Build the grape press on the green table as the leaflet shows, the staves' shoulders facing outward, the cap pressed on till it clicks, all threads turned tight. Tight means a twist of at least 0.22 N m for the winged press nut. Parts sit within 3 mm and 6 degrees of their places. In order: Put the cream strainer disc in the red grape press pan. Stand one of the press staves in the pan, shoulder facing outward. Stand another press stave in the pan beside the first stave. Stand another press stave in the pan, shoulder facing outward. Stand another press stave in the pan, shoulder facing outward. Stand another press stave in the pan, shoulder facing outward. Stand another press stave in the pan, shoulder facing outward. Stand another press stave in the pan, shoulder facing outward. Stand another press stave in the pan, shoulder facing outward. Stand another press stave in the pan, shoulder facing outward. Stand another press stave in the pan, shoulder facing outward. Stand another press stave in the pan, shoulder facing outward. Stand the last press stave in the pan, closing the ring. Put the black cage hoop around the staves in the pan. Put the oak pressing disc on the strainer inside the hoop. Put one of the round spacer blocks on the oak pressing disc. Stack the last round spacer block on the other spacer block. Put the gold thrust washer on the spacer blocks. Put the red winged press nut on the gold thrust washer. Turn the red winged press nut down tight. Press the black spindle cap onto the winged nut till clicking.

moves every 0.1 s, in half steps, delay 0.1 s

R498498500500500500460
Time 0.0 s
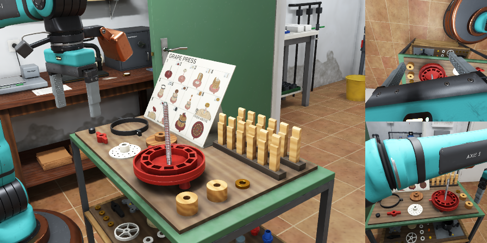C521 R440561427500600500421500562110

R498502509498508500460
R497512523497520503460
R497524546493540506500
R496538569492558510500
R497548587489574515500
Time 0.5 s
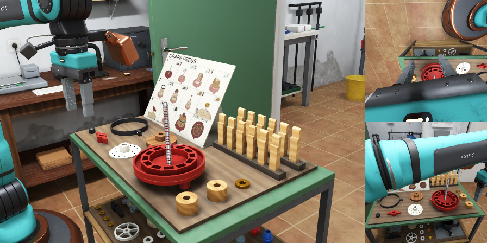C521 R440564432497600498431500572060

R495556598490584517500
R495558606492588518500
R494556609494590518500
R496558610497590519500
R496558610501590520500
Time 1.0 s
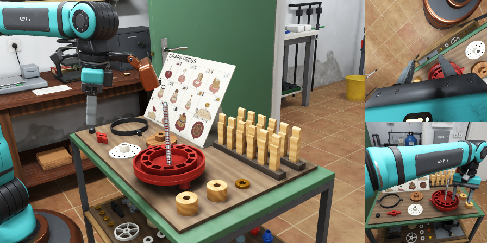C521 R440576453482598497487500599060

R496556612503590522500
R498556612507590519500
R499556614509590518500
R501556615513590518500
R502556617516590515500
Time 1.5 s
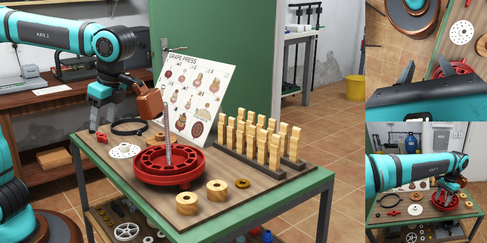C521 R440589477472595516551501586060

R506556616518590514500
R506558616519590512500
R509558613519590510500
R511560613520588505500
R513560610521588503500
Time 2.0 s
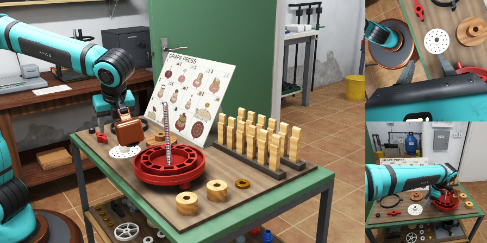C521 R441601499480589541590501543060

R512560598521580501500
R511562580516568500500
R508558551512546497500
R505554528505526497500
R500538510
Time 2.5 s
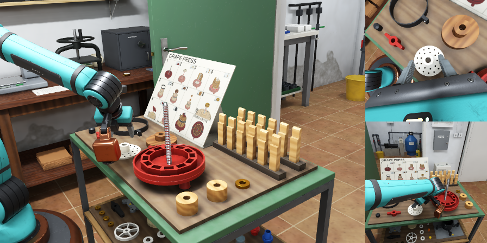C521 R444616520506582557599501488060

hold
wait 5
R498496499
hold
hold
R496496499
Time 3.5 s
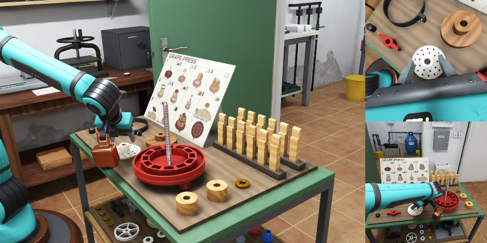C521 R444619520508582557599500486060

hold
hold
R500510498
R500522498
R500530498
R498530500
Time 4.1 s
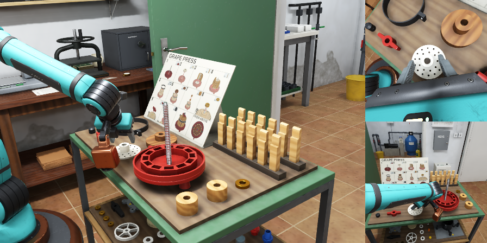C521 R444620520508582557599500486060

R498520500
R498512500500500500494
hold
R498500499500500500494
hold
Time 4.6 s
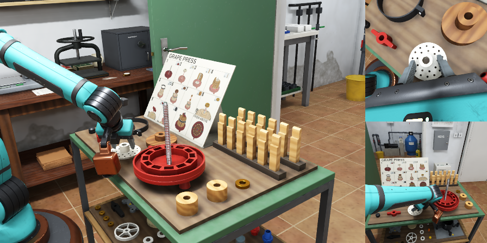C521 R444625520508582557599500486054

R498498499500500500494
hold
R498498500500500500494
hold
R498498500500500498494
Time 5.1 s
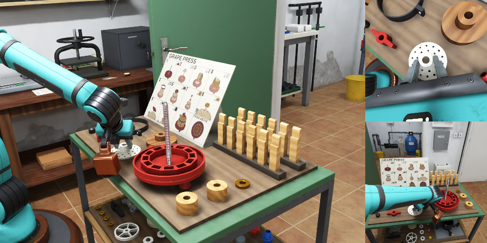C521 R444625520508582557599500486036

hold
R496498499500500500494
hold
R498494499
R500476498
R503450495
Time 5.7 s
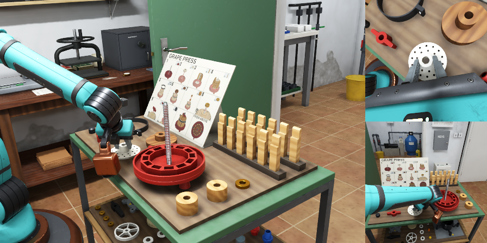C521 R444625520508582557599500486033

R516416480500502498500
R532390463500504498500
R550374444502506500500
R560368436502506500500
R565366430502506500500
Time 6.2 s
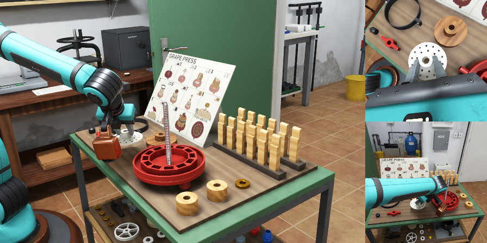C521 R449609515510582556599500484033

R567366430500508500500
R567366428500508500500
R570368425500508500500
R574372422502508500500
R577380417502510500500
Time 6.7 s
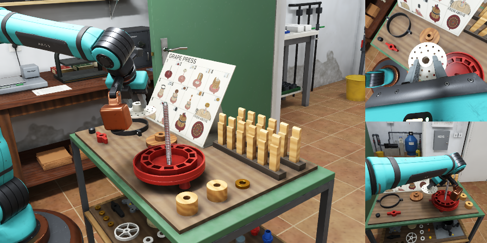C521 R464581500512582555598500478033

R581400410502510500500
R582424406502512500500
R571462419502510500500
R551496440501508498500
R527524467
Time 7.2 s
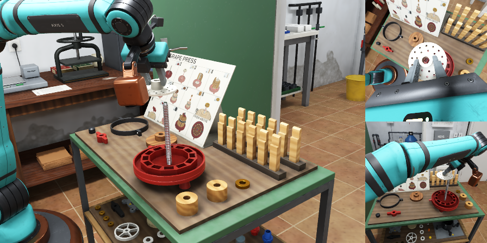C521 R479562483516582555596500472033

R511534485
R501528496
hold
hold
hold
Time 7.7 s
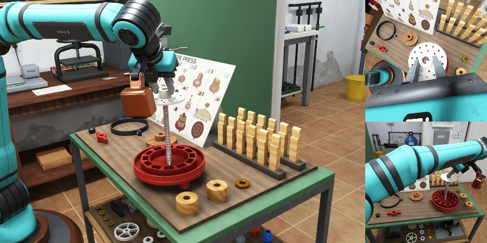C521 R485567477518582555595500469033

R498500499
R498506499502500500500
R498518499
R498534499
R498556499
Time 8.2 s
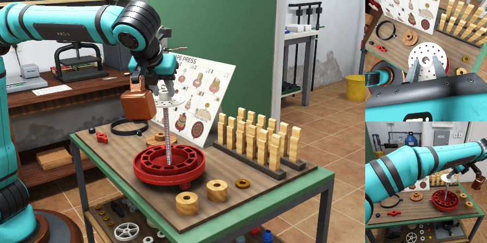C521 R485569477518581555595500469033

R498578499
R496600499
R496616499
R496626499506502499500
R498626499514502497500
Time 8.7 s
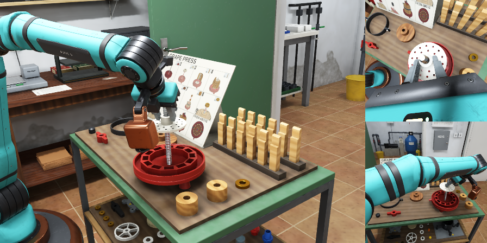C521 R485588477518581556595500469033

R498622499517502496500
R496610499513500495500
R496586499507500496500
R496560499
R498530499
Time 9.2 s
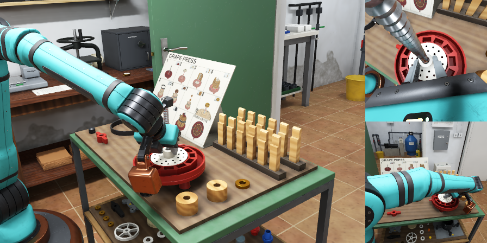C521 R484612477520575563595500469033

R498512499
hold
hold
hold
R498498500500500500514
hold
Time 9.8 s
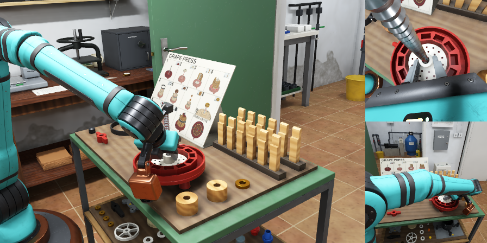C521 R484615477521575563595500469033

hold
hold
R495494497
R492480485
R487462470
R483444455
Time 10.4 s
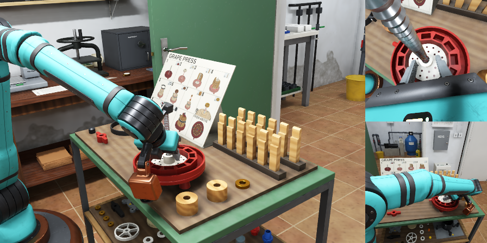C521 R484615477521575563595500469047

R483436448500498500500
R502442456494490501500
R527454469488480503482
R560468494479468505500
R584476515470458505500
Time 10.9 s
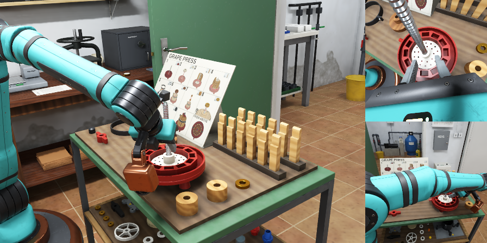C521 R483604468519576562596500471044

R593476543466452504500
R591476568464452503500
R582476589465454498500
R575476603464458496500
R568476609466460494500
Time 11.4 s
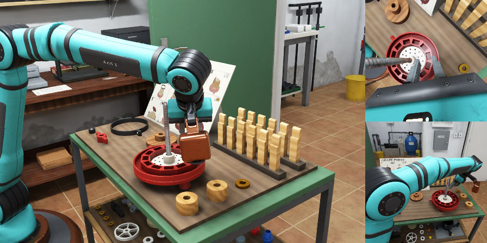C521 R502599477497590543600500506029

R567476613467462492500
R567476613469462491500
R565478616469462489500
R563478616470462487500
R560482611472462486500
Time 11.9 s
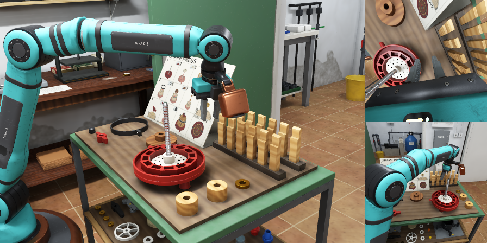C521 R516595498493598520595500532029

R550490595478466487500
R538502573483474488500
R521518544490484492500
R509528520
R501524506
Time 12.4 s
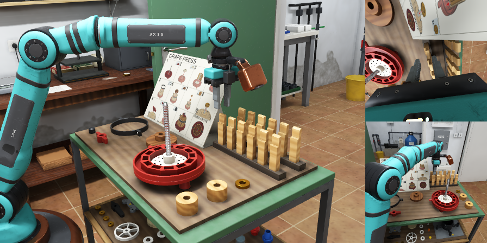C521 R528594519499600500583501555029

R498512500
hold
hold
hold
R498512500
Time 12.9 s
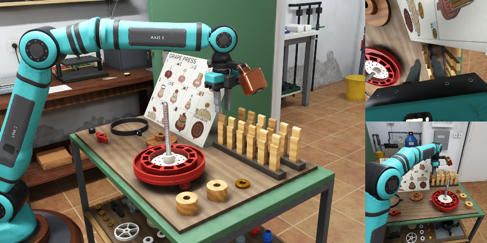C521 R528597520500600500583500556029

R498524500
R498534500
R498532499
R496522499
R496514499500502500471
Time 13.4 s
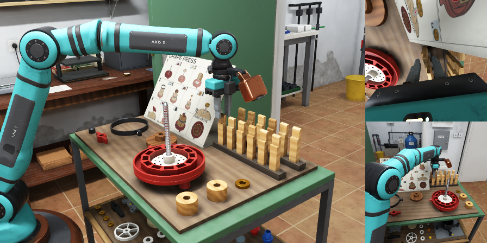C521 R528603520500600500583500556029

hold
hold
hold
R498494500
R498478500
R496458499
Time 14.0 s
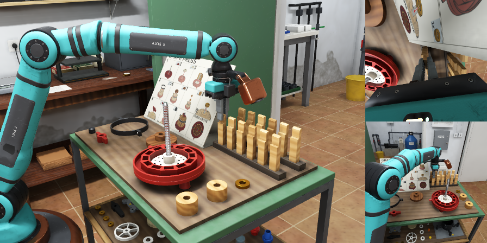C521 R528604520499600500583501555009

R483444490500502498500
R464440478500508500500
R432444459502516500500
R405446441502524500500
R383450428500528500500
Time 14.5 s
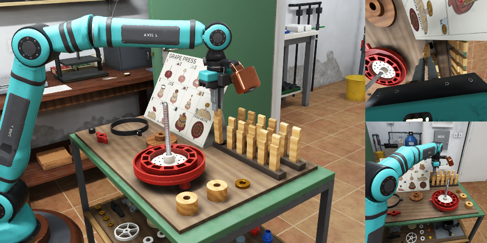C521 R522594516500600500586500550009

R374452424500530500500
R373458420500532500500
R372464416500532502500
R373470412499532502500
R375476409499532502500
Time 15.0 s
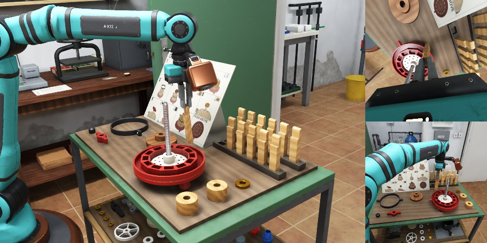C521 R498586501501600501595499531009

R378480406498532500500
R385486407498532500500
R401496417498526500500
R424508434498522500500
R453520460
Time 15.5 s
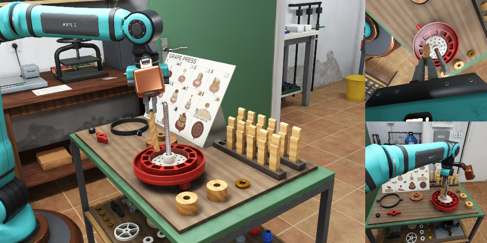C521 R472583481501600501600499507009

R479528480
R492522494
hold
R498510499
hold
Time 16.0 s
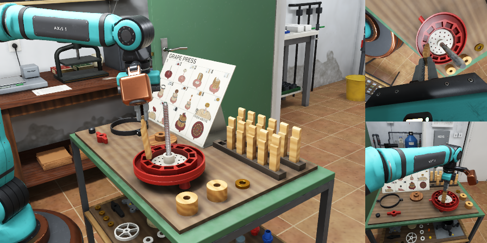C521 R468586477501600500600499503009

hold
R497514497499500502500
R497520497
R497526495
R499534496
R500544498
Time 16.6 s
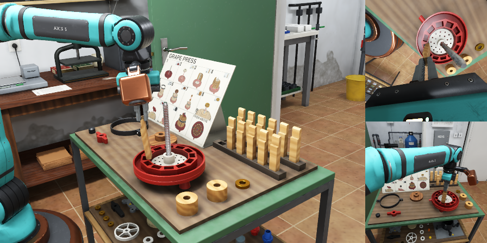C521 R468586477501600500600499503009

R500550498
R500550498
R500542498
hold
hold
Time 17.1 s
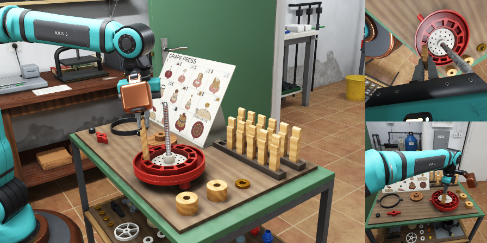C521 R469591476502600500600498503010

hold
R496504499
R496488501
R496476501
R496466501
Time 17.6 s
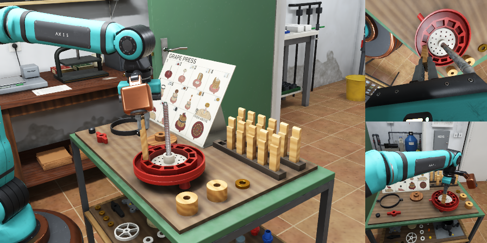C521 R468591476500600500600500503009

R496470501
hold
hold
hold
hold
R498512500
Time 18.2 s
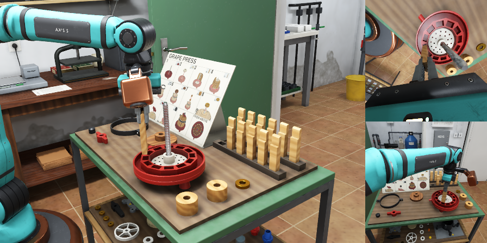C521 R468587476500600500600500503009

R498524500
R498530500
R498526500
R496524501
R496526501
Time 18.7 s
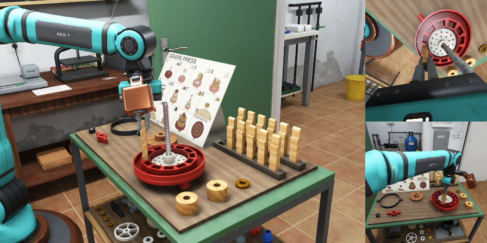C521 R469592476500600500600500503009

R498524500
R498520500500502500500
hold
hold
hold
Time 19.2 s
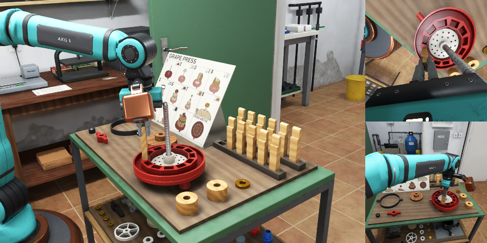C521 R468597477500600499600500502009

R498498499500500500518
hold
hold
hold
R498494500
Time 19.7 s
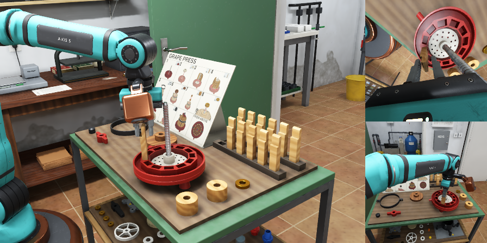C521 R468597477500600499600500502027

R498476500
R499454502500498500500
R505436513500494500500
R517434529500488500500
R547450550500480500500
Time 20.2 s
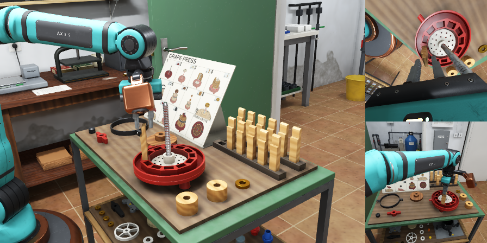C521 R469592477500600499600500504027

R578470567500472500500
R611490574502468500500
R630502569502468500500
R637508565502470500500
R641512562502470500500
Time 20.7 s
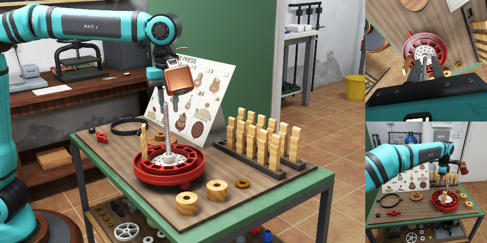C521 R489586491499600499597501525027

R641514562502470500500
R642516560501468498500
R642518558501470498500
R635520556501470498500
R615524548502476500500
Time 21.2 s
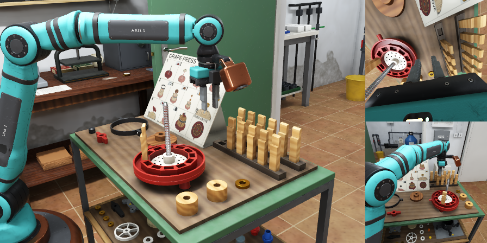C521 R520589504499600499589501546027

R589528536502480500500
R553532522
R523534511
R505526503
hold
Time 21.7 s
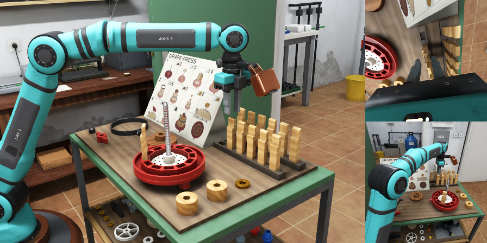C521 R535596511499600500583501555027

hold
hold
hold
R496510499
R496522499
R498532499
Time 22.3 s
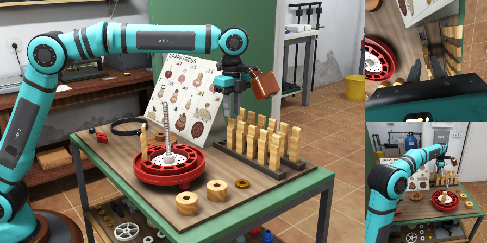C521 R535599511500600500583500555027

R498532499
R498524499
R498512500500500498473
hold
R496498501
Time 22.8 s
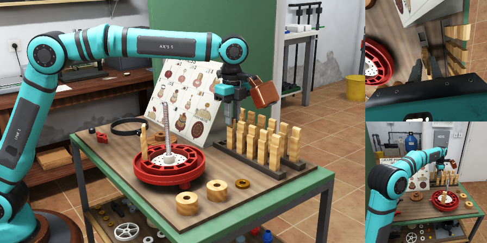C521 R535604510500600500583500555011

hold
R498494499
R498478499
R495458497
R482444486
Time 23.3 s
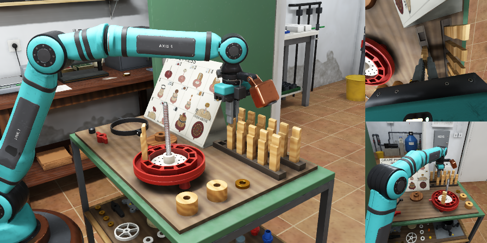C521 R535603510500600500583500555009

R465440467
R438442439500502500500
R415446414
R399448397498504499500
R389452389
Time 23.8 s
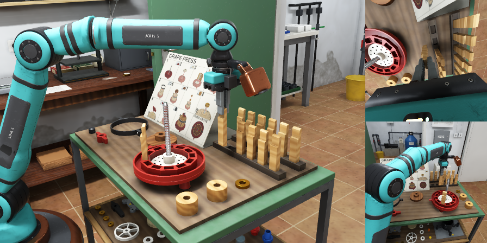C521 R524592500500600500584500555009

R383458391
R377462392498502500500
R373468395498502500500
R369472402
R361478421
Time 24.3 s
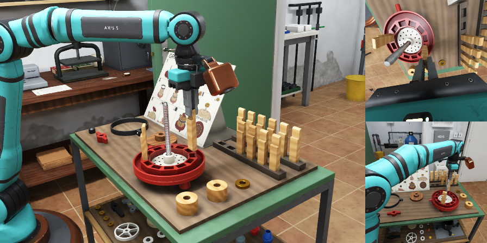C521 R500584477501600499585499553009

R357486444500502502500
R368498475
R392512497500500502500
R432526506
R465532507
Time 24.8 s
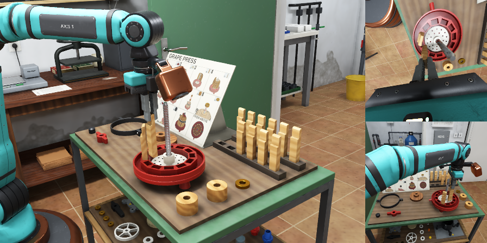C521 R473583468501600500585500552009

R488526501
hold
hold
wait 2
R498498500502500500500
hold
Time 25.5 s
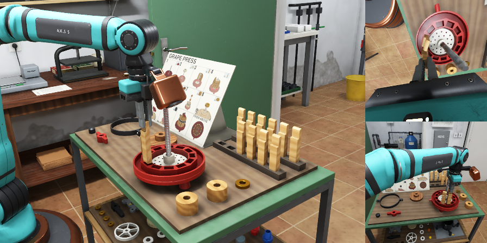C521 R471588469500600500585500553009

R498502499
R498506499
R498512499
R498518500
R498524500
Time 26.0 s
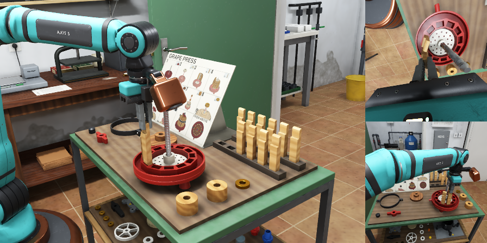C521 R471589469500600500585500553009

R498526499
R498522499
R498514499
R498506500
hold
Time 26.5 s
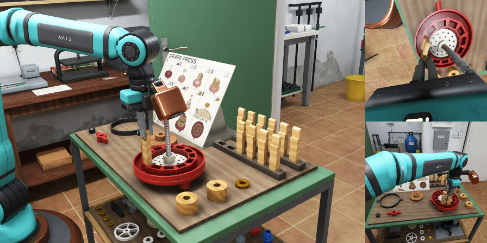C521 R471594469500600501585500553009

hold
R498498499500500500518
hold
hold
R496498501
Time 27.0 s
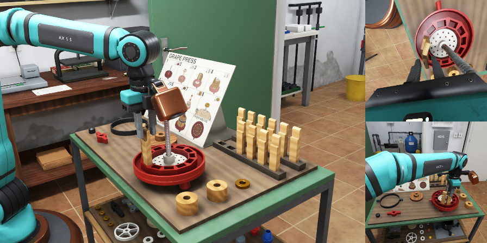C521 R471595468500600500585500553027

R496496501
R496484501
R498470499
R500458498
R503456497
R513464493500502500500
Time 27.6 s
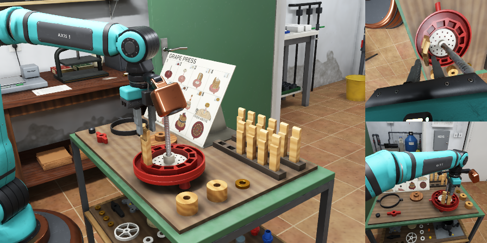C521 R471591468500600500585500553027

R524474488500502500503
R533486484500502500500
R544492487500502500500
R565496498
R588498516
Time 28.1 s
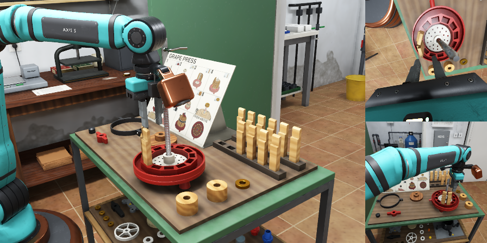C521 R477586466500600500586500552030

R613502540
R626506562
R634508576500498498500
R638510584500496498500
R638510586501494498500
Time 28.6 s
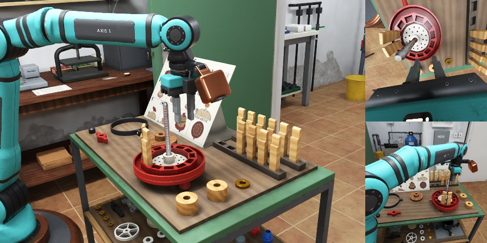C521 R497587473499600500586501551030

R637510588
R634512587502496500500
R628514586500496500500
R610520572
R584526558
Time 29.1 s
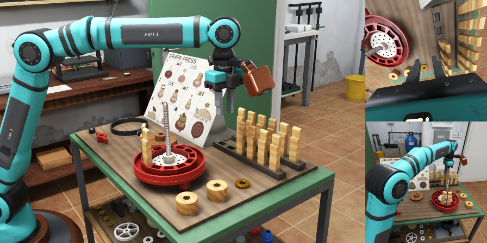C521 R529590493499600500584501554030

R549532533501498498500
R522534515
R505526503
R498512500
hold
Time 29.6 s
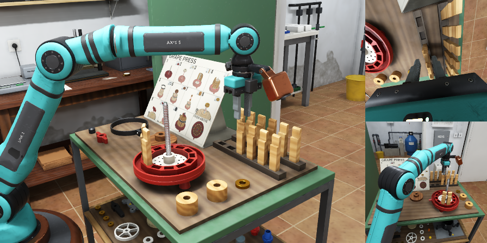C521 R541597501500600500583500556030

hold
R498510500500502500500
R498524500
R496534501500502500500
R496534501
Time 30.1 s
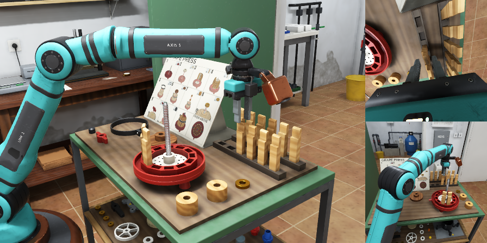C521 R541600501500600500584500555030

R496522501
R498512500500500500470
hold
hold
hold
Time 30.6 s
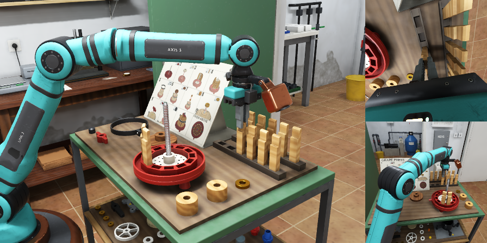C521 R541604501500600500584500555009

R498494499
R498478499
R495458497
R481444490500498498500
R464442478500492498500
R434444456500486498500
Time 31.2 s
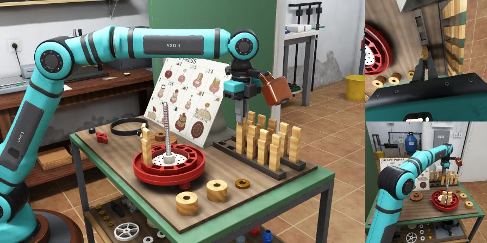C521 R540598500500600500583500555009

R406448436500480500500
R386450421500476500500
R377452417500472500500
R374458415500470500500
R370462416500470500500
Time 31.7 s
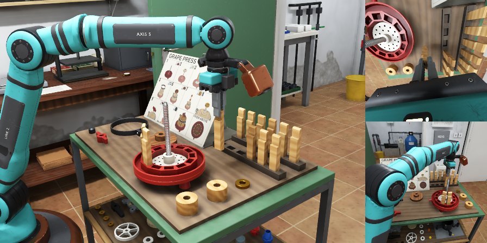C521 R520588486501600500573499568009

R367470417498470500500
R365476420498472500500
R363482427498472500500
R366486434500472500500
R382494448500476500500
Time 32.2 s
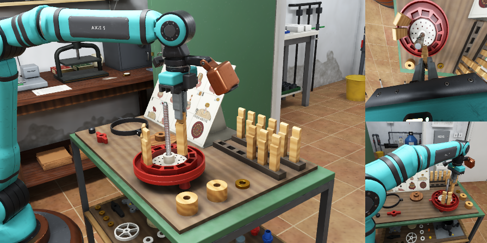C521 R495584471501600500558500581009

R407504463500482502500
R442520481500488502500
R471528491
R489524498
hold
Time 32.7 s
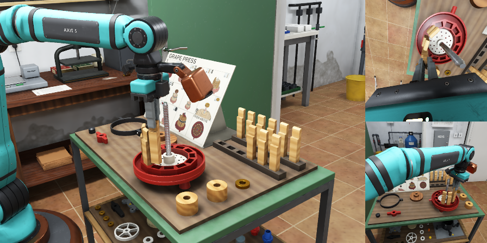C521 R477586463500600501547499588009

hold
hold
R498500499
R498504499
R498510499
R498514500
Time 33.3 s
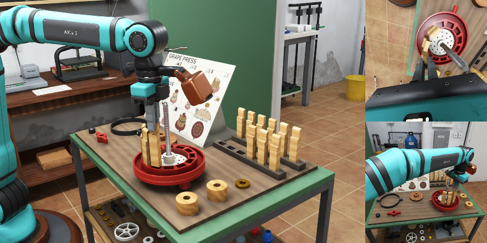C521 R477588463500600501547500588009

R498520500
R498526500
R498526500
R498520500
R498510499
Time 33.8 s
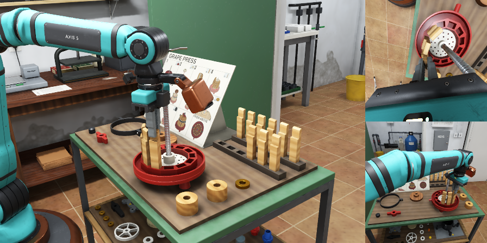C521 R477592463500600501547500588009

R498502499500500498500
hold
hold
R498500500498500500518
hold
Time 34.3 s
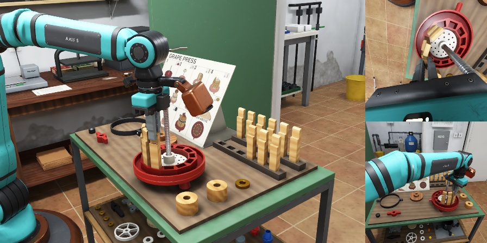C521 R477594463500600501547500588009

hold
hold
R498494499
R498482499
R498470499
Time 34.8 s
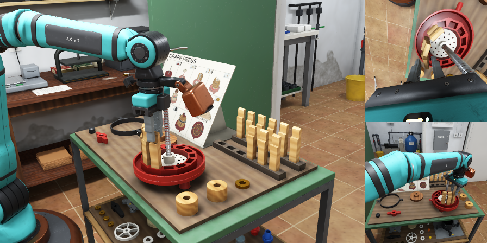C521 R477595463499600500547500588027

R498460500
R500458502501502498500
R511464503501504498500
R523472503500506500503
R534482506500506500500
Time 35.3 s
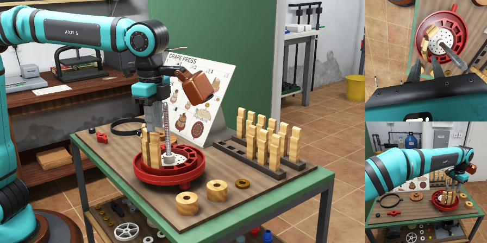C521 R477588463500600500548500588027

R543490508500508500500
R558494517500512500500
R578498524500516500500
R607502540500522500500
R628504551500524500500
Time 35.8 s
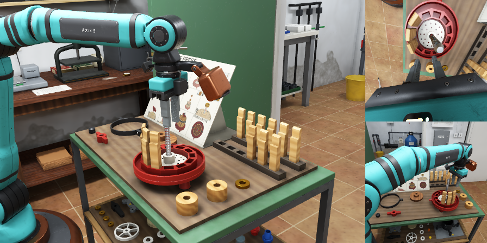C521 R491586467500600500555500583030

R638506559500528500500
R643508562500528500500
R641510562500528498500
R641512564501528498500
R639514563501528498500
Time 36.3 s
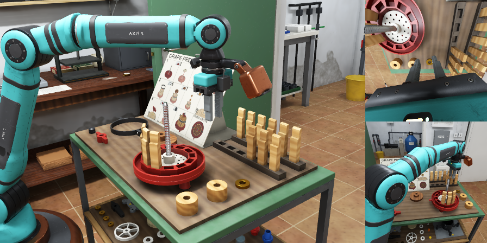C521 R520588479499600500571501570030

R635518562502528500500
R616522552500524500500
R588528540500518500500
R551532525500510498500
R521532511
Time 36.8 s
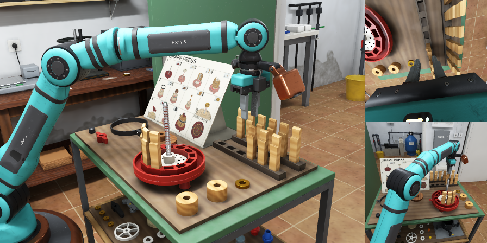C521 R545592490499600500582501557030

R503524503
hold
R498502499
hold
hold
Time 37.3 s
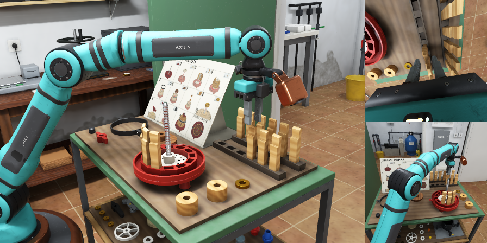C521 R548597491500600500583500556030

hold
R498510499
R498524499
R498534499
R498532499
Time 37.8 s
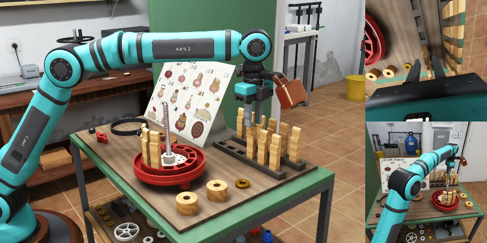C521 R548600491500600500583500556030

R496522499
R498512499500500500470
hold
R498500500
hold
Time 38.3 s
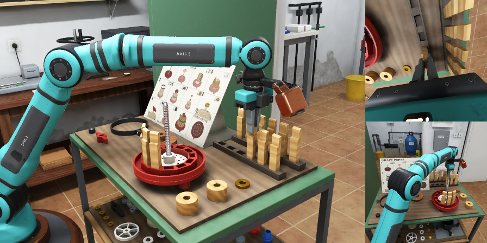C521 R548604491500600500583500556009

R496494501
R496478501
R494458499
R482444492502494500500
R465442484500484500500
R432448467500470500500
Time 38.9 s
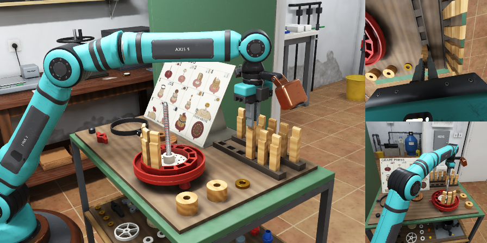C521 R547599491500600500583500556009

R405452455500458498500
R383456444500448498500
R375458442500444498500
R372462439500442500500
R370466439500442500500
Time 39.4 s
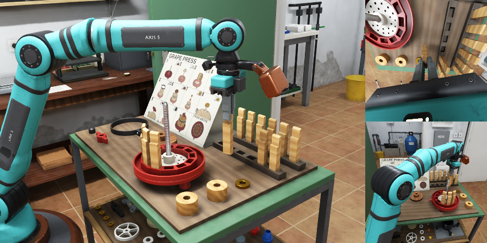C521 R526589481501600500558500581009

R369468437500442500500
R370470439500442500500
R370474439500442500500
R375480442500444502500
R391490450499452502500
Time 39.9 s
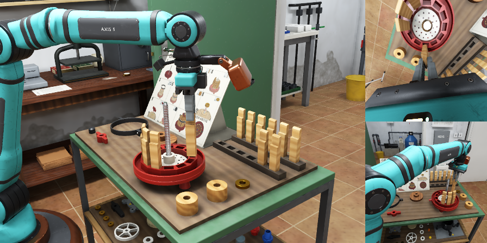C521 R501584469501600500523499597009

R417502463498462500500
R449518477500478500500
R475528490500490500500
R491524496
R496512499
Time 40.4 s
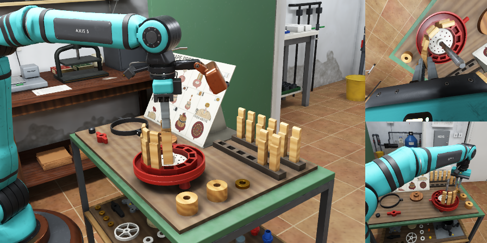C521 R485586461500600500497500600009

hold
hold
hold
R500500498
R500504500
R500510500
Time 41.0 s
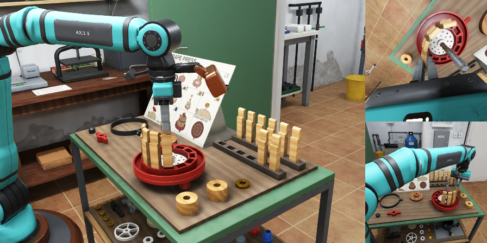C521 R485588461500600500497500600009

R498516500
R498520499
R498524499
R498524499
R498520500
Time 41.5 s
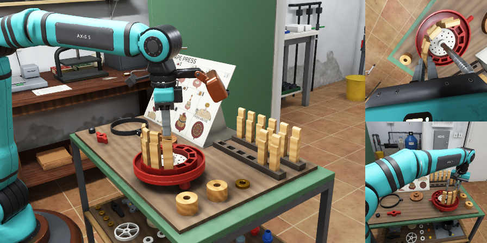C521 R485591461500600500497500600009

hold
R496502501
hold
hold
R498500499500498500518
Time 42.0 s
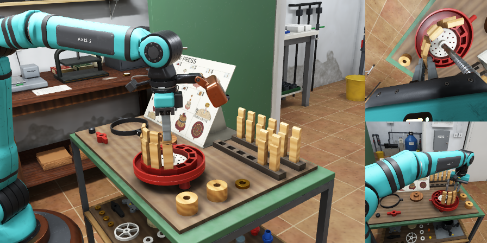C521 R485594461500600500497500600009

hold
hold
hold
R498486500
R498466500
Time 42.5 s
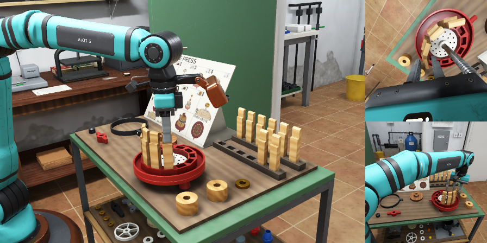C521 R485595461500600500496500600027

R505452503500504500500
R520450507500512500500
R551466514500524500500
R584482525500536500500
R613496534500548500503
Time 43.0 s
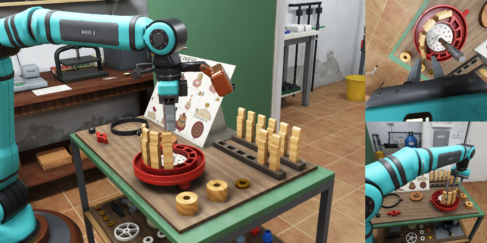C521 R491587463500600500505500600027

R629502540500554500500
R636506541500558500500
R638506541500558500500
R638508542501560498500
R638508542500560498500
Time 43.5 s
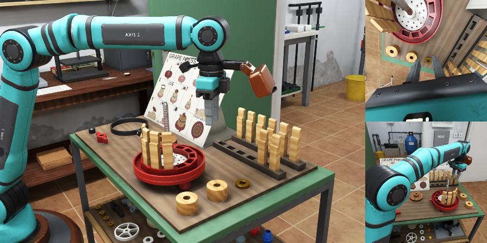C521 R519588471499600500544501590030

R636510543500558498500
R636512541500558500500
R622516536502552500500
R600522529502544500500
R567528521500530498500
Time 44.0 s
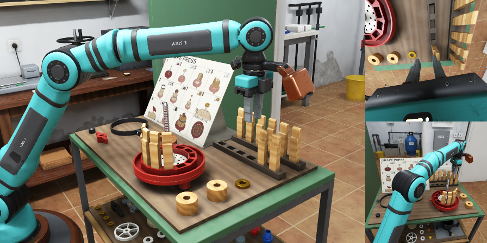C521 R547591480500600500577500563030

R534534512
R511530503
hold
R498506499
hold
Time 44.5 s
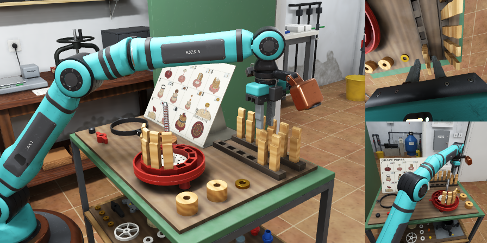C521 R554597482500600500583500556030

hold
hold
R498510499
R498524499
R496534499
R496532501
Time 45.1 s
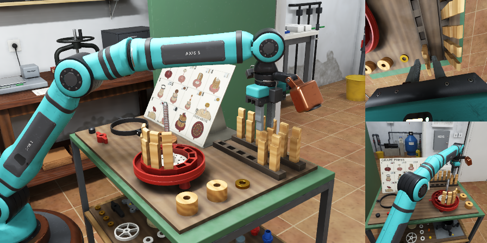C521 R554599482500600500583500556030

R496522501
R498512500500500500470
hold
hold
hold
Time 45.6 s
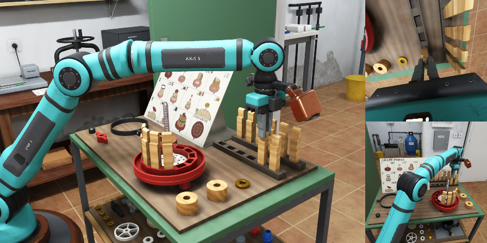C521 R554604482500600500583500556009

R498494499
R496476499
R494456499500498500500
R480444495500488500500
R462446489500474500500
R431452480502452500500
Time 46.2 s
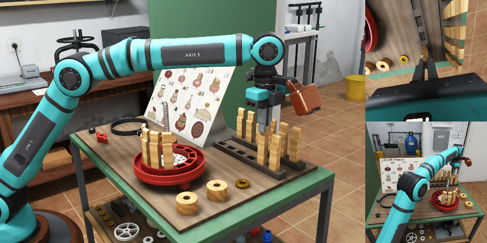C521 R553599482500600500582500557009

R405458474502434500500
R385462468500422500500
R378464466500416498500
R376466464500414498500
R376466462500412500500
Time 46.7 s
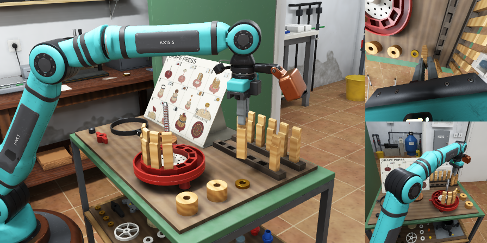C521 R535591476500600500548500588009

R376468464500412500500
R376470462500414500500
R376472464500414500500
R378474466500416500500
R394484470500426502500
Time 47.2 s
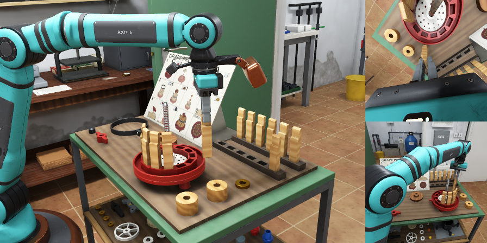C521 R509585468501600500485500599009

R416496477500442502500
R449514486500464502500
R475526492
R491524496
hold
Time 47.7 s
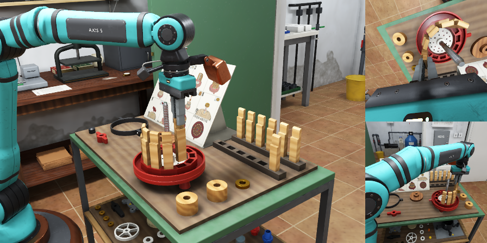C521 R493586464500600500447500585009

hold
hold
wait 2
R498500500
R498502500
R498508500
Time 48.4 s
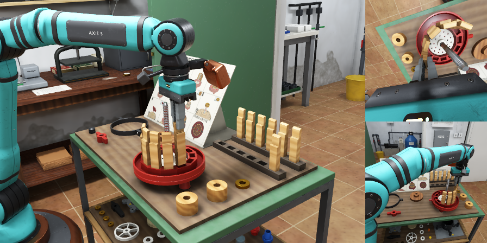C521 R493588464500600500447500585009

R496514501
R496520499
R496524499
R498524499
R498520500
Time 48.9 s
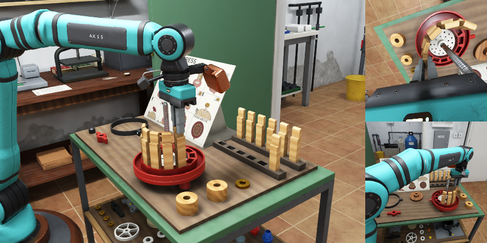C521 R493591464500600500447500585009

R498510500
hold
hold
hold
R498498499500500500518
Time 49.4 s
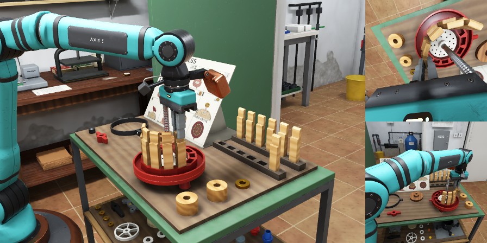C521 R493594464500600500447500585009

hold
hold
hold
R496486501
R496468501
R502454501500504498500
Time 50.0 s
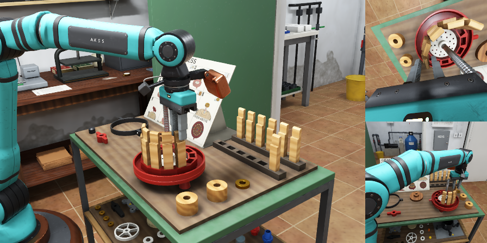C521 R493594464500600500447500585027

R515452503500512498500
R538464505500526500500
R567480506500544500500
R591492511500560500503
R608498513500572500500
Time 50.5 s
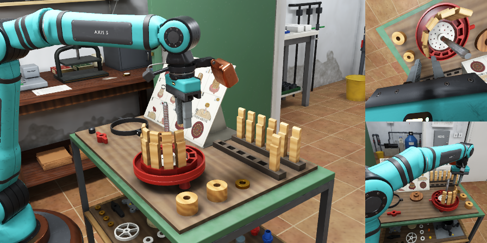C521 R499586464500600500459500591027

R615500515500576500500
R617504515500578500500
R619506514500578500500
R617508517500578498500
R619508514500578498500
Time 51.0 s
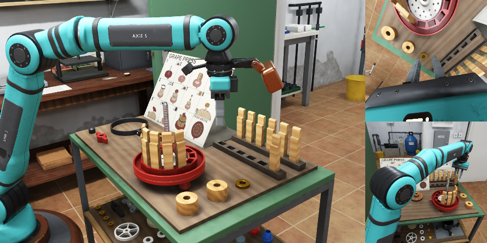C521 R523587467500600500513500599030

R617510515500578498500
R617510515500578500500
R615514515500576500500
R602516512500568500500
R580524509500554500500
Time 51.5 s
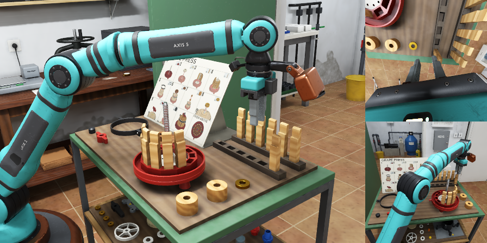C521 R546589470500600500561500579030

R551528506500536500500
R523534503500520500500
R506528501
R498516500
hold
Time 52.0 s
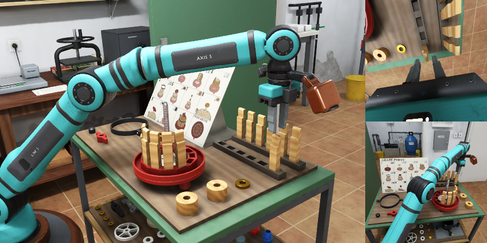C521 R560596472500600500583500555030

hold
hold
R498510499
R498524500
R498534500
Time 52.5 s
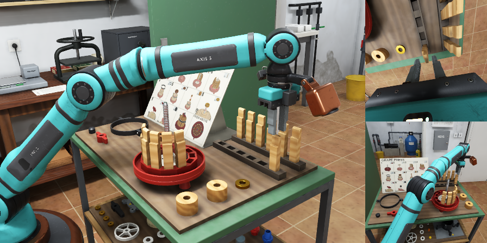C521 R560597472500600500583500555030

R496534501
R496522499
R496512499500500498470
hold
R498500500
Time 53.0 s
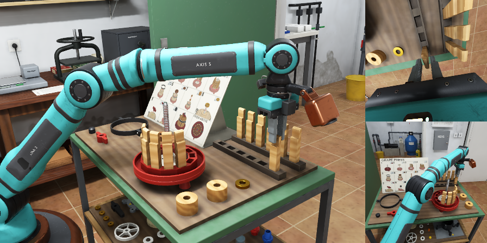C521 R560604472500600500583500555011

R498498500500500500500
R498496500
R498478500
R496458499500498500500
R485444499500488500500
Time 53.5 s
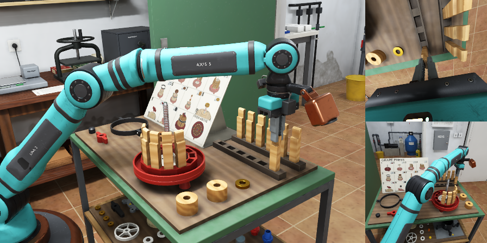C521 R560603472500600500583500555009

R468446497500474500500
R442454498500448500500
R419460497500426500500
R401462498501410498500
R394466497501402498500
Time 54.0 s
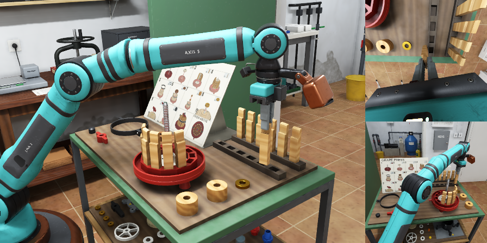C521 R551593472500600500561500579009

R390468496502400500500
R390470496500398500500
R389472494500398500500
R389472494500398500500
R390472496500398500500
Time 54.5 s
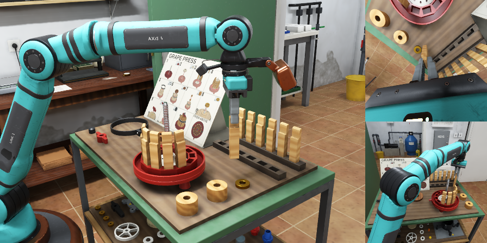C521 R528588471500600500491500600009

R392474496500398500500
R392476497500398500500
R394478495500402500500
R408488496500416500500
R429500497500434502500
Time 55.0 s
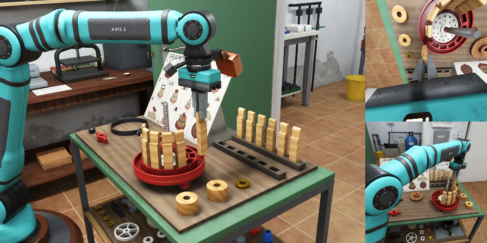C521 R508584470501600500430501572009

R458518498500460502500
R479526499
R492522500
hold
hold
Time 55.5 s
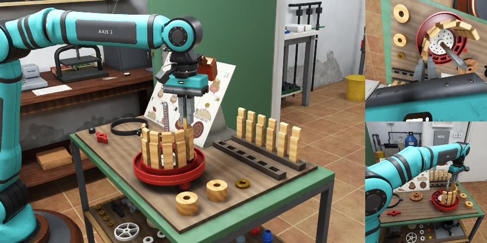C521 R499587470500600500412500547009

hold
R498500499
R498504499
R498512499
R498516500
R498522500
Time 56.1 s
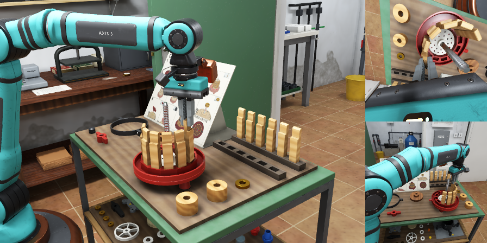C521 R499588470500600500412500547009

R498524500
R498524500
R496518501
R496510501
hold
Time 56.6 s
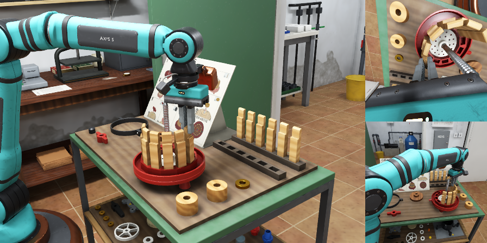C521 R499594470500600500412500547009

hold
hold
R498500499500500500518
hold
hold
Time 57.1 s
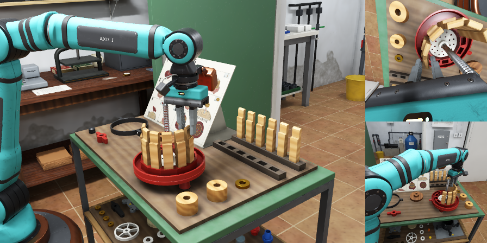C521 R499594470500600500412500547027

hold
R498490500
R498478500
R498466500
R498458500
R502460501500504500500
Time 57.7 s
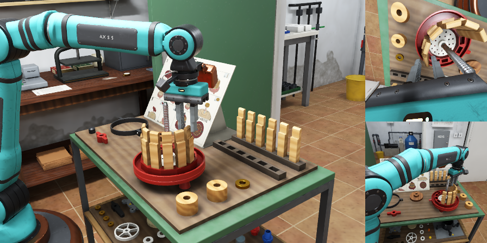C521 R499591470500600500412500547027

R509468504500510500500
R516478506500518500503
R521486509500522500500
R532490513500528500500
R546492518500538500500
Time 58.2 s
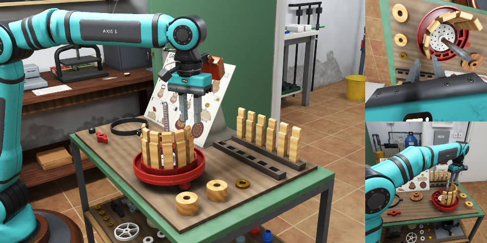C521 R502586471500600500417500556030

R563496524500554500500
R585500529500572500500
R599500534500584498500
R610504537500590498500
R610504537500592498500
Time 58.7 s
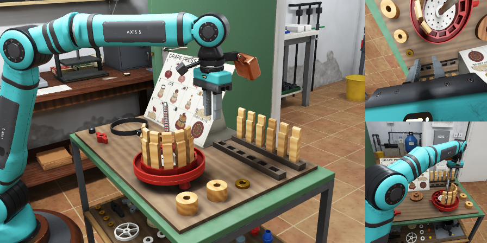C521 R519586477500600500452500588030

R612506536500592500500
R612506536500592500500
R611508535500590498500
R612508536500590498500
R611508535500590498500
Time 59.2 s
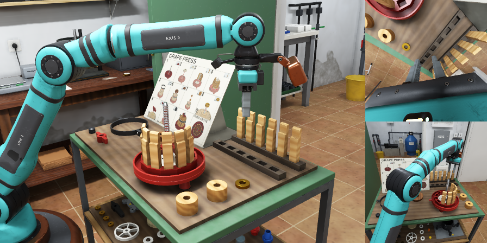C521 R543588484500600500518500598030

R609510535500590500500
R607512536500588500500
R596514532500580498500
R578520526500566498500
R554528518500546500500
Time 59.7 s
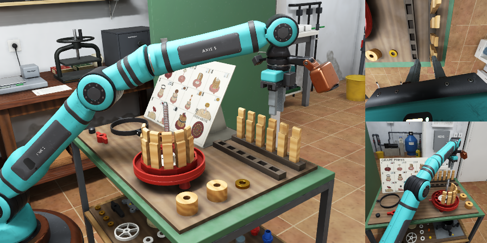C521 R566591492500600500573500568030

R527534510500526500500
R509532502
R498518500
hold
hold
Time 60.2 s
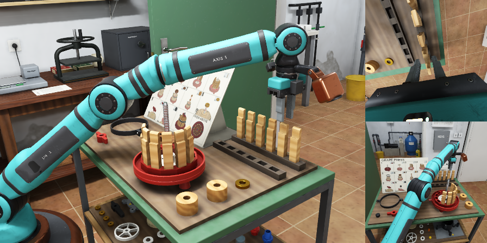C521 R572597494500600500583500555030

hold
hold
R496496499
hold
R496496499
R496496499
hold
R496496499
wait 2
R496510499
R496524499
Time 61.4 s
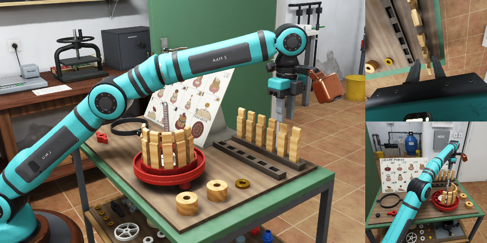C521 R572597493500600500583500556030

R496534499
R496532499
R498524499
R498514499500500500470
hold
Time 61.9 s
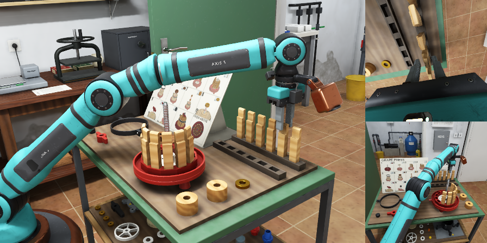C521 R571604493500600500583500556030

hold
hold
R496494501
R496478501
R496460499500498500500
R487448497500490500500
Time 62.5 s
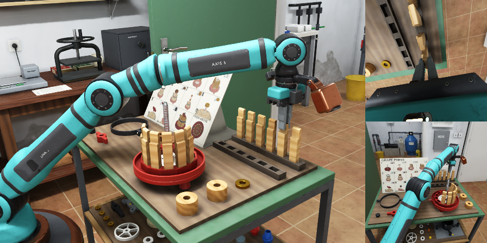C521 R571603493500600500583500556009

R476448494500476500500
R454456487500454500500
R432462482500432498500
R414468478501414498500
R404470478501404498500
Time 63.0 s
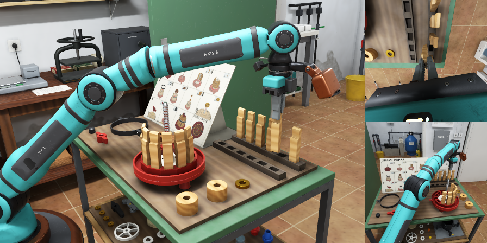C521 R566595491500600500568501573009

R400474479500402500500
R398476480500400500500
R398476480500400500500
R398476480500400500500
R401476481500400500500
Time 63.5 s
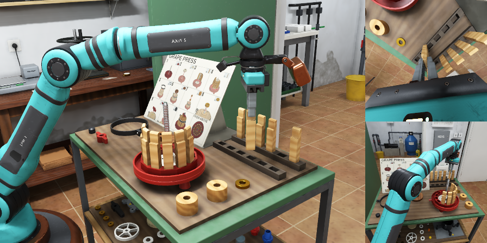C521 R545590487500600500502500600009

R401476481500400500500
R400476479502398500500
R398476480502398500500
R400478479500398500500
R401480481498400500500
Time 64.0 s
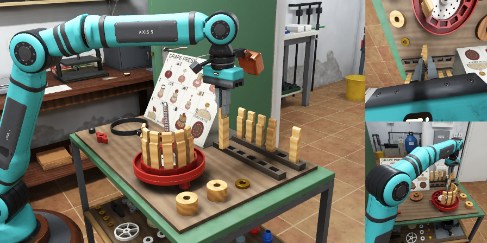C521 R522585482501600500428500569009

R403482481499402502500
R407484482500406502500
R420494485500420502500
R439506488500440502500
R463520493500464500500
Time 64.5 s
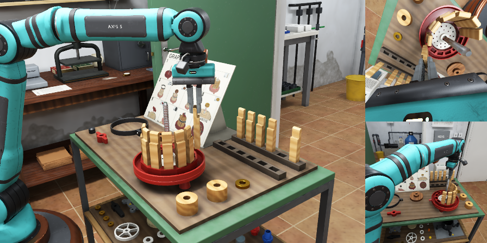C521 R503583479501600500400501508009

R483526496
R494522499500496500500
hold
hold
hold
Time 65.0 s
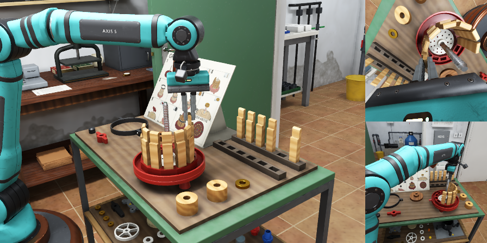C521 R501587478500600500400500497009

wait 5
R498500500
R499504502
R499510502
R498514500
R498520499
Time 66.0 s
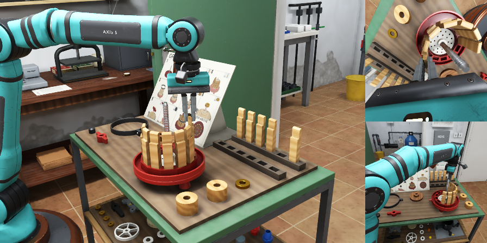C521 R501589478500600500400500497009

R498526499
R498526500
R496520501
hold
hold
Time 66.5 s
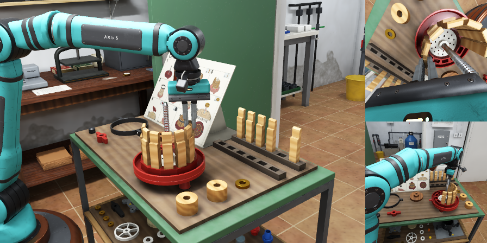C521 R501594478500600500400500497009

hold
R498498500500500500518
hold
hold
R498498499
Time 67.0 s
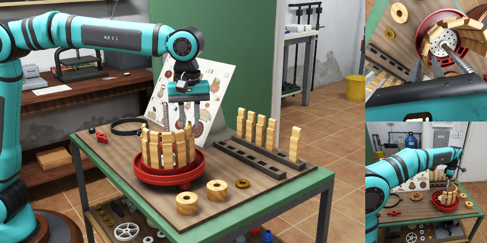C521 R501594478501600500400501497027

R498496499
R498484499
R498472499
R496462501
R498460500
R507464504500496500500
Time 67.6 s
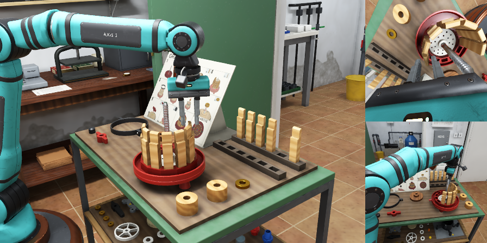C521 R501590478500600500400500497027

R518470506500494500503
R527480508500492500500
R531486511500492500500
R545490514500488500500
R561492522500484500500
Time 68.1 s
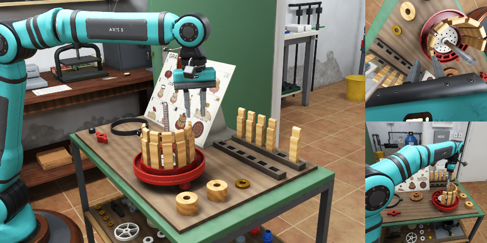C521 R506586480500600500400500492030

R590498530502478500500
R613504540502472500500
R630508544502468500500
R638512549500466500500
R642512550500466500500
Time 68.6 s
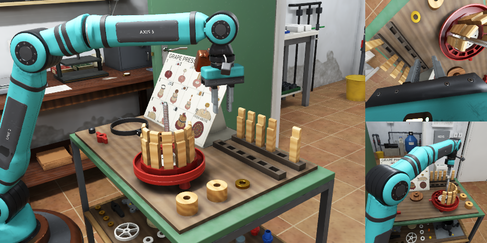C521 R527586487500600501403500474030

R640514550500466500500
R638516553500466500500
R630520553500468498500
R607524552500472498500
R579528545500478498500
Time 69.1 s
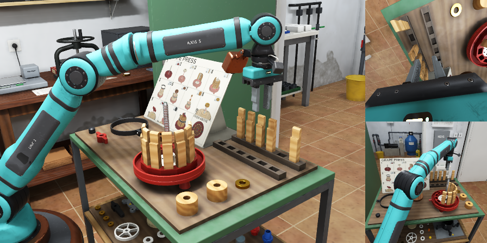C521 R554589497499600501412499453030

R543532531500486498500
R518532514
R502524501
R498510499
hold
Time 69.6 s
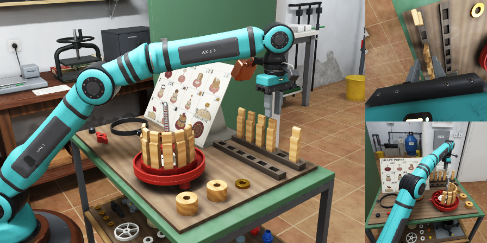C521 R565596503500600500417500444030

hold
hold
R498510499
R498524499
R498534499
R496534501
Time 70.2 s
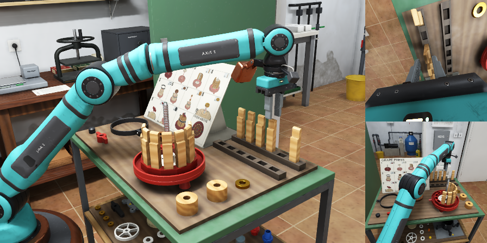C521 R565599503500600500417500445030

R496524501
R496514501500500500470
hold
hold
hold
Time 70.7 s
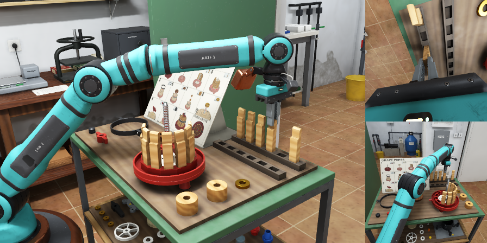C521 R565604503500600500417500445009

R498494499
R498478499
R498460499500502500500
R492448494500512500500
R485448487500526500500
R468456477502552500500
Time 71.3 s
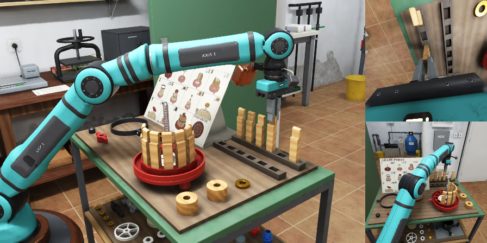C521 R565600503500600500416500446009

R451464469504576501500
R435470469504596499500
R425472473502606500500
R417474481500610500500
R412476484498610500500
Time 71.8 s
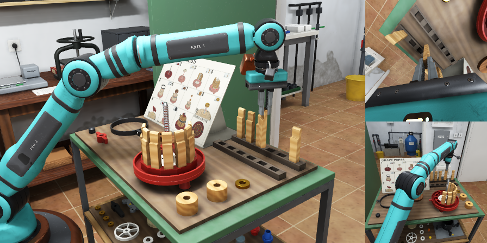C521 R557593498500600502401500490009

R410478485498610500500
R410478485498610500500
R412478484498610500500
R412478484500610500500
R412480486500610500500
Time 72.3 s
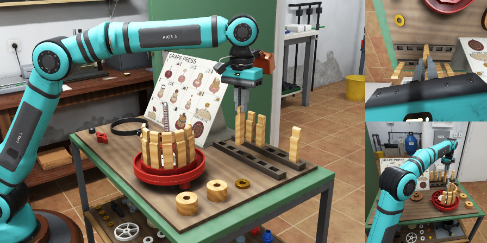C521 R537589494500600501431500572009

R412478486498612500500
R412480486498612500500
R410480487499610502500
R410482487500610502500
R410482487500610502500
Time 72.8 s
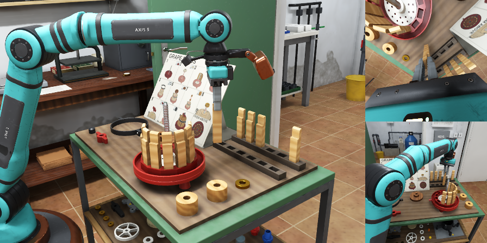C521 R519585491500600500506500600009

R413484482500608500500
R419486479498604500500
R431494480498586500500
R449506484498566500500
R469520491500538500500
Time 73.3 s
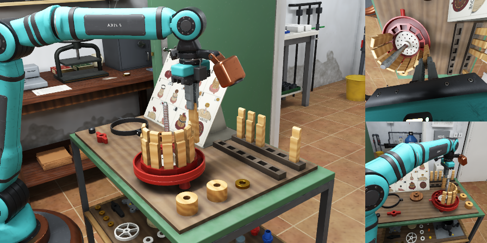C521 R502583487500600500575499567009

R484528494500518500500
R493522498
hold
hold
hold
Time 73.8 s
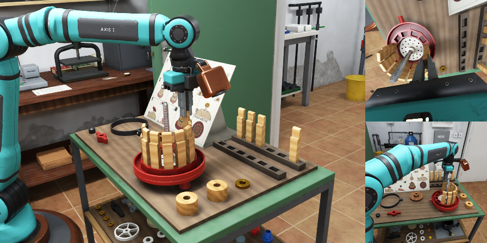C521 R498587486500600500585500553009

hold
R498500499
R498504499
R498510499
R498516499
R498522499
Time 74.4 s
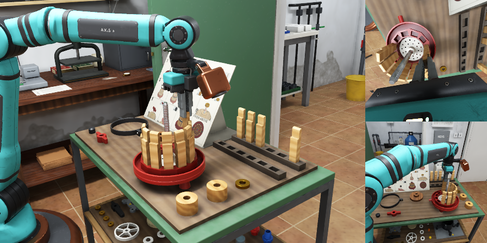C521 R498588486500600500585500553009

R498526500
R498524500
R498518500
hold
hold
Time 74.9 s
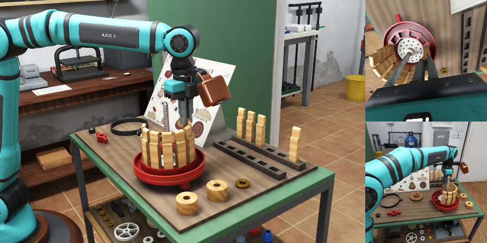C521 R498593486500600500585500553009

hold
R498498499500500500518
hold
hold
R496498501
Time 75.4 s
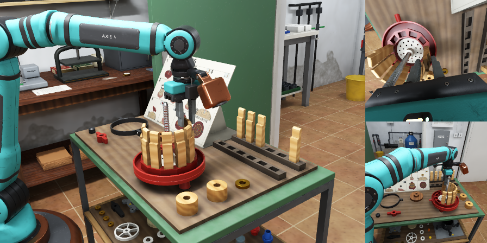C521 R498594486500600500585500553027

R496496501
R496484501
R498468499
R500458500
R502456501
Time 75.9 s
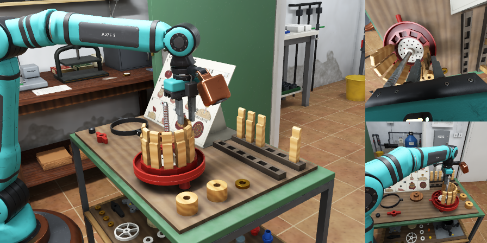C521 R498592486500600500585500553027

R514462507
R526472512500500500503
R535482516
R544488520
R565492529
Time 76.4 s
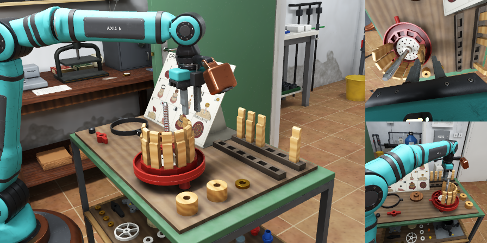C521 R503586488500600500585500553030

R588498540500498500500
R614504553
R632508558500498500500
R641512562
R643516564502498500500
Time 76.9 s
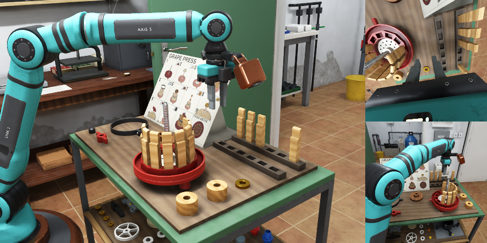C521 R525586497500600500584501554030

R641518564501496498500
R635520564
R616526554
R590530542
R553536524
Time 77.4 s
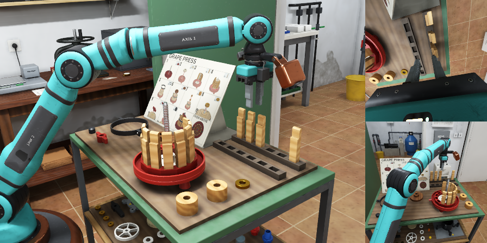C521 R552590510500600500583500555030

R523534511
R503524503
R498512500500500500500
hold
hold
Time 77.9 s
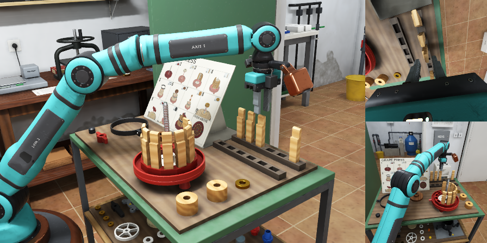C521 R559597513500600500583500555030

hold
R496510499500498500500
R498524500
R498534500500496500500
R498532500
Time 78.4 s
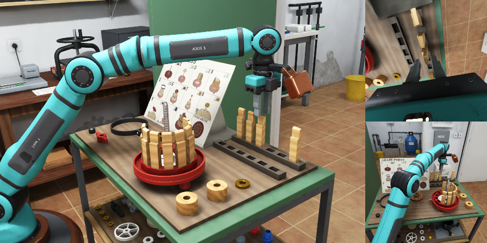C521 R559599513500600500583500556030

R496522499
R496512499500500498470
hold
hold
hold
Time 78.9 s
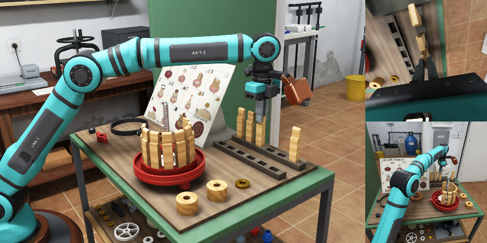C521 R559604513500600500582500557009

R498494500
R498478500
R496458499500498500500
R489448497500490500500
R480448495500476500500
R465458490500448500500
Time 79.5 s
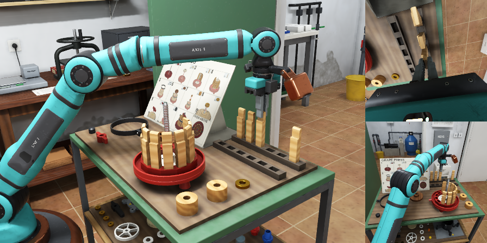C521 R559601513500600500582500557009

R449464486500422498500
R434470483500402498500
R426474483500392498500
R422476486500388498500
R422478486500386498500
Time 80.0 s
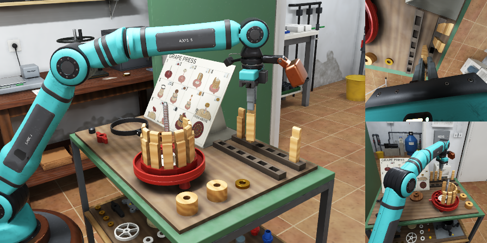C521 R548593510501600499538500592009

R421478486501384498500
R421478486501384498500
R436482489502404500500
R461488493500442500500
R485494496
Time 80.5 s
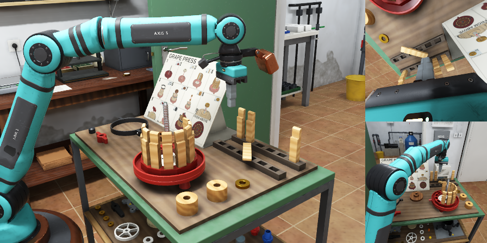C521 R532589507503600501457500590000

hold
hold
R502502493504492493540
R509512485511482485540
R518524473519468475532
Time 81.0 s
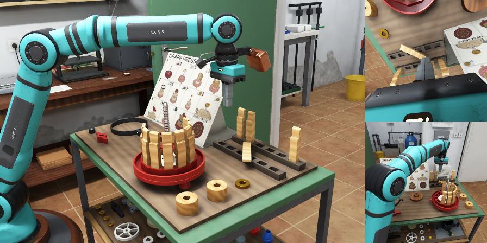C521 R531589507503600501447500585010

R524532463529458466500
R529540458536450462500
R530544454542444461500
R530544454546442462500
R528544454551442465500
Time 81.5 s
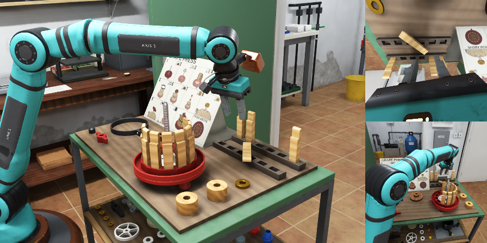C521 R536596500520595525424499564042

R524542455554444470500
R520542456554444477500
R515544461547452482500
R513544468538460489500
R505544480525476494500
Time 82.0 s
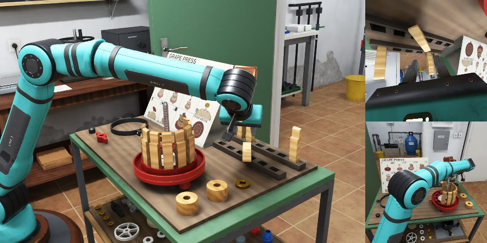C521 R542606490519573566404500528042

R500540492
R498526499504496501500
R496510501
hold
hold
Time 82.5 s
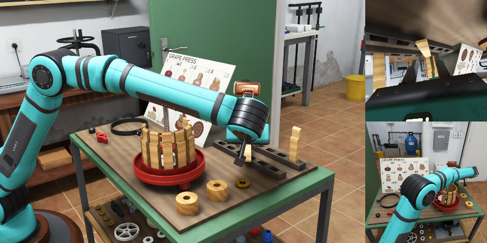C521 R543614488513564576401500517042

hold
R498510499
R498522499
R497536497
R497538497
R495536497
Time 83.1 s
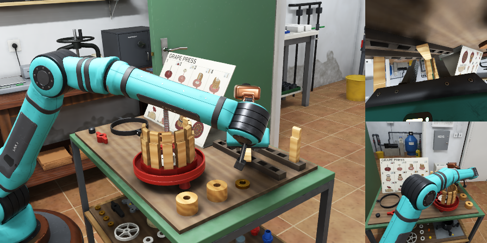C521 R543617488513564575401500517042

R496530499
R496518499500502500500
hold
hold
R498498500500500500460
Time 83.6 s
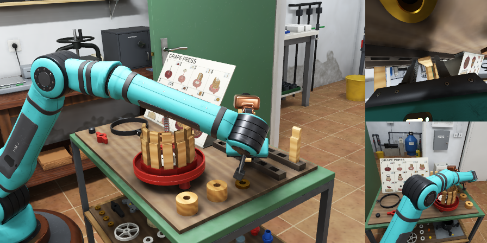C521 R543623487514564575402500518042

R498498500500500500460
R498498500500500500472
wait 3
R498482500
R498466499498498500500
R491452498490494500500
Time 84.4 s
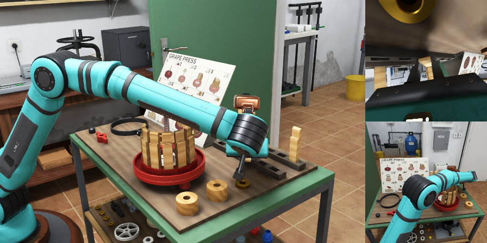C521 R543623487514564575402500518025

R485452497480488503500
R476452496466478502500
R469454493453470503500
R465452490441464502500
R462452487432460500500
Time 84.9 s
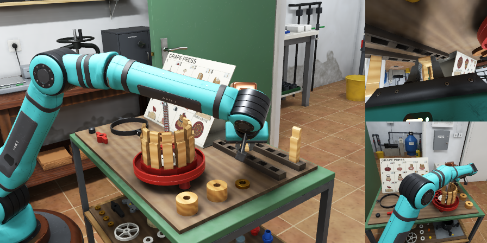C521 R540614487505576564400501507025

R464454486427458495500
R466460486423458490500
R470466485422460486500
R475474483422462482500
R482478484422462476500
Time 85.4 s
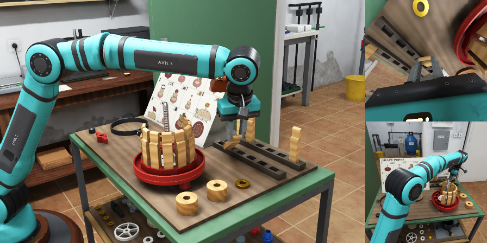C521 R533606484497598517403501477025

R485480487423462471500
R485482489428462466500
R486482493432464465500
R488486495442468467500
R491492498452474471500
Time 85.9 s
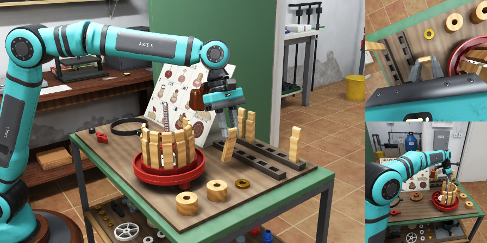C521 R530603481519592465412500452025

R494506499468480477500
R494518499480488486500
R496526501
R496526501497498497500
R498516500
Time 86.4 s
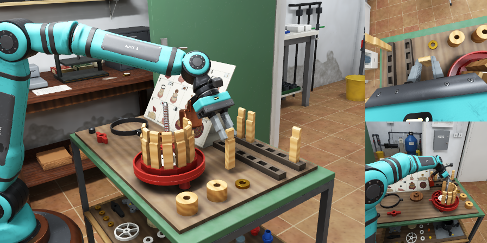C521 R529604480538577449420500441025

hold
R496500499500500500500
hold
hold
R498500499500500502518
hold
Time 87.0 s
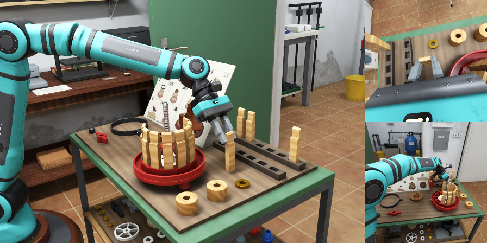C521 R529607480539576448420500440025

hold
hold
R496484501
R496464501
R496444501500502500500
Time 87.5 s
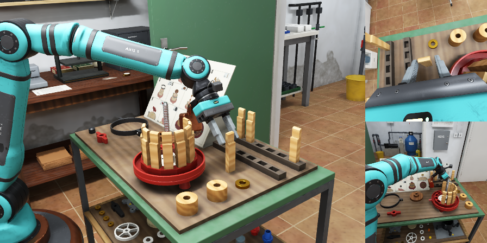C521 R529607480538577449420500440043

R496432499502506500500
R495440497509522504500
R493458496519546510500
R493476496528570514486
R491488496538590513500
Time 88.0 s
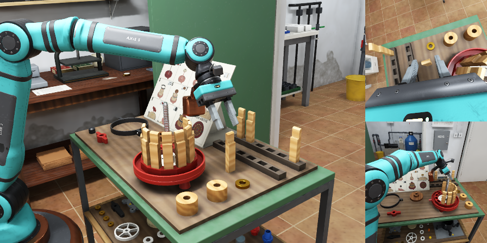C521 R528595480528581449411501453041

R489492498543602508500
R490494500548608503500
R494498501549610496500
R499500502549610488500
R501502504543606483500
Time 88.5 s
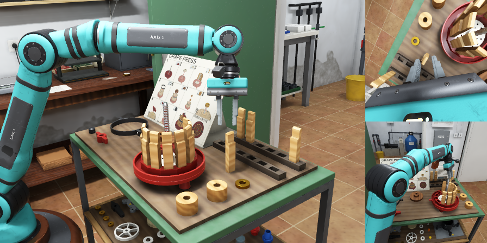C521 R527594480494596472404501526029

R503502503538598478500
R505504503530580478500
R504512501520558483500
R502514500512534489500
hold
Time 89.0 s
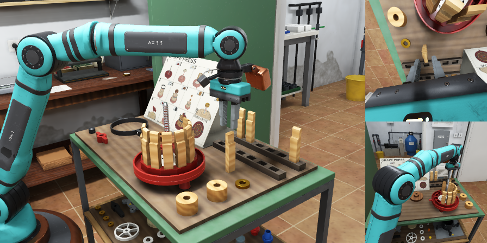C521 R528596481498600499437500578029

hold
hold
hold
R498512499
R498526499
R498536499
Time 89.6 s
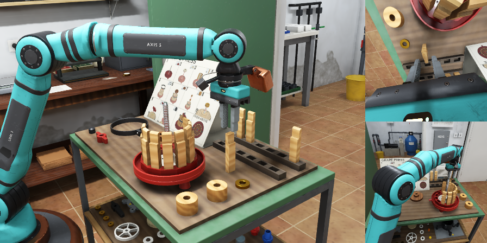C521 R529597481500600500440500580029

R498532499
R498522499
R498512499500500498471
hold
hold
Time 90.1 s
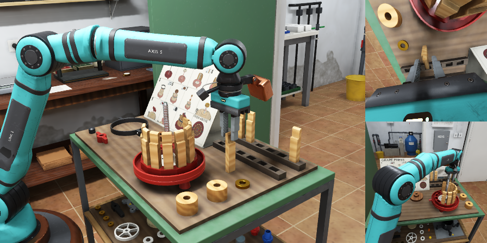C521 R529604480500600500440500580023

R498498500
R498494500
R498478500
R498458500
R496438501500498500500
R490432502500492500500
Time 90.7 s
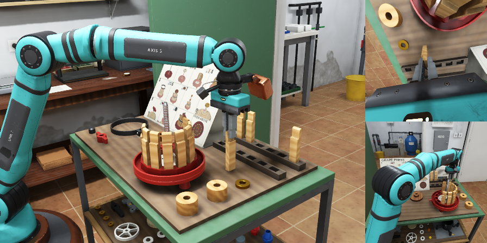C521 R529602481500600500440500580009

R478440510500470500500
R464452519502446500500
R447460529501420498500
R437464536503404497500
R431466539504396499500
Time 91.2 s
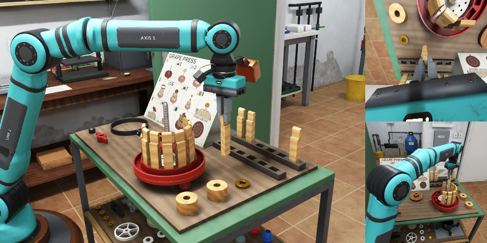C521 R524591483501600501421500561009

R430470542504392501500
R430472542504392501500
R428474540502390501500
R424474535502390501500
R422476527500390502500
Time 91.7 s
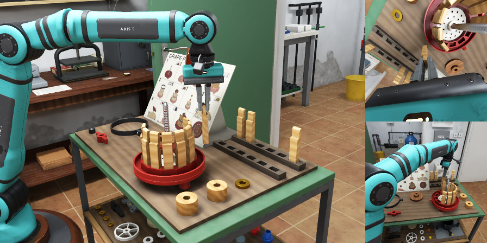C521 R510585492500600503401501487009

R425482512500392500500
R429488497498398499500
R442500481495414497500
R457512476495436495500
R475526481495462497500
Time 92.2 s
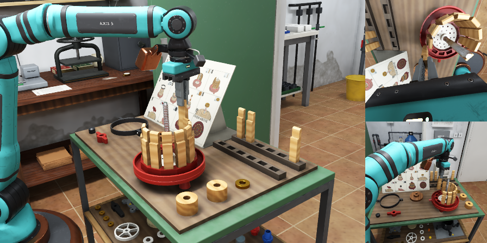C521 R495582494499600502439501421009

R487532489
R495522497
hold
hold
hold
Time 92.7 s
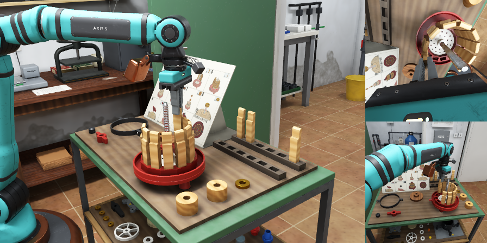C521 R492588492500600500453499412009

R498500500
R498506499
R498512499
R498516499
R498520500
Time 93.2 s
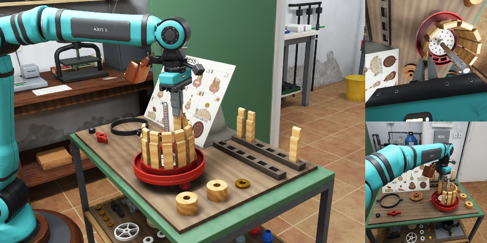C521 R492589492500600500453500412009

R498526499
R498524500
R498518499
R496510501
hold
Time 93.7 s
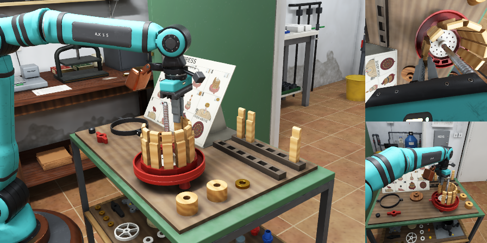C521 R492594492500600500453500412009

hold
hold
hold
R498500499502500500518
hold
hold
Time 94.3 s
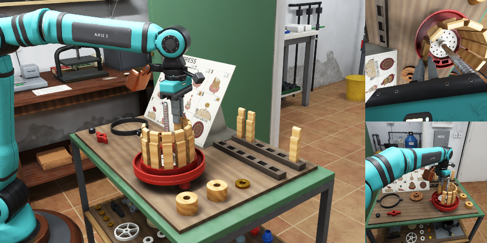C521 R492595492500600500453500412021

hold
R496486501
R496466501
R500452502500506500500
R507450502500516500500
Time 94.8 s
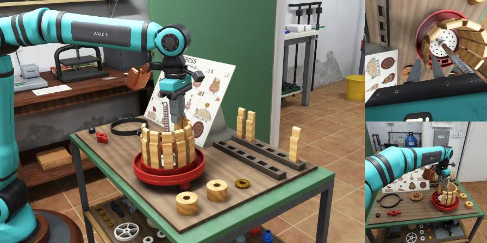C521 R492592492500600500453500412027

R520460507498538499500
R536470514498564499500
R550478521497590497503
R559484523498606499500
R564488526498614499500
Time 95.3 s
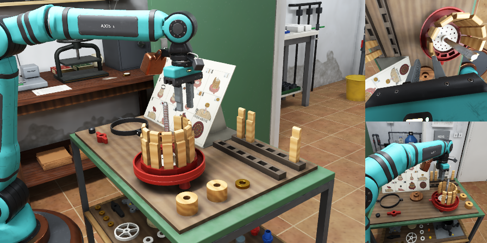C521 R498585494501600499427500432030

R564488526498618499500
R564490528497618497500
R562492528495618497500
R563494530496618499500
R564496528496618501500
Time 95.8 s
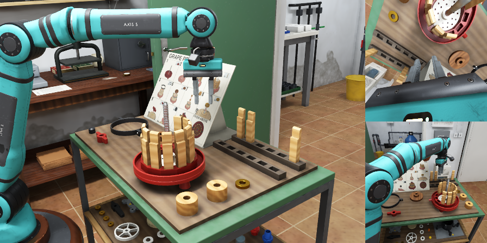C521 R513583500499600496402500520030

R565500529494618501500
R563502532493616504500
R562504534493616506500
R562506534494614510500
R562508536497614511500
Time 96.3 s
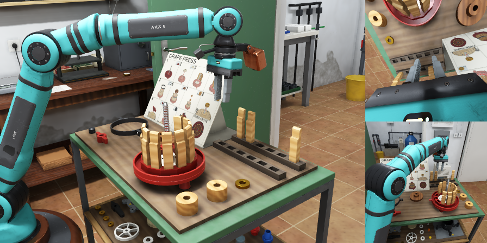C521 R527584507491600495452500588030

R563512538497614513500
R561514541499614513500
R561516541501614512500
R562518543505612511500
R564518542507610511500
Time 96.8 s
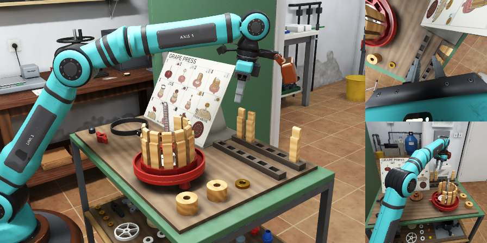C521 R541587515482598506535500594030

R557522538508596508500
R546526530506578507500
R529530520505552503500
R515532511
R503528503
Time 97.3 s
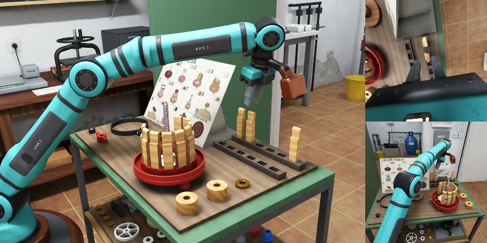C521 R552592522485597520581500559030

R498518500500502500500
hold
hold
hold
hold
R496512499
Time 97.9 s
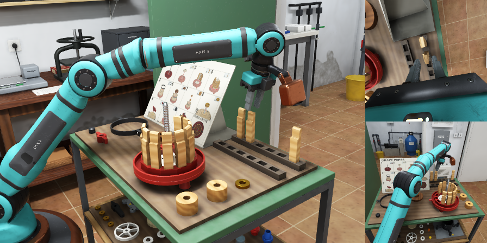C521 R552597522486597521583500555030

R496526499
R496538499
R498536499
R498526499
R498514499500500500470
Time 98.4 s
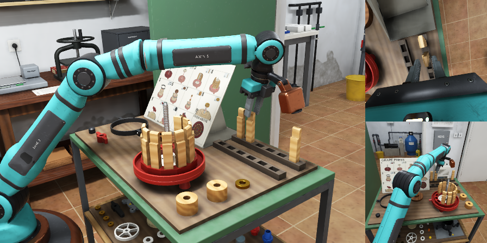C521 R552602522486597521583500556030

hold
hold
hold
R498492500
R498474500
R496450499500502498500
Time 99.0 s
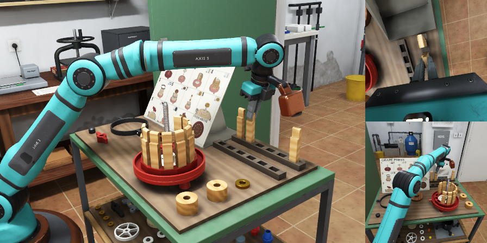C521 R552604522485597521583500556009

R491434498500504498500
R483430496500512500500
R460442489500532500500
R435454479500554500500
R408460471500574498500
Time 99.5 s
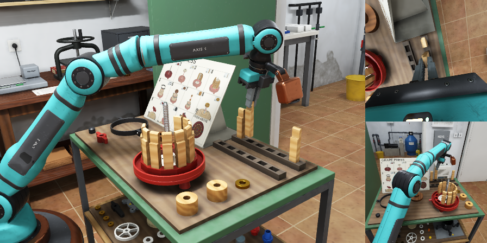C521 R550594522487597522587500550009

R393462466500586498500
R387466466498592500500
R386470464498594500500
R384474463498592500500
R381476461498592500500
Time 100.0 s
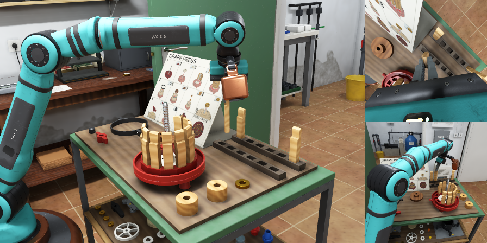C521 R529586515503597525599500490009

R379478460496592501500
R379482460497592503500
R377486460497590503500
R377488458499590502500
R383490452499592502500
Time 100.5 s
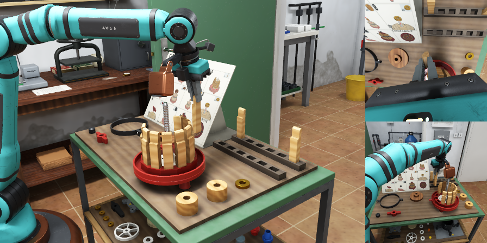C521 R505583506517597517570500429009

R395494448500594500500
R423502445501586498500
R450510448501572496500
R475522465501546496500
R489532482
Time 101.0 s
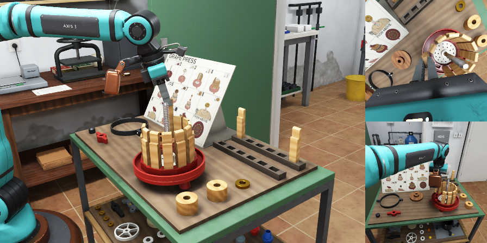C521 R485583496525597503513500401009

R495524495
hold
hold
hold
R498502499
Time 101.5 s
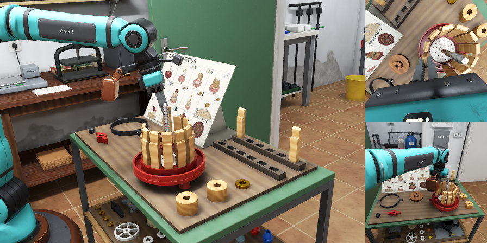C521 R484587494526597501503500400009

R498506499
R498512499
R496516501
R496520501
R498524499
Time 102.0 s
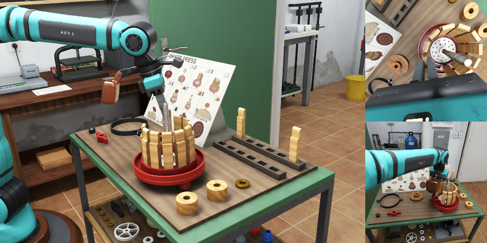C521 R484590494526597501504500400009

R498522499
R498520499
hold
hold
hold
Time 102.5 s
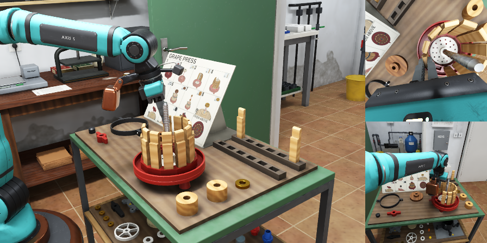C521 R484594494526597501504500400009

R498498500500500500518
hold
hold
hold
R496494499
R496478499
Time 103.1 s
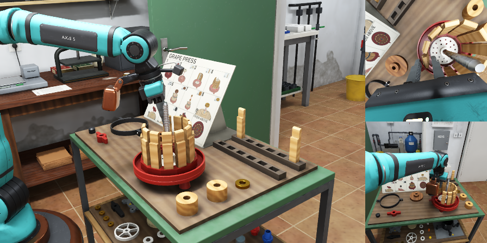C521 R484595494526597501504500400027

R498458500
R508448508500490500500
R523450517500478500500
R550462535500456500500
R570470551500436500503
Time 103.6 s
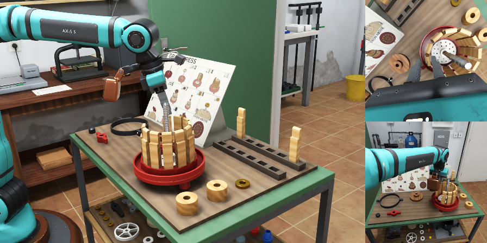C521 R486587495526597503511500401027

R588480565500422500500
R593484570500414498500
R596488571501412498500
R596492571503410495500
R595496567507408494500
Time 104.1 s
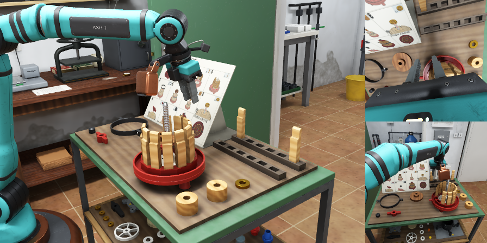C521 R505583509520597516564500423030

R594502564509408494500
R592506558513406495500
R593512553515406494500
R590516548517404496500
R588518547520404497500
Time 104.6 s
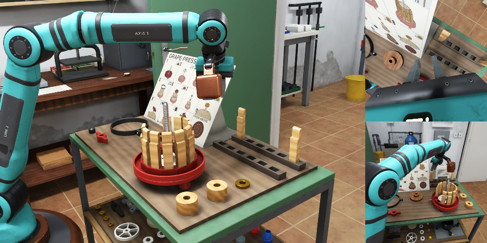C521 R526585522505594533598500482030

R585520543519406502500
R582522540519410503500
R568528533515424504500
R549532525514440505500
R527534516507464504500
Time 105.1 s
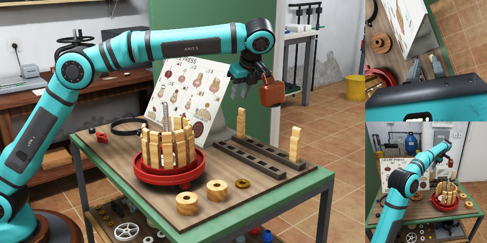C521 R542589530482590539591500542030

R510534506
R500524500
R498510499
hold
hold
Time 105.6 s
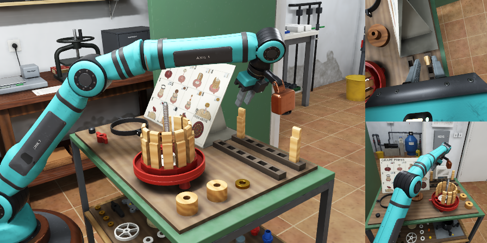C521 R546596532474588539583500556030

hold
R496514499
R498530499
R498542499
R498540500
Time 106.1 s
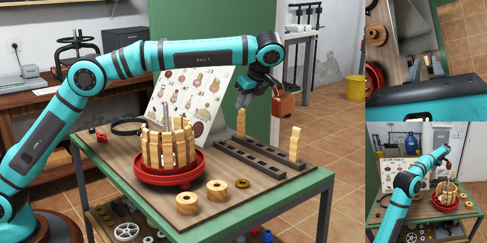C521 R546598532473588539583501556030

R496528501
R498514500500500498470
R498504499
hold
hold
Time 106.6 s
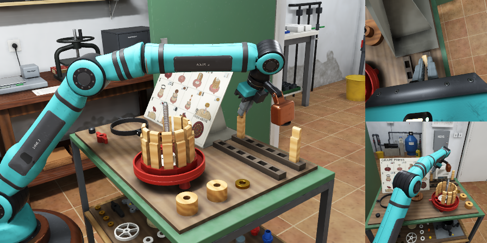C521 R546604532474588539583500556009

R498494499
R498478499
R496456499
R494438499
R486432495500502500500
R467438481500512500500
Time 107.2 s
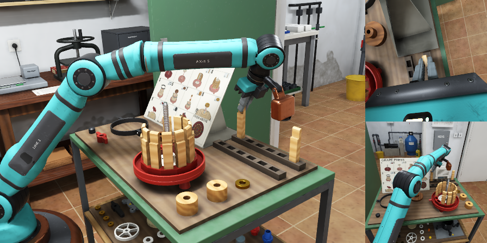C521 R546601532474589539583500556009

R440446465500522500500
R410452450500532498500
R391458440500540498500
R381466434500546498500
R379472435500550500500
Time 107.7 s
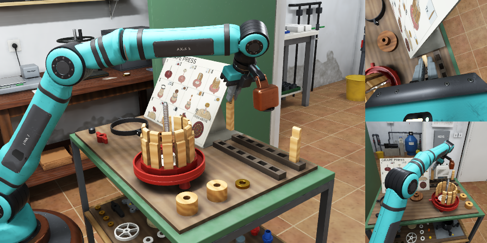C521 R533588524481589542591500541009

R380476437500552500500
R379480441500554500500
R378482447500556500500
R376484454502560500500
R377484462502566500500
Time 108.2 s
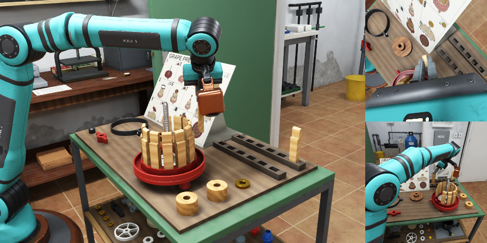C521 R508584511499588548600499503009

R379486470502570500500
R381486469500574500500
R390490463497578503500
R411494448497582503500
R437498435497584503500
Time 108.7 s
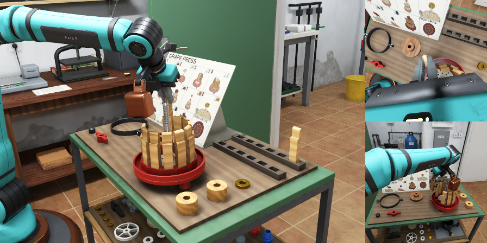C521 R483582504523587543588500453009

R467508434498574500500
R488516441498558500500
R499528463498534500500
R502532481
R499524494
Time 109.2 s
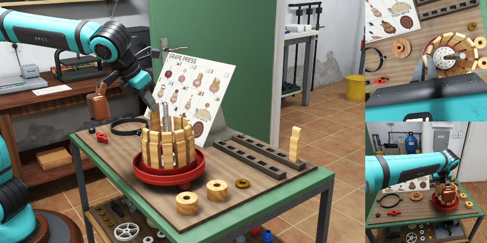C521 R476584492540588526555500416009

hold
hold
hold
hold
R498500500
R498504500
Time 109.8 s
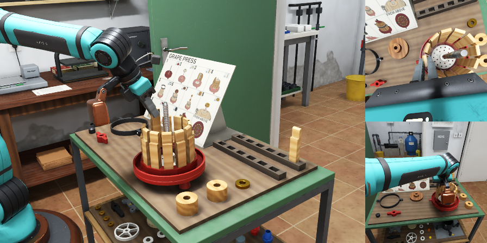C521 R476588491540588525553500415009

R498510500
R496514501
R496520501
R496524501
R498524499
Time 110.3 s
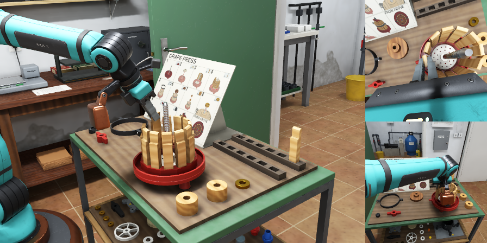C521 R476591491540588525553500415009

R498520499
R498510499
hold
hold
R498500500500502500518
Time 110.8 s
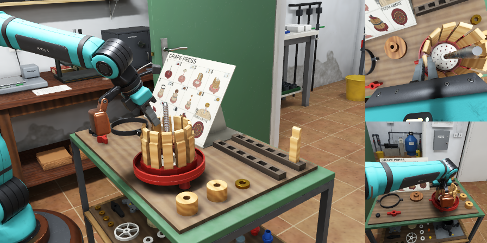C521 R476594491540588525553500415009

hold
hold
hold
R496492499
R496476499
R500456500500498500500
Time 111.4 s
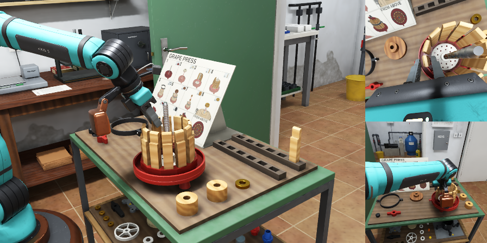C521 R476595491540588525553500415027

R512448505499492502500
R531450509495482505500
R563464513492468510500
R592474513487454515503
R615488507486446518500
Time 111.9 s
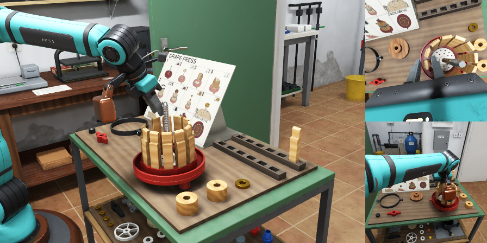C521 R480586492535590526560499420027

R628496500481440517500
R630502493481438515500
R631504489478438512500
R632508484478438510500
R634508484477438508500
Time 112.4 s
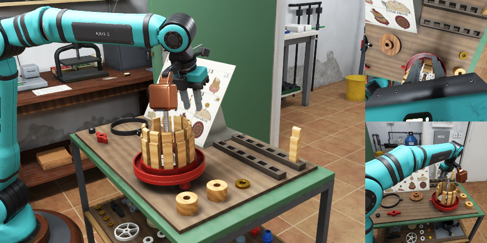C521 R504585493515596524586500448030

R634508484477438506500
R636508483476440504500
R635508481476440502500
R637508481475440500500
R639510480474438496500
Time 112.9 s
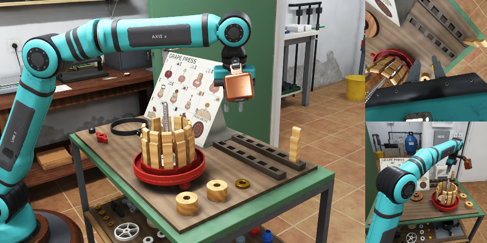C521 R536587489500600508600500496030

R639510480476438494500
R638512483477440491500
R633512482477444491500
R616518484481452490500
R590524488485460491500
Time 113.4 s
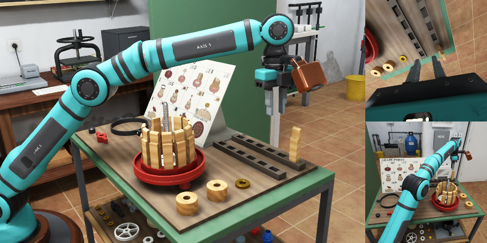C521 R566589485504600491592500539030

R554530493492474494500
R524532496
R505526497
R498512499500500498500
hold
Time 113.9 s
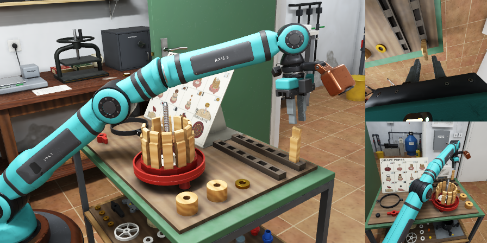C521 R578595484509599486583500556030

hold
hold
R498512499
R496528499
R496538499
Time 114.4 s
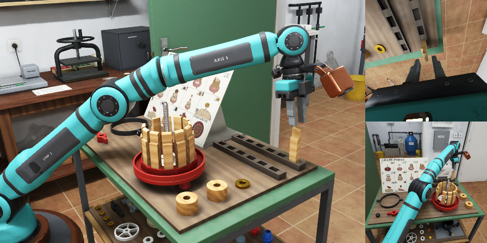C521 R578597484510599486583500556030

R496536499
R496524501
R498512500500500500470
R498504500
hold
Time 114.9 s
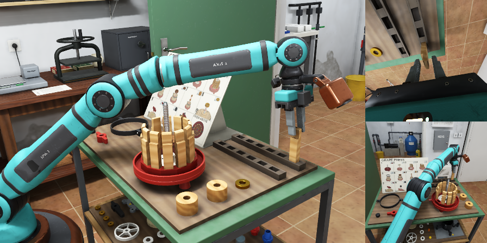C521 R578604484510599486583500556024

hold
R496494499
R496476499
R496452499
R490430500500502498500
R480422503500506498500
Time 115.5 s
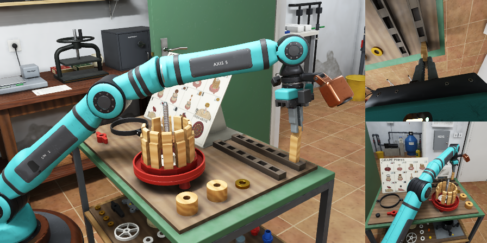C521 R578602484509599486583500556009

R449422508500514500500
R415426513500522500500
R381428517500530500500
R361428520500534500500
R354430519500536500500
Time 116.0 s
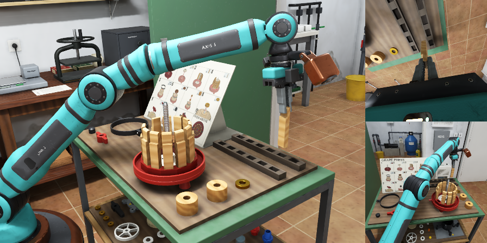C521 R567587486508599485589500546009

R352432520500536500500
R352432518500536500500
R350430518500536502500
R348432517500536502500
R347436515500536502500
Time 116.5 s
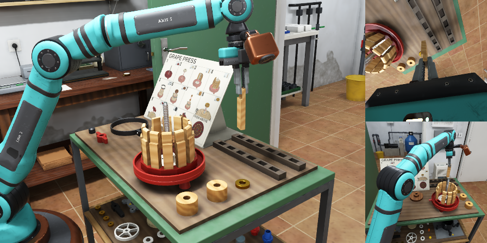C521 R536573490504598483598499521009

R345440513500536502500
R342446512500536502500
R341454508500534502500
R338462504500534500500
R341474500500532500500
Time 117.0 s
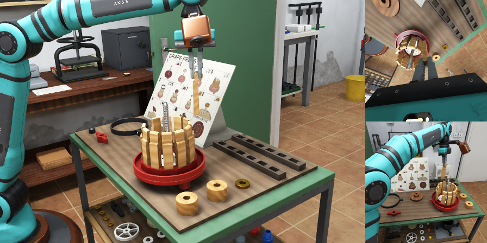C521 R507562492500599483600500496009

R349486496499530502500
R371500493499526502500
R397512490499522502500
R422526486499522502500
R444538481499522502500
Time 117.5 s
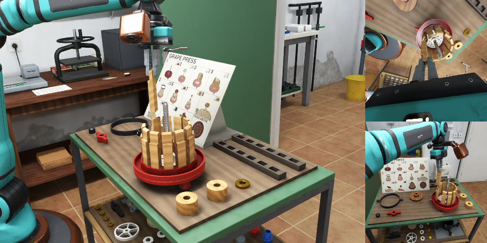C521 R476559492496598483597499474009

R468558477500522500500
R489574474500522500500
R508596475500520500500
R519608477500518500500
R517598484
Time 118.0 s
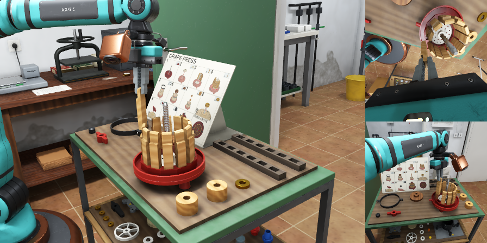C521 R468572487492598484590500457009

R508574492
R500540498
hold
hold
hold
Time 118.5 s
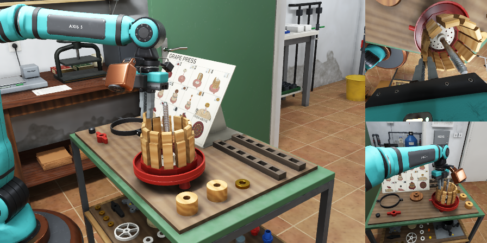C521 R470588485492598484588500453009

R498500499
R498504499
R498510499
R496514501
R496520501
R496524499
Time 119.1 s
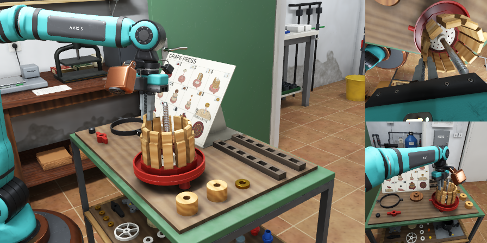C521 R470589485492598485588500453009

R498524499500500500500
R498520499
hold
hold
hold
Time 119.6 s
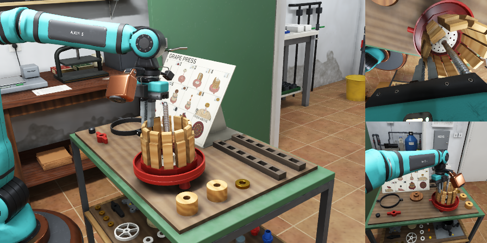C521 R470594485492599485588500453009

R498498499500500500518
hold
hold
R496498501
R496496501
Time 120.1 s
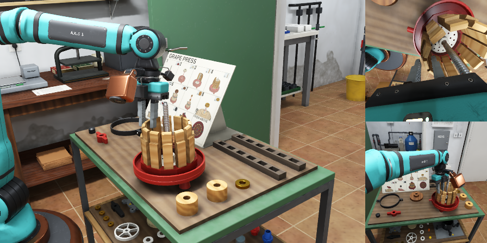C521 R470594485492599485588500453027

R496484501
R498472500
R498460500
R497458503
R495462512500496500500
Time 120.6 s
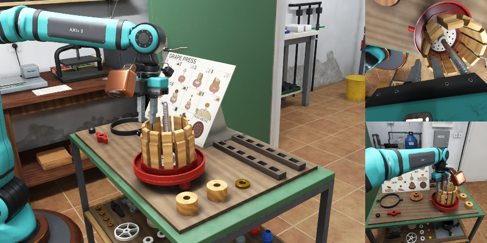C521 R470590485492599485588500453027

R493470520502490500523
R491478529502486500500
R490486535503484497500
R486496553503478497500
R482506570505470497500
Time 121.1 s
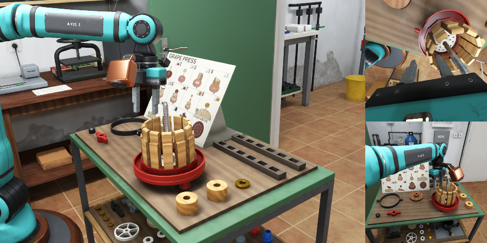C521 R469585490494599485592500460050

R474522595508460498500
R468536613508454498500
R466550624510450498500
R465558628510448498500
R465562628510448500500
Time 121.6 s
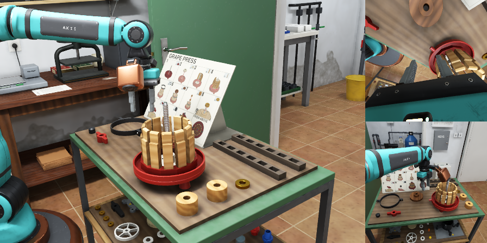C521 R464591509498599488599500486050

R465564628510448500500
R465566628511448502500
R465568626511448502500
R466572624509450502500
R467570619509452502500
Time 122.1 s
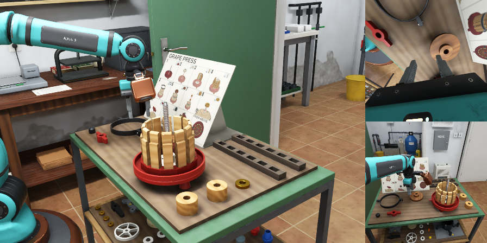C521 R457606539501600495596500529050

R472568604507458502500
R477562582507466502500
R483556549504480501500
R491546523504490501500
R496530507
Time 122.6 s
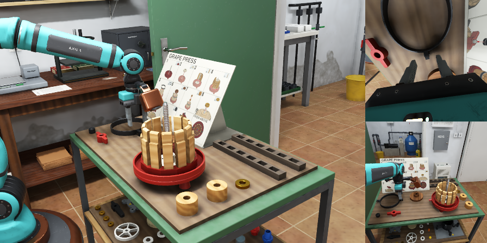C521 R452620557500600499585500552050

R498514500
hold
hold
hold
R498510500
R499524502
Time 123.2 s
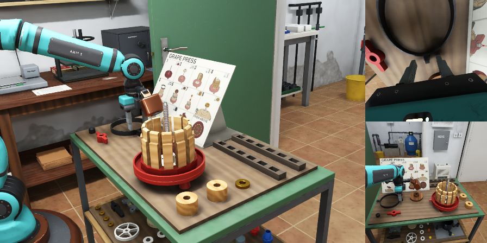C521 R452624557500600500585500553050

R499534502
R496534501
R498522499
R498512499
hold
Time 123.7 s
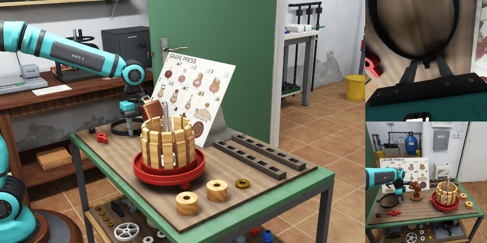C521 R452629558500600500585500553050

hold
hold
R498498500500500498460
R498498500500500498460
R498498500500500500460
R498498500500500500471
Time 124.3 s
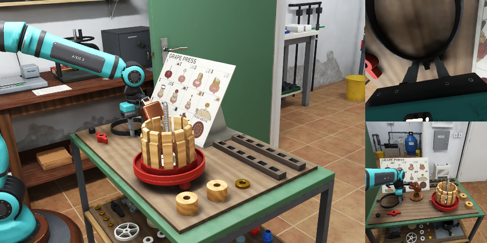C521 R452630558500600500585500553029

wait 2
R498496500
R498492500
R498486500
R496476499
R496468499
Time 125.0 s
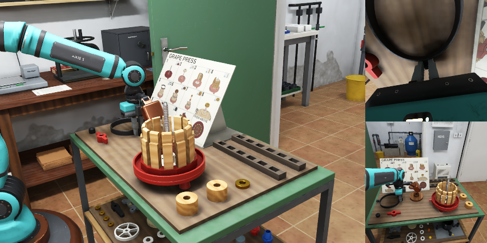C521 R452630558500600500585500553012

R496460499
R498456500
R498454500
R498460500
R498470500
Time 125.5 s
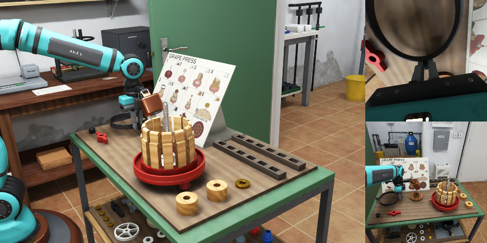C521 R452624558501600499585500553011

R498480500
hold
R498494500502500501500
hold
R498496500
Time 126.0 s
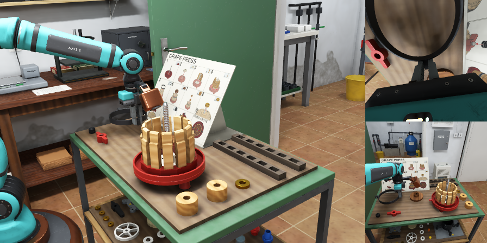C521 R452619558501600499585500553011

hold
R496486499
R496472499
R498456490502506501500
R503446477502512501500
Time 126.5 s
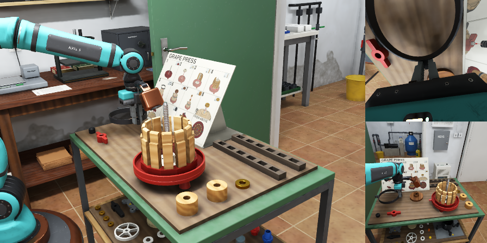C521 R452618558500600500585500553011

R505438453502524501500
R509432428502534501500
R512426406502546501500
R515422391500552502500
R517422383500556500500
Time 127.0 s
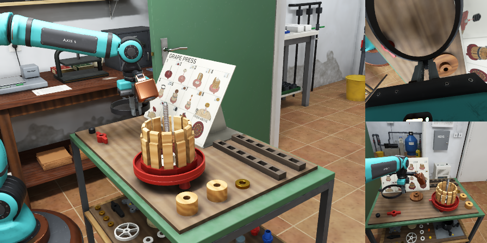C521 R454606547500600501593500536011

R516422381500558500500
R516420379500558500500
R518422378500560502500
R517424376500558502500
R517424376502560501500
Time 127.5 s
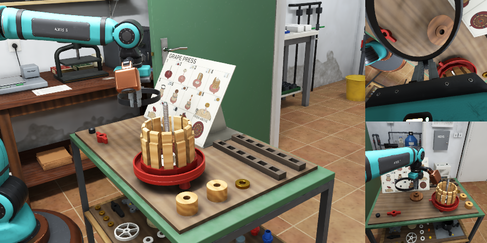C521 R458590522500600501600500494012

R517424376502558500500
R517426376502560500500
R517430376502560500500
R517434374502560500500
R517442376500560500500
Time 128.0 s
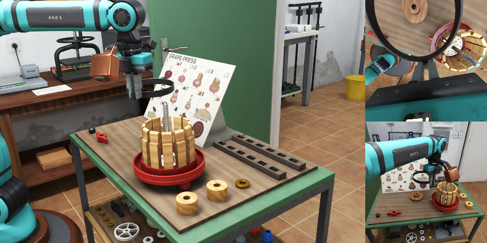C521 R462575496500600503587501451012

R516452379498558500500
R513466392499552502500
R510480407499544502500
R506498433499532502500
R504516458498520500500
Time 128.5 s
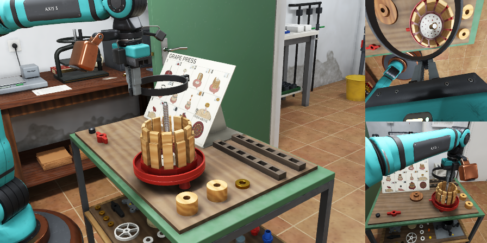C521 R465566472500600502561501420012

R499538480500510498500
R498560492500504498500
R497576497
R498582499
R498572500
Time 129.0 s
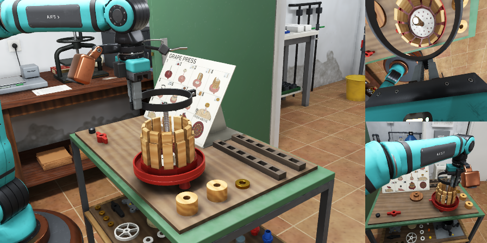C521 R466575466499600500553501415011

R498554500
R498532500
hold
hold
hold
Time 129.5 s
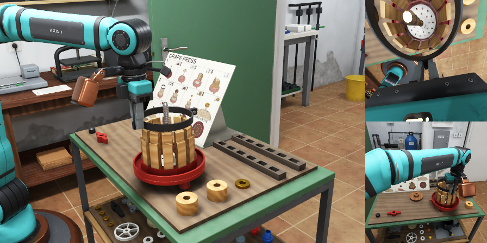C521 R466587466499600500553501415011

R498500500
R498506500
R498516500501500496500
R498522500
R498528500
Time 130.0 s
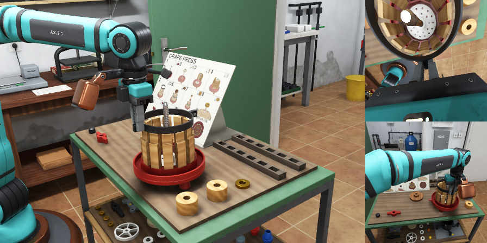C521 R466589466499600500553501415011

R498528500
R498528500
R498524500
R498514499
hold
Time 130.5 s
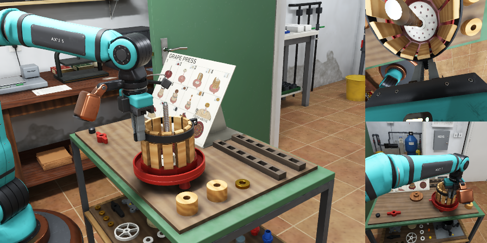C521 R466596466500600500553500415011

hold
hold
hold
R498498500500500500519
hold
hold
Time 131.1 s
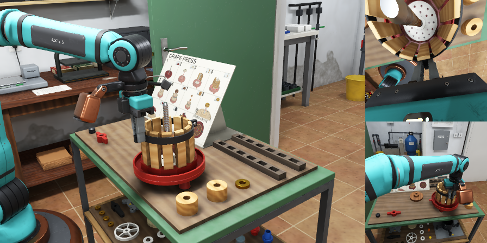C521 R466596466500600500553500415024

hold
R498488500
R498470500
R497454505
R497444511501498498500
R497446523503494495500
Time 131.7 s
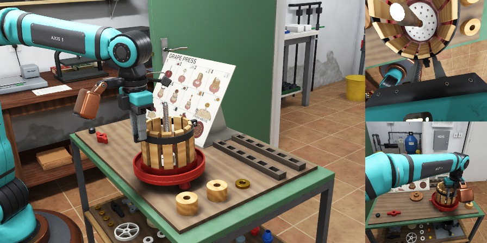C521 R466593466500600500553500415030

R497456538505490495500
R499466556504488493535
R502476574506484490500
R507482597508480490500
R511490623511474487500
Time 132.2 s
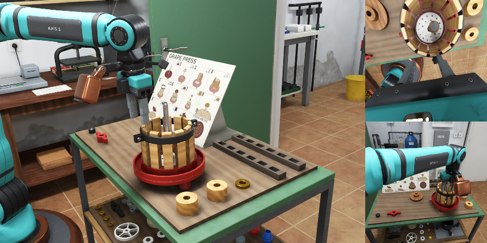C521 R466585473503600502557500418053

R516502642513470486500
R517522652515466484500
R518546648517468486500
R516568640517468486500
R518588632518472487500
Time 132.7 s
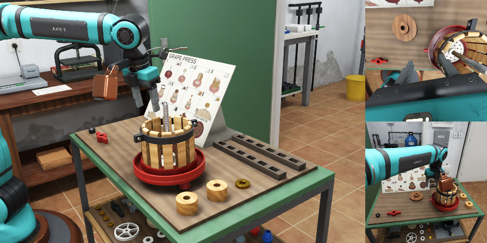C521 R470586501511599512573500431065

R516598626518472487500
R516602616516476490500
R512602600514478490500
R509592572511484493500
R504574540
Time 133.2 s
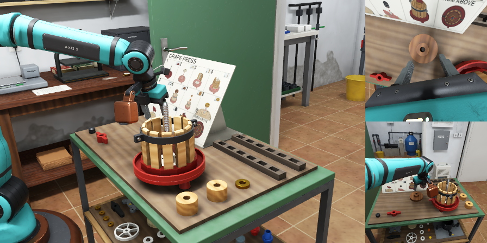C521 R474607530516595527586500449065

R499550515
hold
hold
R498500499
hold
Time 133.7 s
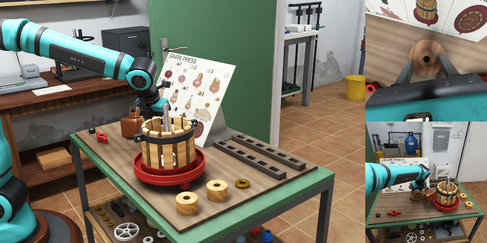C521 R475618535516594530588500453065

hold
hold
R498508500
R498518499
R498526499
R498526499
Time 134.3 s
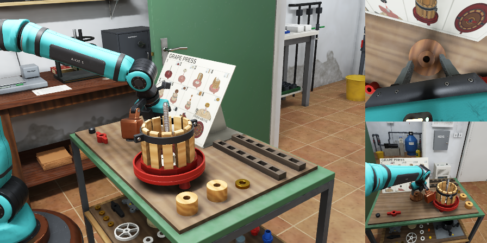C521 R475619535516594530588500452065

R498518499
R498510500500500500460
R498502500500500500460
R498498500500500500460
R498498499500500500490
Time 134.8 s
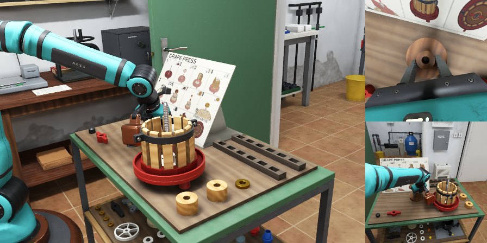C521 R475624535516594530588500452043

R498494499500500498490
R498474499500500498490
R499448494500500500490
R499412478498506500500
R500384457499510502500
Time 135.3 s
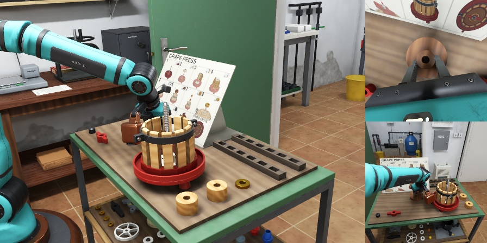C521 R475622535516594530588500452042

R504366433496510501500
R507360418497508503500
R511360409498502500500
R514362406498496500500
R515364400500494500500
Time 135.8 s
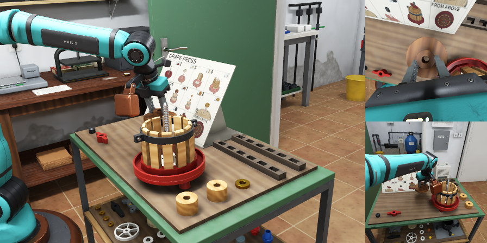C521 R476594521517595527585500447042

R516370395500492500500
R518378387502494500500
R518388380501494498500
R520408372503496497500
R520432370503496497500
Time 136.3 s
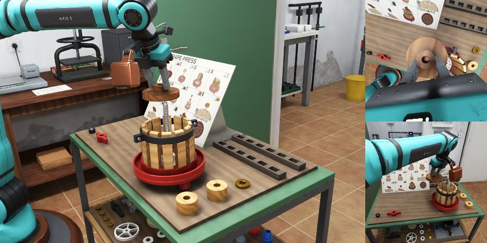C521 R480568499515595528587500451042

R518466389
R513496417
R505522453502500500500
R501534479
R499528494
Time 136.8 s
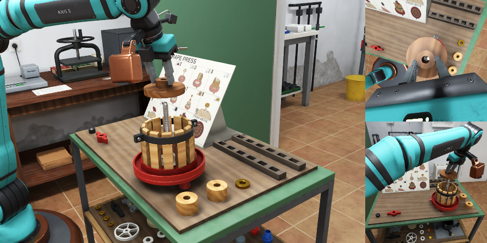C521 R484561478516594530588500453042

hold
hold
hold
hold
R498500499
R495506497
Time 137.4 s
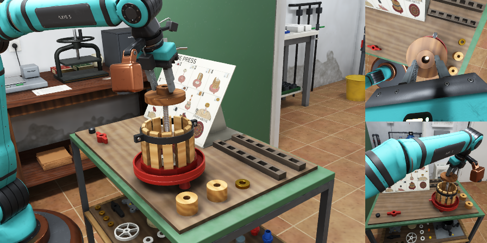C521 R484565477516594530588500453042

R495518497
R496528499
R498544499
R498558500
R498580499
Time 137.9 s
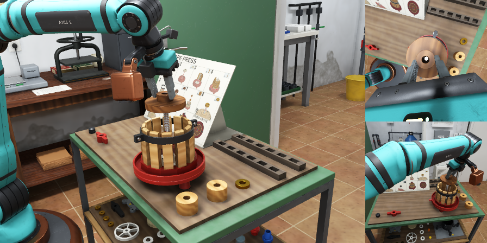C521 R484571477516594530588500453042

R498598500
R496610499
R496612499
R496604499
R498590499
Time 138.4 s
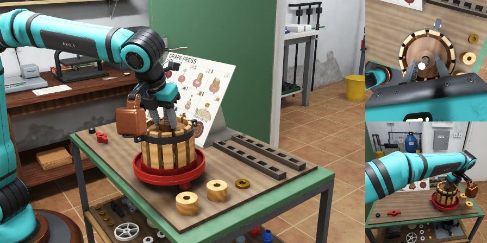C521 R484591477516594531588500453042

R498568500
R498546500
R496524501
hold
R496500499
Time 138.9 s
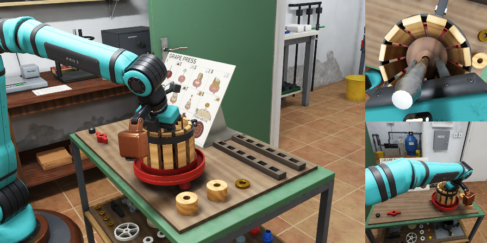C521 R484606477516594530588500453042

hold
hold
R498496500500500500512
hold
hold
R498498499
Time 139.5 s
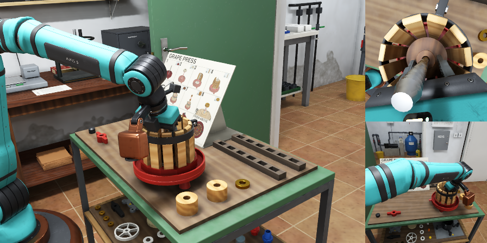C521 R484606477516594530588500453054

R498488499
R498468499
R498440500
R496414501
R498398500
R498390499
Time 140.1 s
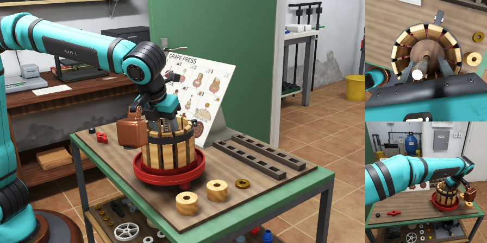C521 R484598477516594530588500453054

R497400495
R495420487500498500500
R495452464
R496488433500496500500
R502520401502496500518
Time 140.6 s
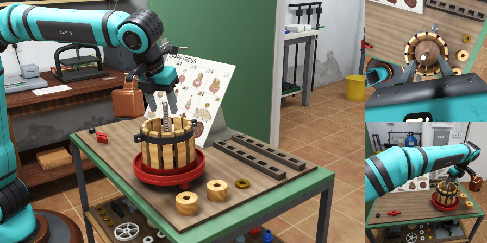C521 R484579473516594530589500454054

R511544378502496500500
R523562373
R533582381
R538598394500502498500
R541610406498504499500
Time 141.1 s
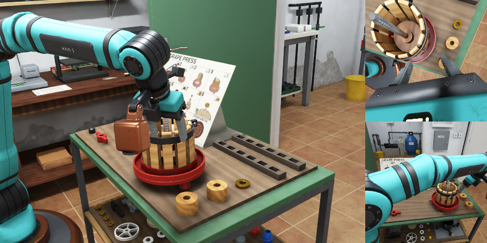C521 R488591449515594531590501456072

R540614418498506499500
R537610431
R527596450500504500500
R514574472
R503546489
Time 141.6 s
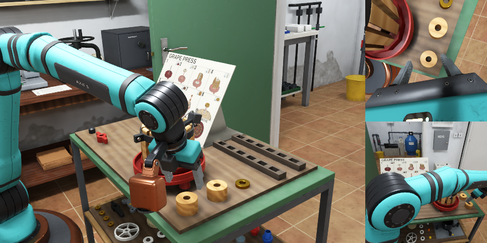C521 R496614434516594531588500453072

R498520499
hold
hold
hold
R496510501
R496522501
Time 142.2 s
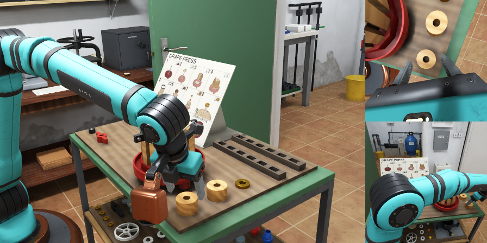C521 R497619433516594531588500453072

R496530501
R498528499
R498520499
R498512499498500500460
R498504500498500500460
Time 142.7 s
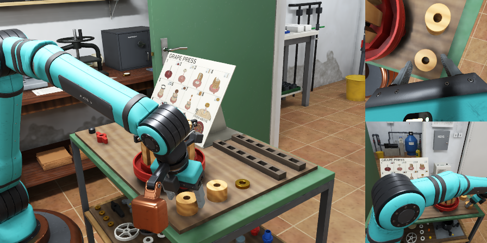C521 R496624433516594531588500453072

R498500500500500500460
R498498500500500500490
R498494500500500500490
R498478500500500498490
R497454503500500498490
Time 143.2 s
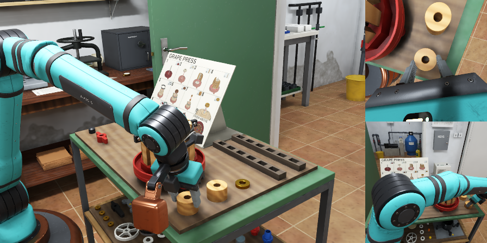C521 R496625433516594530588500453049

R495418514500496498500
R495390528500492500500
R494370545502488500500
R493362555502484500500
R489360566502482500500
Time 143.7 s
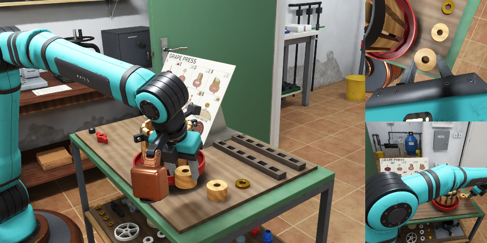C521 R496606438515594531590500457049

R485362574502480500500
R479368581502480500500
R472374587502480500500
R466382595502478500500
R461390600500478500500
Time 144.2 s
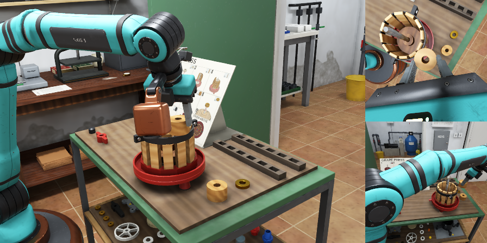C521 R493580453511594533595500469049

R461406602500478500500
R462422598500480500500
R470456579500484500500
R476488555502488501500
R487518530
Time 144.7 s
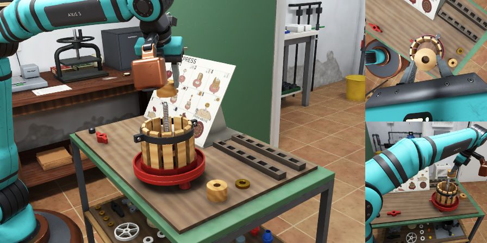C521 R486562473506594533599499483049

R493530512
R497526503500500500500
hold
hold
hold
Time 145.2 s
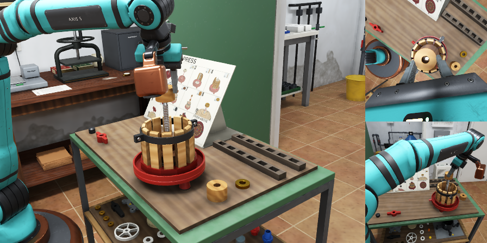C521 R484566477505594534599500486049

R497500497
R497506495
R497518495
R497530497
R496544499
R496560501
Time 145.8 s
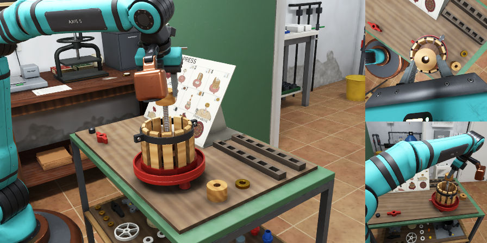C521 R484568476505594534599500486049

R496582501500500498500
R498598500
R498602499
R498592499
R496570499
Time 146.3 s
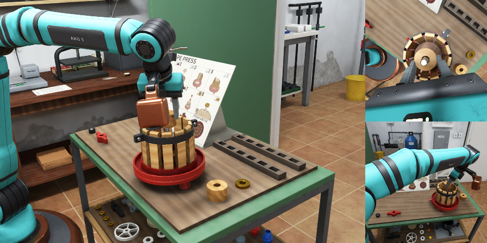C521 R484587476505594534599500486049

R496548501
R496524501
hold
R498500499
hold
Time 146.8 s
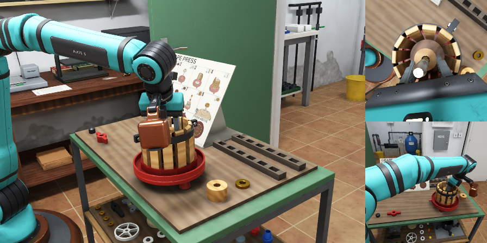C521 R484598477505594534599500486049

hold
hold
R498498499500500500518
hold
hold
hold
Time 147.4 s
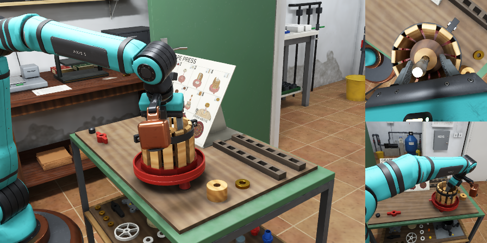C521 R484598476505594534599500486067

R498492500
R498476500
R498454500
R496424501
R496406499
R501408494
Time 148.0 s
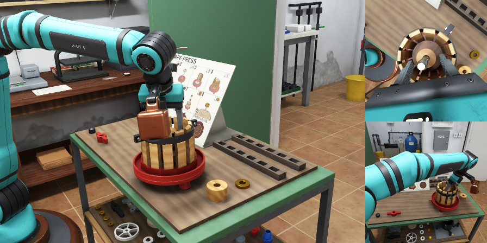C521 R484590476505594534599500486067

R506428482498498500500
R524464457496498501500
R545496431492496502505
R570526409490496502500
R585546401488494501500
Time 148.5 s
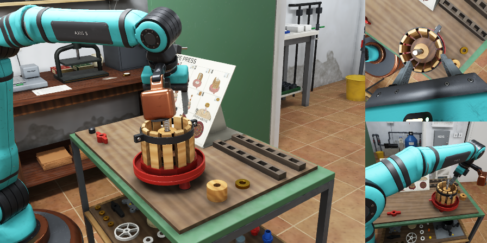C521 R489580469504595531599500487072

R588568404488496501500
R584586416486498501500
R578608433486502501500
R573620451488506501500
R561624464489508498500
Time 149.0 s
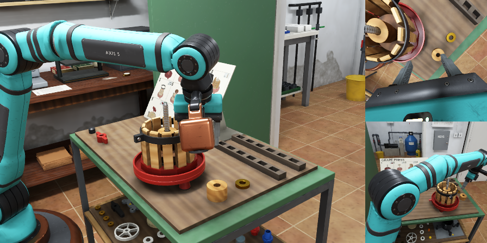C521 R506594452502597523599501490072

R549614474491506498500
R529592485494504499500
R513564493
R501534498
hold
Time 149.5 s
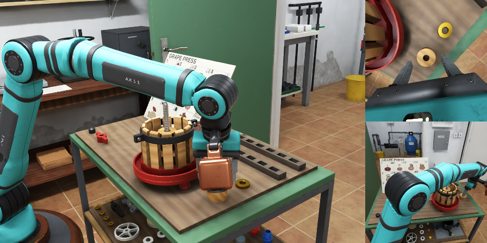C521 R516617446502598518599500486072

hold
R498498500
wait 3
R498508499
R498518499
R498528499
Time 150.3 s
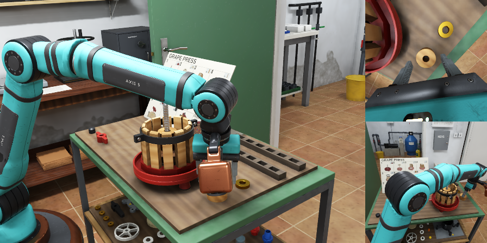C521 R516619446502598517599500486072

R496526501
R496520501
R498510500500500498460
R498502499500500498460
R498498499500500500460
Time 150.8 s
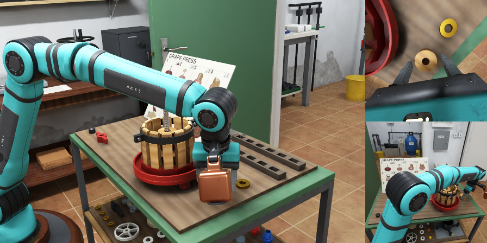C521 R516625446503598517599500486062

R498498499500500500490
R498494500500500500490
R498478500500500500490
R495454503
R486418510500496500500
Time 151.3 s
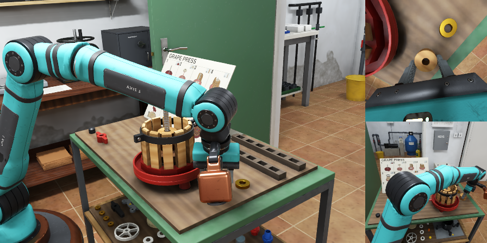C521 R516625446503598517599500486053

R476390518500492500500
R466370529500486500500
R460362537500484500500
R453360542500482500500
R448360548500482500500
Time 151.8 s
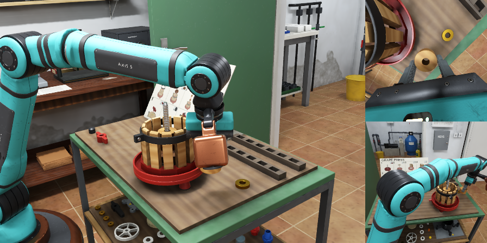C521 R512603450502599517600500492053

R443366553500480500500
R436372559500480500500
R430380567500478500500
R423388572502478500500
R422404575502478501500
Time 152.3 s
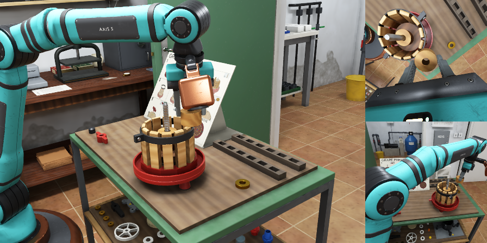C521 R500575462499599517600500506053

R423424572502480501500
R436458559500484502500
R453492542500488500500
R475520523
R488532509
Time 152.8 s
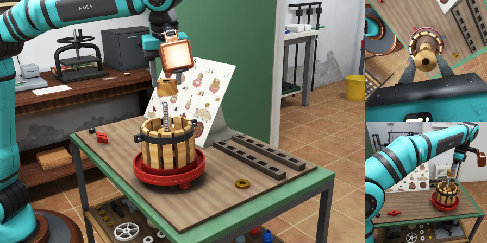C521 R486561476497599517598500520053

R494524501
hold
hold
hold
R498502500
R498508500502500500500
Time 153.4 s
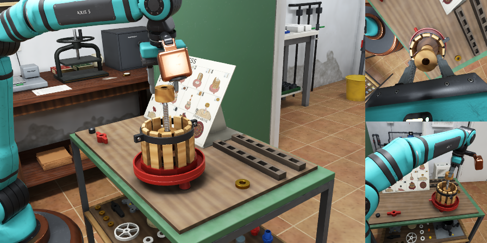C521 R484566477497599517598500521053

R498518500
R496530499
R496548499
R496564499
R498578500
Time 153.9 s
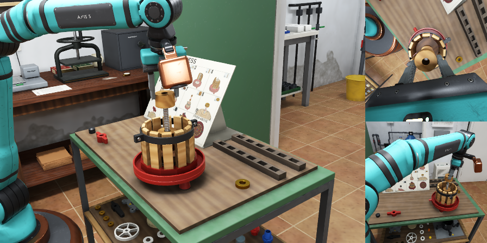C521 R484571477497598518598500521053

R498582500
R498570500
R496550499
R496526499
hold
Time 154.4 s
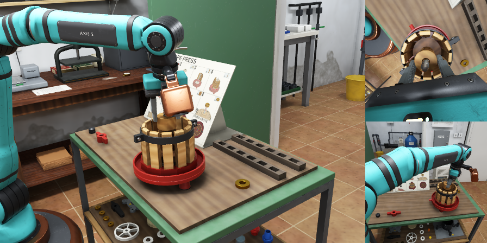C521 R485587477496598518598500521053

hold
hold
R498498500500500500514
hold
hold
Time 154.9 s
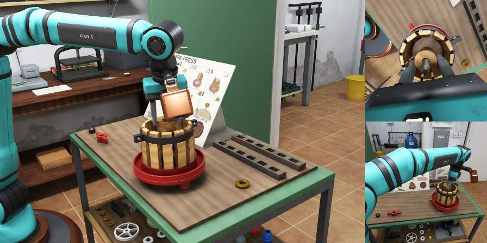C521 R484589477497598517598500521054

hold
R498494499
R498476499
R498456499
R499440496
R505440488500498500500
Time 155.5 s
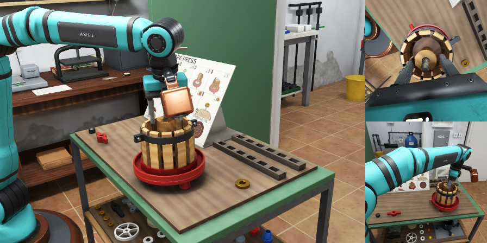C521 R485586477496598517598500521067

R527464469498494499500
R555494447494488499493
R590524437491486498500
R612542438489486498500
R622558443489488497500
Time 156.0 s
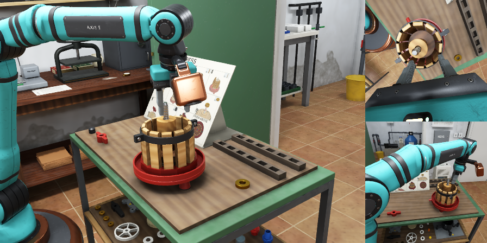C521 R493580470496599514597500526060

R619572448489488497500
R612590460488488495500
R606604470488490495500
R599614484490492494500
R593620492490494494500
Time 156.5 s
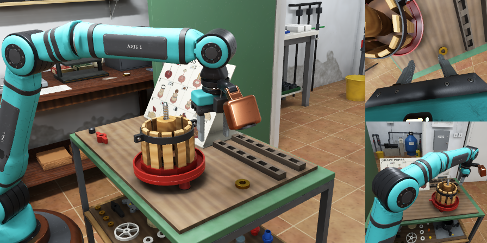C521 R518597460497600506594500535060

R578618499490498494500
R563610503
R538586503495500497500
R516564500
R502534500
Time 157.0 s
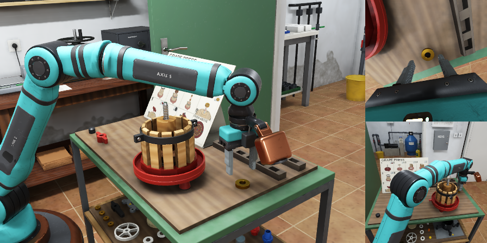C521 R535621459499600500593500537060

hold
hold
hold
R498506500
R498514500
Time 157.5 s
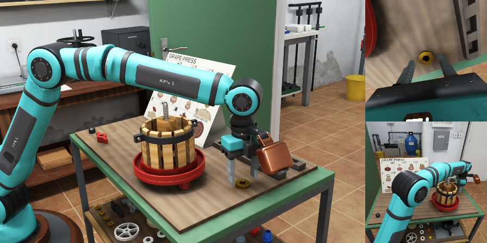C521 R535626459500600500593500537060

R498520500
R498518499
R496512499
R498506499500500500460
R498500500500500498460
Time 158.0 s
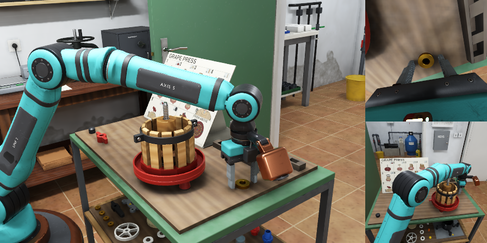C521 R535630459500600500593500537060

R498498500500500498460
R498498500500500500490
R496494501500500500490
R496476501500500500490
R490452502
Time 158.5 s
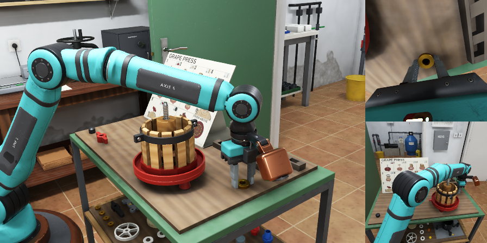C521 R535630459500600500593500537038

R473418509
R450394516
R430376523
R416368529
R413368530
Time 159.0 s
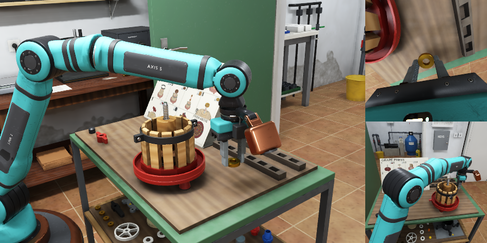C521 R527612462501600500593499537038

R411368532
R407372533
R401376534
R394382536
R390388539
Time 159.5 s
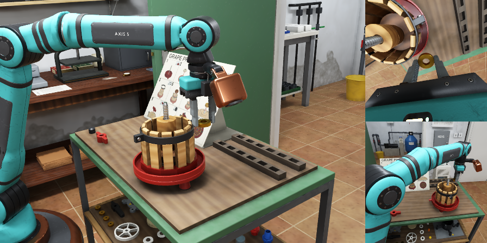C521 R508585469501600500593499537038

R392398539
R398414537
R416446529
R439480521
R467512510
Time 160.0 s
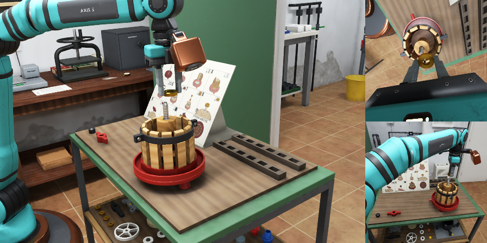C521 R487567476501600500593499537038

R484530504
R494526501
hold
hold
hold
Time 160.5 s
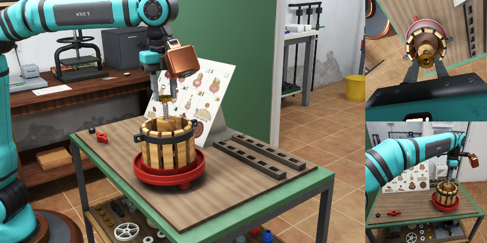C521 R484572477500600500593500537038

R498496499
hold
R498500499
R498506500
R496518501
R496530501
R496544499
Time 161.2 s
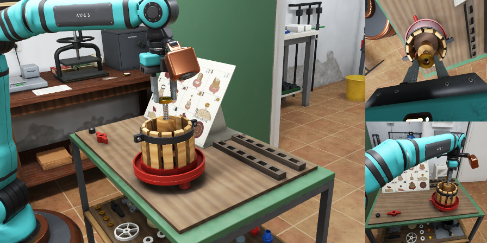C521 R484574477500600500593500537038

R498552499
R498552499
R498542500
R498524500
hold
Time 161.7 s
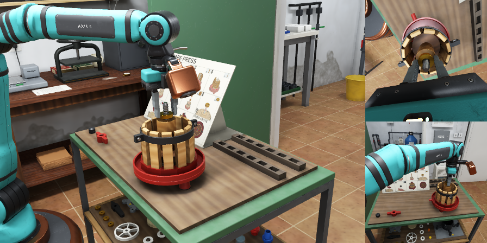C521 R484584477500600500593500537038

hold
hold
R496498499500500500515
hold
hold
hold
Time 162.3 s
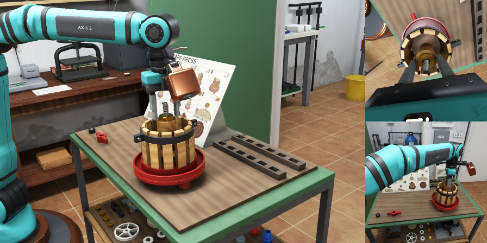C521 R484585477500600500593500537053

R498494500
R498476500
R497460503
R488456511500498500500
R478466526
R457494552500494500500
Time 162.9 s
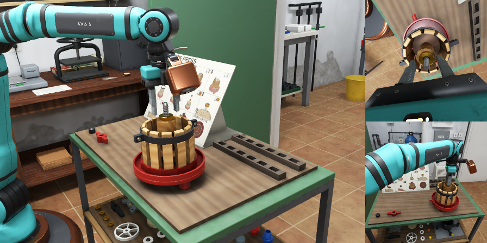C521 R484581478500600500593500537053

R436520575500492500500
R416540595500490500500
R404548604500490500500
R396552606500492500500
R394556606502492500500
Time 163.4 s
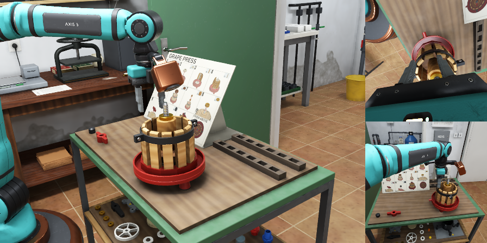C521 R471585493500600499590500543053

R394556606502492500500
R396558606502490500500
R396558606500490500500
R396560606500490500500
R396560604502492500500
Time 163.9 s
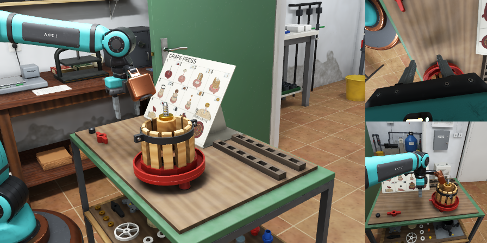C521 R449597516500600499588500548053

R396560604502492500500
R396562604502492501500
R399562601502492501500
R416562584502492501500
R434558566
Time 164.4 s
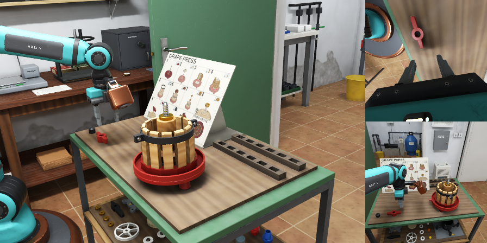C521 R430609536500600499585500553053

R460552539
R482544519
R495528503
hold
hold
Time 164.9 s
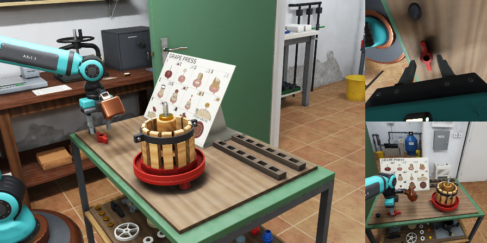C521 R419622547500600500583500556053

hold
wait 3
R500500500
hold
hold
R500498498
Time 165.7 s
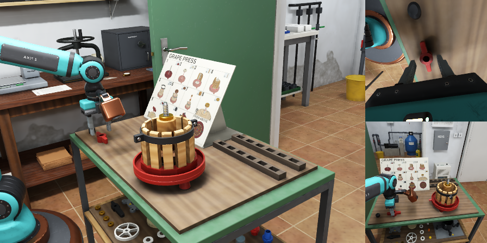C521 R419623547500600500583500556053

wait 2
R500510498
R500524498500502500500
R500532498
R500530498
R498522499
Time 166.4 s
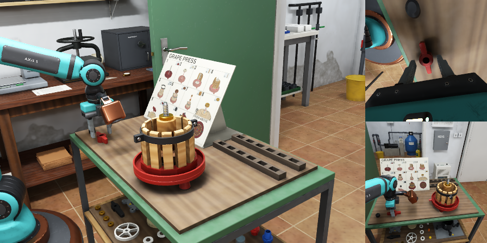C521 R419626547500600500583500555053

R498514500500502498460
R498504500500502498460
R498500500500500500460
R500498498500500500464
R500494498
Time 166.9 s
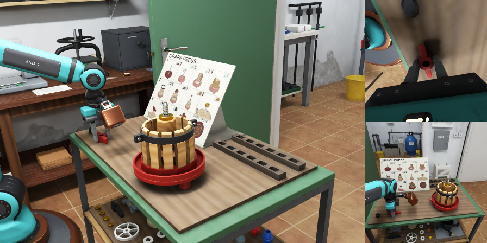C521 R419629547500600500584500555035

R501476496
R506454490
R524428472500496500500
R547412447500492500500
R570404423500488500500
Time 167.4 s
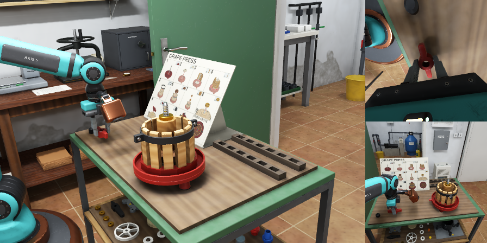C521 R421621544500600500583500555035

R585404409500488500500
R589404402500488500500
R592406397498488500500
R592406397498486499500
R594408397498486499500
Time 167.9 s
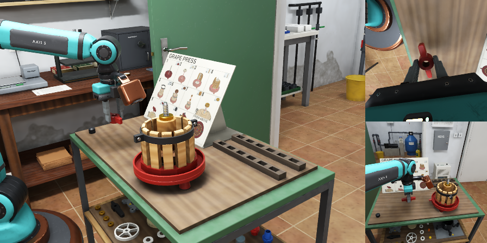C521 R440602525500600501578500563035

R594408397500486498500
R594410395500486500500
R594410395498486500500
R594410395498486499500
R594412397498486499500
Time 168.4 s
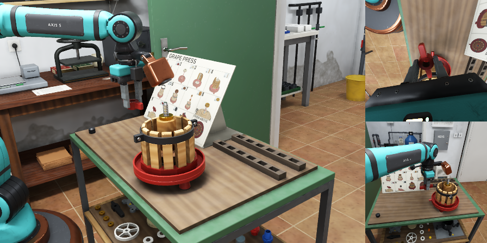C521 R458585506500600501572500570035

R594414397500486498500
R591422400500486500500
R584434405500488500500
R566460424500490500500
R547486447500492500500
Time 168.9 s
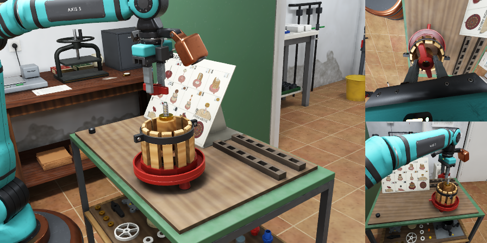C521 R480567482500600500564500577035

R524514472
R509528487
R499524496
hold
R496502501
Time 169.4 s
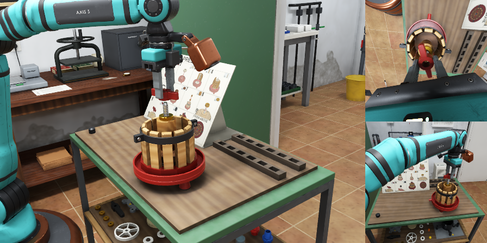C521 R485570477500600500561500579035

hold
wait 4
R496494501
hold
hold
R498500499
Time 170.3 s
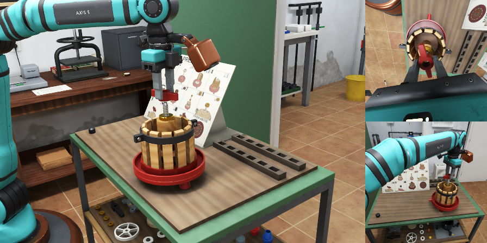C521 R484570477500600500561500579035

R498506499
R498514499
R496518501
R496520501
R496520501500506498500
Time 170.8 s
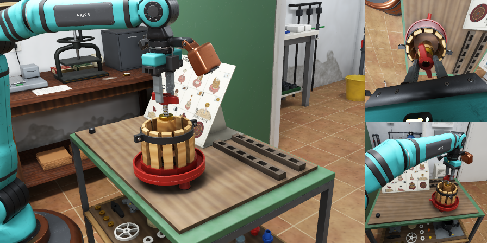C521 R484573477500600500561500579035

R498512499500532498500
R498504499500564500500
R496500499500598500500
R496500499500622500500
R496500499500634500500
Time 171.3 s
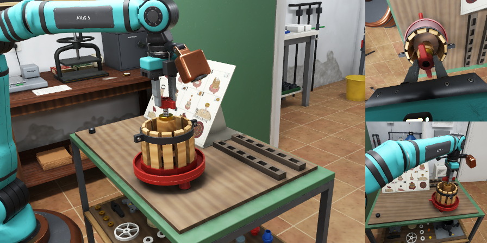C521 R485575477500600500587500549035

R496500499500638500500
R496500499500632500500
R496500501500624500500
R496500501500604500500
R496500501500584500500
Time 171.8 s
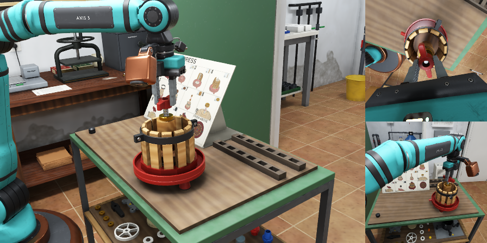C521 R484576477500600500589499455035

R496500499500552500500
hold
hold
hold
hold
R496500499500500500540
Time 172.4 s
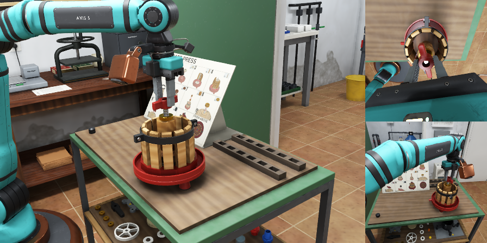C521 R484576477500600500572500430035

R496500499500500500540
R496500501500500500540
R498498500500500500523
hold
hold
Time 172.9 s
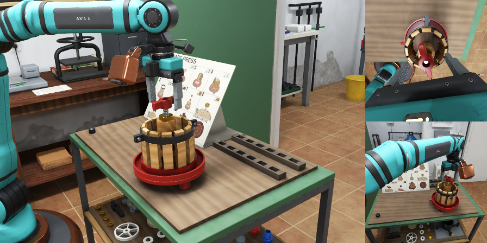C521 R484576477500600500572500430091

R501494496
R506490490
R521490495500496500500
R540492511500488500500
R564496519500480500500
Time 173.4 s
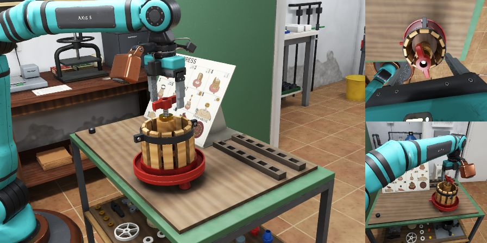C521 R486575476500600500572500431092

R587500512500472500500
R593500484500466500500
R580500449502464500500
R542500426501464498500
R496498417501464498500
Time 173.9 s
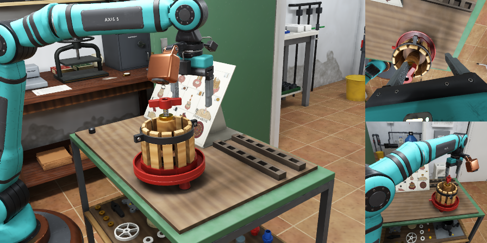C521 R504575474499600500586501449092

R453498433500464498500
R419496464498464499500
R408498510498464499500
R412498554498464499500
R441500588500464500500
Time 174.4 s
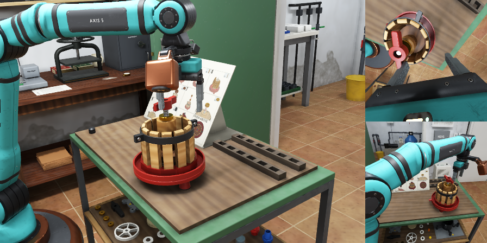C521 R493576466500600500596500473092

R481500610500466500500
R526500607500466502500
R565500587500464500500
R586500547502464500500
R591500502502464500500
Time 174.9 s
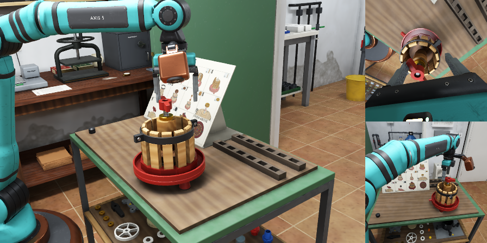C521 R494576486500600499600500500092

R573500462502466500500
R541500430502464500500
R493498421500464498500
R448498428500464498500
R414498459500466498500
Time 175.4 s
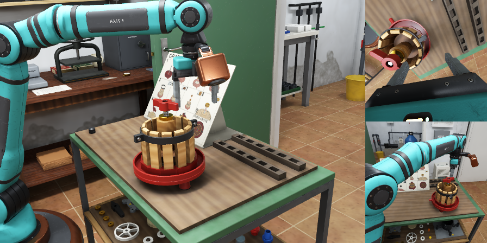C521 R505577476500600500597500526092

R395498501500464500500
R402498545500464500500
R424498584500464500500
R464500604500464500500
R508500607500464500500
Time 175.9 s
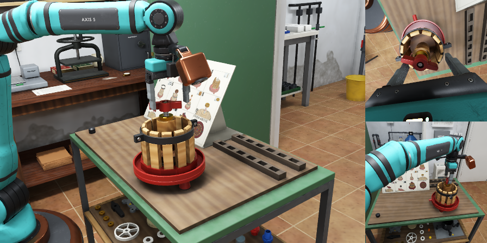C521 R486577482500600500586500551092

R548500585500464500500
R574500552500466500500
R580500507500466500500
R569500463502466500500
R535498432502464500500
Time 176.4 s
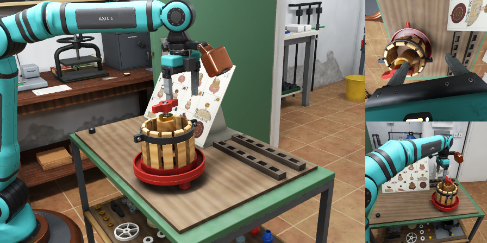C521 R498578494500600499570501572092

R493498413502464500500
R448498422500464498500
R411498446500464498500
R391498485500464498500
R388498529500464500500
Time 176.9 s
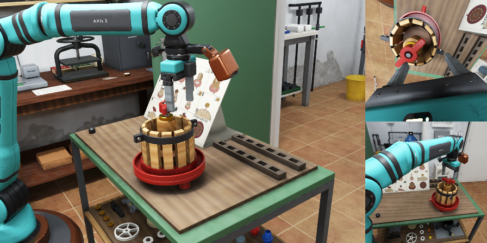C521 R495578480500600500551500586092

R412500569500464500500
R447500595500464500500
R493500596500466500500
R535500584500466500500
R563500548500466500500
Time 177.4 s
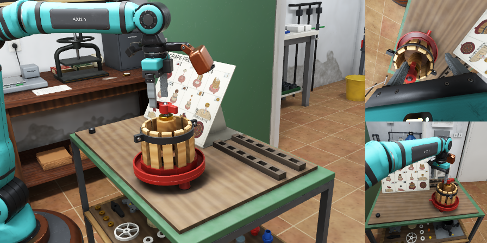C521 R480578495500600500523500597092

R578500506500464500500
R567500461502464500500
R541500424502464500500
R498498406502464500500
R452498407500464500500
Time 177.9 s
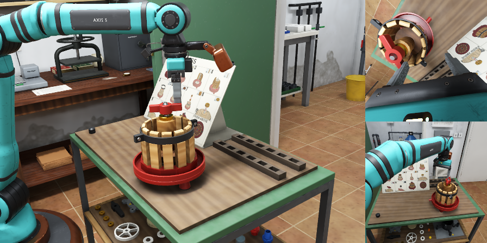C521 R493579494500600500500500600092

R415498430500464500500
R389498465500464498500
R387498511498464500500
R402498553498466500500
R441500578498466500500
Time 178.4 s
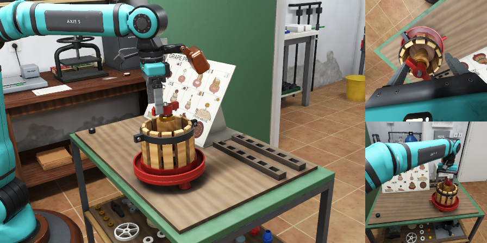C521 R477579481501600501473500596092

R485500590500466500500
R529500575500464500500
R563500548500464502500
R577500504502464501500
R576500457502464500500
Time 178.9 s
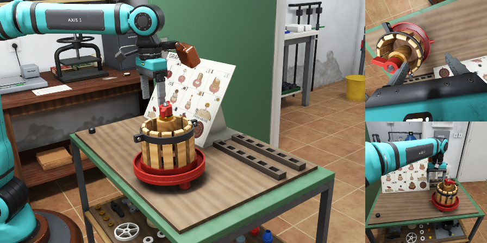C521 R477580497500600499446501584092

R548500420502464500500
R509500395500464500500
R465500397500464500500
R423498414500466498500
R404498445500468498500
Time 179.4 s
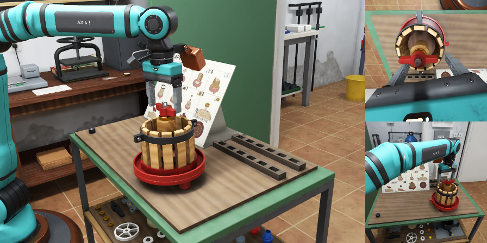C521 R482581480500600500426500567092

R406498478500472500500
R449498492498480500500
R511498487
R563498489
R593500508500500502500
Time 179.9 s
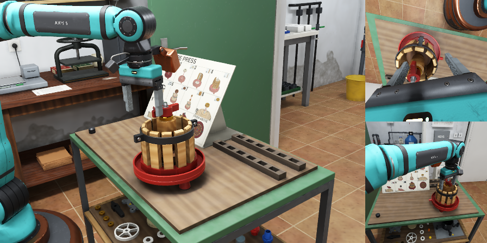C521 R471580474501600500416501554092

R582500525
R549496525
hold
hold
hold
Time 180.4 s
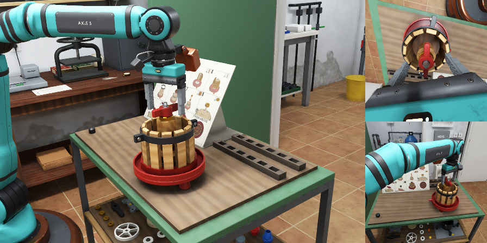C521 R484580477500600500416500554092

hold
R498500499
R498500499500502500460
R498500499500504500460
R498498500500502498460
R496496501500500498460
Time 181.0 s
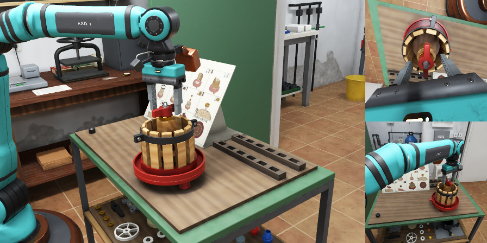C521 R484581477500600500416500555061

R496496501500500500460
R496496501500500500490
R496496499500506500490
R496496499500538500490
R496496499500576500500
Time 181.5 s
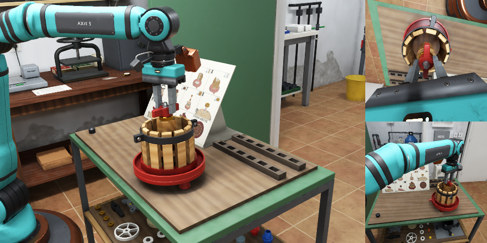C521 R484581477500600500417500556034

R496498499500604500500
R496498501500614500500
R496498501500616500500
R496498501500618500500
R496498499500618500500
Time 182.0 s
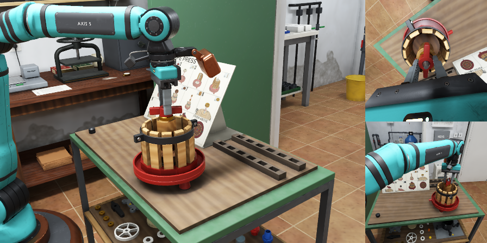C521 R484581477500600500479500598034

R496498499500618500500
R496496499500616500500
R496496499500612500500
R496496499500586500500
R496496499500556500500
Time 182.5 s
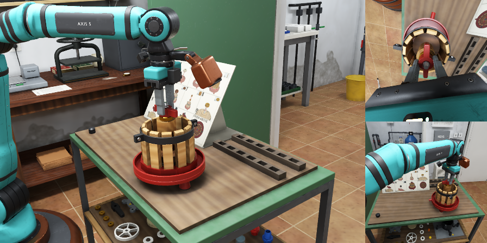C521 R484581477500600500553500585034

R498496499500528500500
R498496499500514500500
hold
hold
hold
R498496499500504500519
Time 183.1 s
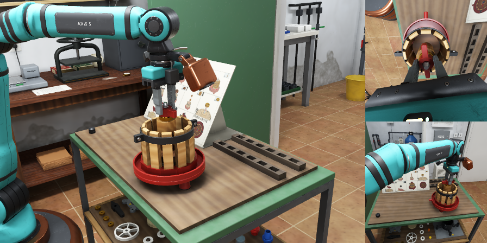C521 R484581478500600500571500570035

hold
hold
hold
R498486500
R498466499
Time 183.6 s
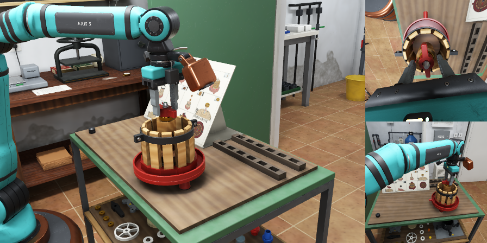C521 R484581477500600500573500569054

R493452504
R486450510500498498500
R470468530500494498500
R450494556500490500500
R427520582500488500494
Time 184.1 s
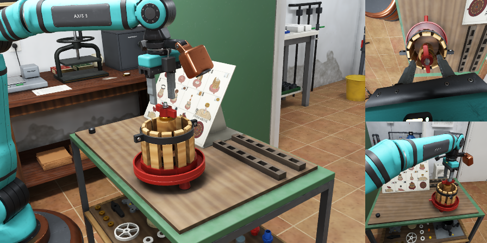C521 R482574480500600500571500570054

R411536600500486500500
R401544609500484500500
R398548613500482500500
R398552613500482500500
R398552613502482500500
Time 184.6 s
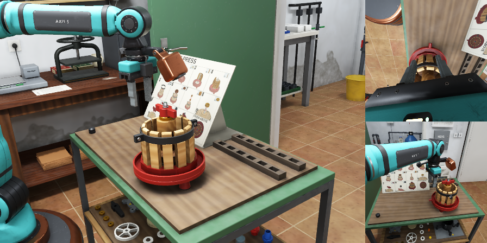C521 R465581499500600500564500577048

R398552613502482500500
R398552613502482500500
R398554613502482500500
R398554613502484500500
R398554613502484500500
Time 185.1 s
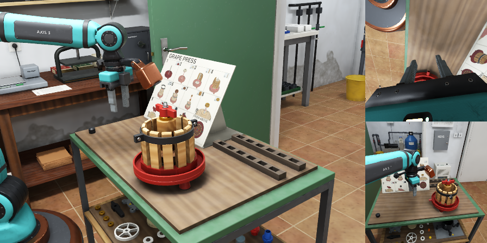C521 R442594526500600499552500585048

R398554613500482502500
R400554613500482502500
R400556613502482501500
R402558612502484500500
R401558611502484500500
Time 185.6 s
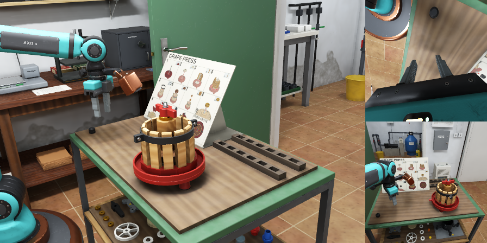C521 R423605548500600499542501591048

R411558600502484500500
R427558582502486501500
R450554556
R472550529502496501500
R490538511
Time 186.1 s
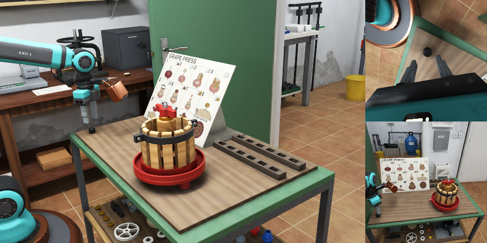C521 R405619568500600499532501595048

R499522502
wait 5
R500498498
hold
R501498498
hold
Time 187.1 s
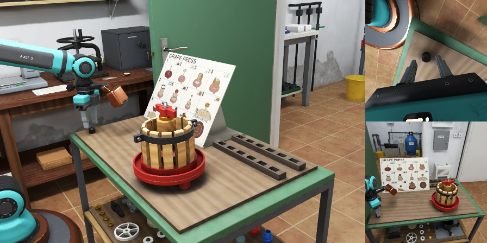C521 R404623569500600500531500595048

R500498498
hold
hold
R500512498
R500524498
R501534498
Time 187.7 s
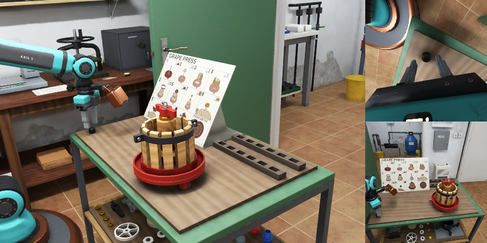C521 R405624569500600500531500595048

R500532498
R500524498
R498514499500500500460
R500504500502500500460
R500500500502500500460
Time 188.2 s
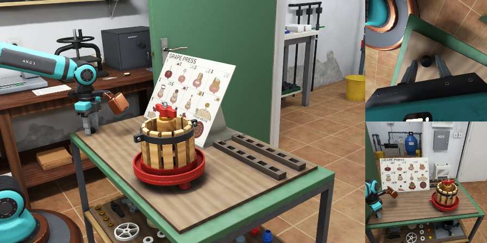C521 R405630569500600500531500595034

R500498498500500500475
R500494498
R499478496
R504458493
R522438472502496500500
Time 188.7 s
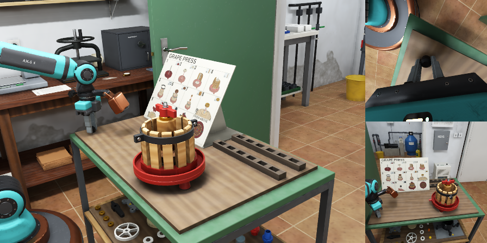C521 R405628568500600500531500595025

R544428446500494500500
R567422420500492500500
R582422404498490500500
R589422394498488499500
R593424391498488499500
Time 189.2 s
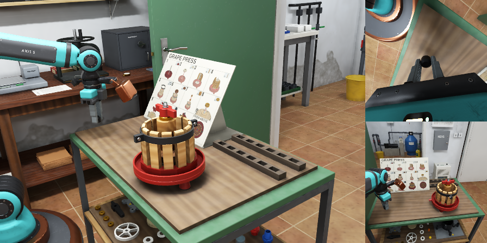C521 R416613555500600501526499596025

R592426389498488499500
R592426389498488500500
R594428388498488500500
R596428386498488500500
R596430386500488498500
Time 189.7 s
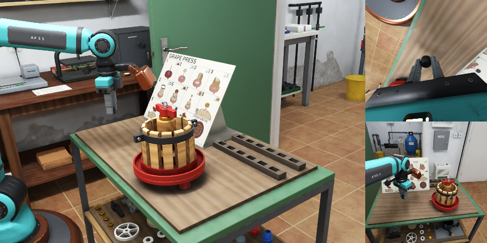C521 R436598532500600501518499598025

R594430387500488498500
R594430388498488499500
R594428388498488499500
R594430388498488500500
R594430388498488500500
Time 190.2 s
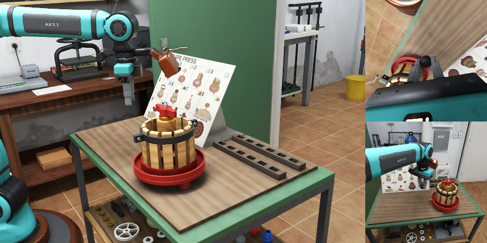C521 R457583509500600501509499600025

R594430388498488500500
R594432388498488499500
R589438394500488498500
R581448402500488500500
R562470425
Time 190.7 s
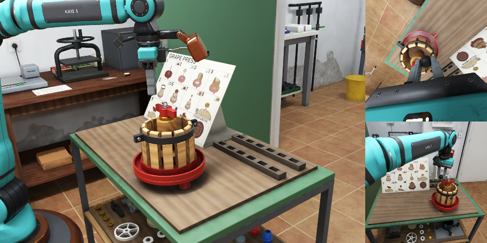C521 R475570488500600500501500600025

R542494446498494500500
R520518472
R507530488
R500526498
hold
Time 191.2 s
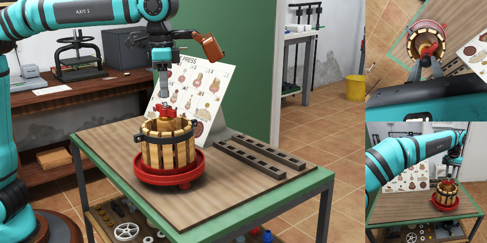C521 R484570477500600500496500600025

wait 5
R496496501
hold
hold
R496502501
R496508501
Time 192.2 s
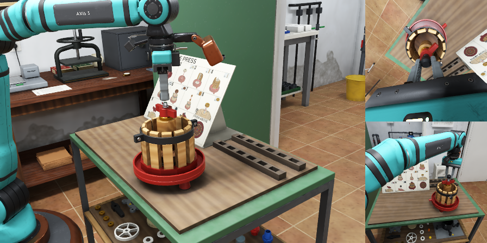C521 R484571477500600500496500600025

R496518501
R496526499
R498526499
R498520499
R496514499
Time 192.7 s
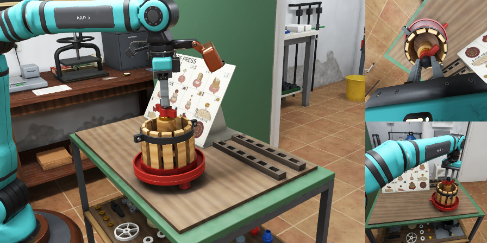C521 R485575477500600500496500600025

R496514499
hold
hold
R496508499
R496502499
R496496499
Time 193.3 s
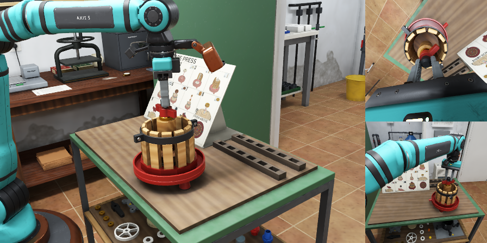C521 R485575477500600500496500600025

R496490499
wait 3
R494492499
R494496499502500500519
hold
hold
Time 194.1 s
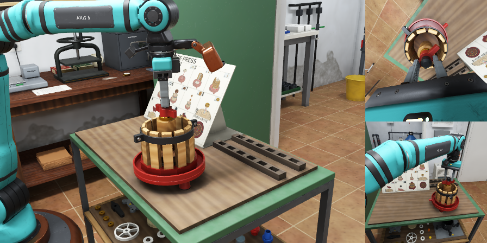C521 R484575477500600500497500600044

hold
R500494500
R498478500
R498456500
R496430501
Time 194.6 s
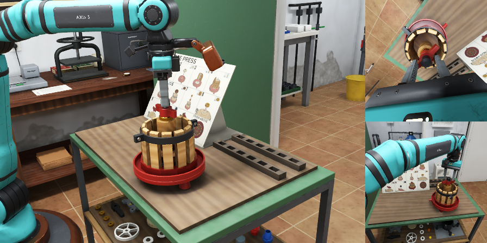C521 R484574477500600501496499600044

R496414499
R498418499
R498436499
R498464500
hold
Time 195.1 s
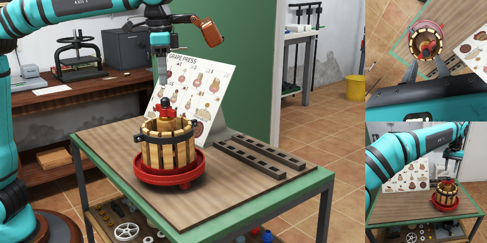C521 R484559477500600500496500600044

hold
hold
hold
hold
R498496499
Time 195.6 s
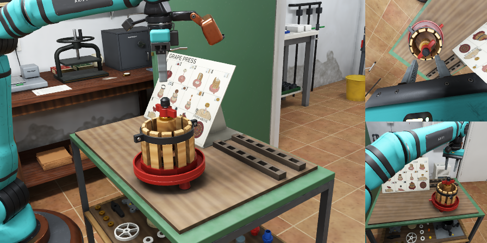C521 R484558478500600501496499600044

hold
hold
hold
hold
hold
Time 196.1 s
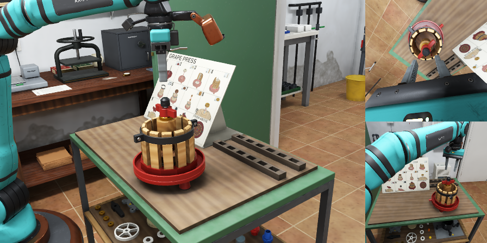C521 R484558477500600501496499600044

done
